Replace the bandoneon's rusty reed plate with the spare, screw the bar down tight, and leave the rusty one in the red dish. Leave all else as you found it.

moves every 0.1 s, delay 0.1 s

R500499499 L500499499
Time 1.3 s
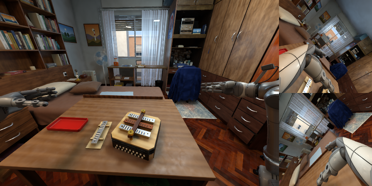C525 R590545366410516540543529586104t509490633i525612635m507613635r489613631e627613288 L411542330587505548549497413104t509510633i525388635m506387635r489387631e344568210 E483525

E501510
E502535
E504565
E506586
E506587
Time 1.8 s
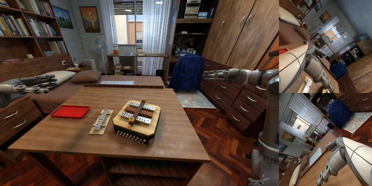C531 R590543365410516540543529585104t509490633i525612635m507613635r489613631e627610287 L412539331588505548548497412104t509510633i525388635m506387635r489387631e344565212 E484531

E505565
hold
hold
hold
hold
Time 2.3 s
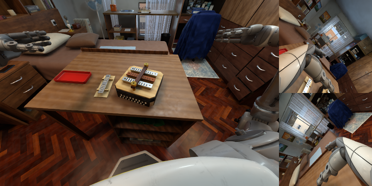C550 R593535366411516542545529585104t509490633i525612635m507613635r489613631e628603288 L414532335589505546546497411104t509510633i525388635m506387635r489387631e344558217 E485549

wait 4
Lr499514501
Lr499542493
Li501500500r500565464
Lr501551445
Lr502525454
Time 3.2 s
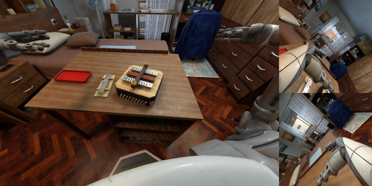C550 R593535366411516542545529585104t509490633i525612635m507613635r489613631e628603288 L414532335589505546546497411104t509510633i525388635m506387635r487433621e344558217 E485549

hold
Lr501501493
Lr500499495
R500497499 L500497499
R500493499e500494500 L500493499e500495501
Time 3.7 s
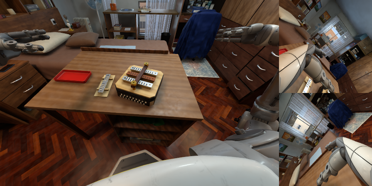C550 R593535366411516542545529585104t509490633i525612635m507613635r489613631e628603288 L414532335589505546546497411104t509510633i526388635m506387635r490457574e344558217 E485549

R500487499e499488500 L500487499e500489501
R500481498e499482500 L500481498e500482500
R500477498e500478501 L500477498e500479501
R500472499e502474502 L500472499e500476502
R500473499e502474502 L500473499e500476502
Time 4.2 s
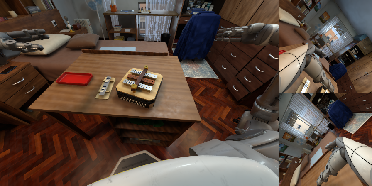C550 R593535366411516542545529585104t509490633i525612635m507613635r489613631e628602288 L414531335589505546546497411104t509510633i526388635m506387635r489457572e344557217 E485549

R500476499e501477501 L500476499e500478501
R500479499e499480500 L500480499e500481501
R500477499e499478501 L500477499e500480501
R500478499e499479500 L500478499e500479501
R501477499e500478500 L500478498e500479501
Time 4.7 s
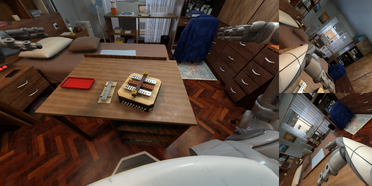C550 R593534366411516542545529585104t509490633i525612635m507613635r489613631e629601288 L414530335589505546546496411104t509510633i526388635m506387635r489457572e344557218 E485549

R501477499e500478500 L500478498e500479501
R500476499e500478501 L500476499e500479501
R500477498e500478501 L500477499e500479502
R500479499e499480500 L500479499e500481501
R500478499e499479500 L500479498e500480501
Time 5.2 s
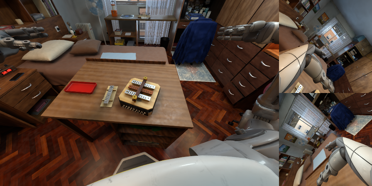C550 R593533366411516542545529585104t509490633i525612635m507613635r489613631e629601288 L414530335589505546546497411104t509510633i526388635m506387635r489457572e344556218 E485549

R500478499e499479500 L500478498e500479501
R500477498e500478500 L500477499e500478501
R500477498e500478500 L500477499e500478502
R500478499e499479500 L500478499e500479502
R500482499e498482499 L500481498e500482501
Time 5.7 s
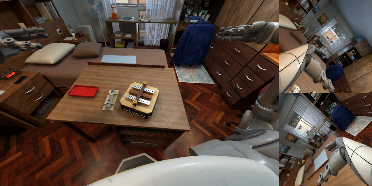C550 R593534366411516542545529585104t509490633i525612635m507613635r489613631e629601288 L414530335589505546546497411104t509510633i526388635m506387635r489457572e344557217 E485549

R500487499e497487498 L500487498e500486500
R500493499 L500493499
hold
L500499499
hold
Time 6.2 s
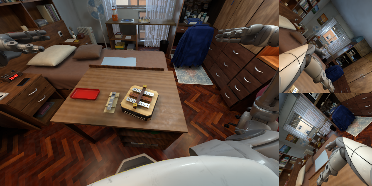C550 R593536366411516542545529585104t509490633i525612635m507613635r489613631e628603288 L414532335589505546546497411104t509510633i526388635m506387635r489457572e344558217 E485549

R500498498
hold
B500502497
B499505489
B499510479
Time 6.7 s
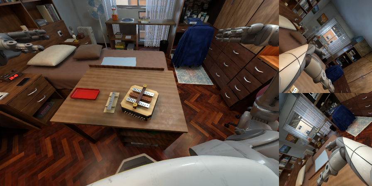C550 R593535366411516542545529585104t509490633i525612635m507613635r489613631e628603288 L414532335589505546546497411104t509510633i526388635m506387635r489457572e344558217 E485549

B499516469
B499521459
B498525450
B498529442
B499533434
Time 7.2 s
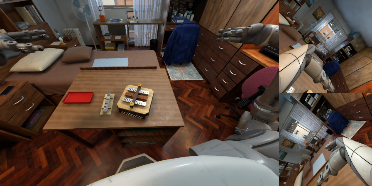C550 R593535366411516542545529585104t509490633i525612635m507613635r489613631e628603287 L414532335589505546546497411104t509510633i526388635m506387635r489457572e344558217 E485549

B499536427
B499539423
B498541419
B499542417
B499542415
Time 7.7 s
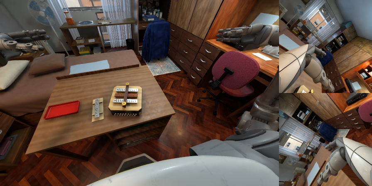C550 R593535366411516542545529585104t509490633i525612635m507613635r489613631e628603288 L414532335589505546546497411104t509510633i526388635m506387635r489457572e344558217 E485549

B499542415
B498542416
B499541419
B499539423
B499536428
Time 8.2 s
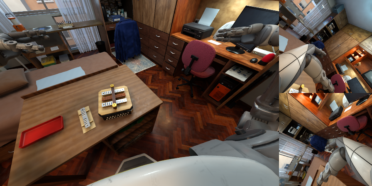C550 R593535366411516542545529585104t509490633i525612635m507613635r489613631e628603288 L414532335589505546546497411104t509510633i526388635m506387635r489457572e344558217 E485549

B498533434
B498529441
B498525449
B499521458
B499516468
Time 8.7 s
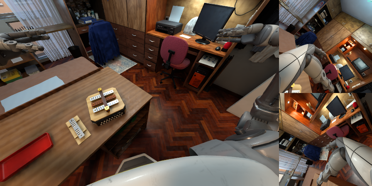C550 R593535366411516542545529585104t509490633i525612635m507613635r489613631e628603288 L414532335589505546546497411104t509510633i526388635m506387635r489457572e344558217 E485549

B499511478
B499506489
hold
hold
hold
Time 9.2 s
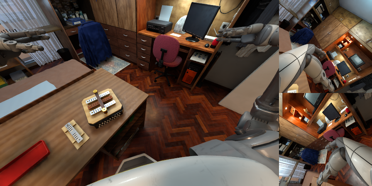C550 R593535366411516542545529585104t509490633i525612635m507613635r489613631e628603288 L414532335589505546546497411104t509510633i526388635m506387635r489457572e344558217 E485549

hold
hold
hold
E509500
E532500
E565500
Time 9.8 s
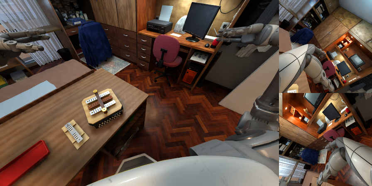C550 R594535366411516543545529584104t509490633i525612635m507613635r489613631e628603287 L415532336589505546546497411104t509510633i526388635m506387635r489457572e344558218 E485549

E599501
E626501
E640501
E638501
E622501
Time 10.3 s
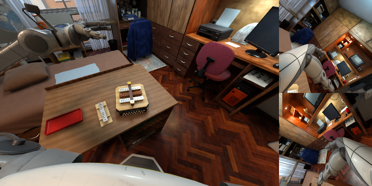C550 R647535306441516579580529553104t509490633i525612635m507613635r489613631e641603220 L474532363600505499499497400104t509510633i526388635m506387635r489457572e357557292 E513549

E593501
E556501
hold
hold
hold
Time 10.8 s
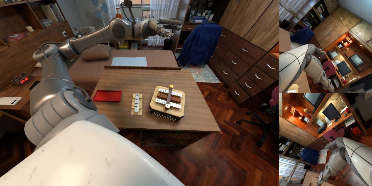C550 R666535231483516597595529512104t509490633i525612635m507613635r489613631e622602157 L537532360589505454454497411104t509510633i526388635m506387635r489457572e400557349 E540550

hold
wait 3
L500501498499501501500
L504506494498502502500
L509512490496503504500e511505507
L514518484494505507500e514508510
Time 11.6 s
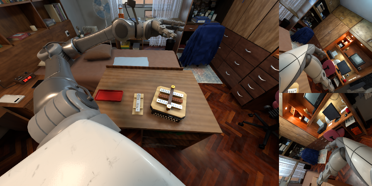C550 R666535230484516597595529511104t509490633i525612635m507613635r489613631e621602156 L539533359588506452452495412104t509510633i526388635m506387635r489457572e402558351 E541550

L518525478492507510500e521508513
L521531472491508513500e525508515
L524536466491508515500
L525540460491509518500
L524543456492509522500
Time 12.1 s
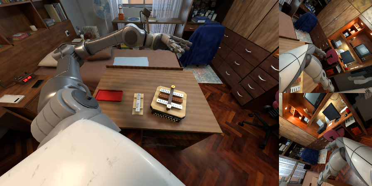C550 R666535230484516597595529511104t509490633i525612635m507613635r489613631e621602156 L549547346579514441446473421104t509510633i526388635m506387635r489457572e413561357 E541550

L522546452494509525500
L518548451498508527500e553491520
L512549453502506529500e558485518
L506548458506503530500e559476516
L500546466511501530500e560472513
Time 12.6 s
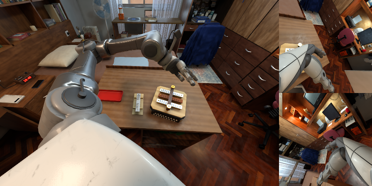C550 R666535230484516597595529511104t509490633i525612635m507613635r489613631e621602156 L559573322559538429454444431104t509510633i526388635m506387635r489457572e437559367 E541550

L494541476516499528500e561467508
L489536487520496526500e559464503
L485530498523494523500e557460497
L484521507526492520500e553457494
L484512516528491516500e550458489
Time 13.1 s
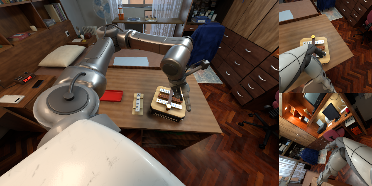C550 R666535230484516597595529511104t509490633i525612635m507613635r489613631e620603156 L555596312534578448485450415104t509510633i526388635m506387635r489457572e466542370 E541550

L485504521528492512500e543459486
L486497523527492509500e537463485
L488491523525493506500e531466484
L490488521522494503500e525469484
L492488517518495502500e519476487
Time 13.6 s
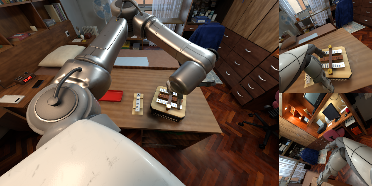C550 R666535230484516597595529511104t509490633i525612635m507613635r489613631e620602156 L547598325522598495505494400104t509510633i526388635m506387635r489457572e486522364 E541550

L494490512513496501500e514485491
L496493508508498501500e509491494
L498497504504499500500e505496497
hold
hold
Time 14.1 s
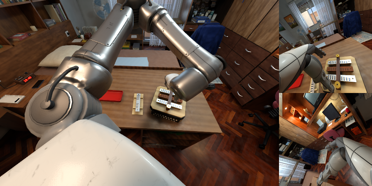C550 R666535230484516597595529511104t509490633i525612635m507613635r489613631e620603156 L545594332520597517511515402104t509510633i526388635m506387635r489457572e492514359 E541550

L499499499
hold
hold
L498499500
L497499499
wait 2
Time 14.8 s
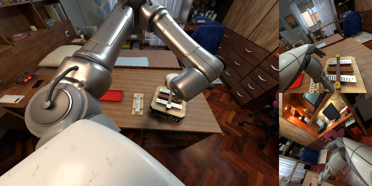C550 R666535230484516597595529511104t509490633i525612635m507613635r489613631e620602156 L545594332520597517511515402104t509510633i526388635m506387635r489457572e492514359 E541550

L499499500
hold
L499500500t501496501i500503501m500502500
L498503499500502500500t501492501i500507501m500506500e502498498
L498506498500504501500t502490500i500510500m500509500e504494496
L499508498500506502500t502490500i500510500m500511500e504492495
L499509498500509504500t502490500i500509499m500511500e502496497
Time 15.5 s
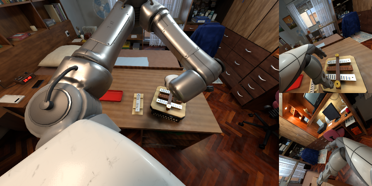C550 R666535230484516597595529511104t509490633i525612635m507613635r489613631e620603156 L545596331519597516507515401088t510500634i526397636m506395635r489457572e493513358 E541550

L499510498500512505500t502490500i500509500m500511500e498499501
L498510498500515505500t502490500i500510500m500510500
L498510498500517505500t502489500i500510500m500510500
L499510498500517505500t502490500i500511500m500511500
L499510498500517505500t502490500i500511500m500511500
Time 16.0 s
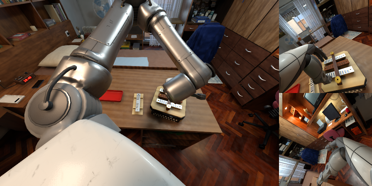C550 R666535230484516597595529511104t509490633i525612635m507613635r489613631e620602156 L545601330514598512481515403056t513485634i526413635m506412635r489457572e491512358 E541550

L499510498499518505500t500493499i499505499m500504499r500500499
L499509498499518504500t500503500i500501500m501500500r500500499
L499509498499518504500t500502500i500502500m500502500r500500501
L499510498498518504500t500501500i500500501m500501500r500500501e481506507
L499510498498518504500t502474495i499512498m500512497r500500498e481507507
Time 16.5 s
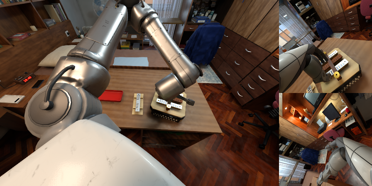C550 R666535230484516597595529511104t509490633i525612635m507613635r489613631e620603156 L545607329508599508450511414044t514480634i526421635m507419635r489457571e485512360 E541550

L499510498498518504500t500499500i500501500m500501500r500500499
L499510498498518504500t499503501m500499501
L499510498498517503500t498510502m500496502r500500501
L499509498498516503500r500500501
L499510499498513502500
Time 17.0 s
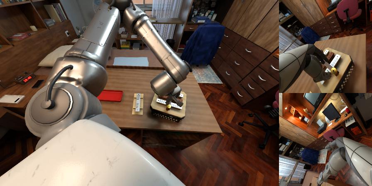C550 R666535230484516597595529511104t509490633i525612635m507613635r489613631e620603156 L545613328503600503425504434038t514476634i525422635m507422635r489457571e477514363 E541550

L499510498498510502500
L498510498498506501500
L498509499499503500500
L499508500
L499506500500501500500
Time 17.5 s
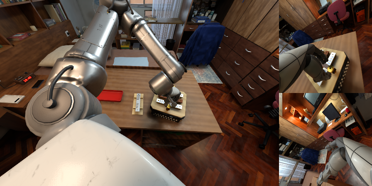C550 R666535230484516597595529511104t509490633i525612635m507613635r489613631e620603156 L545618327500600500417500444038t514476634i525422635m507422636r489457571e474517364 E541550

hold
hold
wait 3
L499500500
L500501501500499500500
L500503501
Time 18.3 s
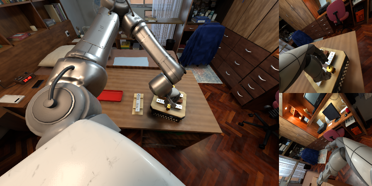C550 R666535230484516597595529511104t509490633i525612635m507613635r489613631e620603156 L545619327500600500417500445038t514476634i525422635m507422636r489457571e475518365 E541550

L500504501
L499505500
L498505499
L498506499
L499506500
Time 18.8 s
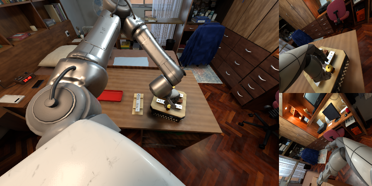C550 R666535230484516597595529511104t509490633i525612635m507613635r489613631e620603156 L545622327500600500417500444038t514476634i525422635m507422636r489457571e476520365 E541550

L499505500
L499505500
L498505500
L498505500
L499505500
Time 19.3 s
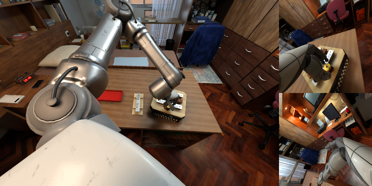C550 R666535230484516597595529511104t509490633i525612635m507613635r489613631e620603156 L545625327500600500417500444038t514476634i525422635m507422636r489457571e477523366 E541550

L499505500
L499505500
L498506499
L498499500
hold
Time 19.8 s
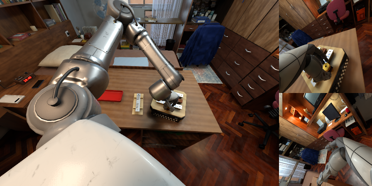C550 R666535230484516597595529511104t509490633i525612635m507613635r489613631e620603157 L545627328500600501417501444038t514476634i525422635m507422634r489457571e478525366 E541550

hold
L499500499
hold
hold
L498498499499500500500t500498500i500502500m500502500
L498496498t501495500i500505500m500505500
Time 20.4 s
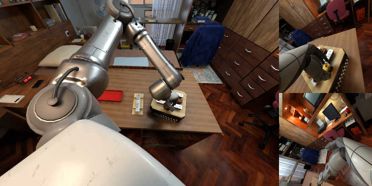C550 R666535230484516597595529511104t509490633i525612635m507613635r489613631e620603156 L545626328500600500417500444038t514476634i525422635m507422635r489457571e478524366 E541550

L498497499499500499500t501492500i500509500m500508500
Lt502490500i500510500m500510500
Lt501492500i500505500m500505500
Lt500497501i500501500m500500499
Lt500497499i499504499m500504498r500500499
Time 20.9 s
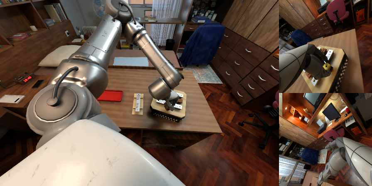C550 R666535230484516597595529511104t509490633i525612635m507613635r489613631e620603156 L545626327500600499417500444022t515468635i526430636m507429636r489457571e476524366 E541550

Lt501490496i499507497m500507497r500500497
Lt501485495i499510497m500510497
Lt501485495r500500497
Lt501485495m499509497r500500497
Lt501485496r500500497
L498499499500499500500t501485496r500500497
L498499500500492500500t501485496r500499497
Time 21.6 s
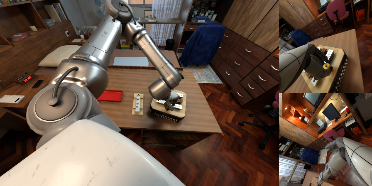C550 R666535230484516597595529511104t509490633i525612635m507613635r489613631e620603156 L545626327501600499417500444019t516466634i526432635m506430635r489457566e476524366 E541550

L499499501500483500500t501485496r500499497
L499500501500467501500t501485495i498509497r500499497
L499500500500454501500t501485495e544520493
L499500500500448501500t501485495r500499498
L498500500500446501500t501484495i498508498
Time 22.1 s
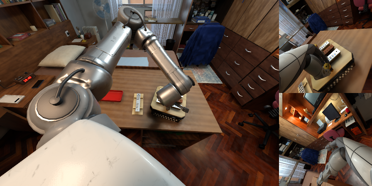C550 R666535230484516597595529511104t509490633i525612635m507613635r489613631e620603156 L545626327500600499457499410019t516467634i526433635m506431635r489455561e487530365 E541550

L497500500500446501500t501484495r500498499e535522489
L497500499500446501500t501484495e534507486
L497500500500447501500t501484495e532494483
L497500500500447501500t501484495e524491486
L497499500500446501500t501484495
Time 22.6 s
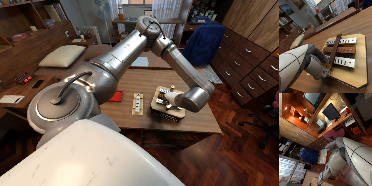C550 R665536230484516597595529511104t509490633i525612635m507613635r489613631e620603156 L545626327501600499540499409019t516467634i526433635m506431635r489453560e505536359 E541550

L497500500500446501500t501484495
L497500500499446500500t501484495
L497500499499446500500t501484495m500507498e488518508
L497500499499446500500t501484495
L498500499499446500500t501483495m500506498
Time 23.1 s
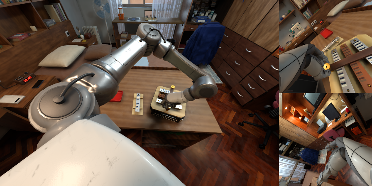C550 R665535230484516597595529511104t509490633i525612635m507613635r489613631e620603156 L545626327500600500600500491019t515468634i526433635m506433635r489453560e505542359 E541550

L498500499499446499500t501483495
L498500499499446499500t501483495
L498500499499446499500t501483495
L498500499499446500500t501483495
L498500500500446500500t501483495i499506498m500505498
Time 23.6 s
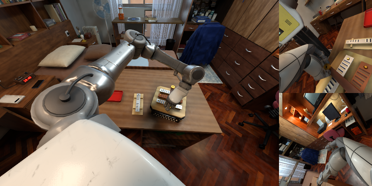C550 R665535229484516597595529511104t509490633i525612635m507613635r489613631e620603156 L545626327500600500565501576019t515469634i526434635m506433635r489453560e490549365 E541550

L498500500500446499500t501482495
L498500500500445499500t501481494
L498500500500445499500t501482494
L498500500500446499500t501481494
L498500500500447498500t501482495
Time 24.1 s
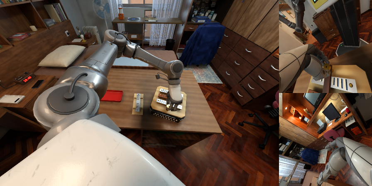C550 R666535229484516597595529511104t509490633i525612635m507613635r489613631e620603156 L545626327498600500474500597019t515468634i526434635m506432635r489453560e467551370 E541550

L498500500500448498500t501482495
L498500500500451499500t501483495
L498500499500460499500t500483495e498457497
L498500499500471498500t500485496
L498499499500484498500t500493498i499503499m500503499
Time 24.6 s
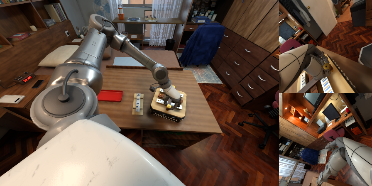C550 R666535230484516597595529511104t509490633i525612635m507613635r489613631e620603156 L545626327499600499411500546019t516467634i526433635m506431635r489453560e455537369 E541550

L498499499501496499500t500500499i500499500m500499500
L498500499501513500500t500501500
L498500500501529500500i500499500m500499500
L498499501500539499500i500499500m500499500
L499499501500546498500t500501500i500498500m500498500
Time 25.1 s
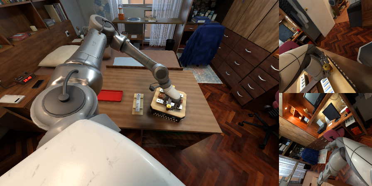C550 R666535230484516597595529511104t509490633i525612635m507613635r489613631e620603156 L545626327499600500421499561023t515470634i526432635m506430636r489453560e454537370 E541550

L500499500500552498500t499504500i500496500m500496500
L500500499500556499500t500503500
L500500499500557500500i500496500m500498500r500501502
L499499500501557500500r500502506
L499499500501556500500r500503507
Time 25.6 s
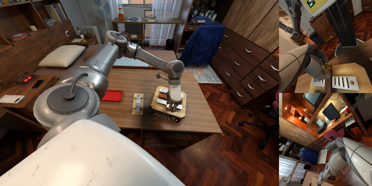C550 R666535230484516597595529511104t509490633i525612635m507613635r489613631e620603156 L545626327501600498493502600030t515473634i526427635m506426636r489453561e468551370 E541550

L499499500502556500500r500501505
L499500500502556500500r500501504
L499500501502557500500
L499500501502557500500
L499500501502557499500r500500501e537483486
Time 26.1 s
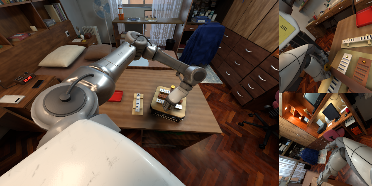C550 R666536230484516597595529511104t509490633i525612635m507613635r489613631e620603156 L545626327501600497586501551031t515473634i526426635m506426636r489456569e492551365 E541550

L498500501503556499500r500500501
L499499501503557499500m501500500r500500501e529474485
L499499501502557499500r500500501
L499499501502557499500r500500501
L499499501502557499500e508475493
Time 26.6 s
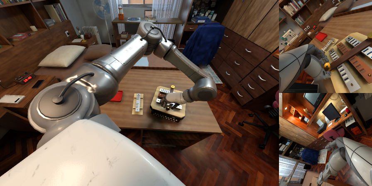C550 R665536230484516597595529511104t509490633i525612635m507613635r489613631e620603156 L545626327500600498589499455031t515473634i526426635m507426636r489456571e506540359 E541550

L499499501502557499500
L499498501501556499500
L499499501501556499500
L499499501501556499500e482475505
L498499500500556499500
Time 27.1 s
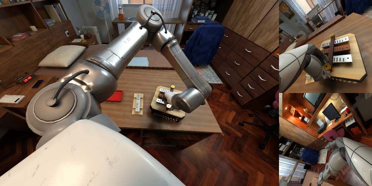C550 R665535230484516597595529511104t509490633i525612635m507613635r489613631e620602156 L545626328500600499509499400031t515473634i526426635m507426636r489456571e505528357 E541550

L498498500500556499500
L498499500500556499500e460477508
L499499500500554499500i500502500m500502500
L499498500500543499500t501496500i500505500m500505500
L498498500500530499500t501493501m500506500
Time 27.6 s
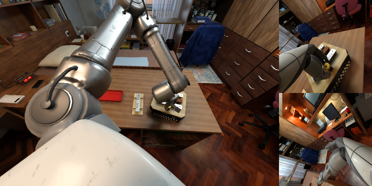C550 R666535230484516597595529511104t509490633i525612635m507613635r489613631e620603156 L545626327500600500422499437030t515473634i526427635m507427636r489456571e489516361 E541550

L498499500499515499500t501496501i500505500m500506500
Lt501496500i499501500m500501499
Lt500497499i499502500m500503499
Lt501490497i499505498m499506497r500500498
Lt501488496i499507498m499508497r500500497
L499500500500493500500t501489497r500500497
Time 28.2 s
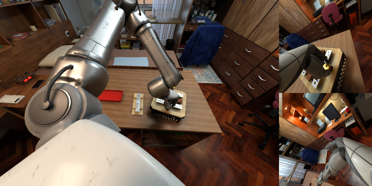C550 R666535230484516597595529511104t509490633i525612635m507613635r489613631e620603156 L545626327500600499412500453021t516467634i526430636m507430636r489456571e481513362 E541550

L500499500500484500500t500489497r500500497e515505498
L500499500500468500500t500489497r500500497
L500499500500454500500t500488496r500500497e539519494
L500500500500447501500t501486496i499507498r500499497
L499500500500445501500t501484495m500507498r500499497
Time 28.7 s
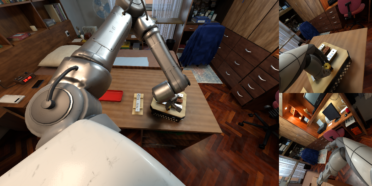C550 R666535230484516597595529511104t509490633i525612635m507613635r489613631e620603156 L545626327501600499438499422019t516467634i526431635m506432635r489456566e491518361 E541550

L499499500500444501500t501483495i499507498r500499497e535523490
L499499500500444501500t501483495r500499497
L499500500500444501500t500483495
L499500500500445501500t500483495r500499499
L498500500500445501500t500484495i498508498r500499499
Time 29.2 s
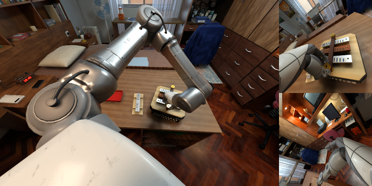C550 R665535230484516597595529511104t509490633i525612635m507613635r489613631e620602156 L545625327501600499531499405019t516467634i526432635m506432635r489455561e506530357 E541550

L498500500500445501500t500484495e507512498
L498500500500445501500t500484495e502508500
L498499500500444500500t500483495
L498500500499444500500t500484495
L498500500499445500500t500483495
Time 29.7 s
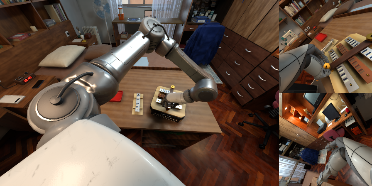C550 R665536230484516597595529511104t509490633i525612635m507613635r489613631e620603156 L545626327500600500596500473018t516467634i526432635m506432635r489454560e507538358 E541550

L497500500499446500500t500483495e473514514
L498500500500445500500t500484495
L498500499500445500500t500483495e463516515
L498500499499445499500t500483494
L498500500499445499500t499483495
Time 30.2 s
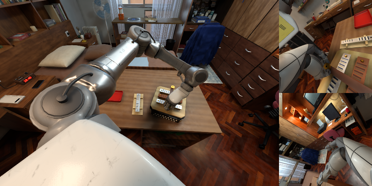C550 R665536230484516597595529511104t509490633i525612635m507613635r489613631e620603156 L545626327499600500575500566018t516467634i526432635m506433635r489454560e493546365 E541550

L498500500499445499500t499483495
L498499499500445499500t499483495
L498500499500444499500t499483495
L498500499499444499500t499483495
L498500499499445499500t499482495m501505498
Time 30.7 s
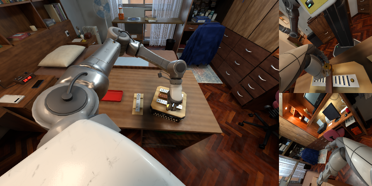C550 R666535229484516597595529511104t509490633i525612635m507613635r489613631e620602156 L545625327499600500487500599019t516467634i526432635m506433635r489454560e468548370 E541550

L498500499500447499500t499482495e470474498
L499500499500449499500t499483495
L499500499500458499500t499483495e505452494
L499500499500470499500t499485495i499507498
L499499499500485499500t499493498i499503499m500502499
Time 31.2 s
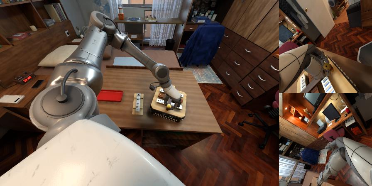C550 R666535230484516597595529511104t509490633i525612635m507613635r489613631e621603156 L546626328499600499414500551019t516467634i526432635m507432635r489454560e457532369 E541550

L499499499501497499500t500499500i500499500m500499500
L499500499501513499500t500499500
L498499499501530499500t500500499i500499500m500499500
L498499500500540499500t500499500i500499500m500499500
L499499500500548499500t500501500i500498500m500498500
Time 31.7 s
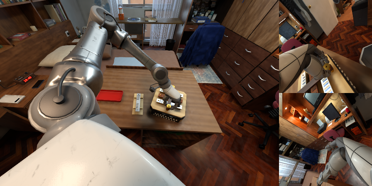C550 R666535230484516597595529511104t509490633i525612635m507613635r489613631e620603156 L545626328500600500417500555022t515469634i526431635m507430635r489454560e456534369 E541550

L500500499500553499500t499504500i500495500m500495500r500501502
L500500499500556499500r500501505
L499499499500557500500m500497500r500503507
L499499499501557500500i499499500r500502507
L499499500501557500500m500501500r500501506
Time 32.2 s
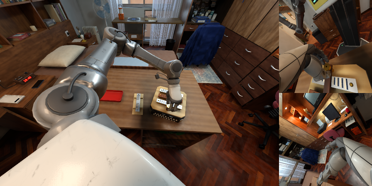C550 R666535230484516597595529511104t509490633i525612635m507613635r489613631e620603156 L545626327501600499494501600031t515473634i526426636m507425636r489455565e469548370 E541550

L499499500501557500500e555495489
L499500500502557500500r500500502
L499500500502557500500
L499499500502557500500
L499499500502557500500
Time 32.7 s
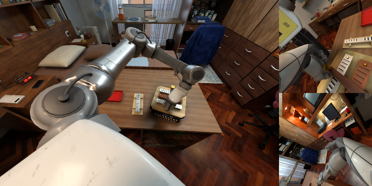C550 R666535230484516597595529511104t509490633i525612635m507613635r489613631e620603156 L545626327501600498581500558031t515473634i525425636m507426635r489457571e493547365 E541550

L499499500502557500500e533482484
L499500500502557500500
L499499501502557499500
L498499501502557499500
L499499501501557499500
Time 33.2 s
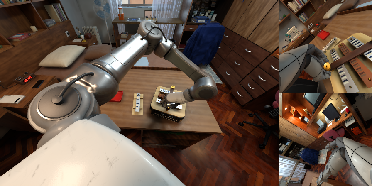C550 R665536230484516597595529511104t509490633i525612635m507613635r489613631e620603156 L545626327500600498593499462031t515473634i525425636m507426635r489457571e507539358 E541550

L499499501501557499500e503475494
L499499501501556499500
L499498500501556499500
L498499500501556499500
L498499500501556499500
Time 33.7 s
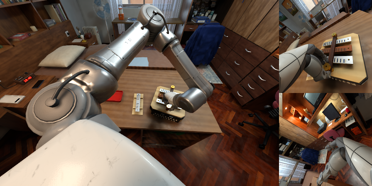C550 R665536230484516597595529511104t509490633i525612635m507613635r489613631e620603157 L545626328500600499517499401031t515473634i525425636m507426635r489457571e506527357 E541550

L499499500500556499500e466476508
L499498500500556499500
L498498500500554499500t500498500i500502500m500502500
L498498500500542499500t501495500i500505500m500505500e464482506
L498499500499528499500i500505500m500505500
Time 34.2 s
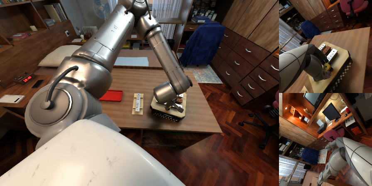C550 R665535230484516597595529511104t509490633i525612635m507613635r489613631e620602156 L545625328499600500427500432031t515473634i525426635m507427635r489457571e489515361 E541550

L499499500499514499500t501496500i500505500m500506500
Lt501496500m500501500
Lt500497499m500502499
Lt501491497i499504498m500504497r500500498
L499500500500498500500t501486496i499507498m499507497r500500497
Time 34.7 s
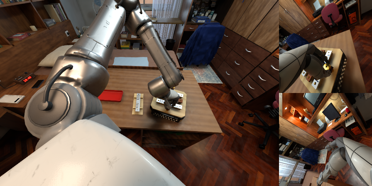C550 R666535230484516597595529511104t509490633i525612635m507613635r489613631e620602156 L545625327500600499411500454022t515469634i526431636m507431636r489457571e482512361 E541550

L499499500500492500500t501489497i499506498m500506498r500500497
L499499500500483500500t501489497r500500497
L499499500500467500500t501489497r500500497e527513497
L499499500500453500500t501488497i499506498r500500497
L499499499500446500500t501487496i499507498m499506498r500499497e544522491
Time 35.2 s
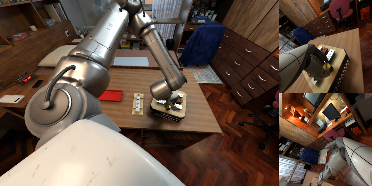C550 R666535230484516597595529511104t509490633i525612635m507613635r489613631e621602156 L545625328500600499426499433020t516468634i525431635m507432635r489457566e488515361 E541550

L499499499500445501500t501484496i499507498r500499497
L499499499500445501500t501484495i499508498m499507497r500499497
L499500500500444501500t501484495
L499500500500444501500t501484495r500499498e521523494
L499499500500445501500t501484496m500506498
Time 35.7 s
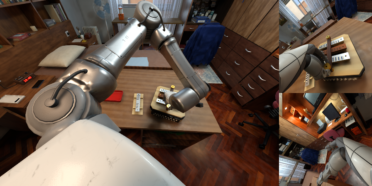C550 R665535230484516597595529511104t509490633i525612635m507613635r489613631e620603156 L545626328501600499513499401019t516467634i526432635m506433635r489455562e505527357 E541550

L499499500500445501500t501484495r500498499
L499500500500444500500t501484495
L499500500500444500500t501484495
L499500500499445500500t501484495
L499500501499445500500t500484495
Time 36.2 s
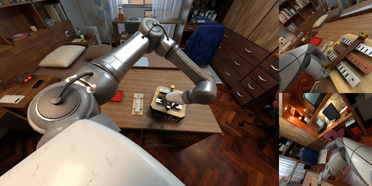C550 R665535230484516597595529511104t509490633i525612635m507613635r489613631e620602156 L545625327500600500590499457019t516467634i526432635m506433635r489453560e507539358 E541550

L498500501499445500500t500485495
Re500500500 L498500500499445500500t500484495e474514512
L498500500499445500500t500484495
L498500500500445500500t500484495m500505498
L498500500500444500500t500484495
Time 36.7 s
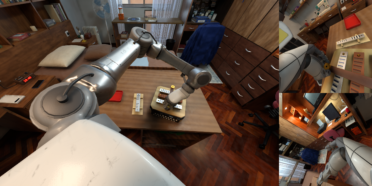C550 R665535230484516597595529511104t509490633i525612635m507613635r489613631e620602156 L545626327500600499586500551019t516468634i526432635m506434635r489453560e495547364 E541550

L498500500499444500500t500484495
L498499500499445499500t500483495
L498500500499445499500t500484495
Re501499501 L497500500499444499500t500484495e449495506
L498500500500444499500t500483495
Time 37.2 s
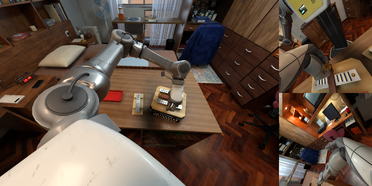C550 R665535230484516597595529511104t509490633i525612635m507613635r489613631e620603156 L545626327499600500505500600019t516468634i526432635m506434635r489453560e472550369 E541550

L498500500500445499500t500484495
L498500499500449499500t500484495
L498500499500452499500t500484495
L498499499499460499500t500484495
L498499499499470499500t500485495
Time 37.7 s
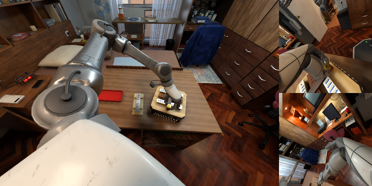C550 R666535230484516597595529511104t509490633i525612635m507613635r489613631e621603156 L546626328499600500422499563019t516468634i526432635m506434635r489453560e455539370 E541550

L498499499500483499500t500493498i499504499m500502499
L498499498501495499500t500501500i500499500m500501500
L499499499501510500500m500499500
L498500499501525500500i500499500
L498499500500535499500t500499500i500499500m500499500
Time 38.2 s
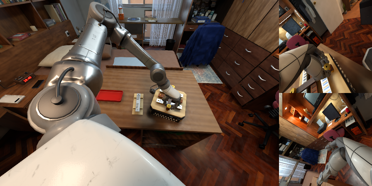C550 R666535230484516597595529511104t509490633i525612635m507613635r489613631e620603156 L545625328500600500410500543022t515470634i526431635m506433635r489453560e457530369 E541550

L498499500499543499500t500501500i500498500m500498500
L499500499500550500500t499503500i500496500m500497500
L499500499500555499500i500497500m500497499
L500499499500556499500m500498499
L500499499500557500500i500499500m500498500r500502504
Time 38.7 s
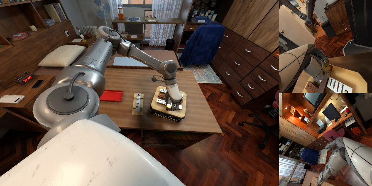C550 R666535230484516597595529511104t509490633i525612635m507613635r489613631e620602156 L545625327500600499467501594028t515472634i526427636m506429635r489453560e462548370 E541550

L500499499501557500500r500503507
L500500500502556500500m500499501r500503507e557496490
L499500500502556500500r500501505
L499499501502557500500r500500503
L499499501502557500500r500500503
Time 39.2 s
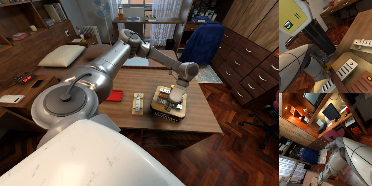C550 R666535230484516597595529511104t509490633i525612635m507613635r489613631e621602156 L545625327501600498562501579030t515472634i526426636m506426635r489457568e487549367 E541550

L499500500502557499500
L499500500502557499500e535482484
L499499501502557499500
L499499501503557499500
L499500501502557499500
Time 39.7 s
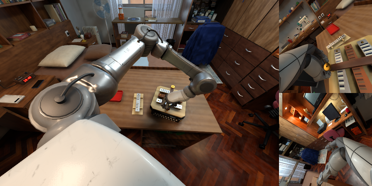C550 R665535230484516597595529511104t509490633i525612635m507613635r489613631e620602156 L545625327501600497599499490030t515472634i526426636m506426636r489457571e504542360 E541550

L499499501502556499500
L499499501502556499500
L499499501501557499500e498474497
L499499501501557499500
L499498500501556499500
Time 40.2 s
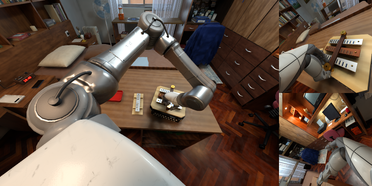C550 R665535230484516597595529511104t509490633i525612635m507613635r489613631e620602156 L545625327500600499544499410030t515472634i526426636m506426636r489457571e507532357 E541550

L499499500500556499500
L499499500500556499500e469476508
L498499500500556499500
L498498500500556499500t500501501i500501500m500501500
L498498500500547499500t500497501i500505500m500504500e460481506
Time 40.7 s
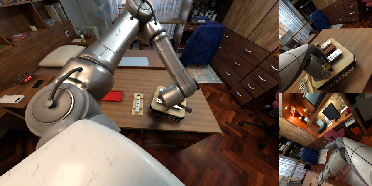C550 R665535230484516597595529511104t509490633i525612635m507613635r489613631e620602156 L545626327499600499447499415030t515472634i526426636m506426636r489457571e494520360 E541550

L498499500500533498500t501496500i500506500m500505500
L499499500499519499500t501494500i500506500m500505500
Lt501494500i500506500m500505500
Lt500499499i500502499m500501499
L499499500t501493497i499504498m500504498r500500499
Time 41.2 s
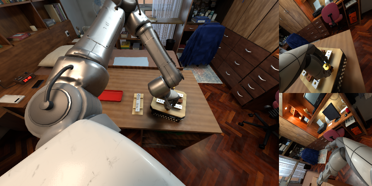C550 R666535230484516597595529511104t509490633i525612635m507613635r489613631e620602156 L545625327500600500411500454022t515469635i526431636m506431636r489457571e481513362 E541550

Lt501486496i498507498m500506497r500500497
L499499500500495499500t502482495i498509498m500508497
L499499500500488499500t501483495r500500497
L499499500500473500500t501483495i499509497m500508497r500500497e522511498
L499499500500458501500t501483495r500500497
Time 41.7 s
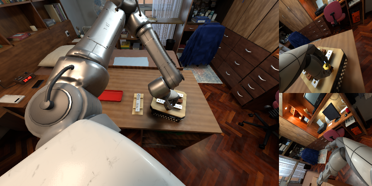C550 R666535230484516597595529511104t509490633i525612635m507613635r489613631e620602156 L545625327501600499414500449020t516468634i526432636m506432635r489457568e482515362 E541550

L500499500500448501500t501483495r500500497e544520492
L499499500500445501500t501483495r500499497
L499499500500444501500t501483495r500499497
L499499500500444501500t501483495
L499499500500445501500t501482495r500499498e524523493
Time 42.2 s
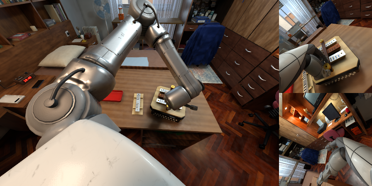C550 R666535230484516597595529511104t509490633i525612635m507613635r489613631e620602156 L545625328501600498486499401019t515468634i526433635m507432635r489456563e500525359 E541550

L498499500500445501500t501482495
L498499500500444501500t501482495r500499499e511519497
L498500500500444501500t501482495r500498499e508510497
L499499500500445501500t501482495
L499499500500445500500t501483495
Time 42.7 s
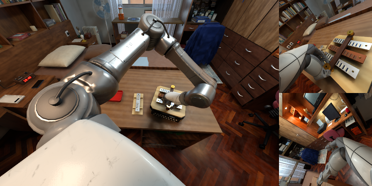C550 R665535230484516597595529511104t509490633i525612635m507613635r489613631e620602156 L545625328500600499575499434019t515468634i526433635m507433635r489454561e508534357 E541550

L498499500499445500500t501483495
L498499500499446500500t501483495e482517511
L498500500499445500500t501483495
L498500499500445500500t501483495
L498500500500445500500t501483495
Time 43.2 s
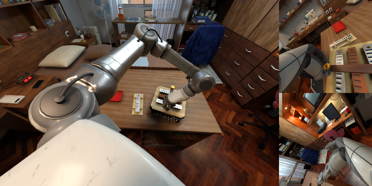C550 R665536230484516597595529511104t509490633i525612635m507613635r489613631e620603156 L545626327500600499597500526019t515468634i526433635m507432635r489453560e501544361 E541550

L498499500499445500500t501482495
L498499500499445499500t501482495
L498500499499445499500t501483495
L498499499500445499500t501483495
L498499499500445499500t502483494
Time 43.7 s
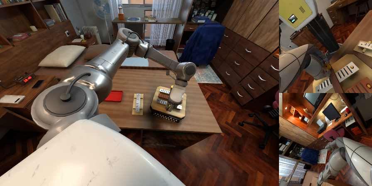C550 R665536230484516597595529511104t509490633i525612635m507613635r489613631e620603156 L545626327500600500532500595019t515468634i526433635m507433635r489453560e480549368 E541550

L498500499499445499500t502482494
L498500500499445499500t502482495
L498499500500447499500t502482495
L499499499500450499500t502482495e479468497
L499500499500456499500t501483495
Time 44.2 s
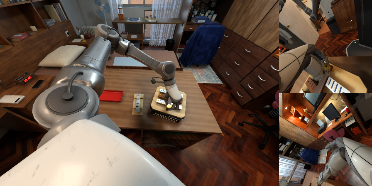C550 R666536230484516597595529511104t509490633i525612635m507613635r489613631e620603156 L545626328499600500439500579019t516468634i526433635m507432635r489453560e457544370 E541550

L499499499500466499500t501483495
L499499499500478499500t501490498i499505499m500504499
L499499499500492499500t500498500i500501500m500501500
L499499499500506500500t500501500i500499500m500499500
L499500500500523500500
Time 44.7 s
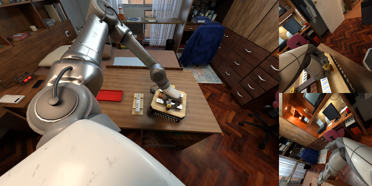C550 R666535230484516597595529511104t509490633i525612635m507613635r489613631e620602156 L545625328500600499408501539021t515470634i526433636m507432635r489453560e459525368 E541550

L498500500500536500500i500499500m500499500
L498499500500545499500t500500499i500499500m500498500
L499499499500551499500t499504500i500496500m500495500
L499499498500555499500t500503500i500496499
L499499499500557499500r500501501e547513498
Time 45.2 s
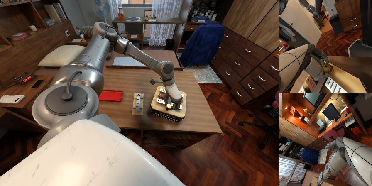C550 R666535230484516597595529511104t509490633i525612635m507613635r489613631e621602156 L545625327500600500449500586025t515471634i527430636m507429635r489453560e458545370 E541550

L499500499500557500500i499498500r500502505
L500500500501557500500r500503507
L500499500502557500500r500503507
L499499500502556500500r500501506
L499499500502556500500
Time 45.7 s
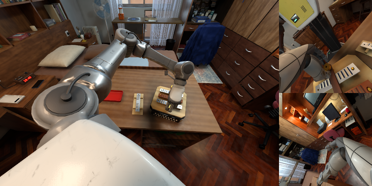C550 R666535230484516597595529511104t509490633i525612635m507613635r489613631e620602156 L545625327502600498545501589030t515473634i526425635m507426635r489456567e482549368 E541550

L499500500502557500500e547487483
L499500500502557500500r500500501
L499499500502557500500
L498499501502557500500
L499499501502556499500
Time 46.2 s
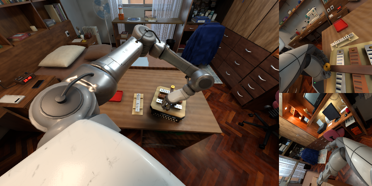C550 R665536230484516597595529511104t509490633i525612635m507613635r489613631e620603156 L545625327501600498600499509031t515473634i526425635m507426635r489456571e502543361 E541550

L499499501502556499500
L499499501502557499500e511476491
L499499500502557499500
L499499500501557499500
L499499500501556499500
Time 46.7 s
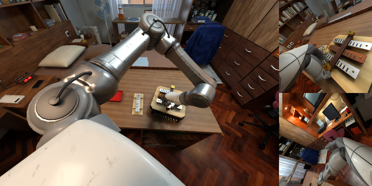C550 R665535230484516597595529511104t509490633i525612635m507613635r489613631e620603156 L545625328500600499561499421031t515473634i526425635m507426635r489456571e508533357 E541550

L499499501501556499500
L498499500501556499500e477475506
L498499500500556499500
L499498500500556499500
L499499500500556499500e456477509
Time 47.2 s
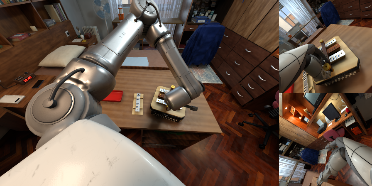C550 R665535230484516597595529511104t509490633i525612635m507613635r489613631e620602156 L545625328500600499466499406031t515473634i526425635m507426635r489456571e498521359 E541550

L498498500500547499500t500497500i500504500m500504500
L498498500499534499500t501494500i500505500m500505500
L499499500499519499500i500505500m500505500
Li500505500m500505500
Lt500501500i500503500m500501500
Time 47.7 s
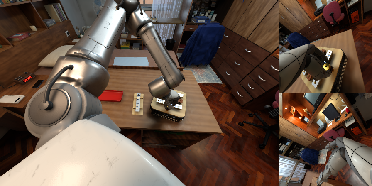C550 R666535230484516597595529511104t509490633i525612635m507613635r489613631e620603156 L545625327500600500412500452023t515469634i526430636m507430636r489456571e483513361 E541550

Lt500494498i499503499m500503498r500500499
Lt501486496i499504498m500505497r500500497
L498499500500495500500t502482495i499506498m500507497
L498498501500488500500t501486496i499505498m500506498r500500497
L499498501500474500500t501490498i499504499m500505498r500500497e520509498
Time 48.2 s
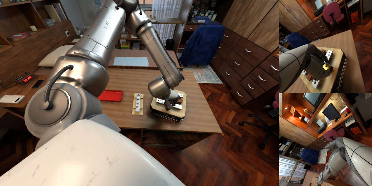C550 R666535230484516597595529511104t509490633i525612635m507613635r489613631e620602156 L545625327500600499414500449020t516468634i526432635m507431635r489456568e482513362 E541550

L499499501500458500500t500490498r500500497
L499499501500448500500t501488497i499505499m499506498r500500497e543520492
L498499500500445501500t501485496m499507498r500499497
L498499500500445501500t501483495i499506498m499507497r500499497
L498499500500445501500t501483495r500499497
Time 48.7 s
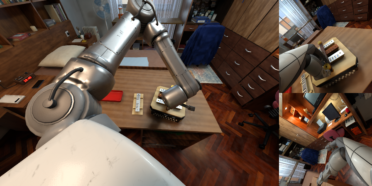C550 R666536230484516597595529511104t509490633i525612635m507613635r489613631e620602156 L545625328501600499477499403020t515468634i525433635m507432635r489456563e497521359 E541550

L498499500500445501500t501482495i499508498m500509497r500499498e524522493
L498499500500445501500t501482495i499507498
L498499500500445501500t501482495r499498499
L498500500500445501500t501482495
L498500500499445501500t501482495
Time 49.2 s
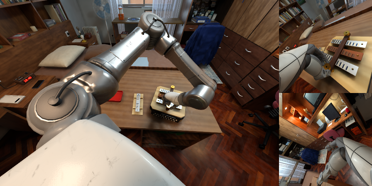C550 R665536230484516597595529511104t509490633i525612635m507613635r489613631e620603156 L545625328500600500569499427019t515468634i526433635m507432635r489454560e508533357 E541550

L498499500499446500500t501482494
L498499500500446500500t501482495e486519509
L498500500500446500500t501482494
L498500500500445500500t501482494
L498500500499445499500t501482494e469514514
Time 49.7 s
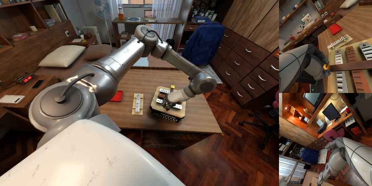C550 R665536230484516597595529511104t509490633i525612635m507613635r489613631e620603156 L545625328499600500599501516019t515468634i526433635m507432635r488453560e503544361 E541550

L498500500499445499500t501482494
L498499500500445499500t501482495
L498499500500445499500t501482495
L498500500500445499500t501482495
L498500500499444499500t501482494e450501510
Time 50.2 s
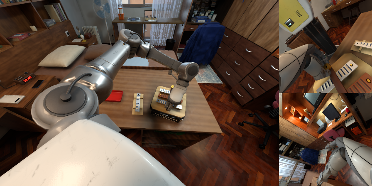C550 R665535230484516597595529511104t509490633i525612635m507613635r489613631e620602156 L545625327499600500541500591019t515468634i525433635m507432635r488453560e484549367 E541550

L498500500499445499500t501482494
L498500500500445499500t501482494
L498500500500445499500t501483495
L498499500500446499500t501483495
L499499500501449499500t501483495
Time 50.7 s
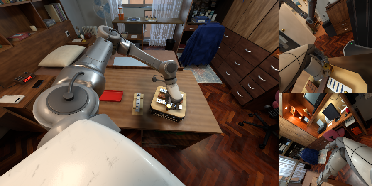C550 R666535230484516597595529511104t509490633i525612635m507613635r489613631e620603156 L545625328499600499446500584019t516468634i525433635m507432635r488453560e460547370 E541550

L499500500501456498500t501483495
L499499500501467498500t501483495
L498498500500478499500t501483495e514462494
L499497500t501483495
L499496500500497500500t501483495
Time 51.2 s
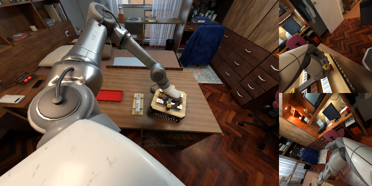C550 R666535230484516597595529511104t509490633i525612635m507613635r489613631e620602156 L545625328500600499407500538019t516468634i526433635m507432636r488453560e457528369 E541550

L498497500t501483495
Lt500485496i499506499
Lt500488497i499505499m499508497
Lt500486496i499506498
Lt500488497i499505498m500507497
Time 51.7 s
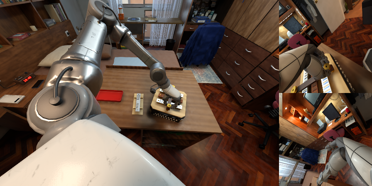C550 R666535230484516597595529511104t509490633i525612635m507613635r489613631e620602156 L545624328500600499407500537020t516468634i526432636m506432636r488453560e458526368 E541550

Lt500488497
L499498500t500488497
L499495499t500488497
L496493500t500488497
L489494502500502499500t500488497
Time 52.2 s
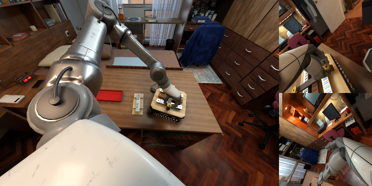C550 R666535230484516597595529511104t509490633i525612635m507613635r489613631e620602156 L545623328500600499407500537020t516468634i525432635m507432636r488453560e458525368 E541550

L480500505500504499500t500488497
L469510508500507500500t500488497
L466518510500508500500t500488497i500504499
L474522508500507500500t500486496i500505499m499508497
L485522504500504500500t500484495i499506498m499509496
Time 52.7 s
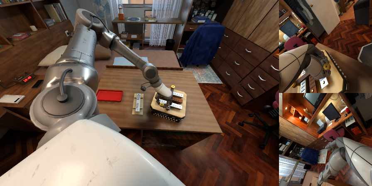C550 R666535230484516597595529511104t509490633i525612635m507613635r489613631e621602156 L533627331500600499411501546020t515468634i526432635m507432636r488453560e443533367 E541550

L494519501t500488497i499504499m500507497
L498513499t500493498i499502499m500504498
L499506499t500499500i500501500m500501500
Lt500501500i501500500m500499500
Li500499500
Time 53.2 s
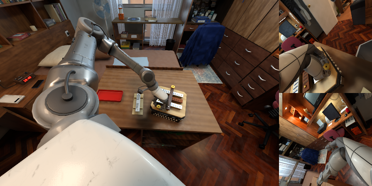C550 R666535230484516597595529511104t509490633i525612635m507613635r489613631e620602156 L531634332500600499412500548021t515469634i526432635m506431635r488453560e441539368 E541550

Lt500501500m500499500
Li500498500m500499500
Lt499504500i500496500m500496500
Lt499505500i500494500m500493500r500502504
Lt499503500m500492500r500501505
Lm500492500r501501506
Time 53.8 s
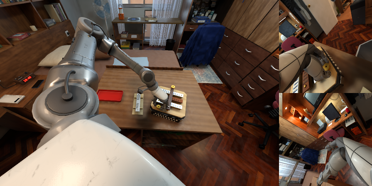C550 R666535230484516597595529511104t509490633i525612635m507613635r489613631e621602156 L531634332500600499412500548029t515473634i526428635m507429635r488454561e441539368 E541550

Lr501501506
L501498499m500493501
Lm500492502r500502504
L501497499
L501497499m501492502
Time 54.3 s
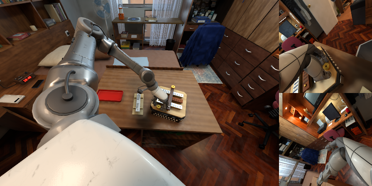C550 R666535230484516597595529511104t509490633i525612635m507613635r489613631e621602156 L531634332500600499412501548032t514474634i526425635m507427634r489456570e440539368 E541550

hold
hold
L501490498m500493501
L501482499500502500500t500501500i500498500m500492501
L502479501500507500500m500493501
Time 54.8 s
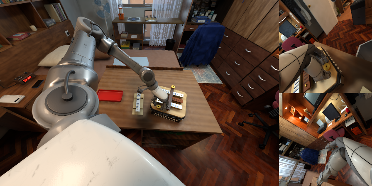C550 R666535230484516597595529511104t509490633i525612635m507613635r489613631e621602156 L531632332500600499412501548034t514474634i526425635m507423636r489457571e440538367 E541550

L503482503500515500500m500497500
L505485507500529500500m500504499
L507488510500542500500m500506499
L509490512500549500500
L510492512500552500500
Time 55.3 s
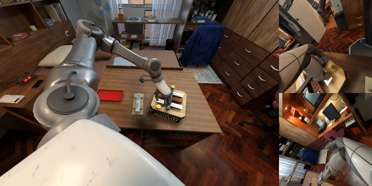C550 R666535230484516597595529511104t509490633i525612635m507613635r489613631e621602156 L533624335500600500437500578037t514475634i526423635m507421635r489457571e442542368 E541550

L510493512500553500500
L510493512500553500500e559502502
L510494513501553500500
L511495513502553500500
L510495513502553500500
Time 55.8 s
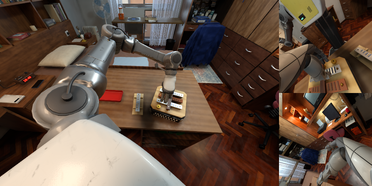C550 R666535230484516597595529511104t509490633i525612635m507613635r489613631e620602156 L538620341501600498525501597036t514475634i526423635m507423635r489457571e468545370 E541550

L510495513502553500500
L510495513502553500500
L510496514502553500500e541482487
L510495514502553500500e537471485
L510495514503553500500e529470486
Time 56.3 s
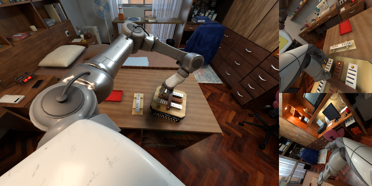C550 R666535230484516597595529511104t509490633i525612635m507613635r489613631e620602156 L544618348501600497593500536036t514475634i526423635m507423635r489457571e491541365 E541550

L509495514503553500500e521475488
L509495515502553499500
L510495515502554499500
L510495515502553499500
L510495514502553499500
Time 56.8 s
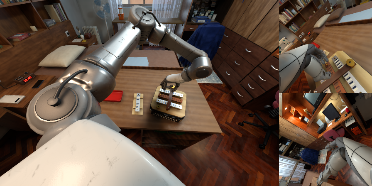C550 R665535230484516597595529511104t509490633i525612635m507613635r489613631e620602156 L549616355500600498584499446036t514475634i526423635m507423635r489457571e498528361 E541550

L510495514501553499500
L510494514501554498500
L510495515501554498500
L510496515501553498500
L510497514501553498500
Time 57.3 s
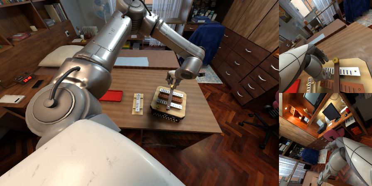C550 R665535230484516597595529511104t509490633i525612635m507613635r489613631e620602156 L555614363499600499506499400036t514475634i526423635m507423635r489457571e486520363 E541550

L510500514500552498500
L509502514500549498500
L507506512500537498500
L504509508500524498500
L502509504500512498500
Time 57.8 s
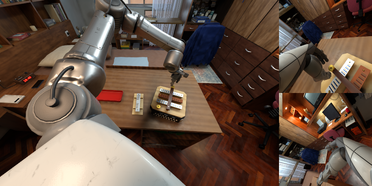C550 R666535230484516597595529511104t509490633i525612635m507613635r489613631e620602156 L561615369499600499429498429036t514475634i526423635m507423635r489457571e469521366 E541550

L500507501
hold
L499501499
hold
hold
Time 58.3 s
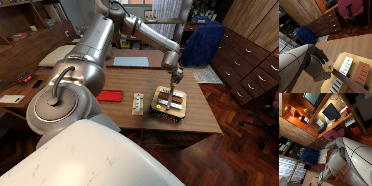C550 R666535230484516597595529511104t509490633i525612635m507613635r489613631e620602156 L562618370500600499422500437036t514475634i526423635m507423635r489457571e467523367 E541550

hold
L499504500500501500500
L499510500501501500500
L498516500
L498517500t500498500i500501500m500502500
L499512500t501495500i500505500m500505500
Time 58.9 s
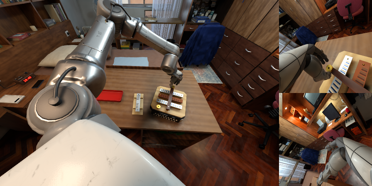C550 R666535230484516597595529511104t509490633i525612635m507613635r489613631e620602156 L562622370500600500422500438036t514475634i526423635m507423635r489457571e469525367 E541550

L499505500t501492500i500508500m500508500
Lt501493500i500510500m500510500
Li500505500m500505500
Lt500499500i499500500m500501500
Lt501493498i499502499m499503498
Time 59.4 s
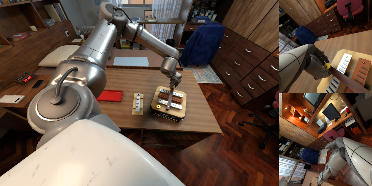C550 R666535230484516597595529511104t509490633i525612635m507613635r489613631e620602156 L562626370500600500422500438023t515469635i526431636m507431636r489457571e469528368 E541550

Lt501486496i499506498m499506497r500500497
Lt502482494i499508497m499509496
Lt501483495r500500497
Lt501483495i498508498r500500497
Lt501483495r500500497
Lt501483495r500500497
L499499500500499500500t501483495r500499497
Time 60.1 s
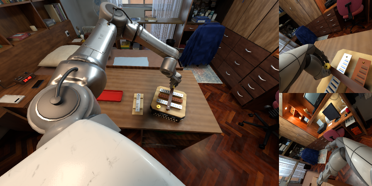C550 R666535230484516597595529511104t509490633i525612635m507613635r489613631e620602156 L562626370500600500422500438019t516467634i525432635m506432635r489457566e469528368 E541550

L499499500500493500500t501483495r500499497
L499499500500483500500t501483495r500499497e513501499
L499499500500467500500t501483495r500499498
L499499500500453500500t500483495m500507498
L499499500500446500500t500483495r500498499e544510493
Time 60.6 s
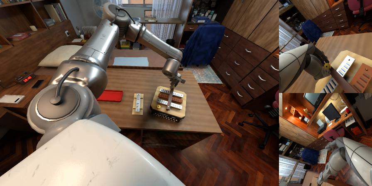C550 R666535230484516597595529511104t509490633i525612635m507613635r489613631e620603156 L562626370500600499439500421019t516468634i525432635m506433635r489455561e474528367 E541550

L499499500501445501500t500483495
L499499500501445501500t500482495
L499500500500445501500t500482495
L499500500500444500500t500482495
L499500500500444501500t500482495i499507498
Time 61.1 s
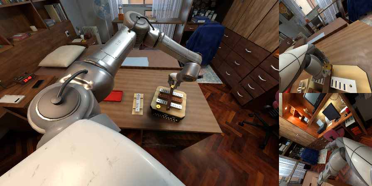C550 R665535230484516597595529511104t509490633i525612635m507613635r489613631e620602156 L562626371501600500530499405019t515468634i525433635m506433635r489454560e494535363 E541550

L499500500500445501500t500482495
L498500500500445501500t500482494e527517487
Re500500501 L498500500500445500500t499482494e525511487
L498500500500445500500t499482495e519513489
L498500501500445500500t499482495
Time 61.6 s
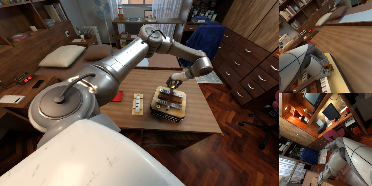C550 R665536230484516597595529511104t509490633i525612635m507613635r489613631e620603156 L561626370500600500596500473019t516468634i526432635m506433635r489454560e508544358 E541550

L498500501499444499500t499482495
L498500500499445499500t499482494
L498500500500445499500t499483494
L498500500500445500500t499483494
L497500500499444499500t499483494
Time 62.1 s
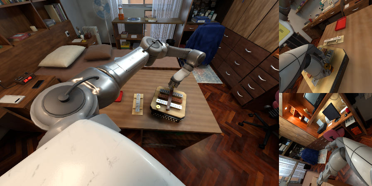C550 R665536230484516597595529511104t509490633i525612635m507613635r489613631e620603156 L562626370500600501577500564019t516467634i526432635m506433635r489454560e508555358 E541550

L497500501499444499500t499483495
L497500500499444499500t498483495
L497500500500444499500t498483495
L497500500500444499500t498483495e443502516
L497500500499444499500t498483495
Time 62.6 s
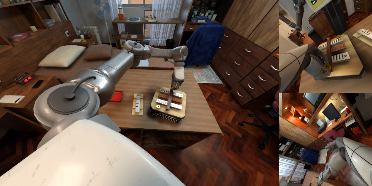C550 R665536229484516597595529511104t509490633i525612635m507613635r489613631e620603156 L562626370499600501489499599019t516468634i526432635m506433635r489454560e486560366 E541550

L497500500499444498500t498483495
L498500500500444498500t498483495
L498500500500447498500t498483495
L498499499499458498500t498483495
L498499499499472498500t498487496i499506498m501505498
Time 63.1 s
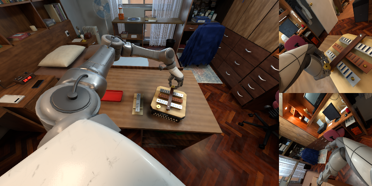C550 R666535229484516597595529511104t509490633i525612635m507613635r489613631e620603156 L562626370499600501411499546019t516467634i526432635m506433635r489454560e461554370 E541550

Lt499496499i500502499m500502499
L499499499500502500500t500501500i500499500m499500500
L498500499501524500500m499500500
L498500500501543500500t500501500i500499500m500499500
L499500500500554500500i500499500
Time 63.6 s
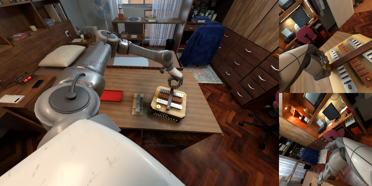C550 R666535230484516597595529511104t509490633i525612635m507613635r489613631e620603156 L562625371500600500407500536022t515469634i526430635m505432635r489454560e458552370 E541550

L500499499499556500500t500503500i500497500m501498499
L500499499500556500500t499504500i499496500m500496499
L499499499501557500500t500503500
L499499499501557501500i500499500m500498500r500501501
L499499500501556501500r500502505
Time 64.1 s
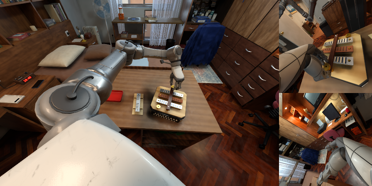C550 R666535229484516597595529511104t509490633i525612635m507613635r489613631e620602156 L562626370502600500478501598030t515473634i525426635m506427635r489454560e482560367 E541550

L500499500501556501500m501499501r500503507
L499499500502556501500r500502507
L499498500502556501500r500501505
L498498500502556501500r500500504
L498498500502556501500
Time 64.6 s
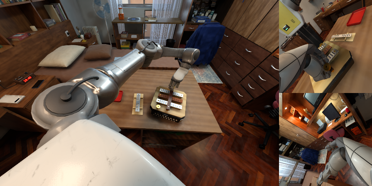C550 R665535229484516597595529511104t509490633i525612635m507613635r489613631e620602156 L562626370502600499571500571031t515473634i526426635m507426636r489457569e506556359 E541550

Re501500502 L498499501502557500500e513473494
L499499501502557500500
L499498501502556500500
L499498501501556500500
L498498500501556500500
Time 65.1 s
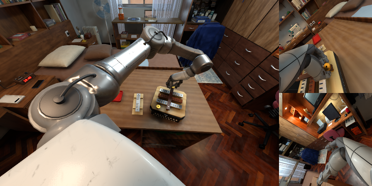C550 R665535230484516597595529511104t509490633i525612635m507613635r489613631e620603156 L561626370500600499598499478031t515473634i526426635m507426636r489457571e509543357 E541550

L498499500501556500500
L499499500500555500500
L499499500500555500500
L499498500500555499500
L498499499500556499500
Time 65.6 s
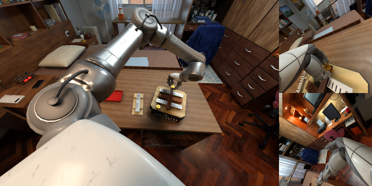C550 R665535230484516597595529511104t509490633i525612635m507613635r489613631e620603156 L562626371500600500534500406031t515473634i526426635m507426636r489457571e498530361 E541550

L498499500500555499500e459486510
L498499500500555499500
L498499500500553499500t500499500i500502500m500503500
L498499501500542499500t501495500i500505500m500506500
L499499502499527499500i500505500
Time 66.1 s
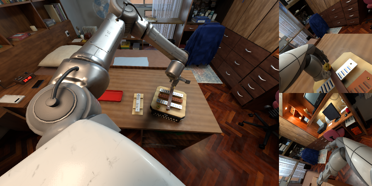C550 R666535230484516597595529511104t509490633i525612635m507613635r489613631e620603156 L562626370499600501440500420030t515473634i526427635m507426636r489457571e478523366 E541550

L500499501499513499500i500505500m500506500
Lt501497501i499500500m500505500
Lt500495499i499503499m500503499
L498499500t501488496i499506498m500505497r500500497
Lt501490496i499505498m500504497
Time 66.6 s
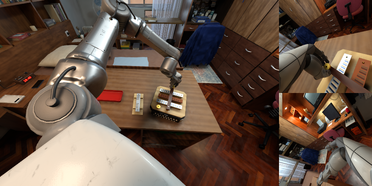C550 R666535230484516597595529511104t509490633i525612635m507613635r489613631e620603156 L562626370500600500421500438021t515469635i525431636m507432636r489457571e473522366 E541550

L499499500500492500500t501490497i499506498m500505497r500500497
L499499500500482500500t500490497r500500497
L499499500500467500500t501489497r500500497e524503497
L499499500500454500500t501487496i499507498m499506498r500500497
L499499500500446500500t501485496r500499497
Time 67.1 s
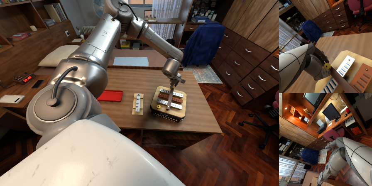C550 R666535230484516597595529511104t509490633i525612635m507613635r489613631e620603156 L562626370500600500439500421019t516468634i526431635m507433635r489457566e477523366 E541550

L500499499500444500500t501484495i499508498m500506498r500499497
L500499500500444501500t501484495r500499497e546515488
L499499500500445501500t501484495
L499499500500445501500t501483495i499507498r500499498
L499499500500445501500t501483495
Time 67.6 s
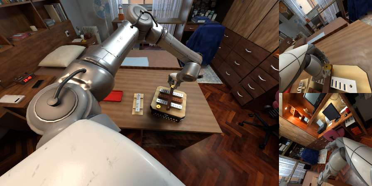C550 R666535230484516597595529511104t509490633i525612635m507613635r489613631e620603156 L562626371501600499531499405019t516468634i526432635m507434635r489455562e497530361 E541550

L499499500500444501500t501483495r500498499
L500499500500444500500t501483495
L499499501500444500500t501483495
L499499501500445500500t501484495
L498500501500445500500t501484495e511520494
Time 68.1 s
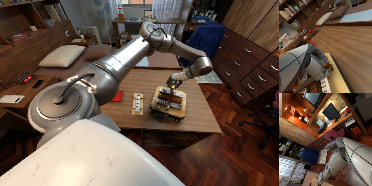C550 R665535230484516597595529511104t509490633i525612635m507613635r489613631e620603156 L561626370500600500596500473019t516468634i526432635m507434635r489453560e509543357 E541550

L498499501500445500500t501483495
L498499501500445500500t501483495
L498499501500444499500t501483495
L498499501500444499500t501484495
L497499501500444499500t501484495
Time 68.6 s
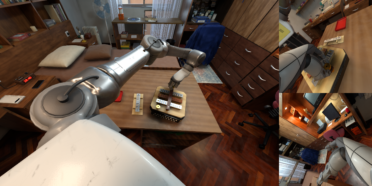C550 R665536230484516597595529511104t509490633i525612635m507613635r489613631e620603156 L562626370500600501576500564019t516468634i526432635m507434635r489453560e508553357 E541550

L497499501499444499500t501484495
L497500501499444499500t501483495
L497500501499444499500t501483495
L497499501500444499500t501483495
L497499500500444499500t501484495
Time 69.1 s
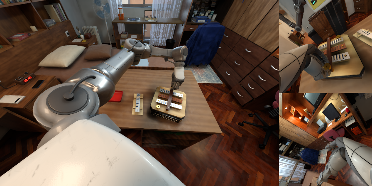C550 R665536229484516597595529511104t509490633i525612635m507613635r489613631e620603156 L562626370499600501489499599019t516468634i526432635m507434635r489453560e487558366 E541550

L497499500500444498500t500484495
L497499500500445498500t500484495
L497499500499447498500t500484495
L498499499499458498500t500484495m499506498
L498499499500472498500t500488497i499506499m499504499
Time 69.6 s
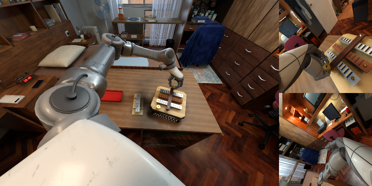C550 R666536229484516597595529511104t509490633i525612635m507613635r489613631e620603156 L562626370499600500412499547019t516467634i526432635m507433635r489453560e461553370 E541550

L498499499500487499500t500496499i500502499m500502499
L498499499500501500500t500501500i500500499m501500500
L499499499500523500500i500499500m501499500
L499499499500544500500t500501500
L498500500500554500500t500501500i500499500m500499499
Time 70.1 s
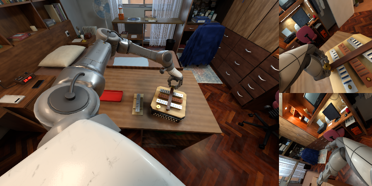C550 R666536230484516597595529511104t509490633i525612635m507613635r489613631e620603156 L562626370500600500407500536022t515469634i526430635m507432635r489453560e459551370 E541550

L499500500500556500500t500503500i500497500m500498499
L499499499500557500500m500498499
L499498499500556500500
L499499499501556501500m500498500r500501502
L500499499501556501500m500498501r500502505
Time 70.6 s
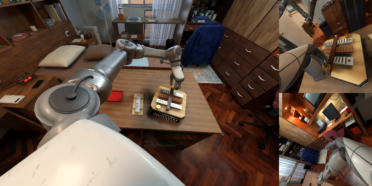C550 R666536229484516597595529511104t509490633i525612635m507613635r489613631e620603156 L562626370501600500478501598028t515472634i526427635m507428635r489453560e482560367 E541550

L500499499501556501500i499499500r500501506
L499499500502556501500r500501506
L498498500502557501500t500501501r500501505
L498498500502557501500r500502504
L499499500502556501500r500501503
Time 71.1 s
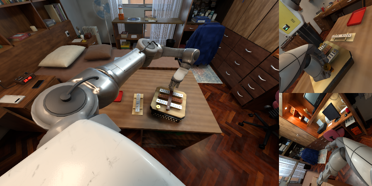C550 R665536229484516597595529511104t509490633i525612635m507613635r489613631e620603156 L562626370501600499571500571030t515472634i526426635m507426635r489455568e506556359 E541550

L498499501502556500500
L498499501502557500500
L498498501502556500500e501469499
L499498501501556500500
L499498500501556500500
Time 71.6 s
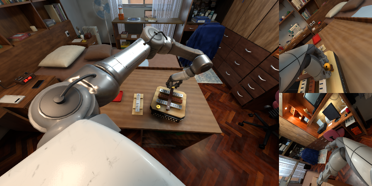C550 R665536230484516597595529511104t509490633i525612635m507613635r489613631e620603156 L561626370501600500598499479031t515473635i525426635m507426635r489456571e509542357 E541550

L498499500501556500500
L498499500500556500500
L499499500500556500500
L499499500500555500500
L499499500500555500500
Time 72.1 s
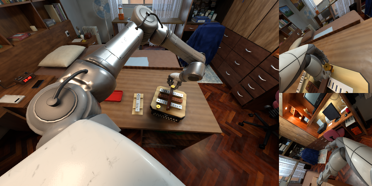C550 R665535230484516597595529511104t509490633i525612635m507613635r489613631e620602156 L562626371500600500533500406031t515473635i525426635m507426635r489456571e499528360 E541550

L498499500500555499500
L498498500500555499500e456490510
L498498500499553499500t501497500i500502500m500502500
L499498501499542499500t501494500i500505500m500505500
L499499501499528498500t501494500i500505500m500506500
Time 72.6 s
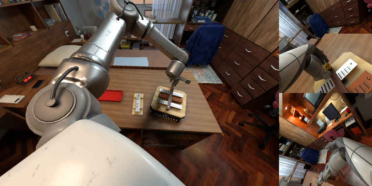C550 R666535230484516597595529511104t509490633i525612635m507613635r489613631e620603156 L562625370499600501440500420030t515472635i525426635m507426636r489456571e479522365 E541550

L499499501500513498500t501495500i500505500m500506500
L499499501499504499500t500500499i500505500m500501500
Lt501492498i500503499m499503498r500500499
Lt501485496i499505498m499506497r500500497
L498500500500498500500t502482495i499505498m499507497
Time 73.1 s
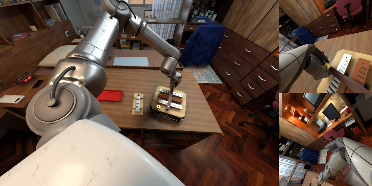C550 R666535230484516597595529511104t509490633i525612635m507613635r489613631e620603156 L562625370500600500421500439022t515469634i526432636m507431636r489456571e473521366 E541550

L499499500500492500500t501486496i499504498m500505498r500500497e508500499
L499499501500482500500t501487496i499505498m500506497r500500497
L499499501500467500500t501488497m500506498r500500497
L499500501500453500500t501486496r500500497
L499499500501446500500t501484495i499506498m500507497r500499497e545509491
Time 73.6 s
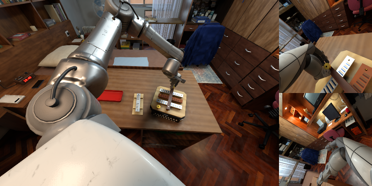C550 R666535230484516597595529511104t509490633i525612635m507613635r489613631e620603156 L562626370500600499439499421020t516468634i526432635m507431635r489456566e478523366 E541550

L499499500501445500500t501482494m500508497r500499497
L499499501501445501500t501482494r500499497
L498499501500444501500t501482495
L498499500500444501500t501481495r500499498
L498500500500444501500t501481495
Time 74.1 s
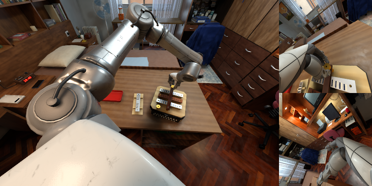C550 R665535230484516597595529511104t509490633i525612635m507613635r489613631e620602156 L562625371501600500531500405020t515468634i526433634m507432635r489455561e497529361 E541550

L498500500500445500500t501481494r500498499
L498500500500445500500t501482494
L498500500500444500500t501482494i499506499
L498500500499444500500t501482495
L498500500499445500500t501482495
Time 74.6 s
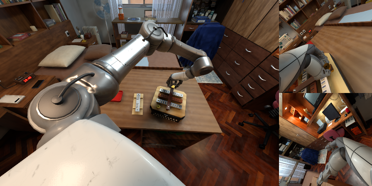C550 R665535230484516597595529511104t509490633i525612635m507613635r489613631e620602156 L562625370500600501596500473019t516468634i526433635m507432635r489453560e509542357 E541550

L498500500499445500500t501482495
L498500500500445500500t501482494
L498500500500445500500t501482494
L497500499500444499500t501482495
L497500499499444499500t501482495e470513515
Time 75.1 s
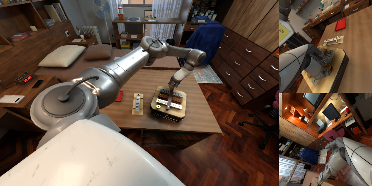C550 R665535230484516597595529511104t509490633i525612635m507613635r489613631e620602156 L562625371499600501577500564019t516468634i526433635m507431635r489453560e508555357 E541550

L498500500499445499500t501482495
L498500500499445499500t501481494
L498500500500444499500t501482494
L498500500499444498500t501482494
L498500500499444498500t501482495
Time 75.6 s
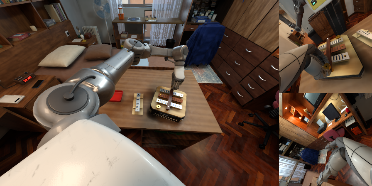C550 R665535229484516597595529511104t509490633i525612635m507613635r489613631e620602156 L562625370499600501489499599019t516467634i526433635m507431635r489453560e487558366 E541550

L498500500500444498500t501482495
L499500500500444499500t501482495
L499500500499446498500t501483495
L499500500499457498500t501483495
L499500500500472498500t501487497i499505499m499506498
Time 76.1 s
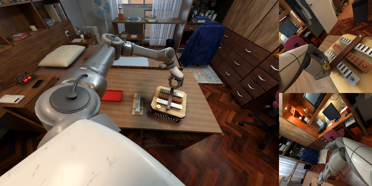C550 R666535230484516597595529511104t509490633i525612635m507613635r489613631e621602156 L562625370499600500412499547019t516467634i526433635m507431635r489453560e461553370 E541550

L499499500500488499500t500496499i500502499m500502499
L499499500500502499500t500501500i500499500m500499500
L499500500500524500500
L499500500500543500500i500499500m500499500
L499500500500554500500t500501500i500499500m500499500
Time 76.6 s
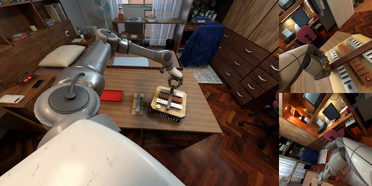C550 R666535230484516597595529511104t509490633i525612635m507613635r489613631e621602156 L562625371500600500407500536023t515469634i526431635m507430635r489453560e458551370 E541550

L499499499500557500500t500503500i500498500m500497500
L500498499500557500500t499504500i499497500m500496500
L500498499500556500500m500496500
L499499499501556501500i500498500m500499500r500502505
L499499499501557501500r500503507
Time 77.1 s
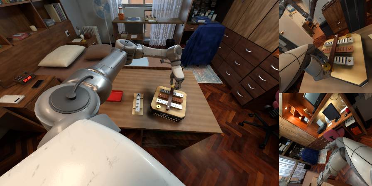C550 R666535229484516597595529511104t509490633i525612635m507613635r489613631e620602156 L562625370501600500478501598030t515473634i526427636m507425635r489453560e482560367 E541550

L499499499501557501500r500503507
L499498499501557501500r500501506
L499498499502556501500
L499498500502556501500r500500503
L498498500502557501500
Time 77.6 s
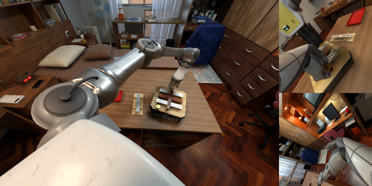C550 R665535229484516597595529511104t509490633i525612635m507613635r489613631e620602156 L562625370502600499570500571031t515473634i526426635m507426635r489456570e505555359 E541550

L498498500502556501500
L499499500502557501500e506471496
L499499501501557500500
L498498501501556500500
L498498500501555500500
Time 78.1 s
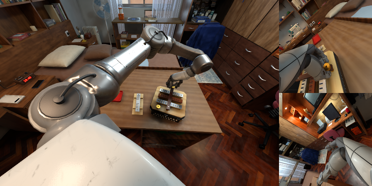C550 R665535230484516597595529511104t509490633i525612635m507613635r489613631e620603156 L562626370500600500598499478031t515473634i526426635m507426635r489456571e509542357 E541550

L498498500501555500500
L499498499500556500500
L499499499500556500500
L499499500500555500500
L498499500500555500500
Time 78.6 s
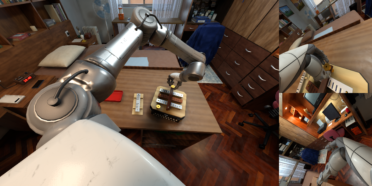C550 R665535230484516597595529511104t509490633i525612635m507613635r489613631e620603156 L562625371500600500534500406031t515473634i526426635m507426635r489456571e498529361 E541550

L498499500500555499500e459486510
L498499500500555499500
L498499500500553499500t500497500i500502500m500502500
L499498501499542499500t501494500i500505500m500505500
L499498502499527499500i500505500m500505500
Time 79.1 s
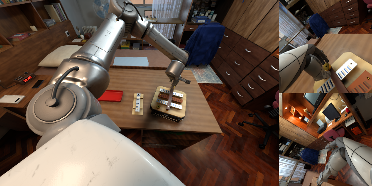C550 R666535230484516597595529511104t509490633i525612635m507613635r489613631e620603156 L562626370499600501440500420030t515473634i526426635m507426635r489456571e478523365 E541550

L499498502499513499500t501495500i500506500m500505500
Lt500499500i499501500m500501500
Lt501493498i499503499m499503499r500500499
Lt501486496i499506498m499506497r500500497
Lt502482494i499508497m499508496
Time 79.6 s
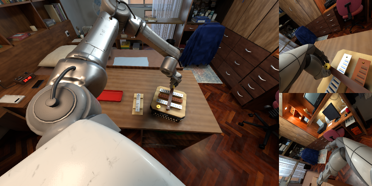C550 R666535230484516597595529511104t509490633i525612635m507613635r489613631e620603156 L562625370500600500421500438022t515468635i526431636m507430636r489456571e473522366 E541550

Lt501486496i499507498m500507497r500500497
L499499501500496500500t501484495i498508498r500500497
L500499501500488500500t501484495r500500497
L499499501500475500500t501484495r500500497
L499500501500460500500t501483495r500499497e530505496
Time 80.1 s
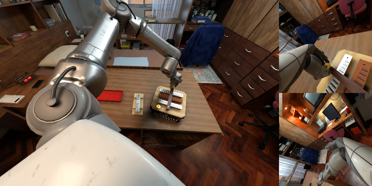C550 R666535230484516597595529511104t509490633i525612635m507613635r489613631e620603156 L562625370500600500426500433019t516467634i526432635m506432635r489456566e474523366 E541550

L499500501501449500500t501483495r500499497
L499499501501444500500t501483495r500499497
L499500501501444500500t501483495i499507498
L499500501500444501500t501483495r500499498
L499500501500444501500t501483495i499506498e541518487
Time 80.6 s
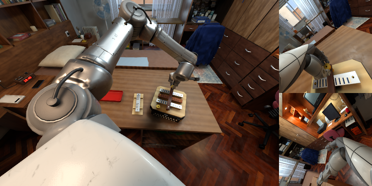C550 R666536230484516597595529511104t509490633i525612635m507613635r489613631e620603157 L562625371501600500501500400019t516468634i525433635m506432635r489455561e491527363 E541550

L499500501500444501500t501482495r499498499
L499499500500444501500t500483495
L498500500500444501500t500482494
L498500501500444500500t500483494
L498499501500445500500t500483495
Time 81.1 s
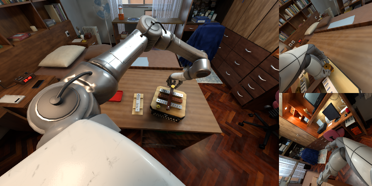C550 R665535230484516597595529511104t509490633i525612635m507613635r489613631e620603156 L562625371500600500584500446019t516468634i526433635m506432635r488453560e507538358 E541550

L498500500500445500500t500483495
L498500500500444500500t500483495e509522496
L498500500500444500500t500483495
L498500500500444500500t500483495
L498500500499444500500t500484495
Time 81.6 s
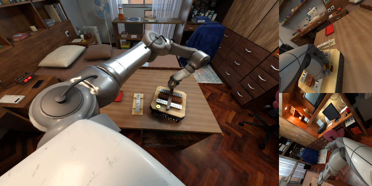C550 R665535230484516597595529511104t509490633i525612635m507613635r489613631e620603156 L562625371500600500592500539019t516467634i526432635m506432635r488453560e510549356 E541550

L498500500499444500500t499484495
L497500500500444499500t499484495
L497500500500444499500t499484495i498508497
L497500500499445499500t499484495
L498500500499445499500t499484495
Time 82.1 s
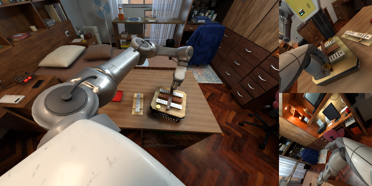C550 R665535230484516597595529511104t509490633i525612635m507613635r489613631e620603156 L562625371500600501518499598019t516467634i526432635m506432635r488453560e495557364 E541550

L498500500499444499500t499484495i499508498
L498499500499444499500t499484495
L498499500499444499500t499484495
L498500500499444499500t498485495
L499499499499451498500t498485495
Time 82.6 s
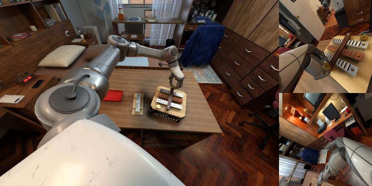C550 R666535229484516597595529511104t509490633i525612635m507613635r489613631e620603156 L562625371499600501429498570019t516466634i526431635m506432635r488453560e467555370 E541550

L499499499500464498500t498485495
L499499499500480498500t499492498i499504499m500503499
L499499500500493499500t500499500i500499500m500499500
L499499500500512500500t500501500
L499499500500535501500i500499500m500499500
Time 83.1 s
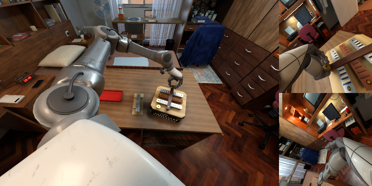C550 R666535230484516597595529511104t509490633i525612635m507613635r489613631e620603156 L562625371500600500403500524020t516467634i527431635m506431635r488453560e458547370 E541550

L500500500500550500500i500499500m500499500
L500500499499556500500t500501500
L499499499500557500500t500503500i500497500m500497500
L499498499500557500500i500497500m500498500
L499499499500556501500i500498500
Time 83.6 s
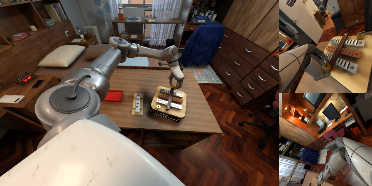C550 R666535230484516597595529511104t509490633i525612635m507613635r489613631e620603156 L562625371501600500451500587025t515469634i527428636m506429635r488453560e473558369 E541550

L500499498500556501500r500501502
L499499498501556501500t500501500i499500500m500499500r501502506
L499498499502557501500r501503507
L499498500502556501500t500501500r501502507
L499498499501557501500r500501505
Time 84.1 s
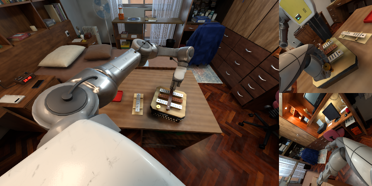C550 R665535229484516597595529511104t509490633i525612635m507613635r489613631e620603156 L562625370502600499546500589029t515472634i526426636m506427635r489455565e501557361 E541550

L498499499501557501500m500499500r500500504
L498498500502556501500r500500502
L498498501502556501500
L499498500502557501500e503470497
L499499500501557500500
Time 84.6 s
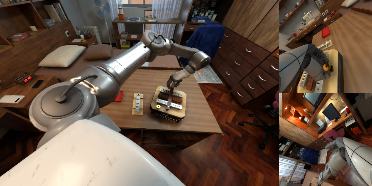C550 R665535230484516597595529511104t509490633i525612635m507613635r489613631e620603156 L561625371501600499600499509030t515472634i526426636m506426635r489456571e510547357 E541550

L498498500501556500500
L498498500501556500500
L498499500501556500500
L499499500500555500500
L499499500500555500500
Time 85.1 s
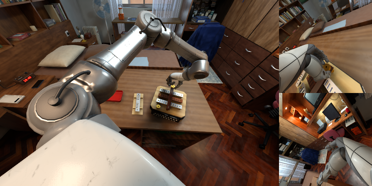C550 R665535230484516597595529511104t509490633i525612635m507613635r489613631e620602156 L562625371500600500560500420030t515472634i526426636m506426635r490456571e503531359 E541550

L499498500500555499500
L498499500500556499500e461483510
L498499500500556500500
L498499500500556500500
L498499500499548499500t500498500i500504500m500503500
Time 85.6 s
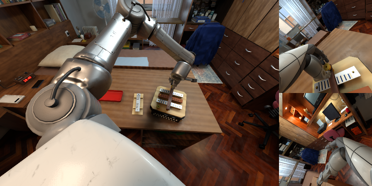C550 R665535230484516597595529511104t509490633i525612635m507613635r489613631e620602156 L562625371499600500465500406030t515472634i526426636m506426635r490456571e485522364 E541550

L498498501499534498500t501494501i500506500m500506501
L499499501499519499500t501496500m500504500
L500499501499508499500t501496500i500506500m500505500
Lt500498499i499502499m500501499
Lt501491498i499504499m500504499r500500499
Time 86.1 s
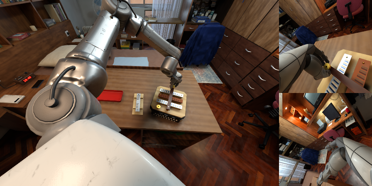C550 R666535230484516597595529511104t509490633i525612635m507613635r489613631e620603156 L562625370500600500421500438022t515469634i526431636m506431635r490456571e474521366 E541550

Lt502484496i499506498m500505498r500500497
Lt502481494i499508497m500507497
L498499501500499500500t502482494i499508497r500500497
L499499501500492500500t502482494i498509497m500507497r500500497
L499498500500482500500t501483495r500500497
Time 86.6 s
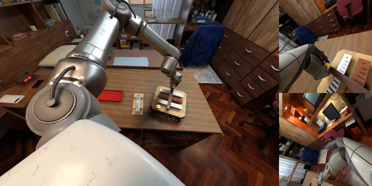C550 R666535230484516597595529511104t509490633i525612635m507613635r489613631e620603156 L562625370500600500422500438019t516467634i526432635m507433635r490456568e474521366 E541550

L499498500500467500500t501482495m500506498r500500497e523503497
L499499500500453500500t501482495r500499497
L500498500501446500500t501484496m500505499r500499497
L500499500501445501500t501482495m500506498r500499497
L499499500501445501500t501482495e545514488
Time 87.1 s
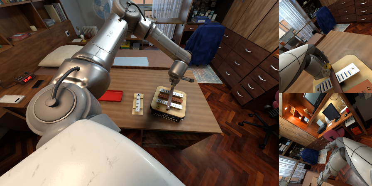C550 R666535230484516597595529511104t509490633i525612635m507613635r489613631e620603156 L562625371501600499473499404019t516468634i526432635m507433635r490455563e485524364 E541550

L499499500500444501500t502481494r499499498
L499499500500444501500t501482495r499498499
L499499501500444500500t501481494
L499499501500445500500t501482495
L499499500500445500500t501482495i499508498
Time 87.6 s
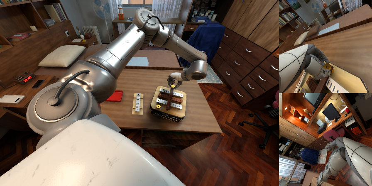C550 R665535230484516597595529511104t509490633i525612635m507613635r489613631e620602156 L561625371501600500565499424019t515468634i526432635m507434635r489453560e503533359 E541550

L499499500500445501500t501482494
L499499501500444500500t501481494
L498499501500444500500t501482494
L498499501500445500500t501482494i498509497
L498500501500445500500t501482494
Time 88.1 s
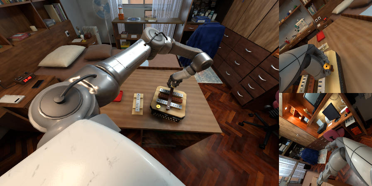C550 R665535230484516597595529511104t509490633i525612635m507613635r489613631e620602156 L562625370500600500600500502019t516467634i526432636m507433635r489453560e510547357 E541550

L498499501500445499500t501482494
L498499501500444499500t501483495
L497499501499444499500t501483494
L497499500499444499500t501483495e462510518
L498499500499444499500t501483495
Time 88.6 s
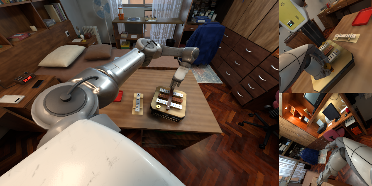C550 R665535230484516597595529511104t509490633i525612635m507613635r489613631e620602156 L562625370500600501546500589019t516467634i526431635m507433635r489453560e501557361 E541550

L498499500500444499500t501483495
L497499500500444499500t501483495
L498499500499444499500t501483495
L498499501499445498500t501483495
L498499501500444498500t501483495
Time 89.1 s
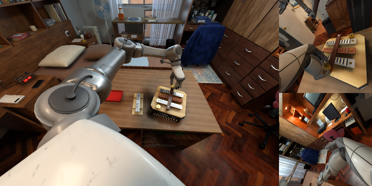C550 R665535229484516597595529511104t509490633i525612635m507613635r489613631e620603156 L562625370499600501452499587019t516467634i526431635m507433635r489453560e475558369 E541550

L498499500500446498500t501483495
L498499499500458498500t501483495
L499499500499472498500t501483495
L499497500499486499500t501483495
L499495500500495499500t501483495
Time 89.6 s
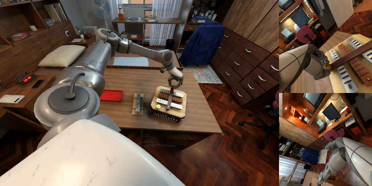C550 R666535230484516597595529511104t509490633i525612635m507613635r489613631e620603156 L562625371500600500404500526019t516467634i526431635m507433635r489453560e458548370 E541550

Lt501486496i499509498m499505498
Lt500488497i499507498m500504498
Lt500488497
Lt500488497
Lt500488497m500504499
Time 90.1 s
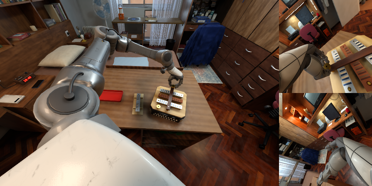C550 R666535230484516597595529511104t509490633i525612635m507613635r489613631e620602156 L562624371500600500402500522019t516467634i527431636m507433635r489453560e457547370 E541550

Lt500488497
Lt501488496
L499496499t501488496
L498494500t501488496
L492493503500502500500t500488497
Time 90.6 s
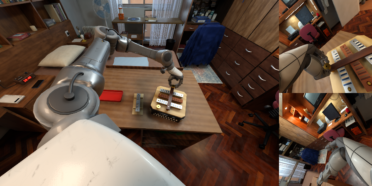C550 R666535230484516597595529511104t509490633i525612635m507613635r489613631e620602156 L562624371500600500402500522019t516467634i527431636m507432635r489453560e457547370 E541550

L484496506500504500500t500488497
L473506510500507500500t500488497
L467515513500509500500t501488497
L472522512500509500500t501487497i498508498m500505498
L482522508500506500500t501488497
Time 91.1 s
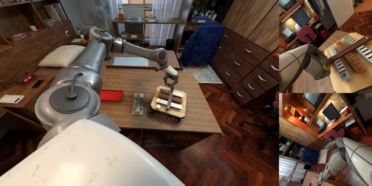C550 R666535230484516597595529511104t509490633i525612635m507613635r489613631e620603156 L554624374500600500404500529019t516467634i527431636m507432635r489453560e449550370 E541550

L492520503t501488497
L497515500500501500500t500491498i499506499m500504499
L499508499t500497499i500502499m500501499
Lt500500499i500499500m500499500
Lt500501500
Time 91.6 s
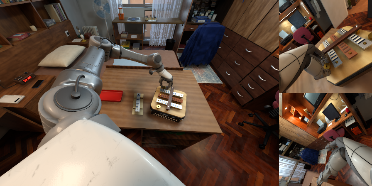C550 R666535230484516597595529511104t509490633i525612635m507613635r489613631e620602156 L548634376500600500407500536020t516468634i527431636m507432635r489453560e447556369 E541550

Li500499500m500499500
Lt500501500i500499500m500499500
Lt500502500i500497500m500497500
Lt499505500i500495500m500494500r500501503
Li499496500r501503507
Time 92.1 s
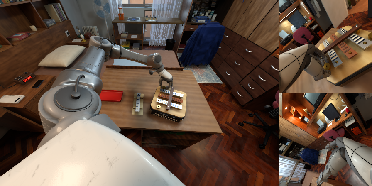C550 R666535230484516597595529511104t509490633i525612635m507613635r489613631e620602156 L548634377500600500407500536024t515470634i527428636m507430635r489453560e447556369 E541550

Lr501503507
Lt500501500m500496501r500502507
hold
Lm500496501r500500503
Lm500496501
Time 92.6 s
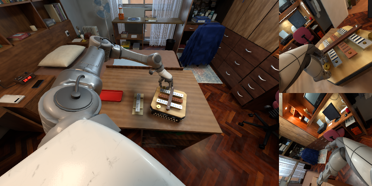C550 R666535230484516597595529511104t509490633i525612635m507613635r489613631e621603156 L548634377501600500407501536032t515474634i526425636m507427635r489457570e447556369 E541550

L500498499m500495501
L500497499
L500497499
hold
hold
L500490499m500496500
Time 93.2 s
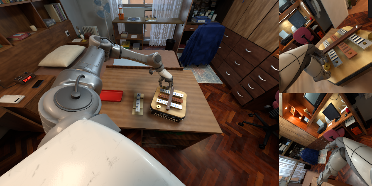C550 R666535230484516597595529511104t509490633i525612635m507613635r489613631e621602156 L548634377501600500407501536033t515474634i526425636m507425635r489456571e447556369 E541550

L500481498m500495500
L502475490m500497500
L503476479m500502500
L506478466m500503500
L508482457m500503500
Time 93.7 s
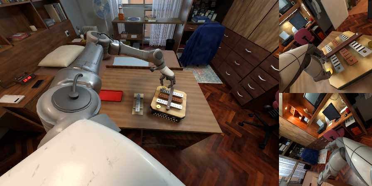C550 R666535230484516597595529511104t509490633i525612635m507613635r489613631e620603156 L549625373501600500407500536035t514474634i526425636m507421635r489456571e446550369 E541550

L509484453
L509487455
L506496466e513486501
L504504477e512495501
L501507490
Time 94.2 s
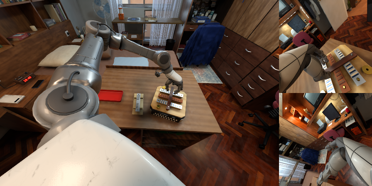C550 R666536230484516597595529511104t509490633i525612635m507613635r489613631e620603156 L553619352500600500407500536034t514474634i526425636m507424635r489456571e450541370 E541550

L499507496
hold
hold
hold
hold
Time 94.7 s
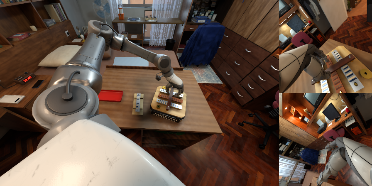C550 R666535230484516597595529511104t509490633i525612635m507613635r489613631e620603156 L554621349500600500407500536034t514474634i526425636m507424635r489456571e452541370 E541550

hold
L499502500
L499504500
L499508500
L500511499500499501500
L499515499
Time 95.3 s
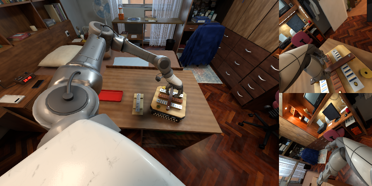C550 R666535230484516597595529511104t509490633i525612635m507613635r489613631e620603156 L554624349500600500407500536034t514474634i526425636m507424635r489456571e452543370 E541550

L499515500t500498500i500503500m500502500
L498511500t501495500i500507500m500506500
L499504500t501492500i500510500m500509500
Lt502490500i500507500m500510500
Lt501496500i500507499m500506500
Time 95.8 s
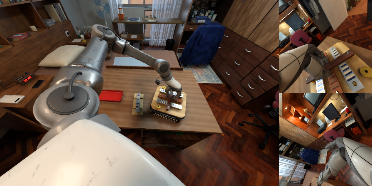C550 R666535230484516597595529511104t509490633i525612635m507613635r489613631e620603156 L554629349499600500406500535021t515469634i526432636m507431636r489456571e454546370 E541550

Lt500499499i500503499m500501499
Lt501491497i499506498m500504498r500500499
Lt502482494i498509497m499507496r500500497
Lt502477492i498511496m499510495
Lt502478493r500500497
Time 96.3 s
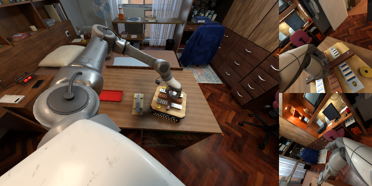C550 R666535230484516597595529511104t509490633i525612635m507613635r489613631e620603156 L554629349499600500406500535017t516467634i526434636m507434635r489456569e454546370 E541550

Lt502479493i498512496m500509496r500500497
Lt502479493r500500497
Lt502479493r500500497
Lt502479493r500499497
Lt502479493r500499497
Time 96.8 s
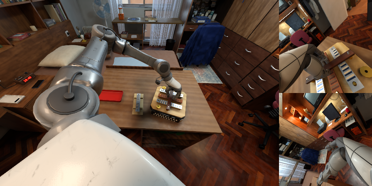C550 R666535230484516597595529511104t509490633i525612635m507613635r489613631e620603156 L554629349499600500406500535017t516467634i526434636m507434635r489456564e454546370 E541550

L499498500t502479493r500499497
L499496500t502479493r500499498
L499495499t502479493
L499494499t502479493r500498499
L499494499t502479493
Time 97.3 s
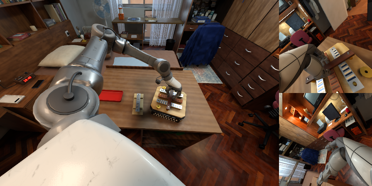C550 R666535230484516597595529511104t509490633i525612635m507613635r489613631e620603156 L554628349499600500406499535017t516467634i526434636m507434635r489454561e454545370 E541550

L499494500t502479493
L499495500t502479493
L498496500t502479493
Lt502479493
Lt502479493
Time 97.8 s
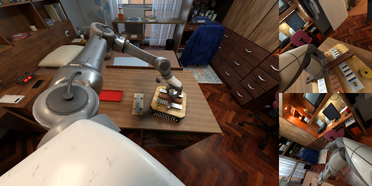C550 R666535230484516597595529511104t509490633i525612635m507613635r489613631e620603156 L554626349499600500406499535017t516467634i526434636m507434635r489453560e453544370 E541550

Lt502479493
Lt502479493
Lt502479493
Lt502479493
Lt501479493
Lt501479493
L499497500t501479493
L499494500t501479493
L499490499t501479493
L498488500t501479493m499509497
L495485504500501499500t501479493
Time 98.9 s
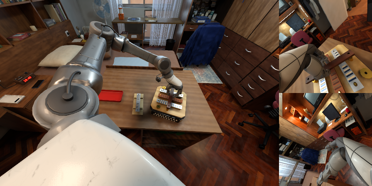C550 R666535230484516597595529511104t509490633i525612635m507613635r489613631e620603156 L554624349499600500406499535017t516467634i526434636m507434635r489453560e453543370 E541550

L489484510500502499500t501479493
L478491521500503500500t501479493
L468501531500505500500t501479493
L463511536500507500500t501479493
L463516537500508500500t501479493
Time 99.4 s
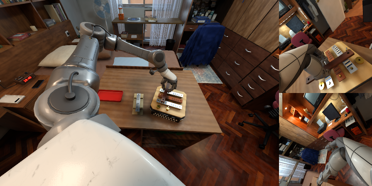C550 R666536230484516597595529511104t509490633i525612635m507613635r489613631e620603156 L546619357500600500408500540017t516467634i526434636m507434635r489453560e443543369 E541550

L464518536500510500500t501479493m500509496
L464518536500512500500t501479493
L464518535500513500500t501479493
L463518536501514500500t501479493
L464518536501514500500t501479493
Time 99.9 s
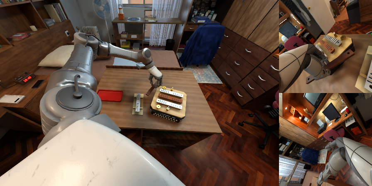C550 R666535230484516597595529511104t509490633i525612635m507613635r489613631e620603156 L526629377501600499419501558017t516467634i526434636m507434635r489453560e433552366 E541550

L464518536501513501500t501479493
L465518535501511501500t501479493
L465519535501510500500t501479493
L466523533501508501500t501479493
L469526530501506501500t501479493
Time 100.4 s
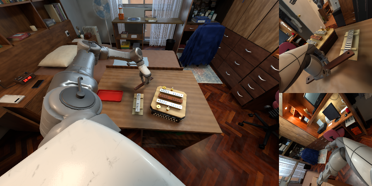C550 R666535230484516597595529511104t509490633i525612635m507613635r489613631e620603156 L510638394501600500431501573017t516467634i526434636m507434635r489453560e433559366 E541550

L478528522501504501500t501479493
L487527513t501479493
L494522505501501501500t501479493
L498515501t501484495i499508497m499507497
L500507499t500495499i500503499m500502499
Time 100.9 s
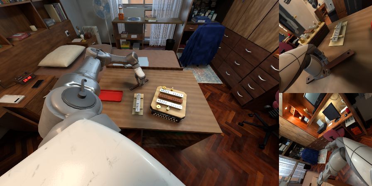C550 R666535230484516597595529511104t509490633i525612635m507613635r489613631e621603156 L499652404501600500436501577017t516467634i526434636m507434635r489453560e438569365 E541550

L500502499t500501500i500499500m500499500
hold
Lt500501500i500499500m500499500
Li500499500m500499500
Lt500502500i500496500m500497500
Lt499507500i499490500m500493500r500501503
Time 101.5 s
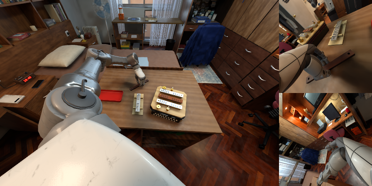C550 R666535230484516597595529511104t509490633i525612635m507613635r489613631e621603156 L500653405500600500436500577021t515469634i526433635m507432635r489453560e439570365 E541550

Lt499509500i499489500m500493500r500503506
Lt499509500i499490500r500503507
Li500494500r500502507
hold
Lt500497500i501501500r500500504
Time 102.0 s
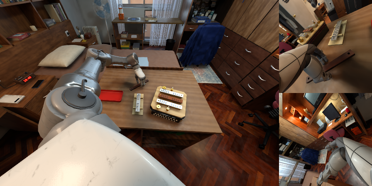C550 R666535230484516597595529511104t509490633i525612635m507613635r489613631e621603156 L500654405500600500436500577040t514479634i525421635m507425635r489456569e439570365 E541550

Lt501490499i500503500m500503499r500500501
Lt502482497i500507499m499507498r500500497
Lt502478495i499510498m499510497
Lt499505501i500501500m500496501r500500501
Lt498511502
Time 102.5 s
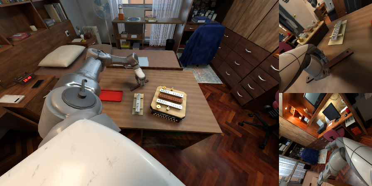C550 R666535230484516597595529511104t509490633i525612635m507613635r489613631e621603156 L500654405500600500436500577019t516464632i525429634m506430634r489456568e439570365 E541550

Lt498513503i501496502m501493502r500500503
L499498500i501497501m500498500
L499497500t499505501i500499500
Lm500501500
Lt500498499
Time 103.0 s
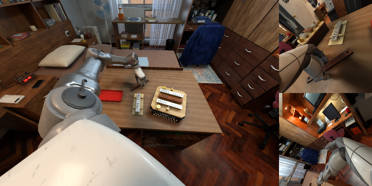C550 R666535230484516597595529511104t509490633i525612635m507613635r489613631e621603156 L499653405500600500436500577037t514478635i526424635m507424635r489457571e439570365 E541550

Lt501497499
L500499499
hold
Lt500499500
L500499499
hold
hold
L500499499
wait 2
L499495499
L499490499
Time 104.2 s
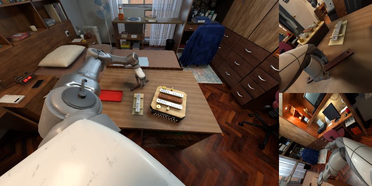C550 R666535230484516597595529511104t509490633i525612635m507613635r489613631e621603156 L500653405500600500436500577034t515474634i525424635m507424636r489457571e439570365 E541550

L499485499
L500483499t500499500i500501500m500502500
L504478495500503500500t500498500m500502499
L508474490500506500500t501491498i500504499m500505498r500500498
L518472480500510500500t500501500i500499500m500501500r499500500
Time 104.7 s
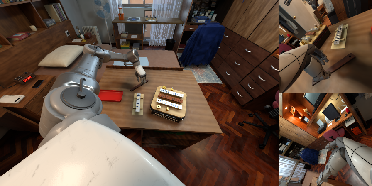C550 R666535230484516597595529511104t509490633i525612635m507613635r489613631e621603156 L501644403500600501438500579031t515473634i525425635m507426635r489457571e437565366 E541550

L527472472500514500500t500494499i500503500m500503500r500500499e513483506
L532476466499518500500t499504501i500499501m500498501r500500501e518485505
L534479463499520500500
L535482462499520500500
L535482462500520500500
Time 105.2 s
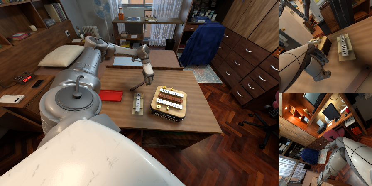C550 R666535230484516597595529511104t509490633i525612635m507613635r489613631e621602156 L516632388500600501463500593030t515472634i525426636m507427635r489457571e442557368 E541550

L535482463500520500500
L535482463500520500500
L535482463499520500500
L535483462499520500500
L535483462500520500500
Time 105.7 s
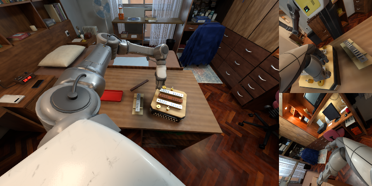C550 R666535230484516597595529511104t509490633i525612635m507613635r489613631e621602156 L534623369500600500498500600031t515473634i525426636m507426635r489457571e457553370 E541550

L535484462500520500500
L534488463500519500500
L532495466500517500500
L523504475499512500500
L512511486499508500500
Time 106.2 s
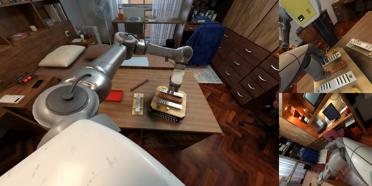C550 R666535230484516597595529511104t509490633i525612635m507613635r489613631e620602156 L552618351500600501531499595031t515473634i525426636m507426635r489457571e479552368 E541550

L503512495
L500509499
hold
hold
hold
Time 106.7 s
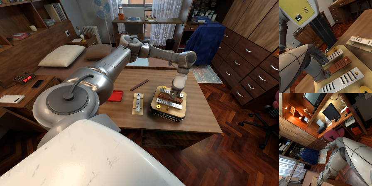C550 R665535230484516597595529511104t509490633i525612635m507613635r489613631e620602156 L554622348500600500536500593031t515473634i525426636m507426635r489457571e485555367 E541550

hold
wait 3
L497499500
hold
hold
hold
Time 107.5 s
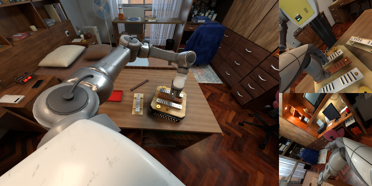C550 R666535230484516597595529511104t509490633i525612635m507613635r489613631e620602156 L554622349500600500536500593031t515473634i525426636m507426635r489457571e485555367 E541550

L498502500
L498506500
L497510500
L497512499
L498514499
L499515500
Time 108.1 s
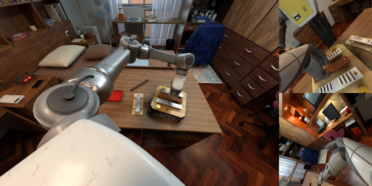C550 R666535230484516597595529511104t509490633i525612635m507613635r489613631e620602156 L553626349500600500536500593031t515473634i525426636m507426635r489457571e484557367 E541550

L499512500
L498508500t500498500i500502500m500502500
L498504500t500499500i500506500m500505500
Lt500499500
Li500506500m500499500
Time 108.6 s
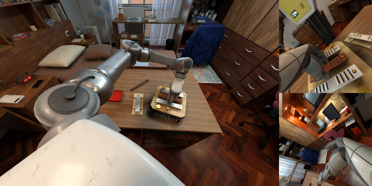C550 R666535230484516597595529511104t509490633i525612635m507613635r489613631e620602156 L553631349500600500536500593028t515473634i525428636m507429635r489457571e485560366 E541550

Lt501488497i499504498m500504498r500500499
Lt502476493i499509496m499509496r500500497
Lt504467489i498514495m499514495
Lt503469489r500500497
Lt503470489r500500497
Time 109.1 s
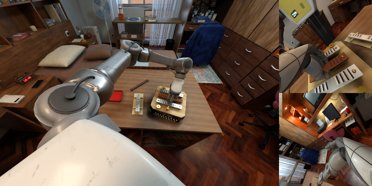C550 R666535230484516597595529511104t509490633i525612635m507613635r489613631e620602156 L553632349500600500536500593024t515471634i526430635m507430635r489457569e485560366 E541550

Lt503470489i498515495m499514494r500500497
Lt503470489r500500497
Lt503470489r500499497
Lt503470489r500499497
L499499500t503470489r500499497
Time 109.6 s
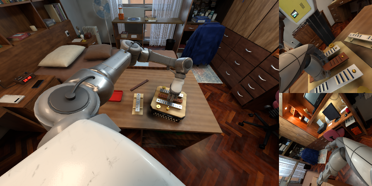C550 R666535230484516597595529511104t509490633i525612635m507613635r489613631e620602156 L553632349500600500536500593024t515471634i526430635m507430635r489456564e485560366 E541550

L499498500t503470489r500499498
L499497500t503470489
L498496499t502470489r500498499
L498495499t502470489
L498495500t502470489
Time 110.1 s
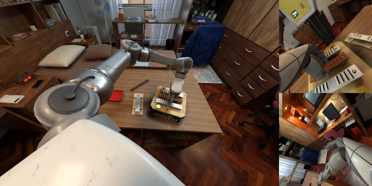C550 R665535230484516597595529511104t509490633i525612635m507613635r489613631e620602156 L553631348500600500536500593024t515471634i526430635m506430635r489454561e485560366 E541550

L499495500t502470489
Lt502470489
Lt502470489
L498498500t502470489
Lt502470489
Lt502470489
Lt502470489
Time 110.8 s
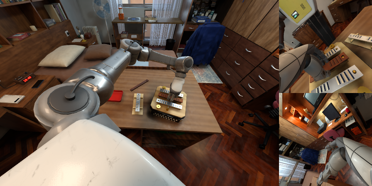C550 R665535229484516597595529511104t509490633i525612635m507613635r489613631e620602156 L553630349500600500536500593024t515471634i526430635m506430635r489453560e485559367 E541550

Lt502470489
Lt502470489
Lt502470489
L499496500t502470489
L499493500t502470489
L498490500t502470489
L497488499t502470489
L492483501t502470489e494488502
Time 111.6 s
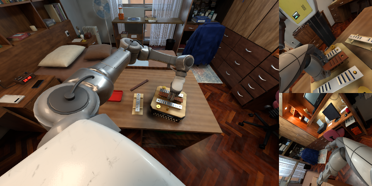C550 R665535229484516597595529511104t509490633i525612635m507613635r489613631e620602156 L553627349500600500536500593024t515471634i526430635m506430635r489453560e484558367 E541550

L484480502t501470489
L468483506t501470489
L453491508500499500500t501470489
L444499510500498500500t501470489
L442504510499497500500t501470489
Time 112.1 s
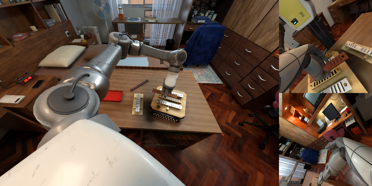C550 R665536230484516597595529511104t509490633i525612635m507613635r489613631e620603156 L538621351501600501535499594024t515471634i526430635m506430635r489453560e472552369 E541550

L443506511499496501500t501470489
L444507511499496501500t501470489
L444507510500496501500t501470489
L444506510500495500500t501470489
L444506510500495500500t501470489
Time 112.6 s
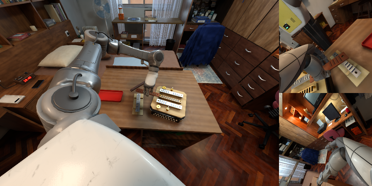C550 R666536230484516597595529511104t509490633i525612635m507613635r489613631e620603156 L510625357500600500528500596024t515471634i526430635m506430635r489453560e445550369 E541550

L443507510500494501500t501470489
L444507510499494501500t501470489
L444506510499494501500t501470489e462487484
L444506510500495501500t501470489
L445506510500495501500t501470489
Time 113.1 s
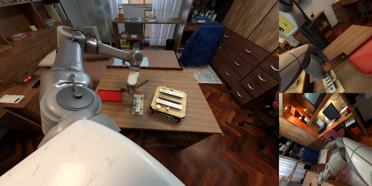C550 R666535230484516597595529511104t509490633i525612635m507613635r489613631e621603156 L481629362500600500518500598024t515470634i526430635m506430635r489453560e421545361 E541550

L445506509500495500500t501470489
L444506509500496500500t501470489
L444507510501497501500t500470489
L445508510501497501500t500470489
L448512509t500470489
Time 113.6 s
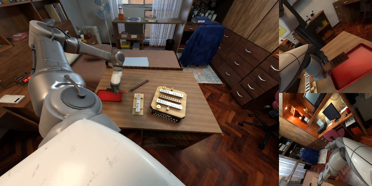C550 R666535230484516597595529511104t509490633i525612635m507613635r489613631e621603156 L453633368500600500511500599024t515471634i526430635m506430635r489453560e405538351 E541550

L453517508500498500500t500470489
L467520505t500470489
L482519503t500470489
L493514500t500470489
L498508499t500470489
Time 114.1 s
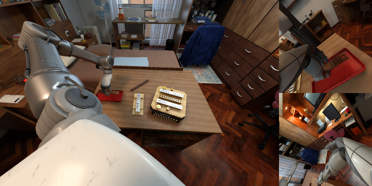C550 R666535230484516597595529511104t509490633i525612635m507613635r489613631e621603156 L436643371500600499508501600024t515471634i526430635m506430635r489453560e400539348 E541550

L501502499t500470489
Lt500470489
Lt500470489
Lt500470489
Lt500470489
Lt500470489
Lt500470489m500514494
Lt500470489
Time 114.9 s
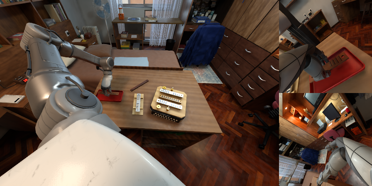C550 R666535230484516597595529511104t509490633i525612635m507613635r489613631e621603156 L435644371500600500508500600024t515471634i526430635m506430635r489453560e400540348 E541550

Lt500470489
Lt500470489
Lt500470489
L501498498t500470489
Lt500470489
Lt500470489
Lt500470489
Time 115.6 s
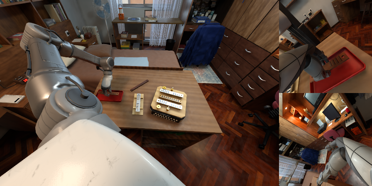C550 R666535230484516597595529511104t509490633i525612635m507613635r489613631e621603156 L436644371500600500508500600024t515471634i526430635m508430635r489453560e400540348 E541550

Lt500470489
L500502499500500501500t500470489
L501506499500499501500t500470489
L501511499500499501500t500470489
L500515499t500470489
L500515499t500470489
L500512499t500470489
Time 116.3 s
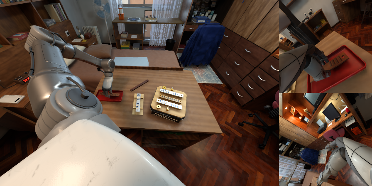C550 R666535230484516597595529511104t509490633i525612635m507613635r489613631e621603156 L436649371498600500507501600024t515471634i526430635m508430635r489453560e402543350 E541550

L500507499t499485496i499508498m499507498
L499503499t500501500i500501500m500501500
Li500499500m500499500
hold
L500499499t500499500i500499500m500499500
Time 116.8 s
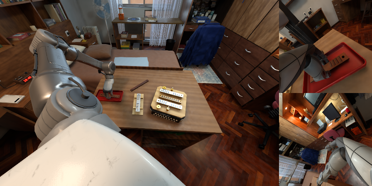C550 R666535230484516597595529511104t509490633i525612635m507613635r489613631e621603156 L436653371498600500507500600027t515473634i526430636m507429635r489453560e402545351 E541550

Lt500501500i500498500m500499500
Lt500503500i500496500m500496500
Lm500497500
Lr500501501
Lt500499500i500499500m500499500r500502505
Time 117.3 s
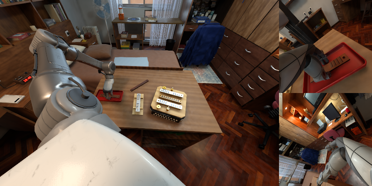C550 R666535230484516597595529511104t509490633i525612635m507613635r489613631e621603156 L436653371498600500507500600034t514475634i526425635m508425635r489453560e402545351 E541550

Lt500499500r500503507
Lm499499500r500502507
L500498499r500501506
L500497499
hold
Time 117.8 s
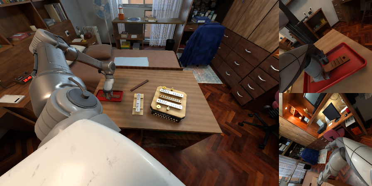C550 R666535230484516597595529511104t509490633i525612635m507613635r489613631e621603156 L436652371498600500507500600034t514475634i526425635m507424635r489457570e402545351 E541550

L499498500r500500501
hold
hold
hold
L500495499
L500490499
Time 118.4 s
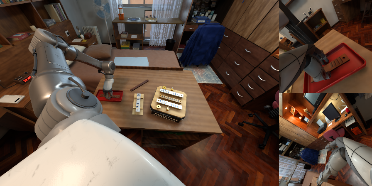C550 R666535230484516597595529511104t509490633i525612635m507613635r489613631e621603156 L436652371498600500507500600034t514475634i526425635m507424635r489457571e402545350 E541550

L500485499
L501482498500501500500t500501500i500498500m500498500
L507478497500505500500t500502500
L517476494500511500500
L532479490500522500500t500501500e516496511
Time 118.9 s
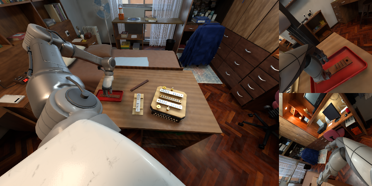C550 R666535230484516597595529511104t509490633i525612635m507613635r489613631e621603156 L438643370499600500512500599037t514476634i526423635m507423635r489457571e401541349 E541550

L544484486499531500500
L552489485499536500500
L554493484499538500500
L554495483499539500500
L554495483500539500500
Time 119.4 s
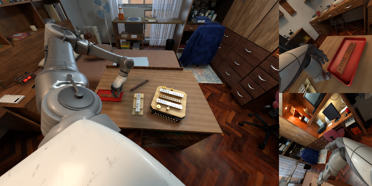C550 R666535230484516597595529511104t509490633i525612635m507613635r489613631e621602156 L462636363499600500565501576037t514476634i526423635m507422635r489457571e413542357 E541550

L553495483500539500500
L553496484500539500500
L552500484500537500500e559511517
L548506485500535499500e558512512
L533512489500526499500e542511507
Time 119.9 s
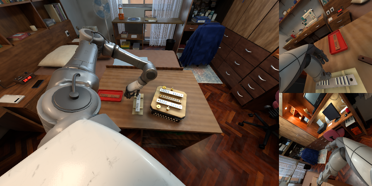C550 R666535230484516597595529511104t509490633i525612635m507613635r489613631e621602156 L489635355499600500599501517037t514476634i526423635m507422635r489457571e440549368 E541550

L518516493499517500500
L506514497500508500500
L501509499
L498504500500500499500
hold
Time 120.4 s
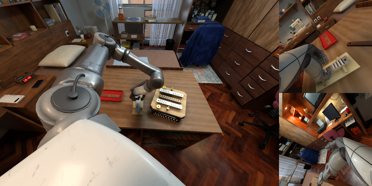C550 R666535230484516597595529511104t509490633i525612635m507613635r489613631e621602156 L497641353499600500600501495037t514476634i526423635m507422635r489457571e453553370 E541550

L499499500
hold
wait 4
L498500500
hold
L498500500
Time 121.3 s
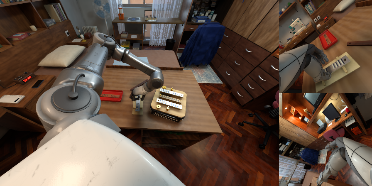C550 R666535230484516597595529511104t509490633i525612635m507613635r489613631e621602156 L496642353500600500600500495037t514476634i526423635m507422635r489457571e452553370 E541550

hold
hold
L498504499
L497508499
L497512499
L498513500
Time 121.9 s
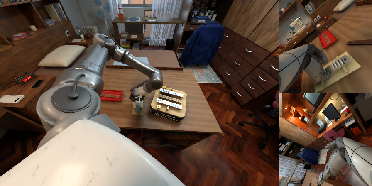C550 R666535230484516597595529511104t509490633i525612635m507613635r489613631e621602156 L496644353500600500600500495037t514476634i526423635m507422635r489457571e452555370 E541550

L499512500
L499508499t500498500i500502500m500502500
L499504499t501495500i500506500m500505500
L499502500t501492500i500509500m500508500
Lt501496500i500505500m500505500
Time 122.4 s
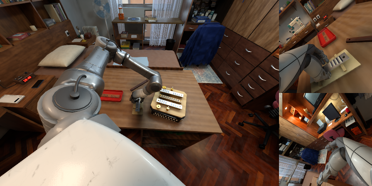C550 R666535230484516597595529511104t509490633i525612635m507613635r489613631e621602156 L496649353500600500600500495031t515474634i526427636m507426635r489457571e453558370 E541550

Lt500502500i499503500m500505500
Lt500494499i499504499m500502499
Lt502481495i498509497m500507497r500500497
Lt503469490i498513496m500511495
Lt503468488i498515495m499513494r500500497
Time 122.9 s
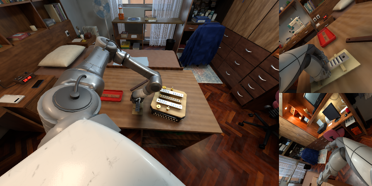C550 R666535230484516597595529511104t509490633i525612635m507613635r489613631e621602156 L496649353500600500600500495025t515472634i525430635m507430635r489456570e453558370 E541550

Lt503469489i498516495m499514495r500500497
Lt503469489m499514494r500500497
Lt503469489r500500497
Lt503469489r500499497
L499499499t503469489r500499497
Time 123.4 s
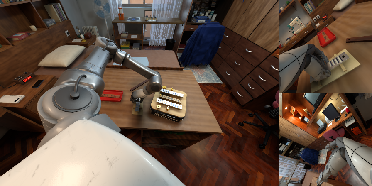C550 R666535230484516597595529511104t509490633i525612635m507613635r489613631e621602156 L496649353500600500600500495024t515471634i526431635m507430635r489456565e453558370 E541550

L499494499t503469489r500499497
L500489500t503469489
L503480500500496499500t503469489r500499498
L509473499500491500500t503469489
L522468498500482500500t503469489r500498499
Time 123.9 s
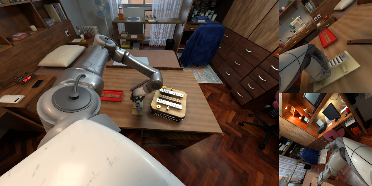C550 R666535230484516597595529511104t509490633i525612635m507613635r489613631e621602156 L497643353500600500600500499024t515471634i526430635m507430635r489455561e452556370 E541550

L536467497500475500500t502469489
L545469497500471500500t502469489
L549473496500469500500t502469489
L551478496500468500500t502469489
L551480496500468499500t502469489
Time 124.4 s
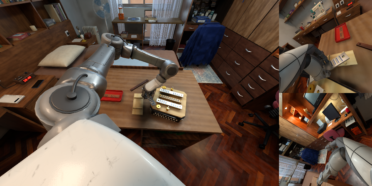C550 R666535230484516597595529511104t509490633i525612635m507613635r489613631e621602156 L517628351499600500589501545024t515471634i526430635m507430635r489453560e462554370 E541550

L552481496500468499500t502469489
L552482496500468499500t502469489
L552486496500469499500t502469489
L549491496500472499500t502469489e528503494
L536501497500478499500t502469489
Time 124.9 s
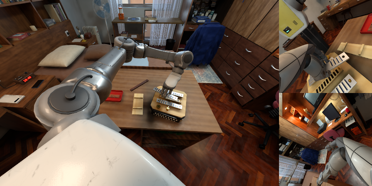C550 R666535230484516597595529511104t509490633i525612635m507613635r489613631e620602156 L545620349499600499552501586024t515471634i526430635m507430635r489453560e478556368 E541550

L521510499501486499500t502469489
L508512500501493499500t502469489
L501508500t502469489
L498503500t502469489
Lt502469489
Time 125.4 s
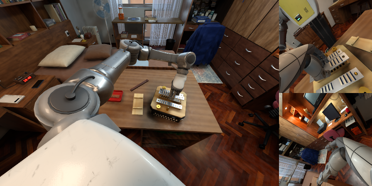C550 R665535229484516597595529511104t509490633i525612635m507613635r489613631e620602156 L553624349499600500536501593024t515471634i526430635m507430635r489453560e484559366 E541550

L499499500500500499500t502469489
Lt501469489
L498499500t501469489
Lt501469489
Lt501469489
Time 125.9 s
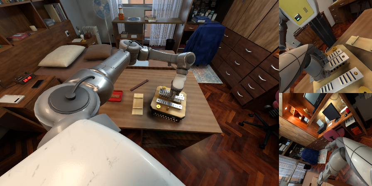C550 R665535230484516597595529511104t509490633i525612635m507613635r489613631e620602156 L553624349500600500536500593024t515471634i526430635m507430635r489453560e484560367 E541550

Lt501469489
Lt501469489
L499501499t501469489
L499502499t501469489
L499504499t501469489
L498504500t501469489m499513495
L498504500t501469489
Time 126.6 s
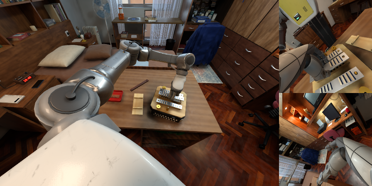C550 R666535230484516597595529511104t509490633i525612635m507613635r489613631e620602156 L553626348500600500536500593024t515471634i526430635m507430635r489453560e484560367 E541550

L498504500t501469489
L499504499t501469489
L499504499t501469489
L499504499t500469489
L499504500t500470489
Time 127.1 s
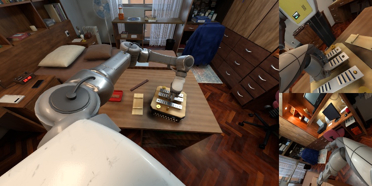C550 R666535229484516597595529511104t509490633i525612635m507613635r489613631e620602156 L553629348500600500536501593024t515470634i526430636m506430635r489453560e484562366 E541550

L499504500t500470489
L498505499t500469489
L498504499t500469489
L499504500t500469489
Lt500469489
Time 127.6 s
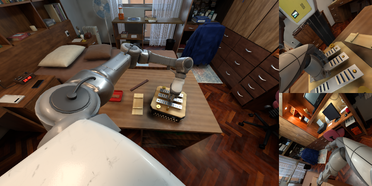C550 R665535229484516597595529511104t509490633i525612635m507613635r489613631e620602156 L553631348500600500536500593024t515471634i525431636m506430635r489453560e485563366 E541550

Lt500469489
L498501500t500469489
Lt500469489
Lt499476492i499512496m500510496
L499500500t500492498i500504499m500504499
L499499500t500501500i500499500m500499500
L499498500
L498497500i499499500m500499500
Lt500501500
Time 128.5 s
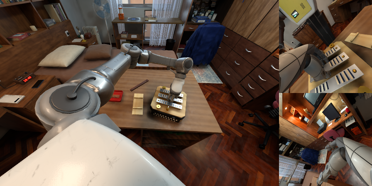C550 R666535230484516597595529511104t509490633i525612635m507613635r489613631e620602156 L553631349500600500536500593028t515473634i526429636m506428635r489453560e485564366 E541550

Lt500502500i500498500m500498500
Li500498500
hold
L499498500t500499500i500499500r500502504
L499490500r500501505
L498481501500499500500t500501500i500498500m501498500r500501506
L490476508500497500500t500501500r500501506
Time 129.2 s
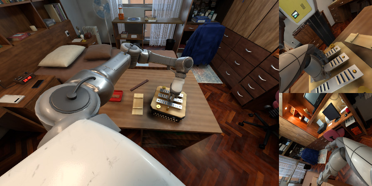C550 R666535230484516597595529511104t509490633i525612635m507613635r489613631e620602156 L553630349500600500536500593031t515474634i525426636m506426635r489455564e484563366 E541550

L480477518500493500500
L469488530500487500500r500502504
L462500538500482500500
L459509541500480500500
L459512541500478500500
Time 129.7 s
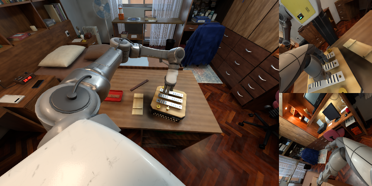C550 R665535230484516597595529511104t509490633i525612635m507613635r489613631e620602156 L542622360500600500519500598034t514475634i525424636m507424635r489457571e470558369 E541550

L459513540500478501500
L459512540500478500500
L460512540501478500500
L460512540501478500500
L460513540501478500500
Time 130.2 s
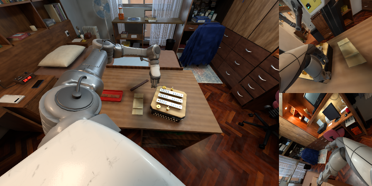C550 R666535229484516597595529511104t509490633i525612635m507613635r489613631e621602156 L522629381500600500480500598034t514475634i525424636m507424635r489457571e449560369 E541550

L460514540501478500500
L462518538501478500500
L466522534501480500500
L476524523500485500500
L486523512501490500500
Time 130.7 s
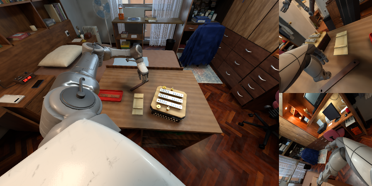C550 R666535230484516597595529511104t509490633i525612635m507613635r489613631e621602156 L503638401500600500444500583034t514475634i525424636m507424635r489457571e437563366 E541550

L495516503
L499508500501499500500
L500503499
hold
L500499499
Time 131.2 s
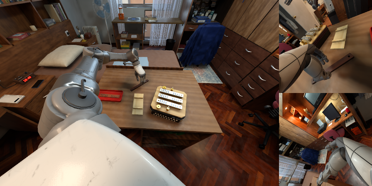C550 R666535230484516597595529511104t509490633i525612635m507613635r489613631e621602156 L499645404500600500437500577034t514475634i525424636m507424635r489457571e436568365 E541550

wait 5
L500499499
hold
hold
hold
L500501498
L500504498500499500500
L501509497
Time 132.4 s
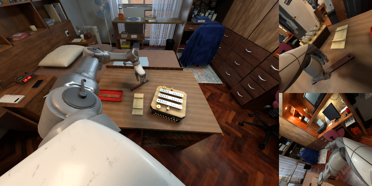C550 R666535230484516597595529511104t509490633i525612635m507613635r489613631e621602156 L499645404500600500437500578034t514475634i525424636m507424635r489457571e436568365 E541550

L501512497500499499500
L501515498
L500515499t500498500i500503500m500502500
L500510499t501495500i500507500m500506500
L499504499t501491500i500509500m500509500
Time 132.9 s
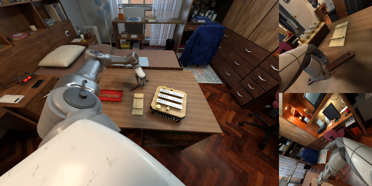C550 R666535230484516597595529511104t509490633i525612635m507613635r489613631e621602156 L500652403500600500436500577033t514474634i525425636m507425635r489457571e437572365 E541550

Lt502490500m500510500
Lt501496500i500507500m500506500
Lt500497499i500503499m500502499
Lt501489497i499506498m499505497r500499498
Lt502480493i498509496m499508495r500500497
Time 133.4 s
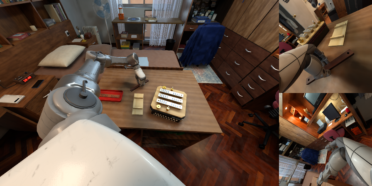C550 R666535230484516597595529511104t509490633i525612635m507613635r489613631e621602156 L500653403500600500436500577019t515469635i526434636m507433636r489457571e437572365 E541550

Lt502478492i498510496m499509495r500500497
Lt502478492i499511496m500510496r500500497
Lt502479493r500500497
Lt502479493r500500497
Lt502479493r500499497
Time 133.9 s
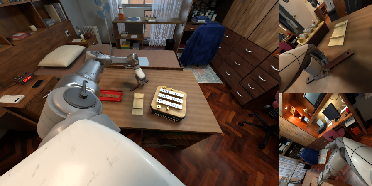C550 R666535230484516597595529511104t509490633i525612635m507613635r489613631e621602156 L500653403500600500436500577017t516467634i526434635m507434635r489456567e437572365 E541550

Lt502479493r500499497
L499495499t502479493r500499497
L500490499500501500500t502479493r500499497
L501482498500506500500t502479493
L504475494500514500500t502479493r500499499
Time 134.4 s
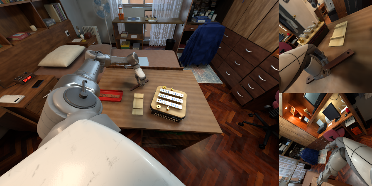C550 R666535230484516597595529511104t509490633i525612635m507613635r489613631e621602156 L500652403500600500436500577017t516467634i526434635m507434635r489455562e437571365 E541550

L512467486500527500500t502479493r500499499
L522462478500538500500t502479493
L529464470500546501500t502479493e542478511
L533468466500549501500t502479493
L535473463499549501500t502479493
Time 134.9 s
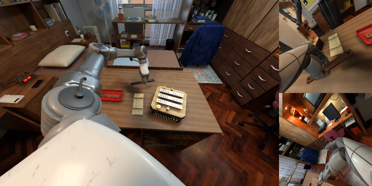C550 R666535230484516597595529511104t509490633i525612635m507613635r489613631e621602156 L506638397501600501474500597017t516467634i526434635m507434635r489454560e447562368 E541550

L536476462499549501500t502479493
L537479461499550501500t502479493
L538480460500550500500t502479493e553478499
L538482460500550500500t502479493e555467496
L537482460500549500500t502479493e559458490
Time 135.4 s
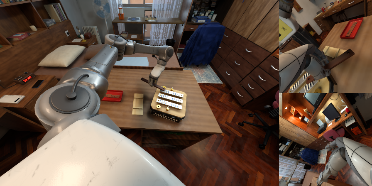C550 R666535230484516597595529511104t509490633i525612635m507613635r489613631e620602156 L526625376501600500565500576017t516467634i526434635m507434635r489454560e469553370 E541550

L537482460500549501500t502479493e558457485
L536483461500549501500t502479493e553466482
L536487462499547500500t502479493e550475480
L533496464499543500500t502479493e544481479
L524504474500533500500t502479493e536485481
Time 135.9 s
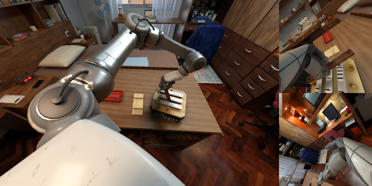C550 R666535230484516597595529511104t509490633i525612635m507613635r489613631e620603156 L546617357500600500600500499017t516467634i526434635m507434635r489454560e496534363 E541550

L513511485500522500500t502479493e524494487
L504512494500510499500t502479493
L500508498500503499500t502479493
L498504500t502479493
Lt502479493
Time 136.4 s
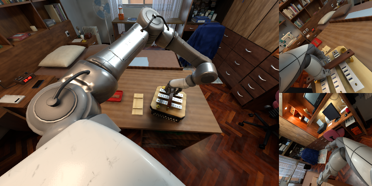C550 R665535230484516597595529511104t509490633i525612635m507613635r489613631e620602156 L553621349500600500593500464017t516467634i526434635m507434635r489454560e506531357 E541550

Lt502479493
Lt503479493
Lt503479493
Lt503479493
Lt503479493
Lt503479493
Lt503479493
Lt503479493
Lt503479493
L498499500t503479493
Lt503479493
Lt503479493
Lt503479493
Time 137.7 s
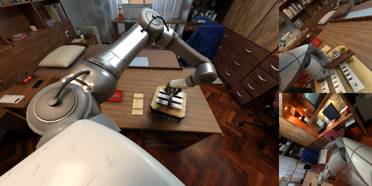C550 R665535230484516597595529511104t509490633i525612635m507613635r489613631e620603156 L553621349500600500593500464017t516467634i526434635m507434635r489454560e506531357 E541550

hold
L499500500499500500500
L499502500498499501500
L498503500
L498504500
L498505500
L499505499
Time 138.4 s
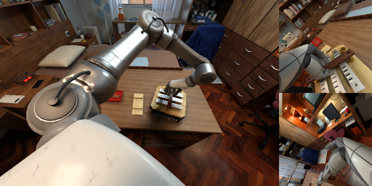C550 R665535230484516597595529511104t509490633i525612635m507613635r489613631e620603156 L553623349499600498594500465017t516467634i526434635m507434635r489454560e506532357 E541550

L499505499
L499505500
L498505500
L498505500
L498505500
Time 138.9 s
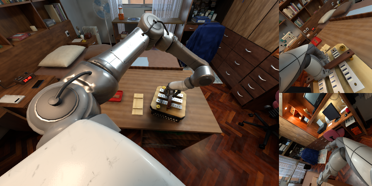C550 R665535230484516597595529511104t509490633i525612635m507613635r489613631e620603156 L553626349499600498594500465017t516467634i526434635m507434635r489454560e507534357 E541550

L499505500
L499505500
L499505500
L499504499
hold
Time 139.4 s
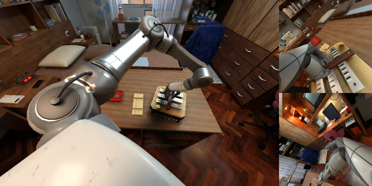C550 R665535230484516597595529511104t509490633i525612635m507613635r489613631e620603156 L553629349499600498594500465017t516467634i526434635m507434635r489454560e508536357 E541550

hold
L498501500
hold
Lt502489497i499506499m499505498
L499499500t500499500i500499500m500500501
L499498500t500501500m500499500
L499498500i500499500
L498497499t500500499i500499499m500499499
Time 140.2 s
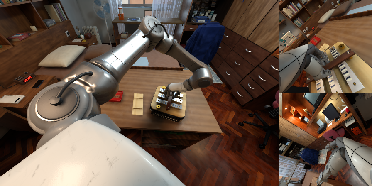C550 R665535230484516597595529511104t509490633i525612635m507613635r489613631e620603156 L553629349499600498594500465020t515469634i526433635m507432636r489454560e508536357 E541550

Lt500500499i500499500m500499500
Lt499504500i500495500m500495500r500500501
Lt499507500i500493500m500492500r500502505
Lt499505501i499494500m500494500r500501506
Lt500502500r500501506
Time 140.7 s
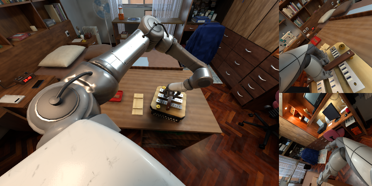C550 R665535230484516597595529511104t509490633i525612635m507613635r489613631e620603156 L553628349499600498594500465031t515474634i526427635m507426635r489455563e507536357 E541550

L499495500r500501506
L499486500i500499500r500501505
L498481502500496500500m499499500
L497483506500489500500
L497488510500476501500
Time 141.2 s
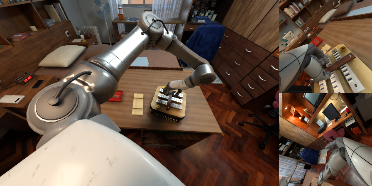C550 R665535230484516597595529511104t509490633i525612635m507613635r489613631e620603156 L553623349499600498595500469034t515474634i526424635m507424635r489456571e506533358 E541550

L496493514500462501500
L496496516500452501500
L495498517501447500500
L495498516501445500500e479517511
L495499516501445500500e476513511
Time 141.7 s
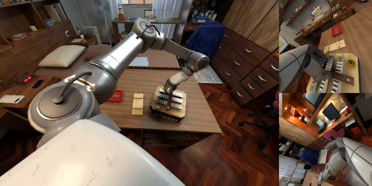C550 R665535230484516597595529511104t509490633i525612635m507613635r489613631e620603156 L551620357499600499590502543034t515474634i526424635m506424635r489456571e500539361 E541550

L495499516501445500500e470513512
L495500517500445500500e462513513
L495499517500444500500e456509513
L495499517501444500500e452503511
L495499516501445499500e448501509
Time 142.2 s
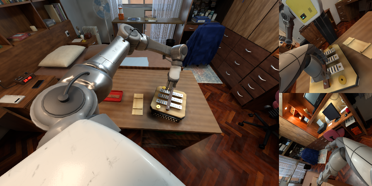C550 R665536229484516597595529511104t509490633i525612635m507613635r489613631e620603156 L550621365498600499513501599034t515474634i526424635m506424635r489456571e483545367 E541550

L495500515501445499500e447497506
L495500516501445499500
L495502515501447499500
L495505514501456498500
L496508510500469498500
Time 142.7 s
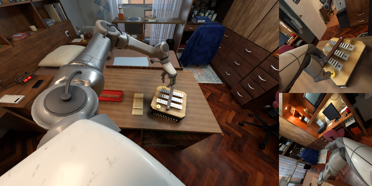C550 R666535229484516597595529511104t509490633i525612635m507613635r489613631e620603156 L548621374498600499426499567034t515474634i526424635m506424635r489456571e458542370 E541550

L498509507500482498500
L499508503501492499500
L499506499
hold
hold
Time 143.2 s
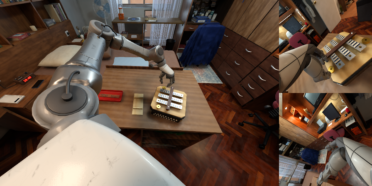C550 R666535230484516597595529511104t509490633i525612635m507613635r489613631e620603156 L548625376500600499412500548034t515474634i526424635m506424635r489456571e452542370 E541550

hold
hold
L499499500
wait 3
L499501499
L500503499
L500507498
L501509499500501500500
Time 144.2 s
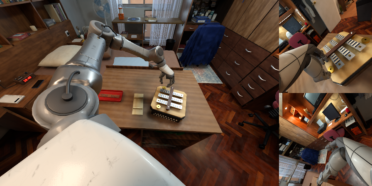C550 R666535230484516597595529511104t509490633i525612635m507613635r489613631e620603156 L548625376500600500412500548034t515474634i526424635m506424635r489456571e452542370 E541550

L500513499
L499515499
L498514499
L499510500i500501500m500502500
L500506500t501496500i500504500m500504500
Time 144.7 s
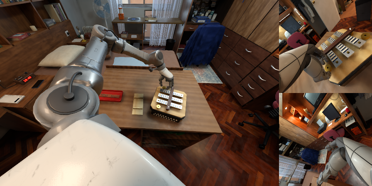C550 R666535230484516597595529511104t509490633i525612635m507613635r489613631e620603156 L548632376500600499413500549033t515474634i526424635m506425635r489456571e453547370 E541550

L500504499t501493500i500508500m500504500
Lt502490500i500510500m500504500
Lt501495501i500505500m500504501
Lt499500500i500501500m501500500
Lt500494498i499503499m500503499r500500499
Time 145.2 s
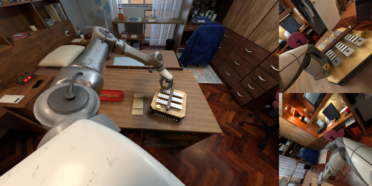C550 R666535230484516597595529511104t509490633i525612635m507613635r489613631e620603156 L548634376500600499413500549021t515469634i526431636m506431635r489456571e453548370 E541550

Lt501486496i498506498m500505497r500500497
Lt501484495i498507497m500506497
Lt501483495i499510497m500508497r500500497
Lt501484495r500500497
L499498500t501484496r500500497
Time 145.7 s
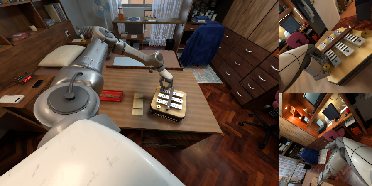C550 R666535230484516597595529511104t509490633i525612635m507613635r489613631e620603156 L548634376500600500413500549019t516467634i526432635m507432634r489456568e453548370 E541550

L499493500t501484495r500500497
L500487499t501484495r500499497
L505481497500497500500t501484495r500499497
L512477494500493500500t501484495r500499497
L522473490500488500500t501484495r500499498
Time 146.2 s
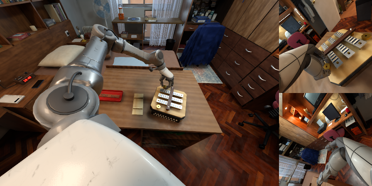C550 R666535230484516597595529511104t509490633i525612635m507613635r489613631e620603156 L549630376500600500412500548019t516467634i527432635m507433635r489455563e453545370 E541550

L528473487500485500500t501484495
L526480487500487499500t501484495r500499499
L518490491501491499500t501484495
L508499496500495500500t501484495
L502503499500498500500t501484495
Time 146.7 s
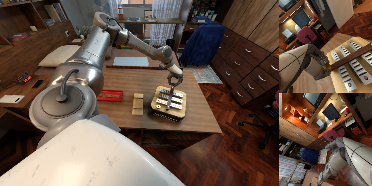C550 R666535230484516597595529511104t509490633i525612635m507613635r489613631e620603156 L561620371500600500404500529019t516467634i527432635m507433635r489454560e460535369 E541550

L499503500t501484495
Lt502484495
Lt502484495
Lt502484495
Lt502484495
Lt502484495
Lt502484495
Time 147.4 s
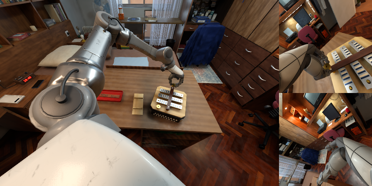C550 R666535230484516597595529511104t509490633i525612635m507613635r489613631e620603156 L562621370500600500404500527019t516467634i527432635m507433635r489454560e461535369 E541550

Lt502484495
Lt502484495
L499501499
L499502500
L499504500
L499504500
L499505499
L499505500
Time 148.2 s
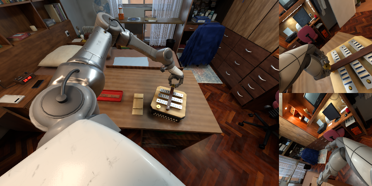C550 R666535230484516597595529511104t509490633i525612635m507613635r489613631e620603156 L562623370500600500404500527019t516467634i527432635m507433635r489454560e461536369 E541550

L499505500
L499504500
hold
hold
L498501500500508500500
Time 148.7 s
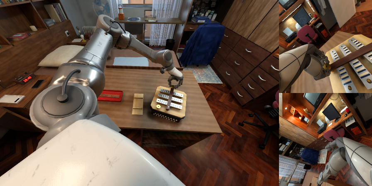C550 R666535230484516597595529511104t509490633i525612635m507613635r489613631e620603156 L562625370500600500404500527019t516467634i527432635m507433635r489454560e462538370 E541550

L499502499500518500500
L499502500500533500500
L498502500500547500500
L498502500500554500500
L499502499500556501500
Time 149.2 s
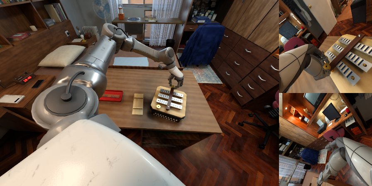C550 R666535230484516597595529511104t509490633i525612635m507613635r489613631e621603156 L562625371500600500424500565018t516467634i527433635m507433635r489454560e467546370 E541550

L499502499500556501500
L498501499500556501500e563508484
L498501499501557501500
L498501499501557501500
L498501499501556501500
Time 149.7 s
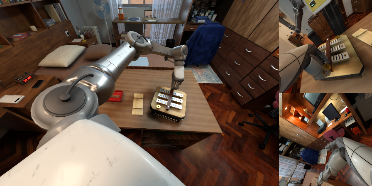C550 R666535230484516597595529511104t509490633i525612635m507613635r489613631e620602156 L562625370501600500512500599018t516467634i527433635m507433635r489454560e494551364 E541550

L498501500501556501500
L498501500501556501500
L498501500501556501500
L498501500501556501500e518475488
L498501500501556501500
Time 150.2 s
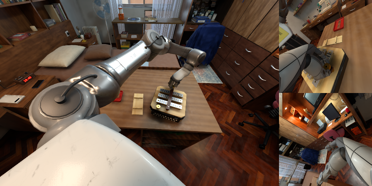C550 R665535230484516597595529511104t509490633i525612635m507613635r489613631e620602156 L562625371501600499590499544018t516468634i527433635m507433634r489454560e511546356 E541550

L498501500501557501500
L498501500501556500500
L498501500501556500500
L498501500501556500500
L498501500500556500500
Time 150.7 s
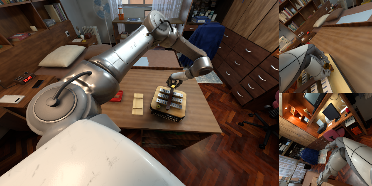C550 R665535230484516597595529511104t509490633i525612635m507613635r489613631e620602157 L562625371500600500586500449018t516468634i527433635m507433634r489454560e511531355 E541550

L498501500500556500500
L498501500500556500500
L498500500500556500500e470480508
L498501500500556500500
L498501500500556499500
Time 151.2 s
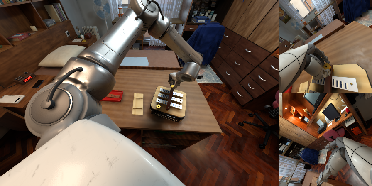C550 R665535230484516597595529511104t509490633i525612635m507613635r489613631e620602157 L562625371500600500505500400018t516468634i527433635m507433634r489454560e498518358 E541550

L498501500500556499500e460493511
L498500500500554499500
L498500500500543499500
L498500500500529499500t502487496i498506498m500505498
L498499500t501496499i499502499m500502499
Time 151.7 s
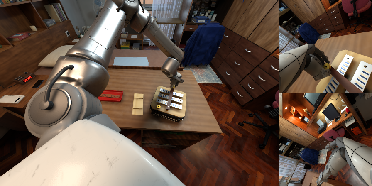C550 R666535230484516597595529511104t509490633i525612635m507613635r489613631e621603156 L562625370500600500423500436018t516468634i527433635m507433634r489454560e481514362 E541550

L498498500499498500500t500501500i500499500m500499500
L498499500499476500500e510504499
L499499500500456500500t500501500
L499499499501445500500i500500499m500499500
L500498499501443500500t500503500i500498500m500497500e542510491
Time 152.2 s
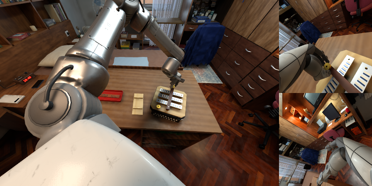C550 R666535230484516597595529511104t509490633i525612635m507613635r489613631e621602156 L562625371500600499437499422022t515470634i527431635m507432635r489454560e483514362 E541550

L499499499501443500500t500503500i500496500m500497500
L499499499500443500500
L499500499500443501500t500501500i500497500m500498500r500502504
L499500500500443501500i499498500m500498500r500503507
L499500499500443501500r500502508e531527490
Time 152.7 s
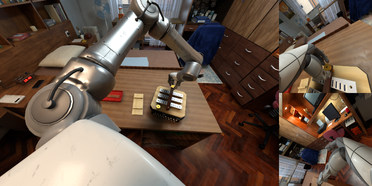C550 R665536230484516597595529511104t509490633i525612635m507613635r489613631e620603156 L561625371501600500533499406029t515473634i527427635m507428635r489454561e502522358 E541550

L499500499500443500500r500501506
L499499499500443500500m500499500r500500504
L499499500500443500500
L499500500500443500500
L499500500499444500500r500500501
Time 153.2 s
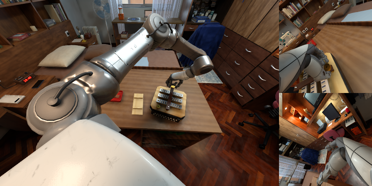C550 R665535230484516597595529511104t509490633i525612635m507613635r489613631e620602156 L561625371500600500598500479031t515473634i526426635m507426635r489457570e512536355 E541550

L498500500499444500500
L498500500500444500500
L498500500500443500500
L498500500500443499500
L498499501500443499500e464508518
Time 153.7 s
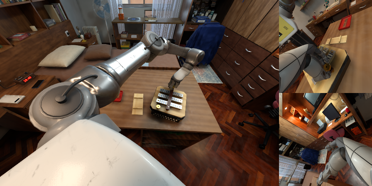C550 R665535230484516597595529511104t509490633i525612635m507613635r489613631e620602156 L562625370499600500570500571031t515473634i526426635m507426635r489457571e508550358 E541550

L498499500500444499500
L498499500500443499500
L498499500500443498500
L498498500500443498500
L498498500500443498500
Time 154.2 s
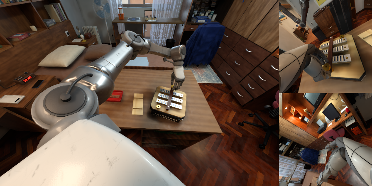C550 R665535229484516597595529511104t509490633i525612635m507613635r489613631e620603156 L562625370499600501477499597031t515473634i526426635m507426635r489457571e484551367 E541550

L499498500500443498500e450482506
L499499499500445498500t500499500i500501500
L499499499500457498500t501496500i500505500m500504500
L499498499500472498500t501492500i500508500m500507500
L499498499500486498500t501494500i500504500
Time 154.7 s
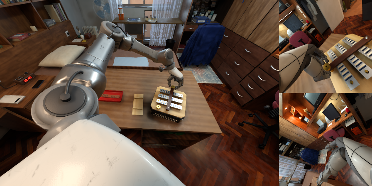C550 R666536229484516597595529511104t509490633i525612635m507613635r489613631e620603156 L562626371499600500408499539029t515472634i526427635m507427635r489457571e463542370 E541550

Lt500500501i499500500
Lt500497499i499502499m500501499
Lt501490497i499506498m500503498r500500497
L499499500500501500500t501488496m500504498
L499499500500508500500t500490497r500500497
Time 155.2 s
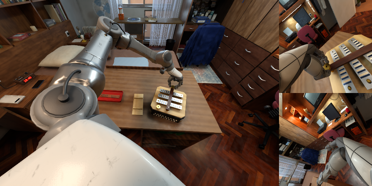C550 R666536230484516597595529511104t509490633i525612635m507613635r489613631e620603156 L562626370500600500404500527022t515469634i525431635m507430635r489457571e461539370 E541550

L499499499500517500500t500490498i499507499m500505499r500500497
L499499499501533500500t500490498r500500497
L499499500501547500500t500489497m500506498r500500497
L499500500500554500500t501487496i499507498r500499497
L499500499500555500500t501485495m500507497r500499497
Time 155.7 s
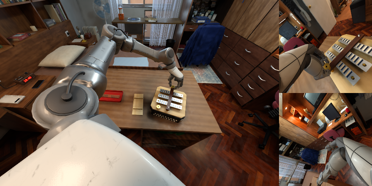C550 R666536230484516597595529511104t509490633i525612635m507613635r489613631e620603156 L562626370500600501424500565020t516467634i526432636m507431635r489457566e467547370 E541550

L499499499500556501500t501485495i499508497r500499497
L499499499501556501500t501485495
L499499499501556501500t501485496r500499498
L499499499501556501500t501485495
L499499499501556501500t501485495r500498499
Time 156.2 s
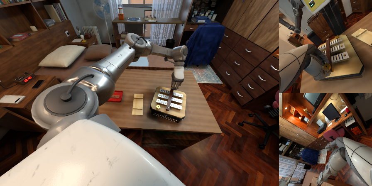C550 R665536229484516597595529511104t509490633i525612635m507613635r489613631e620603156 L562626370501600499513500599019t516467634i526433635m507431635r489455561e493553364 E541550

L499499499502555501500t501484495i499506498
L498499499502555501500t501484496
L498499499502556501500t501484496e525478485
L498498499502556501500t501484495
L498498499501556501500t501484495
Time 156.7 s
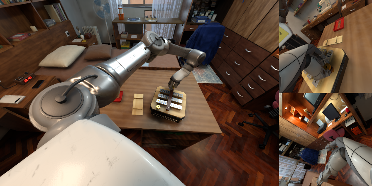C550 R665536229484516597595529511104t509490633i525612635m507613635r489613631e620603156 L562626370501600499590500544019t516468634i526433635m507432634r489453560e511547356 E541550

L498499500501556500500t501484495
L498499500501557500500t501484495
L498498500501556500500t501484496
L498498500501556500500t501484495
L498499500501556499500t501484496
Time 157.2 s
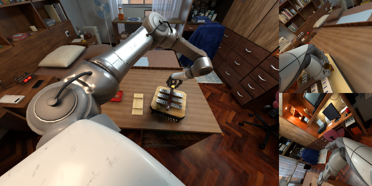C550 R665535229484516597595529511104t509490633i525612635m507613635r489613631e620603156 L562625370500600499591500457019t516467634i526433635m507432634r489453560e510532355 E541550

L498498500501556499500t501485495e478473505
L498498500500556499500t501485495
L498499500500556499500t501485495
L498498501500556499500t501485495
L498498500500556499500t501485496e461487510
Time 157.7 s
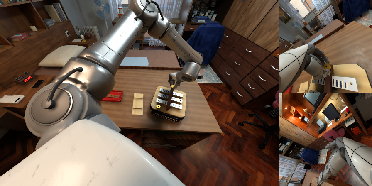C550 R665535230484516597595529511104t509490633i525612635m507613635r489613631e620602156 L562625370500600500505500400019t516467634i526433635m507431634r489453560e497519359 E541550

L498498500500556499500t501484496
L498498500500554499500t501484496
L498498500499543499500t501484495
L499498500499529498500t500488497i499505499m499505499e489493500
Lt500496499i499502499m500502499
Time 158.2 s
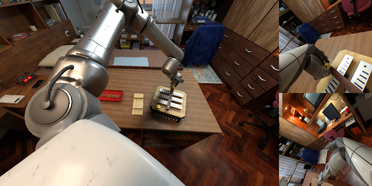C550 R666535230484516597595529511104t509490633i525612635m507613635r489613631e621603156 L562625370499600500423499436019t516467634i526433635m507431635r489453560e480515363 E541550

L499499500500498499500t500501500i500499500m500499500
L498500500499476500500
L498499499499456499500i500499500m500499500
L498499499500446499500t500500499i500499500m500499500e535510494
L499499499501443500500t500502500i500497500m500497500
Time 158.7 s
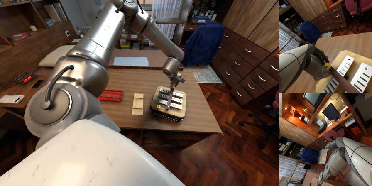C550 R666535230484516597595529511104t509490633i525612635m507613635r489613631e620603156 L562625371500600499438499422023t515470634i526431635m507430635r489453560e482516363 E541550

L500499499501443501500t500503500
L499500499500443501500
L499500499500443500500i500499500m500499500r500501503
L499500499500443500500i499499500m500499500r500501506
L499500499500443500500i499498500r500501506e531526490
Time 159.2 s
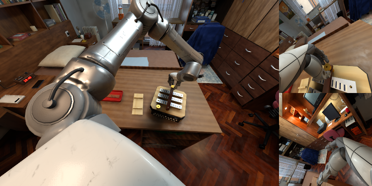C550 R665535230484516597595529511104t509490633i525612635m507613635r489613631e620602156 L561625371500600499533499406029t515473634i526428635m507427635r489454561e501523358 E541550

L499500499500443501500r500501506
L499500500500443501500m500499500r500502504
L499500500500443500500r500502504
L498500500500443500500
L498500500500444500500
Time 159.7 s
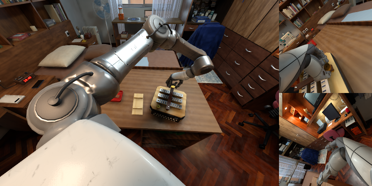C550 R665535230484516597595529511104t509490633i525612635m507613635r489613631e620602156 L561625370500600500595500469030t515473634i525426635m507426635r489456569e512537355 E541550

L498500500500444500500
L498500501500444499500
L498500501500443499500
L498500501500443499500
L498500501500443500500e464509516
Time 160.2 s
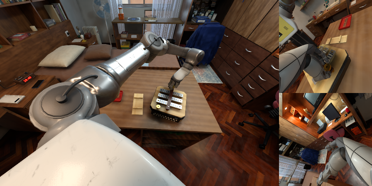C550 R665535230484516597595529511104t509490633i525612635m507613635r489613631e620602156 L562625370500600500570500571031t515473634i525426635m507426635r489457571e508551358 E541550

L498500500500443499500
L498499500500443499500
L498499500500444499500
L498499500500443499500
L498499500500443498500
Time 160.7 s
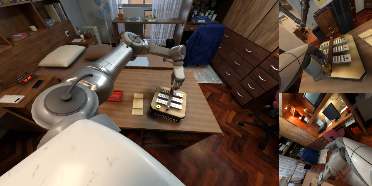C550 R665535229484516597595529511104t509490633i525612635m507613635r489613631e620603156 L562625370499600500477499597031t515473634i525426635m507426635r489457571e484552367 E541550

L498499500500443498500
L499498500501445498500t500499500
L499498499501457498500t501496500i500504500m500504500
L499498498500472498500i500508500m500508500
L499499499500486498500t501496500i500509500m500506500
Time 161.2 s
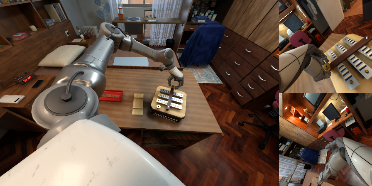C550 R666535229484516597595529511104t509490633i525612635m507613635r489613631e621603156 L562625370499600500408499538029t515472634i525427635m507427635r489457571e462543370 E541550

Lt501497500i500504500m500501500
Lt500498500i500499500m500501500
Lt501491498i499502499m500504499r500500498
L499499500500502500500t501489497i499505498m500506498r500500497
L499499500500508500500t501490497r500500497
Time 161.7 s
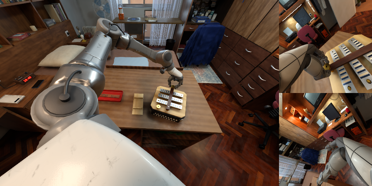C550 R666535230484516597595529511104t509490633i525612635m507613635r489613631e620603156 L562625370500600500404500527021t515469634i526432635m507430635r489457571e460540370 E541550

L499499500500517500500t501489497i499507498m499507497r500500497
L499499500500533500500t501489498r500500497e519521500
L500499500500547500500t501488497m500508498r500500497
L500500500500554500500t501486496i499508498m500509497r500499497
L500499500500556500500t501484495r500499497
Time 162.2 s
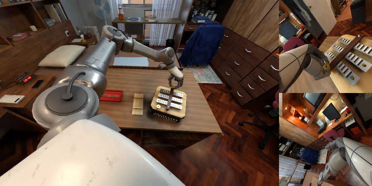C550 R666535230484516597595529511104t509490633i525612635m507613635r489613631e620603156 L562625370500600500424500565020t516468634i526433635m506431635r489457566e467548370 E541550

L499499500500556500500t501484495r500499497
L499499499501556500500t501484495r500499497
L500499499501556500500t501485495
L500499499501556501500t501485495r500499499
L499499499501557501500t501485495r500498499
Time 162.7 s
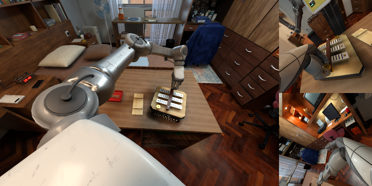C550 R666535229484516597595529511104t509490633i525612635m507613635r489613631e620603156 L562625370501600500512500599019t516467634i526433635m507431635r489455561e493554364 E541550

L499499499501557501500t501484495
L499499499501556501500t501484496
L499499499502556501500t501484496
L499499499502556501500t501484495e517474489
L499499499501557501500t501484495
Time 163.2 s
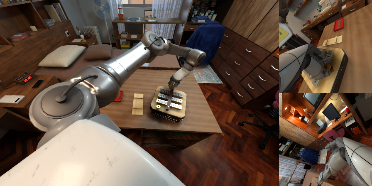C550 R665535229484516597595529511104t509490633i525612635m507613635r489613631e620603156 L562625371501600499590499545019t516468634i526433635m507432635r489453560e510548356 E541550

L499499499501557501500t501484495
L498499499501556500500t501484495
L498499499500556500500t501484495
L498499500500556500500t501484495
L498499500501556500500t501484495
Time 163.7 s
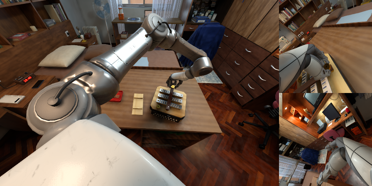C550 R665536230484516597595529511104t509490633i525612635m507613635r489613631e620603156 L562625371500600500586500449019t516468634i526433635m507432635r489453560e509533356 E541550

L498499500501556500500t501484495e478473505
L498499500500556500500t501484495
L498498500500556500500t501483495
L498498500500556499500t501483495
L498499500500557499500t501483495
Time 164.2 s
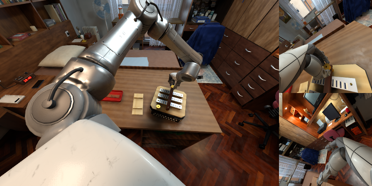C550 R665535230484516597595529511104t509490633i525612635m507613635r489613631e620603156 L562625371499600500505500400019t516468634i526434635m507432635r489453560e497520359 E541550

L498499500500557499500t501484495e460491509
L498499500500554499500t501484495
L498498501500542499500t501483495
L498498501500528499500t500487497i499505499m500506498
Lt500496499i500502499m500502499
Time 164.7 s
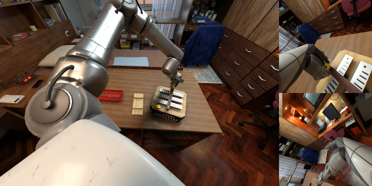C550 R666535230484516597595529511104t509490633i525612635m507613635r489613631e621602156 L562625370499600500423499436019t516468634i526434635m507432635r489453560e479515363 E541550

L498499500500499499500t500500499i500499500m500499500
L498500500500477500500t500500499e511506500
L498500500500456500500t500500499i500499500m500499500
L499499500500445500500t500501501i500499500m500499500e537509494
L499499499500443500500t500503501i499498500m500497500
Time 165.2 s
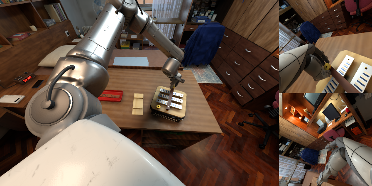C550 R666535230484516597595529511104t509490633i525612635m507613635r489613631e621603156 L562625370500600500437499422023t515470633i526431635m507430635r489453560e482517363 E541550

L500499499501443500500t499503501i499497500m500497500
L499500499501443501500t500502500
L499500499500443501500t500501500i500497500m500498500r500502505
L498500499500443501500r500503507
L499499500500443501500t500499500i500498500r500503507e531524489
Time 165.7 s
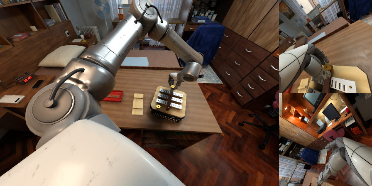C550 R665535230484516597595529511104t509490633i525612635m507613635r489613631e620603156 L562625371500600500533499406030t515473634i525428635m507427635r489454561e501524359 E541550

L499499500500443500500r500501506
L499499499500443500500
L498500499500443500500r500500503
L499500500500443500500
L499500500500444500500
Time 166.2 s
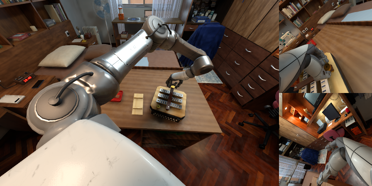C550 R665535230484516597595529511104t509490633i525612635m507613635r489613631e620602156 L562625370500600500598500479030t515473634i525426635m507426635r489456570e511538355 E541550

L499500500500444500500
L498500500500444500500
L498500501500444499500
L498500501500444499500
L498500500500444499500
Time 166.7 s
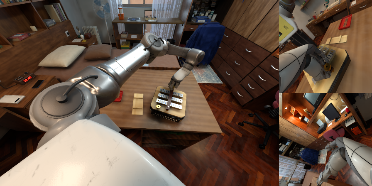C550 R665535230484516597595529511104t509490633i525612635m507613635r489613631e620602156 L562625370499600501570500571030t515473634i525426635m507426635r489456571e508551358 E541550

L498500500499443499500
L498499500499443498500e447499520
L497499500500443498500
L498498500500443499500
L498499499500443499500
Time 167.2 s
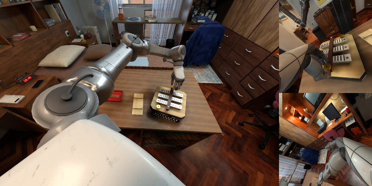C550 R665535229484516597595529511104t509490633i525612635m507613635r489613631e620603156 L562626370499600500477499597030t515473634i525426635m507426635r489456571e484553367 E541550

L499499500500443498500
L498499499501446498500t500498500i500502500m500502500
L499498499501458498500t501494500i500505500m500505500
L499497498500472498500m500505500
L499499499500486498500t501495500i500505500m500505500
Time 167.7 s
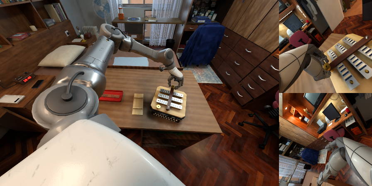C550 R666535229484516597595529511104t509490633i525612635m507613635r489613631e621603156 L562626371499600500408499538026t515470634i525428635m507428635r489456571e462544370 E541550

Lt500500499i500505500m500505500
Lt501495498i500501499m500502499
Lt501487497i499503499m500504498r500500498
L498499499500502500500t502481495i499506498m500506497r500500497
L499499499500508500500t502481495i499507498m500507497r500500497
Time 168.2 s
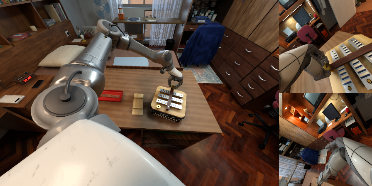C550 R666535230484516597595529511104t509490633i525612635m507613635r489613631e620603156 L562626370500600500404500527021t515469634i526432635m507432635r489456571e460541370 E541550

L499499499500517500500t502482495i499508498m499509497r500500497
L499499499501533500500t502482495r500500497
L500499499501547500500t501482495r500500497
L500499499500554500500t501483495i499509497r500500497
L500499499499556500500t501483494r500499497
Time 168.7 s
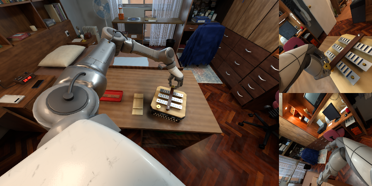C550 R666535230484516597595529511104t509490633i525612635m507613635r489613631e620603156 L562625370500600501424500565019t516467634i526432636m506432636r489456566e466549370 E541550

L499499499500556501500t501482494r500499497
L499499499501556501500t501482495i498508498
L499499499501556501500t501482495r500499498
L499499499501555501500t501482495
L498499499501555501500t501482495r500499499
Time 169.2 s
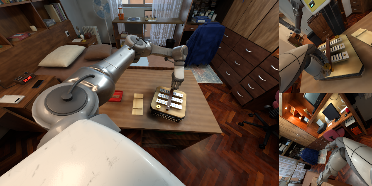C550 R665535229484516597595529511104t509490633i525612635m507613635r489613631e620603156 L562625370501600499513500599019t516468634i525432635m506432635r489455562e493555364 E541550

L498499499501556501500t501482495m500507497r500499499
L498499499502556501500t501482495
L498499499502556501500t501482495
L498499500502556501500t501482495e516475490
L498499500501556501500t501481494
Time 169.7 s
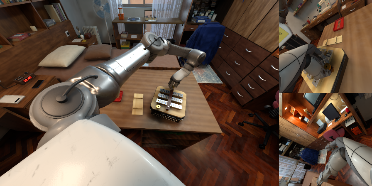C550 R665535229484516597595529511104t509490633i525612635m507613635r489613631e620603156 L562625370501600499590500544019t515468634i525432635m506433635r489454560e510549356 E541550

L498499500501556500500t501481494
L498499500501556500500t501481494
L498499501501556500500t501482495
L498499501501555500500t500482495
L499499501501555499500t500482495e482470504
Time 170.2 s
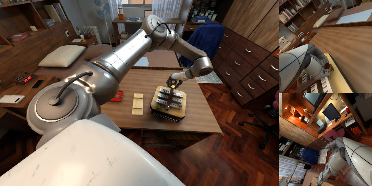C550 R665535230484516597595529511104t509490633i525612635m507613635r489613631e620602156 L562625370500600500586500449019t516468634i525432636m506433635r489454560e509534356 E541550

L499499501500555499500t500482494
L499498501500555500500t500482494
L499498501500555500500t500482494
L499499501500555499500t500482494
L499498501500555499500t500482494
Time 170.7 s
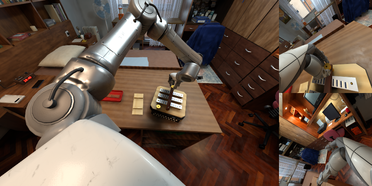C550 R665535230484516597595529511104t509490633i525612635m507613635r489613631e620603157 L562626370499600500504500400019t516468634i525432636m506433635r489454560e496521360 E541550

L499498500500555499500t500482495i499508497e460491509
L500498500500553499500t500482495
L500498500499542499500t500482495
L500498500499527499500t499487496i499507498m500504498
L500498500500512499500t500495499i500502500m500502500
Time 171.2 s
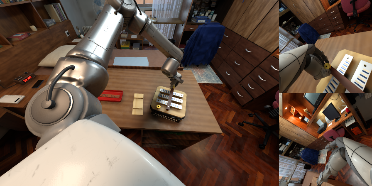C550 R666535230484516597595529511104t509490633i525612635m507613635r489613631e621603156 L562626370499600500423500437019t516468634i525432635m506433635r489454560e478517363 E541550

L500499500500498499500t500500499i500499500m500499500
L499499500499476500500t500500499e511506500
L499500500499455500500i500498500m500499500
L499499500500444500500t500499500m500499500
L499500500501442500500t500502500i500497500m500497499e546511490
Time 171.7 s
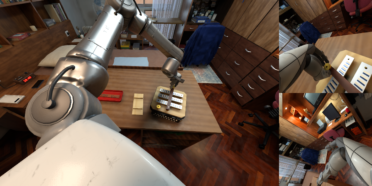C550 R666535230484516597595529511104t509490633i525612635m507613635r489613631e620603156 L562626370500600499429499429023t515470634i525430635m506431635r489454560e481518364 E541550

L499500500501441501500t499504500i500496500m500496499
L499499499501441501500i500497500m500497500
L498499499501442501500
L498500499500442501500t500500501m500498500r500502505
L498500500500442501500t500499500r500503507
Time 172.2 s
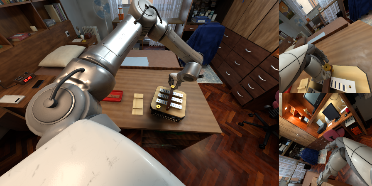C550 R665535230484516597595529511104t509490633i525612635m507613635r489613631e620603156 L562625371501600500532499405031t515474634i525426635m506427635r489454560e500525359 E541550

L498500499500442501500t500499500m501499500r500502508
L498499499500442501500r500501506
L498499499500443500500r500500504
L498500500500443500500
L498500500500443500500r500500501
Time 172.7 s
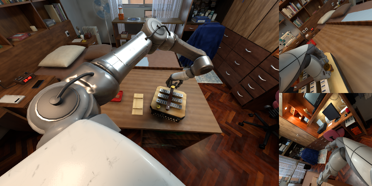C550 R665535230484516597595529511104t509490633i525612635m507613635r489613631e620603156 L562625370500600500598500478031t515473634i525426635m507426635r489457570e511539356 E541550

L498500500500444500500
L498500500500444500500
L497500500499444500500
L497500500499444500500e474516512
L497499500500443500500
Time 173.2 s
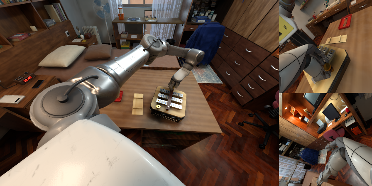C550 R665535230484516597595529511104t509490633i525612635m507613635r489613631e620603156 L562626370500600500570500571031t515473634i525426635m507426635r489457571e507553358 E541550

L498499499500443499500
L498499499500443499500
L497499500499443499500
L498499500499443498500
L498499499500444498500e442490510
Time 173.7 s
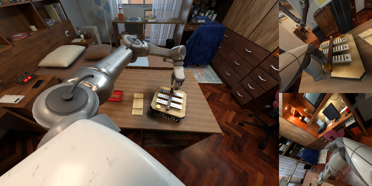C550 R665535229484516597595529511104t509490633i525612635m507613635r489613631e620603156 L562626370498600501476499597031t515473634i525426635m507426635r489457571e484555367 E541550

L498498499500443499500
L498498499500445499500t500499500i500502500m500501500
L499498498500458498500t501496500i500505500m500504500
L499498498500473498500m500504500
L499499499500486498500t501496500i500505500m500504500
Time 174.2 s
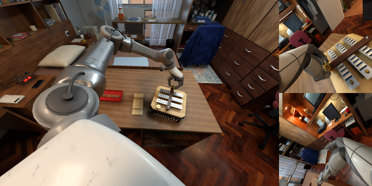C550 R666535229484516597595529511104t509490633i525612635m507613635r489613631e621603156 L562625371499600500408499538028t515472634i525428635m507427635r489457571e462546370 E541550

L499499499t501496500i500505500m500504500
Lt500501500i500501500m500504500
Lt500498499i500502499m500501500
L498499499501502500500t501491498i499505498m500502499r500500499
L498499499501508500500t501487497i499507498m500503498r500500497
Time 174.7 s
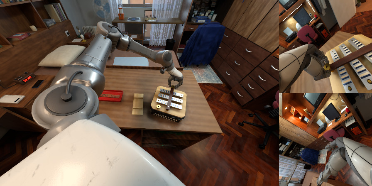C550 R666535230484516597595529511104t509490633i525612635m507613635r489613631e620603156 L562625370500600499404501527022t515470634i526431636m507432635r489457571e460543370 E541550

L498499499500517500500t501488497m500504498
L498500499500533500500t501489497i499508498m500505498r500500497
L498500499500547500500t501488497r500500497
L499499499500554500500t501487497i499510498m499506498r500500497
L499499499500556501500t501485496i499511497m499507497r500500497
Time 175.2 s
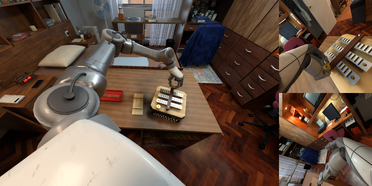C550 R666535229484516597595529511104t509490633i525612635m507613635r489613631e620602156 L562625370500600500418500557020t516468634i526431636m507432635r489457567e465551370 E541550

L498499499500556501500t501484495r500499497
L498500499501556501500t501484495r500499497
L498500499501555501500t501484495m500506498
L498499499501555501500t501484495r500499498
L498499500501556501500t501483495m500505498
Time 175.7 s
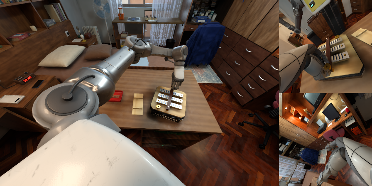C550 R665535229484516597595529511104t509490633i525612635m507613635r489613631e620602156 L562625370501600499513501599019t516468634i526433636m506434634r489456562e493556364 E541550

L498499500502556501500t501483495i498509497r500499499
L498499500502556501500t501483495r500498499
L498499500502556500500t501483495e523477488
L498499500502556500500t501483495
L498499500502556500500t501483495
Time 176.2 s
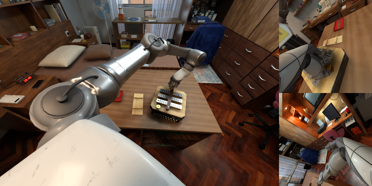C550 R665535230484516597595529511104t509490633i525612635m507613635r489613631e620602156 L562626370501600499590500544019t516468634i526432636m506434634r489453560e510549357 E541550

L498499501501556501500t501483495
L498499501501556500500t501483495
L498499501501556500500t501483495
L498499500501556499500t501483495
L499499500501556500500t501483495
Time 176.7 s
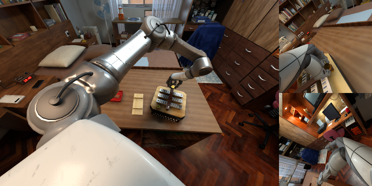C550 R665535230484516597595529511104t509490633i525612635m507613635r489613631e620603156 L561626370500600499586500449019t516468634i526432636m506434634r489453560e509535357 E541550

L499499500500555500500t501483495
L499499500500555500500t500483495i499510497e472477508
L499499500500555499500t500484495
L499499500500555499500t500484495
L499499500500555500500t500484495
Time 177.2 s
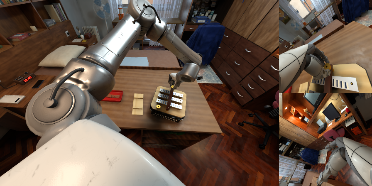C550 R665535230484516597595529511104t509490633i525612635m507613635r489613631e620603156 L562626371500600500504500400019t516468634i526432636m506434634r489453560e496523361 E541550

L499499500500555500500t500486496i498510497m501503499e459491509
L498498500499553499500t500484496m501505499
L499498500499542499500t500484496i498510497
L500498500500528499500t500488497i498508498m500504499
Lt500496499i499504499m500501499
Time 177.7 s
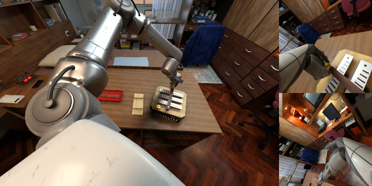C550 R666535230484516597595529511104t509490633i525612635m507613635r489613631e621603156 L562626370499600500423500436019t516467634i526431636m506434635r489453560e477518364 E541550

L501499497499499499500t500500499i500501500m500498500
L500499497499480499500t500501500i500500499m500497500e511504499
L500500498499464500500m500498500
L500499499500456500500t500500499i500499500
L499500499500454500500t500502499i500497500m500498499
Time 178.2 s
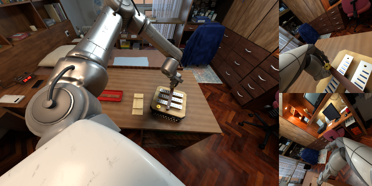C550 R666535229484516597595529511104t509490633i525612635m507613635r489613631e620603156 L562625370500600500432500427023t515470634i526431635m506431635r489453560e479518364 E541550

L498500500500454500500t499504499i500496500m500497499
L498500500500455501500t500500501i499503500m501500501r500504511e537509491
L499500500501463501500t501496501i499505500m501502501
L499499499501473501500t501491501i500506500r500502509
L499499499500485500500t500498500i500505500m500505500
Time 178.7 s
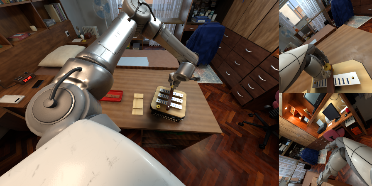C550 R666535230484516597595529511104t509490633i525612635m507613635r489613631e620602156 L562625370500600500500500400024t515471634i525431636m507430635r489457569e494522361 E541550

Lt500497499i500503499m500502499
L498500500t501491497i499506498m500505498r500500498
Lt501483495i498508497m499507497r500500497
L498499499500501500500t501483495i498509497m499508497r500500497
L498499500500508500500t501483495i498510497m500509497r500500497
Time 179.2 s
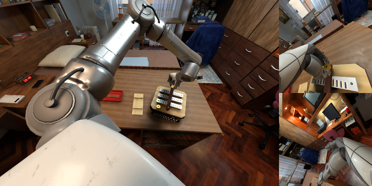C550 R665535230484516597595529511104t509490633i525612635m507613635r489613631e620602156 L562626370500600500513500401020t516468634i526433636m507432635r489457569e497524360 E541550

L498499500500516500500t501484495m500508497r500500497
L498499500500526500500t501486496i498509497m500506497r500500497
L498499500500535500500t501484495m500507497r500500497
L498499500500539500500t501483495i499510497r500499497
L497499501500540499500t501483495r500499497e471493506
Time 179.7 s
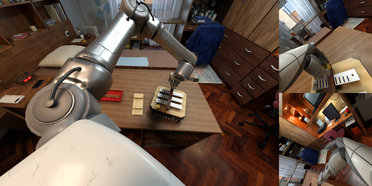C550 R665535230484516597595529511104t509490633i525612635m507613635r489613631e620603156 L562626370500600500478500402019t516468634i525433635m506432635r489457565e489521362 E541550

L498499500500540499500t501486496i499509497m500505498
L499499499500539499500t500488497m500502499r500499498
L499499499500532499500t501486496i498511496m500502499
L499498500499524499500t500489497i498509497
L500498499499514499500t500496499i499503499m500501500r500500501
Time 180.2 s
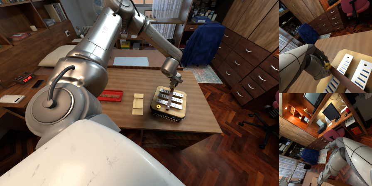C550 R666535230484516597595529511104t509490633i525612635m507613635r489613631e620603156 L561626371500600501423500436019t516468634i526431636m506435634r489455561e477518364 E541550

Lt500501500i500501500m500499500r500501501
Lt500501500i501500500m500498500
Lt500501500i500499500m500498500
hold
Lt500502500i500497500m500497500
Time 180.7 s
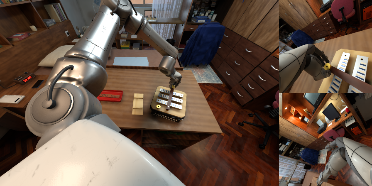C550 R666535229484516597595529511104t509490633i525612635m507613635r489613631e620603156 L562625371500600500415500447022t515470634i527430636m506432634r489456562e475518364 E541550

Lt499505500i500493500m501493500r500500503
Lt499506500i500495500m501492501r500501506
Lt500503500i499497500m501495501r500501506
Lr500500505
Lt500499500r500500504
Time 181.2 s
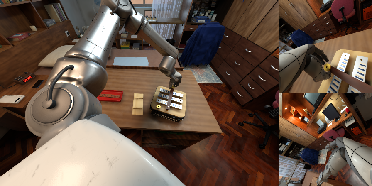C550 R666535230484516597595529511104t509490633i525612635m507613635r489613631e620603156 L562625370500600500416500446035t514475634i526424636m507424635r489457567e475518364 E541550

hold
L498498500
L498497500
hold
hold
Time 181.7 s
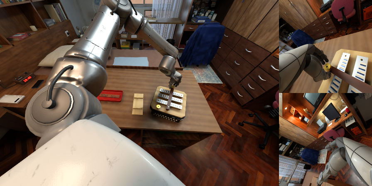C550 R666535230484516597595529511104t509490633i525612635m507613635r489613631e620603156 L562625371500600500416500446034t514475634i526424636m507424635r489457571e475517364 E541550

hold
L499491499
L498482498500499500500
L493477493500493500500
L488479487500485500500
L482486479500473501500e506489495
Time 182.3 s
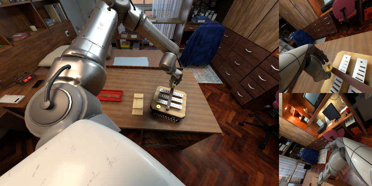C550 R666535230484516597595529511104t509490633i525612635m507613635r489613631e620603156 L561619369500600500418500443034t514474634i526424636m507424635r489457571e473513363 E541550

L479493475500461501500e519493495
L478498473500453500500e531499494
L478500473500450500500e538503493
L477502473500449501500
L476502473500449502500
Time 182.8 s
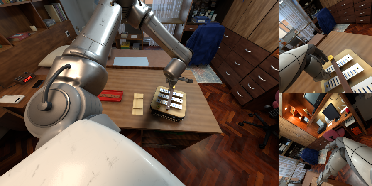C550 R666535230484516597595529511104t509490633i525612635m507613635r489613631e620603156 L551615358501600499472500404034t514474634i525424636m507424635r489457571e481511361 E541550

L476503473500449502500
L476503473500449501500e529515495
L476503472500449501500e523517497
L476503472499450501500e514518500
L477506473499451501500e507521504
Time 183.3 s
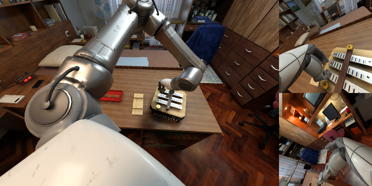C550 R665535230484516597595529511104t509490633i525612635m507613635r489613631e620602156 L539616344501600501558500418034t514474634i525424636m507424635r489457571e496517359 E541550

L478510476499454501500e501523506
L483515481499465501500
L488517487499476501500
L494513493499488500500
L497508498
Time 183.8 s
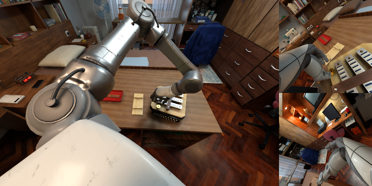C550 R665535230484516597595529511104t509490633i525612635m507613635r489613631e620602156 L530622333500600501596500474034t514474634i525424636m507424635r489457571e497526361 E541550

L498504500
hold
hold
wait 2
L499501499
L499504499
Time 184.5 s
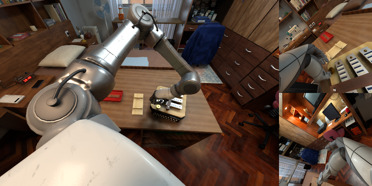C550 R666535230484516597595529511104t509490633i525612635m507613635r489613631e620602156 L530624333500600500597500477034t514474634i525424636m507424635r489457571e496528361 E541550

L500508498
L500510498
L499514499
L499516500
L498514500
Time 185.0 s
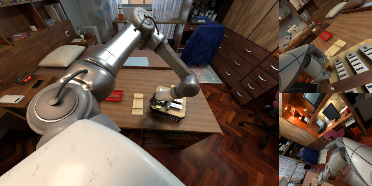C550 R666535230484516597595529511104t509490633i525612635m507613635r489613631e620602156 L530628332500600500597500477034t514474634i525424636m507424635r489457571e498532361 E541550

L499509500t500498500i500503500m500502500
L499505499t501495500i500506500m500505500
L499503499500500500500t501492500i500506500m500508500
Li500506500m500505500
Li500506500m500505500
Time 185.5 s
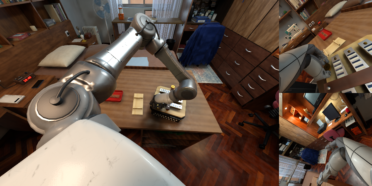C550 R665535230484516597595529511104t509490633i525612635m507613635r489613631e620602156 L530634332500600500597500477025t515470634i526429636m507429635r489457571e499535361 E541550

Lt500498499i500503499m500501499
Lt501491497i499505498m500504498r500500498
Lt501484495i499507497m500505497r500500497
Lt501483495i498509497m499506498r500500497
Lt501484495i498510497r500500497
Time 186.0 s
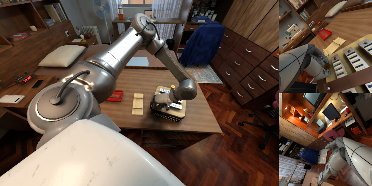C550 R665535230484516597595529511104t509490633i525612635m507613635r489613631e620602156 L530634332500600500597500477020t516468634i526431636m507433634r489457569e499535361 E541550

Lt501485496r500500497
L499498500t501485496r500500497
L499493500t501485496r500500497
L499488500500498500500t501485495r500499497
L500487499500492500500t501485495r500499497
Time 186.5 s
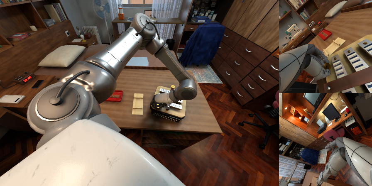C550 R665535230484516597595529511104t509490633i525612635m507613635r489613631e620602156 L530633332500600500597500477019t516467634i526431636m506434634r489457565e499535361 E541550

L501488499500484500500t501485495
L503489499500471500500t501485496r500499498e489501505
L505491499500458500500t500485496e485506507
L507492498500450500500t500485496r500499499e479508509
L507493498499446500500t500485495r499498499e473508510
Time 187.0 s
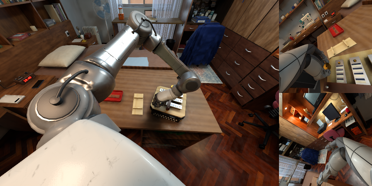C550 R665535230484516597595529511104t509490633i525612635m507613635r489613631e620603156 L532628332500600500599500516019t516467634i526431636m506434634r489455561e494534363 E541550

L507492497499445499500t500485495
L507492497500445499500t500485495
L507492497500445499500t500485496i499511497
L507493498499445499500t500485496
L507493498499445499500t500485496
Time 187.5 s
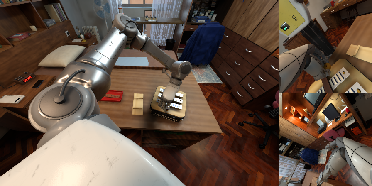C550 R665535230484516597595529511104t509490633i525612635m507613635r489613631e620603156 L536624330499600501543500590018t516467634i526431636m506434634r488453560e478536368 E541550

L507493497500445499500t500485496
L507492497500445499500t500485496m501504499e462486499
L508492497500446499500t500485496
L508493497500447499500t500485495
L508494497500451499500t500485495
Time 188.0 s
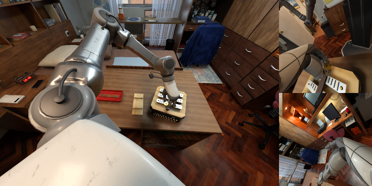C550 R666535230484516597595529511104t509490633i525612635m507613635r489613631e621603156 L541621329499600501450499586018t516467634i527431636m507433635r488453560e458531369 E541550

L508496496500462498500t500485495
L507500496500475498500t500485496
L503503498500488499500t500485496
L500504499t500485496
L498503500t499488496i498510497m500504498
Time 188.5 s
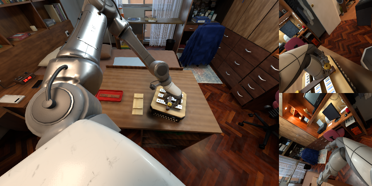C550 R666535230484516597595529511104t509490633i525612635m507613635r489613631e620603157 L545620328500600500410500544018t516467634i527431636m507433635r488453560e461517366 E541550

Lt499490497i498508497m500502499
Lt499490497
Lt499489497i498508498
Lt499489497
L499499500t499489497
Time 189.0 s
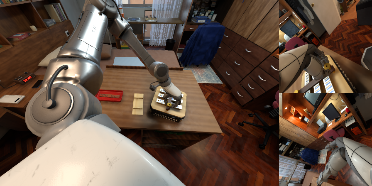C550 R666535230484516597595529511104t509490633i525612635m507613635r489613631e620603156 L545621328500600500410500544019t516468634i526431635m507433635r488453560e461517365 E541550

Lt499489497
Lt499489497
Lt499489497
L500501500t499489497
L500503500t499489497
L500504500t499489497
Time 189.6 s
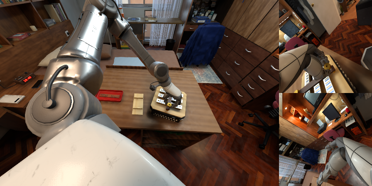C550 R666535230484516597595529511104t509490633i525612635m507613635r489613631e620603156 L545621328500600500410500544019t516467634i526431636m507433635r488453560e461517366 E541550

L499504500t499489497
L499504500t499489497
L498505499t499489497
L498505499t499489497
L499504499t499489497
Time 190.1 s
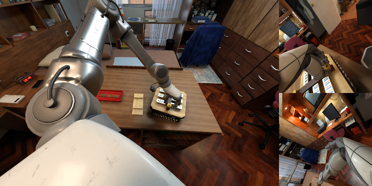C550 R666535230484516597595529511104t509490633i525612635m507613635r489613631e620603156 L546624328500600500410500544019t516467634i526431636m507433635r488453560e463519366 E541550

L499502500t499489497
Lt500489497
Lt500487496i498509497
Lt500489497i498508497
L499500499500501500500t500489497
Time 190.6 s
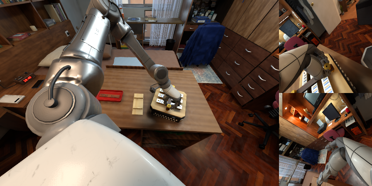C550 R666535230484516597595529511104t509490633i525612635m507613635r489613631e620603156 L546625328500600500410500544019t516468634i526431636m507433635r488453560e463520366 E541550

L499501499500507500500t499489497
L498501499500517500500t499489497i499508498m500501500
L498501499500533500500t500487497i499508498m500502500
L498501499500547500500t500485495i499509497m500503499
L498501499499554500500t500484495i498510497m500504499
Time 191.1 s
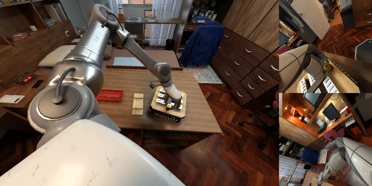C550 R666535230484516597595529511104t509490633i525612635m507613635r489613631e621603156 L546625328500600501429499571019t516468634i526431635m507433635r488453560e460529369 E541550

L498501499499556500500t500484495i498511497
L498501499500556500500t500485496
L498501499500556500500t500485496m500505498
L498501499500556500500t500484495e555501490
L498501500501556501500t500484495
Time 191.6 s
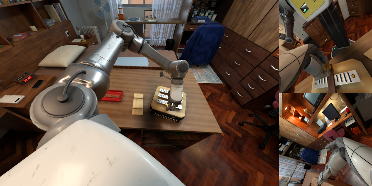C550 R666535230484516597595529511104t509490633i525612635m507613635r489613631e620603156 L545625327501600499520500598019t516468634i525432635m507433635r488453560e476541369 E541550

L498500500501556501500t500484495i499510497m500504499
L498500500501557501500t500484495
L498501500501557500500t500484495
L498501501501556500500t500484495
L498500501501556500500t500484495
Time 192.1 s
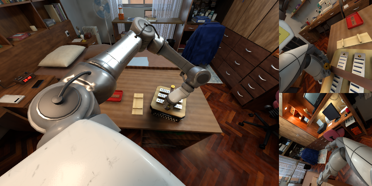C550 R665535230484516597595529511104t509490633i525612635m507613635r489613631e620602156 L545625327501600499593499536019t516468634i526432635m507434635r488453560e499538362 E541550

L499501501502556500500t500484495e528482483
L499501501502556500500t500484495
L499500501501555500500t500484495
L499500501501555500500t500484495
L499500501501556500500t499484495
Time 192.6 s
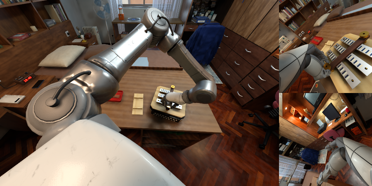C550 R665535230484516597595529511104t509490633i525612635m507613635r489613631e620603157 L545625328500600499581499442019t516468634i526432635m507433635r488453560e510530355 E541550

L499500501501556500500t500484495e501478493
L499500501501555500500t499484495
L500500500500555500500t500484495
L500500500500555500500t500483495e481479504
L500500500500555499500t499484495
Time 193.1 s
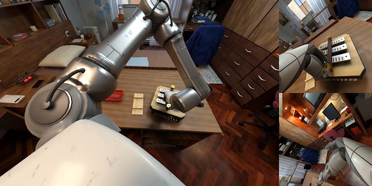C550 R666535230484516597595529511104t509490633i525612635m507613635r489613631e620602157 L545625328499600500495500400019t516468634i526432635m507434635r488453560e509519353 E541550

L500500500500555499500t499484495e468479508
L500500500500555499500t499484495
L499500500500553500500t499484495
L499500499500541500500t499483495e463493511
L499500499500527499500t499488497i499507498m500503499e469503512
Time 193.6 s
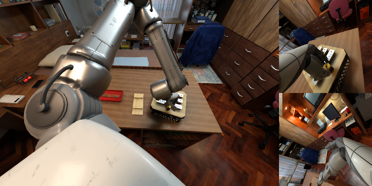C550 R666535230484516597595529511104t509490633i525612635m507613635r489613631e621602156 L545625328499600500415500447019t516468634i526432635m507434635r488453560e492508357 E541550

L499499499499512499500t500496499i500503499m500501499
L499498499499498500500t500501500i500499500m500499500
L500498499499475500500
L500498499500455500500t500501500i500499500m500499500
L499499500500444500500i500499500
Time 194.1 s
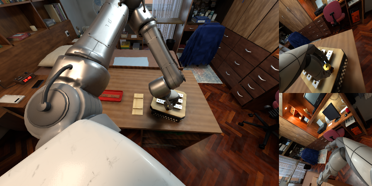C550 R666535230484516597595529511104t509490633i525612635m507613635r489613631e620603156 L546625328500600499418500442023t515470634i526431635m507432635r488453560e486510360 E541550

L499500500500442500500t500502500i500497500m500498500e544525492
L498500500501442500500t500503500i500497500m500497500
L498500499501442501500
L498500499500442501500t500501500i500498500
L498499499500442501500m500498500r500502504e520524495
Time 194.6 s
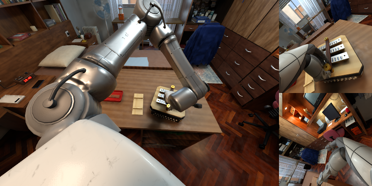C550 R666535230484516597595529511104t509490633i525612635m507613635r489613631e620603157 L545625328500600499505499400029t515473634i526427635m507428635r488453560e504523357 E541550

L498499499501442501500t500499500m500498500r501503507
L498499499501443501500r501503507
L499500499500443500500r500501506
L498500500500443500500r500500504
L498500500500443500500r500500503
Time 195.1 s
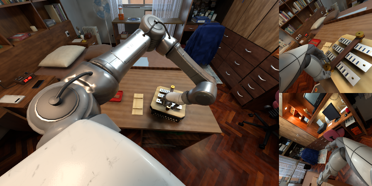C550 R665536230484516597595529511104t509490633i525612635m507613635r489613631e620603157 L545625328500600500588500452030t515472634i526426635m507426635r489456569e509535357 E541550

L498499500499443500500e482517511
L499499500499443500500
L499499500500443500500
L498499500500444500500
L498500500499444499500
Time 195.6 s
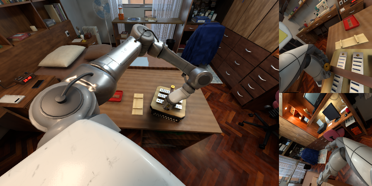C550 R665535230484516597595529511104t509490633i525612635m507613635r489613631e620603156 L545625327500600501587500549030t515472634i526426635m507426635r489456571e499544362 E541550

L498499500499443499500
L498499500499443499500
L498499500499443499500e448500511
L498499500499443499500
L498499500500443499500
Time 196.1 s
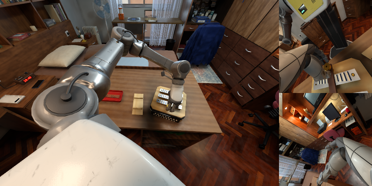C550 R666536230484516597595529511104t509490633i525612635m507613635r489613631e620603156 L545626328499600501504500600030t515472634i526426635m507426635r489456571e476548369 E541550

L498499500500444499500
L498499499500444499500
L498499499500446498500t500499500i500502500m500502500
L499498498499457498500t501496500i500505500m500505500
L499497498499472498500i500505500m500505500
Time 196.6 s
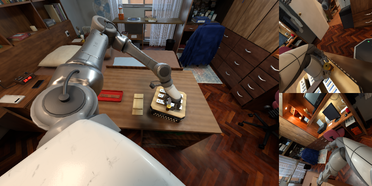C550 R666536230484516597595529511104t509490633i525612635m507613635r489613631e620603156 L546626328499600501419499559028t515472634i526427635m507427635r489456571e456538370 E541550

L499498498500486499500t501496501i500506500m500505500
Lt500500501i500501500m500505500
L498499499t500495499i499503499m500503499
Lt501487496i499505498m499504498r500500497
Lt501488496i499506498
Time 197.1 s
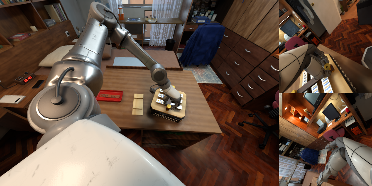C550 R666536230484516597595529511104t509490633i525612635m507613635r489613631e620603156 L545625328500600500410500544021t515469635i526431636m507432636r489456571e458528368 E541550

Lt501488497i499508498m500507498r500500497
Lt501489497r500500497
Lt501489497m500506498r500500497
L498500499t501486496i498509498m499506497r500500497
Lt501484496m499507497r500499497
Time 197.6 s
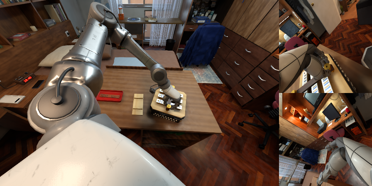C550 R666536230484516597595529511104t509490633i525612635m507613635r489613631e620603156 L545626328500600500410500544019t516468634i526432636m507433636r489456566e458528368 E541550

Lt501486496m500506497r500499497
Lt501485495r500499497
L499500499500504500500t501483495i499510497m500507497r500499498
L498500498500511500500t501483495
L498500499500525500500t501483495r500498499
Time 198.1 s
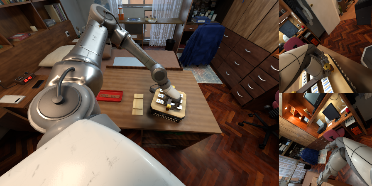C550 R666536230484516597595529511104t509490633i525612635m507613635r489613631e620603156 L545626328500600500412500547019t516468634i526433636m506434635r489455561e457529369 E541550

L498500499500541500500t501483495
L498499499500552500500t501483495
L499499499499556500500t500483495
L499500498499556500500t500483495e545516499
L499499498500555500500t500483495
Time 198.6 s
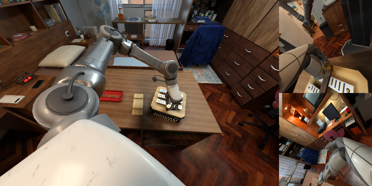C550 R666536230484516597595529511104t509490633i525612635m507613635r489613631e620603156 L545626327500600500472500596018t516468634i526433636m506434635r489453560e461546370 E541550

L498499499501556500500t500483495
L498499499501556500500t500483495
L498499499501556501500t500483495
L498499499501556501500t500483495
L499499499501556501500t500483495
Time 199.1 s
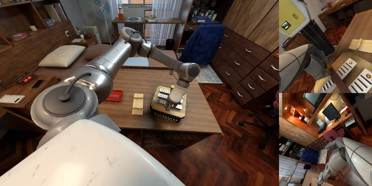C550 R665535229484516597595529511104t509490633i525612635m507613635r489613631e620602156 L545625327501600499565500576018t515468634i526434635m506434635r489453560e486548367 E541550

L499499499501556500500t500482495e542487483
L498499499501556500500t500482494
L499499499501556500500t500482494
L499499499501556500500t500482494m501505498
L499499499501556500500t500483495
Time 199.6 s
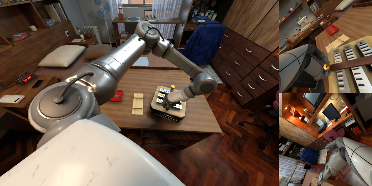C550 R665535230484516597595529511104t509490633i525612635m507613635r489613631e620602156 L545625327500600499599499488018t516468634i527433636m506434635r489453560e504541360 E541550

L498499499501555500500t500483495m500506498e515478489
L499499499501556499500t500483495i497509497
L499499500501556499500t500483495
L499499500501556499500t500483495
L499499500500556500500t500484495i498510497
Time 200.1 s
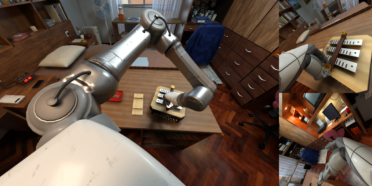C550 R665536230484516597595529511104t509490633i525612635m507613635r489613631e620603157 L545625328500600500544500410018t516467634i526432636m506433635r489453560e509531356 E541550

L499499500500556500500t499483495
L499499500500556499500t499484495e474476506
L499499499500556499500t499484495
L499499499500556499500t499483495
L499499499499555499500t499483495e455477508
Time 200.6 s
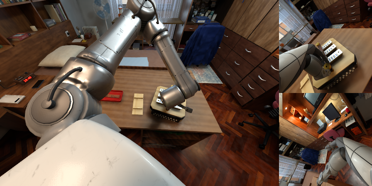C550 R666535230484516597595529511104t509490633i525612635m507613635r489613631e620603157 L545625328499600500449500414018t516467634i526432636m506433635r489453560e498519359 E541550

L499498499499548499500t499484495
L499498499500535500500t499483495
L499499499500519500500t499492498i499505499m500504499
Lt500501500i500501500m500501500
L499500499499487499500i500499500m500499500
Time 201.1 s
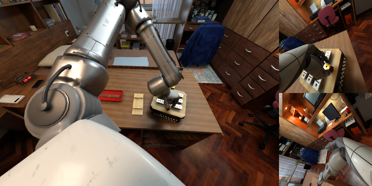C550 R666535230484516597595529511104t509490633i525612635m507613635r489613631e620602156 L545625327500600500408500461019t516468634i526432636m506433636r489453560e482510360 E541550

L499500499499464500500e525517500
L499500499500448500500t500500499i500499500m500499500
L499500499501443500500t500501500i500499500m500499500e547525493
L499500499501442500500t499504500i500495500m500495500
L498500500500442500500m500494499r500502505e539525489
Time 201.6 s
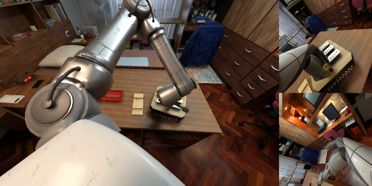C550 R666535230484516597595529511104t509490633i525612635m507613635r489613631e620603156 L545625327500600499447500415023t515470634i526431636m506430636r489453560e494518360 E541550

L497500500500442501500t500502500m501496499
L497499499500442501500r500501506
L498499499500442501500m500501500r500501506
L499499499501442501500m500501500
L498500500500442501500r500501504e506523500
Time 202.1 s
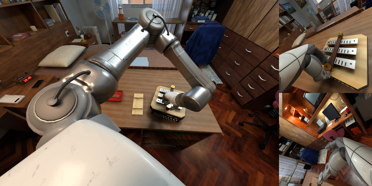C550 R665535230484516597595529511104t509490633i525612635m507613635r489613631e620602157 L545625328501600499553499415031t515473634i526426636m507425635r489455569e507531357 E541550

L498500499500443501500r500501502e503511500
L498499500500443500500
L499499500500443500500e488513508
L498500500499443500500
L498500500499443500500
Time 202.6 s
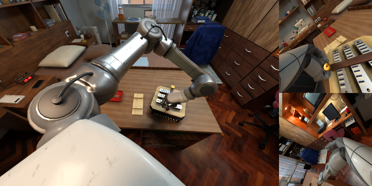C550 R665535230484516597595529511104t509490633i525612635m507613635r489613631e620603156 L545625327500600500600500500031t515473634i526426636m507426635r489457571e506539359 E541550

L498499500500443500500
L498499500500443500500
L498499500499443499500
L498499500499443499500
L498499500499443499500
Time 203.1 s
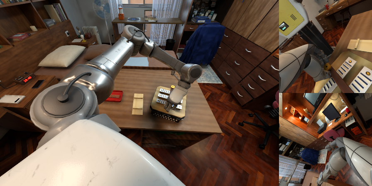C550 R665535230484516597595529511104t509490633i525612635m507613635r489613631e620603156 L545625327500600501552499585031t515473634i526426636m507426635r489457571e489546366 E541550

L498499499499443499500
L498499499499443499500
L497499500499443499500
L497499500499444499500
L498499499500445499500
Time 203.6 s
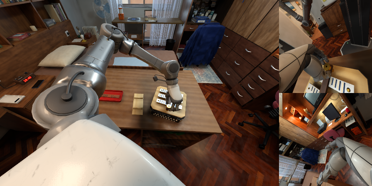C550 R666535230484516597595529511104t509490633i525612635m507613635r489613631e620603156 L545626328499600501456499590031t515473634i526426636m507426635r489457571e463545370 E541550

L499498498500451499500t500498500i499505499m500503500
L499497498499464498500t501494500i499507499m500505500
L498498498499479499500t501491500
L498499499499491499500t501497500i500504500m500505500
Lt500502500i500499500m500502500
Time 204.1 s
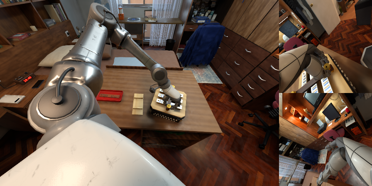C550 R666536230484516597595529511104t509490633i525612635m507613635r489613631e620603157 L545625328500600500410500544022t515469634i525431635m507430635r489457571e458529369 E541550

L498499499t500495498i500502499m500502499r500500499
Lt501487497i499505499m500505498r500500497
L499500499501504501500t501488497i499506499
L499500499501511501500t501489498m500506498r500500497
L499500499500523500500t501489497r500500497
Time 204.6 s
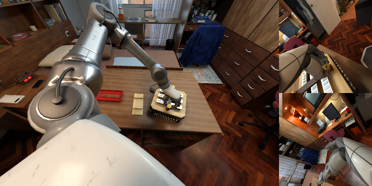C550 R666535230484516597595529511104t509490633i525612635m507613635r489613631e620603156 L545625327500600500412500547020t516468634i525432635m507431635r489457569e458528368 E541550

L499500500500539500500t501488497m500506498r500500497
L499500500500551500500t501486496i499506498m499507497r500500497
L499500499499555500500t501485496i499507498m499508497r500499497
L499499499499556500500t501484496r500499497
L500499499500556500500t501484495i499507498r500499497
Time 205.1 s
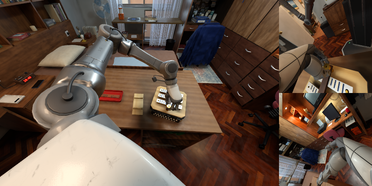C550 R666535230484516597595529511104t509490633i525612635m507613635r489613631e620603156 L545625327500600500469500595019t516468634i525433635m506432635r489456564e461546370 E541550

L500499499500556500500t501484495
L500499498501556500500t501484495r500499498e555499491
L499499498501556500500t501484495
L499499498501556501500t501483495r500498499
L500499498501556501500t501483495
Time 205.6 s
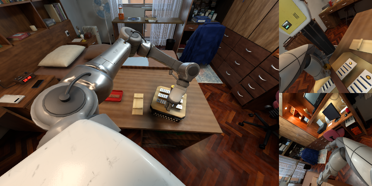C550 R666535229484516597595529511104t509490633i525612635m507613635r489613631e620602156 L545625327501600499563500578019t515468634i525434635m506432635r489454561e485547367 E541550

L499499498501556501500t501483495e542487484
L499499498501556500500t500483495
L499499498502556500500t500483495i499506498
L499499498502557500500t500483495
L499499498501557500500t500483495
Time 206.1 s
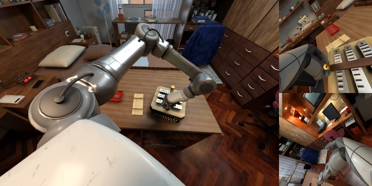C550 R665536229484516597595529511104t509490633i525612635m507613635r489613631e620603156 L545626327501600499600499490019t516468634i526433635m506432635r489453560e503542360 E541550

L498499498501556500500t500484495
L498499498501556500500t500484495e508476492
L498499499501556500500t500484495
L498499499501556500500t500485495i498508497
L498499499501556500500t499485495
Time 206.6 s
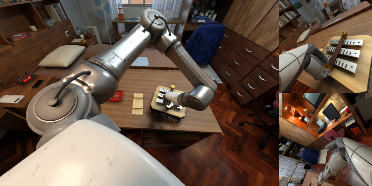C550 R665535230484516597595529511104t509490633i525612635m507613635r489613631e620602156 L545625327500600500546500411019t516467634i526433635m506431635r489453560e508531356 E541550

L498499500500556499500t499485496
L498499500500556499500t499485496e474475507
L498498500500556499500t499485496
L498499500500556500500t499485495
L498499500500556500500t499485495e457476508
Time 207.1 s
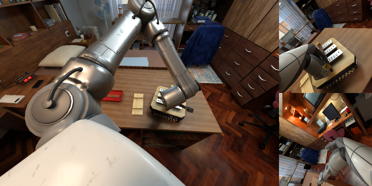C550 R665535230484516597595529511104t509490633i525612635m507613635r489613631e620602157 L545625327500600500451500413019t516467634i525433635m506431635r489453560e498520359 E541550

L498498500500550499500t499485495m501508497
L498498500500537499500t499484495i499507498
L498498500500522499500t499491498i499504499m500504499
L498499500t500499500i500501500m499501500
L499499500499490499500t500501500i500499500m499500500
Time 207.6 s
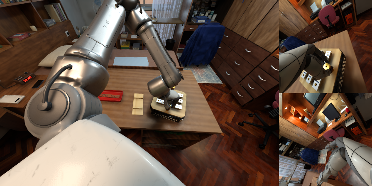C550 R666535230484516597595529511104t509490633i525612635m507613635r489613631e620603156 L545625327500600501408500461020t516468634i525432635m507431636r489453560e482511361 E541550

L499500500499467500500m500499500e523514499
L499500500500451500500t500501500i500499500
L499500499500444500500m500499500e547523492
L499500499500443500500t500503500i499498500m500497500
L499499499501443500500
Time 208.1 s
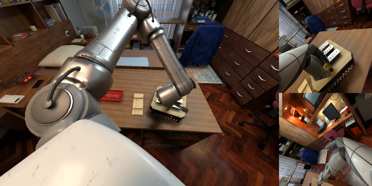C550 R666535230484516597595529511104t509490633i525612635m507613635r489613631e620603156 L545625327500600499455499411024t515470634i526430635m506429636r489453560e494519360 E541550

L498500500501443501500
L498500500500443501500t500500499e524525493
L499500500500443500500t500499500i501499500m500499500r500501502
L500499499500443500500t500501500i501498500r500502506
L499500500500443501500r500503507
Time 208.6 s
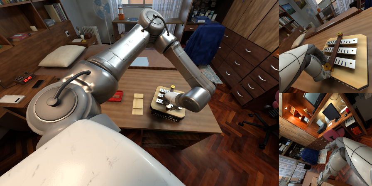C550 R665535230484516597595529511104t509490633i525612635m507613635r489613631e620603157 L545625327501600500551500414028t515472634i525428635m506427636r489454561e508531357 E541550

L499500500500443501500r500502507e503511500
L499500500500443500500r500501505
L499499500500444499500e489510507
L498500500500443499500r500500502
L499500501500443499500
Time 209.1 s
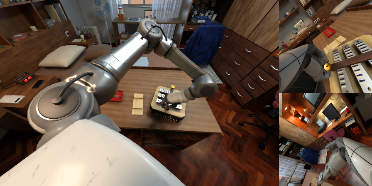C550 R665535230484516597595529511104t509490633i525612635m507613635r489613631e620603157 L545625327500600500600500498030t515473634i526426635m506426636r489456570e506539359 E541550

L499500501499443499500
L498500501499444499500
L498500501499443499500
L498500500499443499500
L498499501500443499500
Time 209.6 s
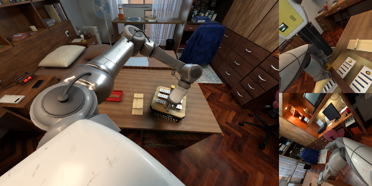C550 R665535230484516597595529511104t509490633i525612635m507613635r489613631e620603156 L545625327500600500554500584030t515473634i526426635m506426636r489456571e489546366 E541550

L499499501500443499500
L499499500499443499500
L498500500499443499500
L498499500500444499500
L498500500501445498500
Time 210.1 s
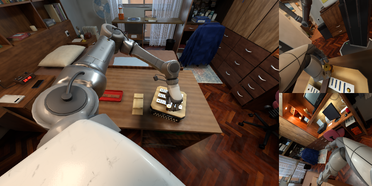C550 R666535230484516597595529511104t509490633i525612635m507613635r489613631e620603156 L545626327498600500457499590030t515473634i526426635m506426636r489456571e464545370 E541550

L499499499501451498500t500498500i500503500m501503499
L499498499500463498500t501495500i500505500m501506499
L499497499499477498500t501492501m500505500
Lt500497500i500505500m500504500
L498499499500497500500t500499500i500501500m500501500
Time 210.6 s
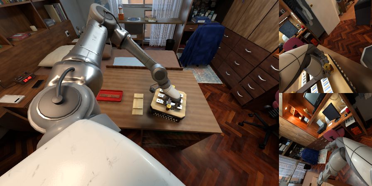C550 R666535230484516597595529511104t509490633i525612635m507613635r489613631e620603157 L545625328500600499410500544022t515470635i526431635m507431635r489456571e457529369 E541550

Lt500493497i499503499m500503498r500500499
Lt501486496i499505498m500506497r500500497
Lt501484495i499507498m499508497
L499499499500503499500t501485496r500500497
L499499500501510500500t501484496i499507498m500509497r500500497
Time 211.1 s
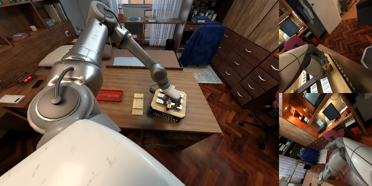C550 R666535230484516597595529511104t509490633i525612635m507613635r489613631e620603156 L545625327500600500410500544019t516468634i526433635m506431635r489456568e458527368 E541550

L499499500501522500500t501484496m500508497r500500497
L499500500500538500500t501484495r500500497
L499500500499549500500t501484495r500499497
L500499500499555500500t501484495r500499497
L500499499500556499500t501485495r500499497
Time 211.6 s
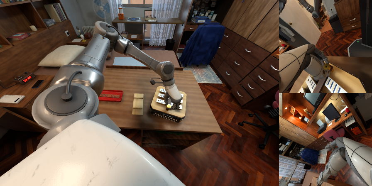C550 R666535230484516597595529511104t509490633i525612635m507613635r489613631e621603156 L545625327500600500449500586019t516468634i526433635m506432635r489456564e458543370 E541550

L500499499500556499500t500485496
L500499499501556500500t500484495r500499498
L500499499501556501500t500484495e558498492
L500499499501556501500t500484495r500498499
L500499499502556500500t500484495
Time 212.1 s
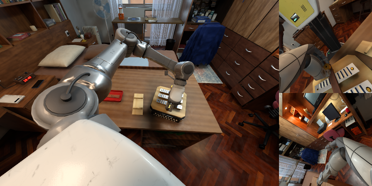C550 R666535230484516597595529511104t509490633i525612635m507613635r489613631e620603156 L545625327501600499545501589019t516468634i526434635m506432635r489454560e480549368 E541550

L499499498502556500500t500484495
L499499498502556500500t500484495
L499499498502556500500t500484495
L499499498502556500500t500484495e531482485
L499499498502556500500t500484495
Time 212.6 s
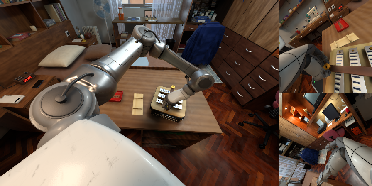C550 R665535229484516597595529511104t509490633i525612635m507613635r489613631e620603156 L545626327501600499599499512019t515468634i526434635m507432635r489453560e500544361 E541550

L499499499501556500500t500484495
L498499499501556500500t500484496
L498499499501556500500t500484496
L498499499501556499500t500484496e504475493
L498499499501556499500t500485495
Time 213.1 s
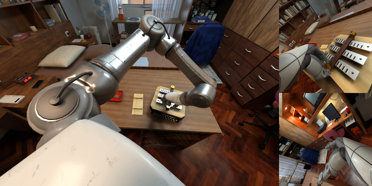C550 R665536230484516597595529511104t509490633i525612635m507613635r489613631e620603156 L545626327500600499564499423019t516468634i526433635m507432635r489453560e508535357 E541550

L498499499501556499500t500485495
L498499500501556499500t499485496
L498499500500556499500t499486496
L498499500500557499500t499485496e468475508
L498499500500556499500t499485496
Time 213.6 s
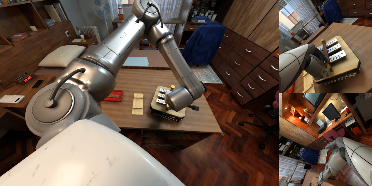C550 R665535230484516597595529511104t509490633i525612635m507613635r489613631e620602157 L545625328500600500472499404019t516468634i526433635m506432635r489453560e502523358 E541550

L498498500500556499500t499485496
L498498500500551499500t499485495e459478505
L498498500500539499500t499485495
L498499500500524499500t499491497i499504499m500505498
Lt500498500i500501500m500501500
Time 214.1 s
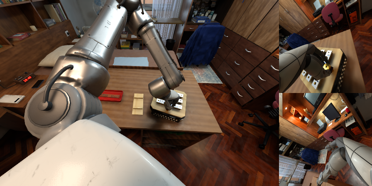C550 R666535230484516597595529511104t509490633i525612635m507613635r489613631e621603156 L546626327500600501410500457019t516468634i526433635m506432635r489453560e484512361 E541550

L499499500499493500500t500501500i500499500m500499500
L499499500499469500500e521513499
L499500500500451500500t500501500i500499500m500499500
L498500500500444500500i500499500m500499500e545525493
L498500499500443500500t499503500i500496500m500496500
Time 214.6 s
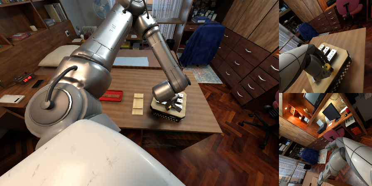C550 R666535230484516597595529511104t509490633i525612635m507613635r489613631e621602156 L546625328500600499436499423023t515470634i526431635m506430635r489453560e489516361 E541550

L499500499501443500500t499503500m500497500
L499500499501443500500
L499500500500443501500t500501500i500498500m500499500r500502505e525524492
L498500500500443501500
L499499499500443500500r500501506
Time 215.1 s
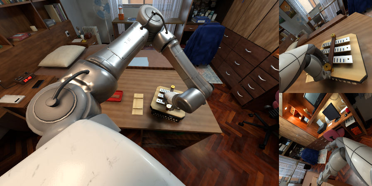C550 R665535230484516597595529511104t509490633i525612635m507613635r489613631e620602156 L545625328500600499532499405030t515473634i526427635m506427635r489454563e506528357 E541550

L499500500500444500500r500501506
L499500500500444500500r500501505e503512500
L499500500500444500500r500501504e498506502
L499499500500444500500r500501502
L499500501500443500500
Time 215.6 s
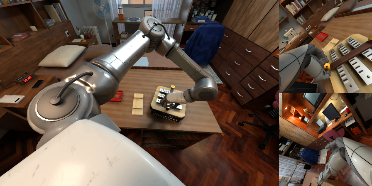C550 R665535230484516597595529511104t509490633i525612635m507613635r489613631e620602156 L545625327500600500597500477031t515473634i526426635m506426635r489456571e508536357 E541550

L498500501500443500500
L498500501500443499500
L498500501499443499500
L499500501499443499500
L498500501500444499500
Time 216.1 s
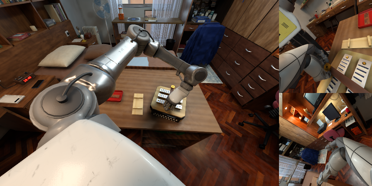C550 R665535230484516597595529511104t509490633i525612635m507613635r489613631e620602156 L545625327499600500571500570031t515473634i526426635m506426635r489457571e494545364 E541550

L498500500500444499500
L498499500500443499500
L498500500500443499500
L498500500500443498500
L498499500500444498500
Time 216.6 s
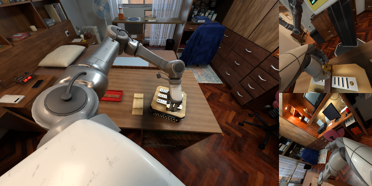C550 R666535230484516597595529511104t509490633i525612635m507613635r489613631e620602156 L545625327498600501479499598031t515473634i526426635m506426635r489457571e469546370 E541550

L498499500500444498500
L499499500500449498500t500498500i500502500m500502500
L499498499500462498500t501495500i500504500m500505500
L499498498500476498500i500504500
L499498499500489499500t501496500i500504500m500505500
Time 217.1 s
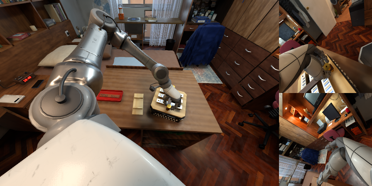C550 R666535230484516597595529511104t509490633i525612635m507613635r489613631e621602156 L545625328500600500413500549025t515470634i526429635m506429635r489457571e457533369 E541550

Lt500501500i500505500m500505500
hold
L498499499500500500500t501494499i499501500m500502499
L498500499t501487497i499504498m500504497r500500497
Lt502481495i498507497m500508496
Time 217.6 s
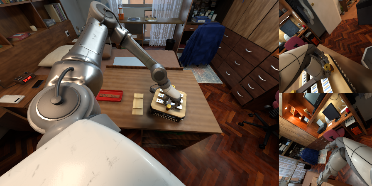C550 R666535230484516597595529511104t509490633i525612635m507613635r489613631e620602156 L545625327500600500410500544022t515470634i526432636m507432636r489457571e458528368 E541550

L499500499500503500500t501483495r500500497
L499500499500509500500t501487497i499506499m500507498r500500497
L499500499500520500500t501488497i499505499m500506498r500500497
L498500500500536500500t501486496i499506498r500500497
L498500500500549500500t501484496i499507498m500507497r500499497
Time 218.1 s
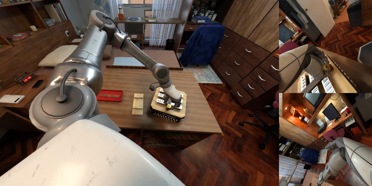C550 R666535230484516597595529511104t509490633i525612635m507613635r489613631e621602156 L546625327500600500417499555020t515469634i525433635m507433635r489457566e456534369 E541550

L499500499499555499500t501483495m499508496r500499497
L499499499499556500500t501484495r500499497
L499499499500556500500t501484495m500508497e550509497
L499499499501556500500t500484495i499508497r500499498
L499499499501556500500t500484495
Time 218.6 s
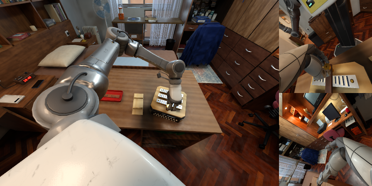C550 R666535230484516597595529511104t509490633i525612635m507613635r489613631e620603156 L545626327501600500504500600020t515468634i526433635m507433635r489455562e469548370 E541550

L499499499501556501500t500484495r499498499
L499499499501556501500t500483495i499506498
L498499499501556501500t500483495
L498499499501556500500t500483495
L498499500501557500500t500483495e537484484
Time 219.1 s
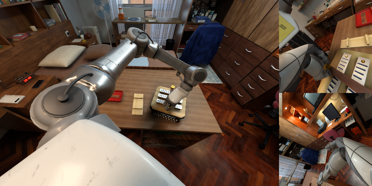C550 R665536230484516597595529511104t509490633i525612635m507613635r489613631e620603156 L545626327501600499586500551019t515469634i526433635m507433635r488453560e493547364 E541550

L499499500501556500500t500483495i499507498
L499499500502556500500t500483495m499506498
L499499500502556500500t500484496
L499499501501556500500t500484496
L499499501501555500500t500484496
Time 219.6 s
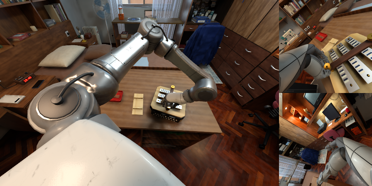C550 R665535230484516597595529511104t509490633i525612635m507613635r489613631e620603156 L545626327500600499589499455019t516468634i526432635m506434635r488453560e507539358 E541550

L499499500501555500500t499484495
L499499500501555500500t499484495e498475497
L499499500500555500500t499484495
L499499500500555500500t499484495
L500499500500555499500t499485495i498509497
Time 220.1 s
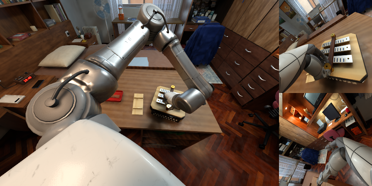C550 R665535230484516597595529511104t509490633i525612635m507613635r489613631e620603157 L545626328500600500511500401018t516467634i526432635m506434635r488453560e507527356 E541550

L500499500500555499500t499485495e469476508
L500499500500555499500t499485495
L500498499500555500500t499484496
L499498499500551500500t498484496m501505498e460478506
L499498499500540499500t498484496
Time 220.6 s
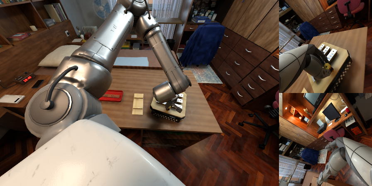C550 R666535230484516597595529511104t509490633i525612635m507613635r489613631e621603156 L545626327499600500424499435018t516468634i525432635m506434635r488453560e491516360 E541550

L499499499500525499500t499490497i499506499m501503499
L499499499499510499500t500498499i500501499m500501499
L500499499499495500500t500501500i500500499m499500500
L500500498499477500500i500500499m500499500e516510500
L500500498500462500500t500501500i500499500m500499500
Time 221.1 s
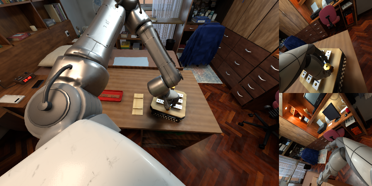C550 R666535230484516597595529511104t509490633i525612635m507613635r489613631e620603156 L545626328500600500411500455021t515469634i526431635m505433635r488453560e482511361 E541550

L499500499500455500500m500499500
L498500500500454500500t500503500i500496501m500497500e537520493
L498500500500454500500t500503499i500497500m500497499
L498500499500457500500t500499500i500501501m502503500r501503511
L498500499501465501500t500499500i500504500
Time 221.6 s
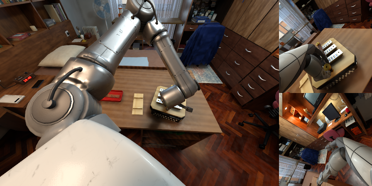C550 R666535230484516597595529511104t509490633i525612635m507613635r489613631e620602156 L545625328501600499466500406028t515472634i526427635m505429635r489453561e497520359 E541550

L498500499501476501500t500501500i500504500m501504500
L498500499500487500500i500506500m500499499
L498499499500495500500t500495499i499502499m499504498
L498499499t501487498i499505499m499507498r500500497
Lt502482496i498507497m499510497
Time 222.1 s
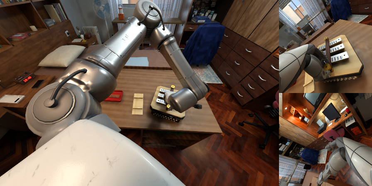C550 R665535230484516597595529511104t509490633i525612635m507613635r489613631e620602156 L545625328500600500495500400022t515470633i526431636m507432635r489456571e504525357 E541550

L499499499500502500500t501486496m500508497r500500497
L499499500500509500500t500491498i499507498m500507498r500500497
L499499500500518500500t500490497m500507497r500500497
L499499500500529500500t500491498m500506498r500500497
L499499500500536499500t500490497r500499497e478484505
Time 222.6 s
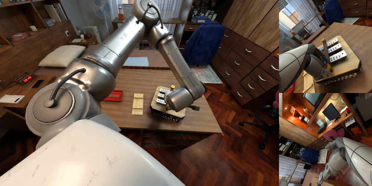C550 R665535230484516597595529511104t509490633i525612635m507613635r489613631e620602156 L545625328500600500478500403019t516468633i526432635m506434635r489456566e502524358 E541550

L500499500500539499500t500488497m501506498r500499497
L500499499500540500500t501485496i499508498r500499497
L501499498499540500500t501484496m501505498
L501499498499537499500t500485495r500499498e470484503
L500499499499531499500t500485496i498509497
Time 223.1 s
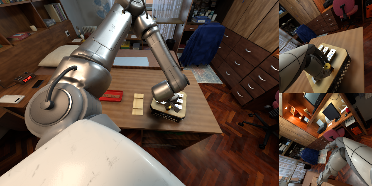C550 R666535230484516597595529511104t509490633i525612635m507613635r489613631e620603156 L545626328499600500421499439018t516468634i526432636m507435635r489455561e489516361 E541550

L499499499500522499500t500490497i499506498m500504498
L500499499500512499500t500498500i500501500m500501500r500500501
Lt500501500i500499500m501500500r500501501
Li500499500m501499500
Li500498500
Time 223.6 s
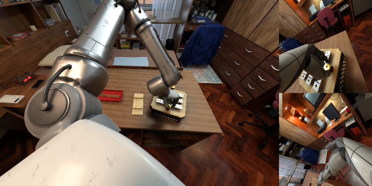C550 R666535230484516597595529511104t509490633i525612635m507613635r489613631e621602156 L546625327500600501407501463022t515470634i526431635m507433636r489455561e481511361 E541550

Lt500500499i500498500m500500499
L498499500t500502499i500496500m500497499
Lt499505500i500494500m500492499r500501504
Lm500491500r500501506
Lt500502501m500495501r500501506
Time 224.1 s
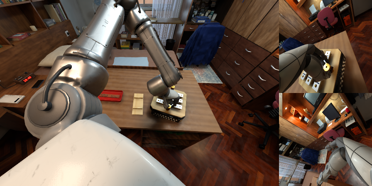C550 R666535230484516597595529511104t509490633i525612635m507613635r489613631e620602156 L545625327500600500407500463032t515474634i526426635m507427635r489456564e481511361 E541550

Lr500500505
L499499500t500499500m500501500r500500504
hold
L499498500
L499497500
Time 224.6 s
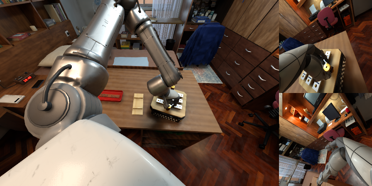C550 R666535230484516597595529511104t509490633i525612635m507613635r489613631e620602156 L546625327500600500407500462034t514475634i526424636m507424635r489456571e481511361 E541550

hold
hold
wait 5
L498491500
L498481502t500502500i500498500m500498500
L494472507501500499500t499505500i500495500m500495500
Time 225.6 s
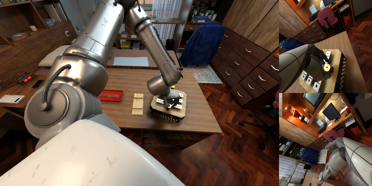C550 R666535230484516597595529511104t509490633i525612635m507613635r489613631e620602156 L545624327500600500407500462034t514475634i526424636m507424635r489456571e480509360 E541550

L489467513502500497500t499507500i500493500m500493500
L482463521504500493500e443485499
L477461528506500490500m500497500e423498501
L475462531507500489500e417505497
L477465529507500489500e424509492
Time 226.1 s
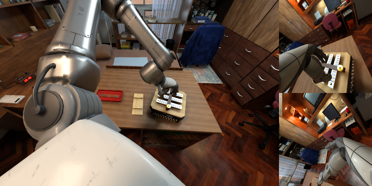C550 R665535230484516597595529511104t509490633i525612635m507613635r489613631e620603157 L540607336509599506408511463048t513481634i526417636m507417635r489456571e457501359 E541550

L483474522506500492500e442511492
L489483514504500495500
L495492507
hold
hold
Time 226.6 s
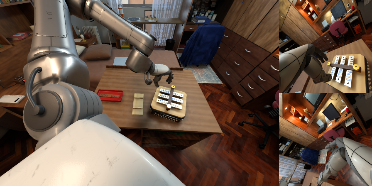C550 R666535230484516597595529511104t509490633i525612635m507613635r489613631e621602156 L533595346521597514410525464049t513482634i526417636m507416635r489456571e431504355 E541550

hold
L498499499500500499500
hold
hold
L499500500
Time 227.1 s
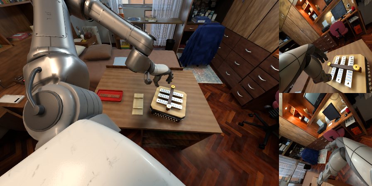C550 R666535230484516597595529511104t509490633i525612635m507613635r489613631e621602156 L533595346522597514410526464049t513482634i526417636m507416635r489456571e431504355 E541550

hold
hold
hold
hold
hold
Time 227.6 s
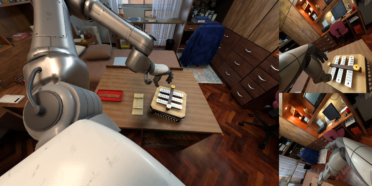C550 R666535230484516597595529511104t509490633i525612635m507613635r489613631e621602156 L533595346522597514410526464049t513482634i526417636m507416635r489456571e431505355 E541550

hold
hold
hold
hold
hold
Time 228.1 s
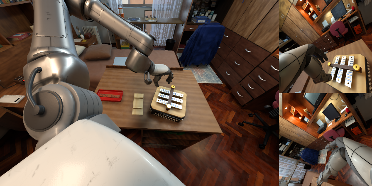C550 R666535230484516597595529511104t509490633i525612635m507613635r489613631e621602156 L533595346522597514410526464049t513482634i526417636m507416635r489456571e431505355 E541550

done
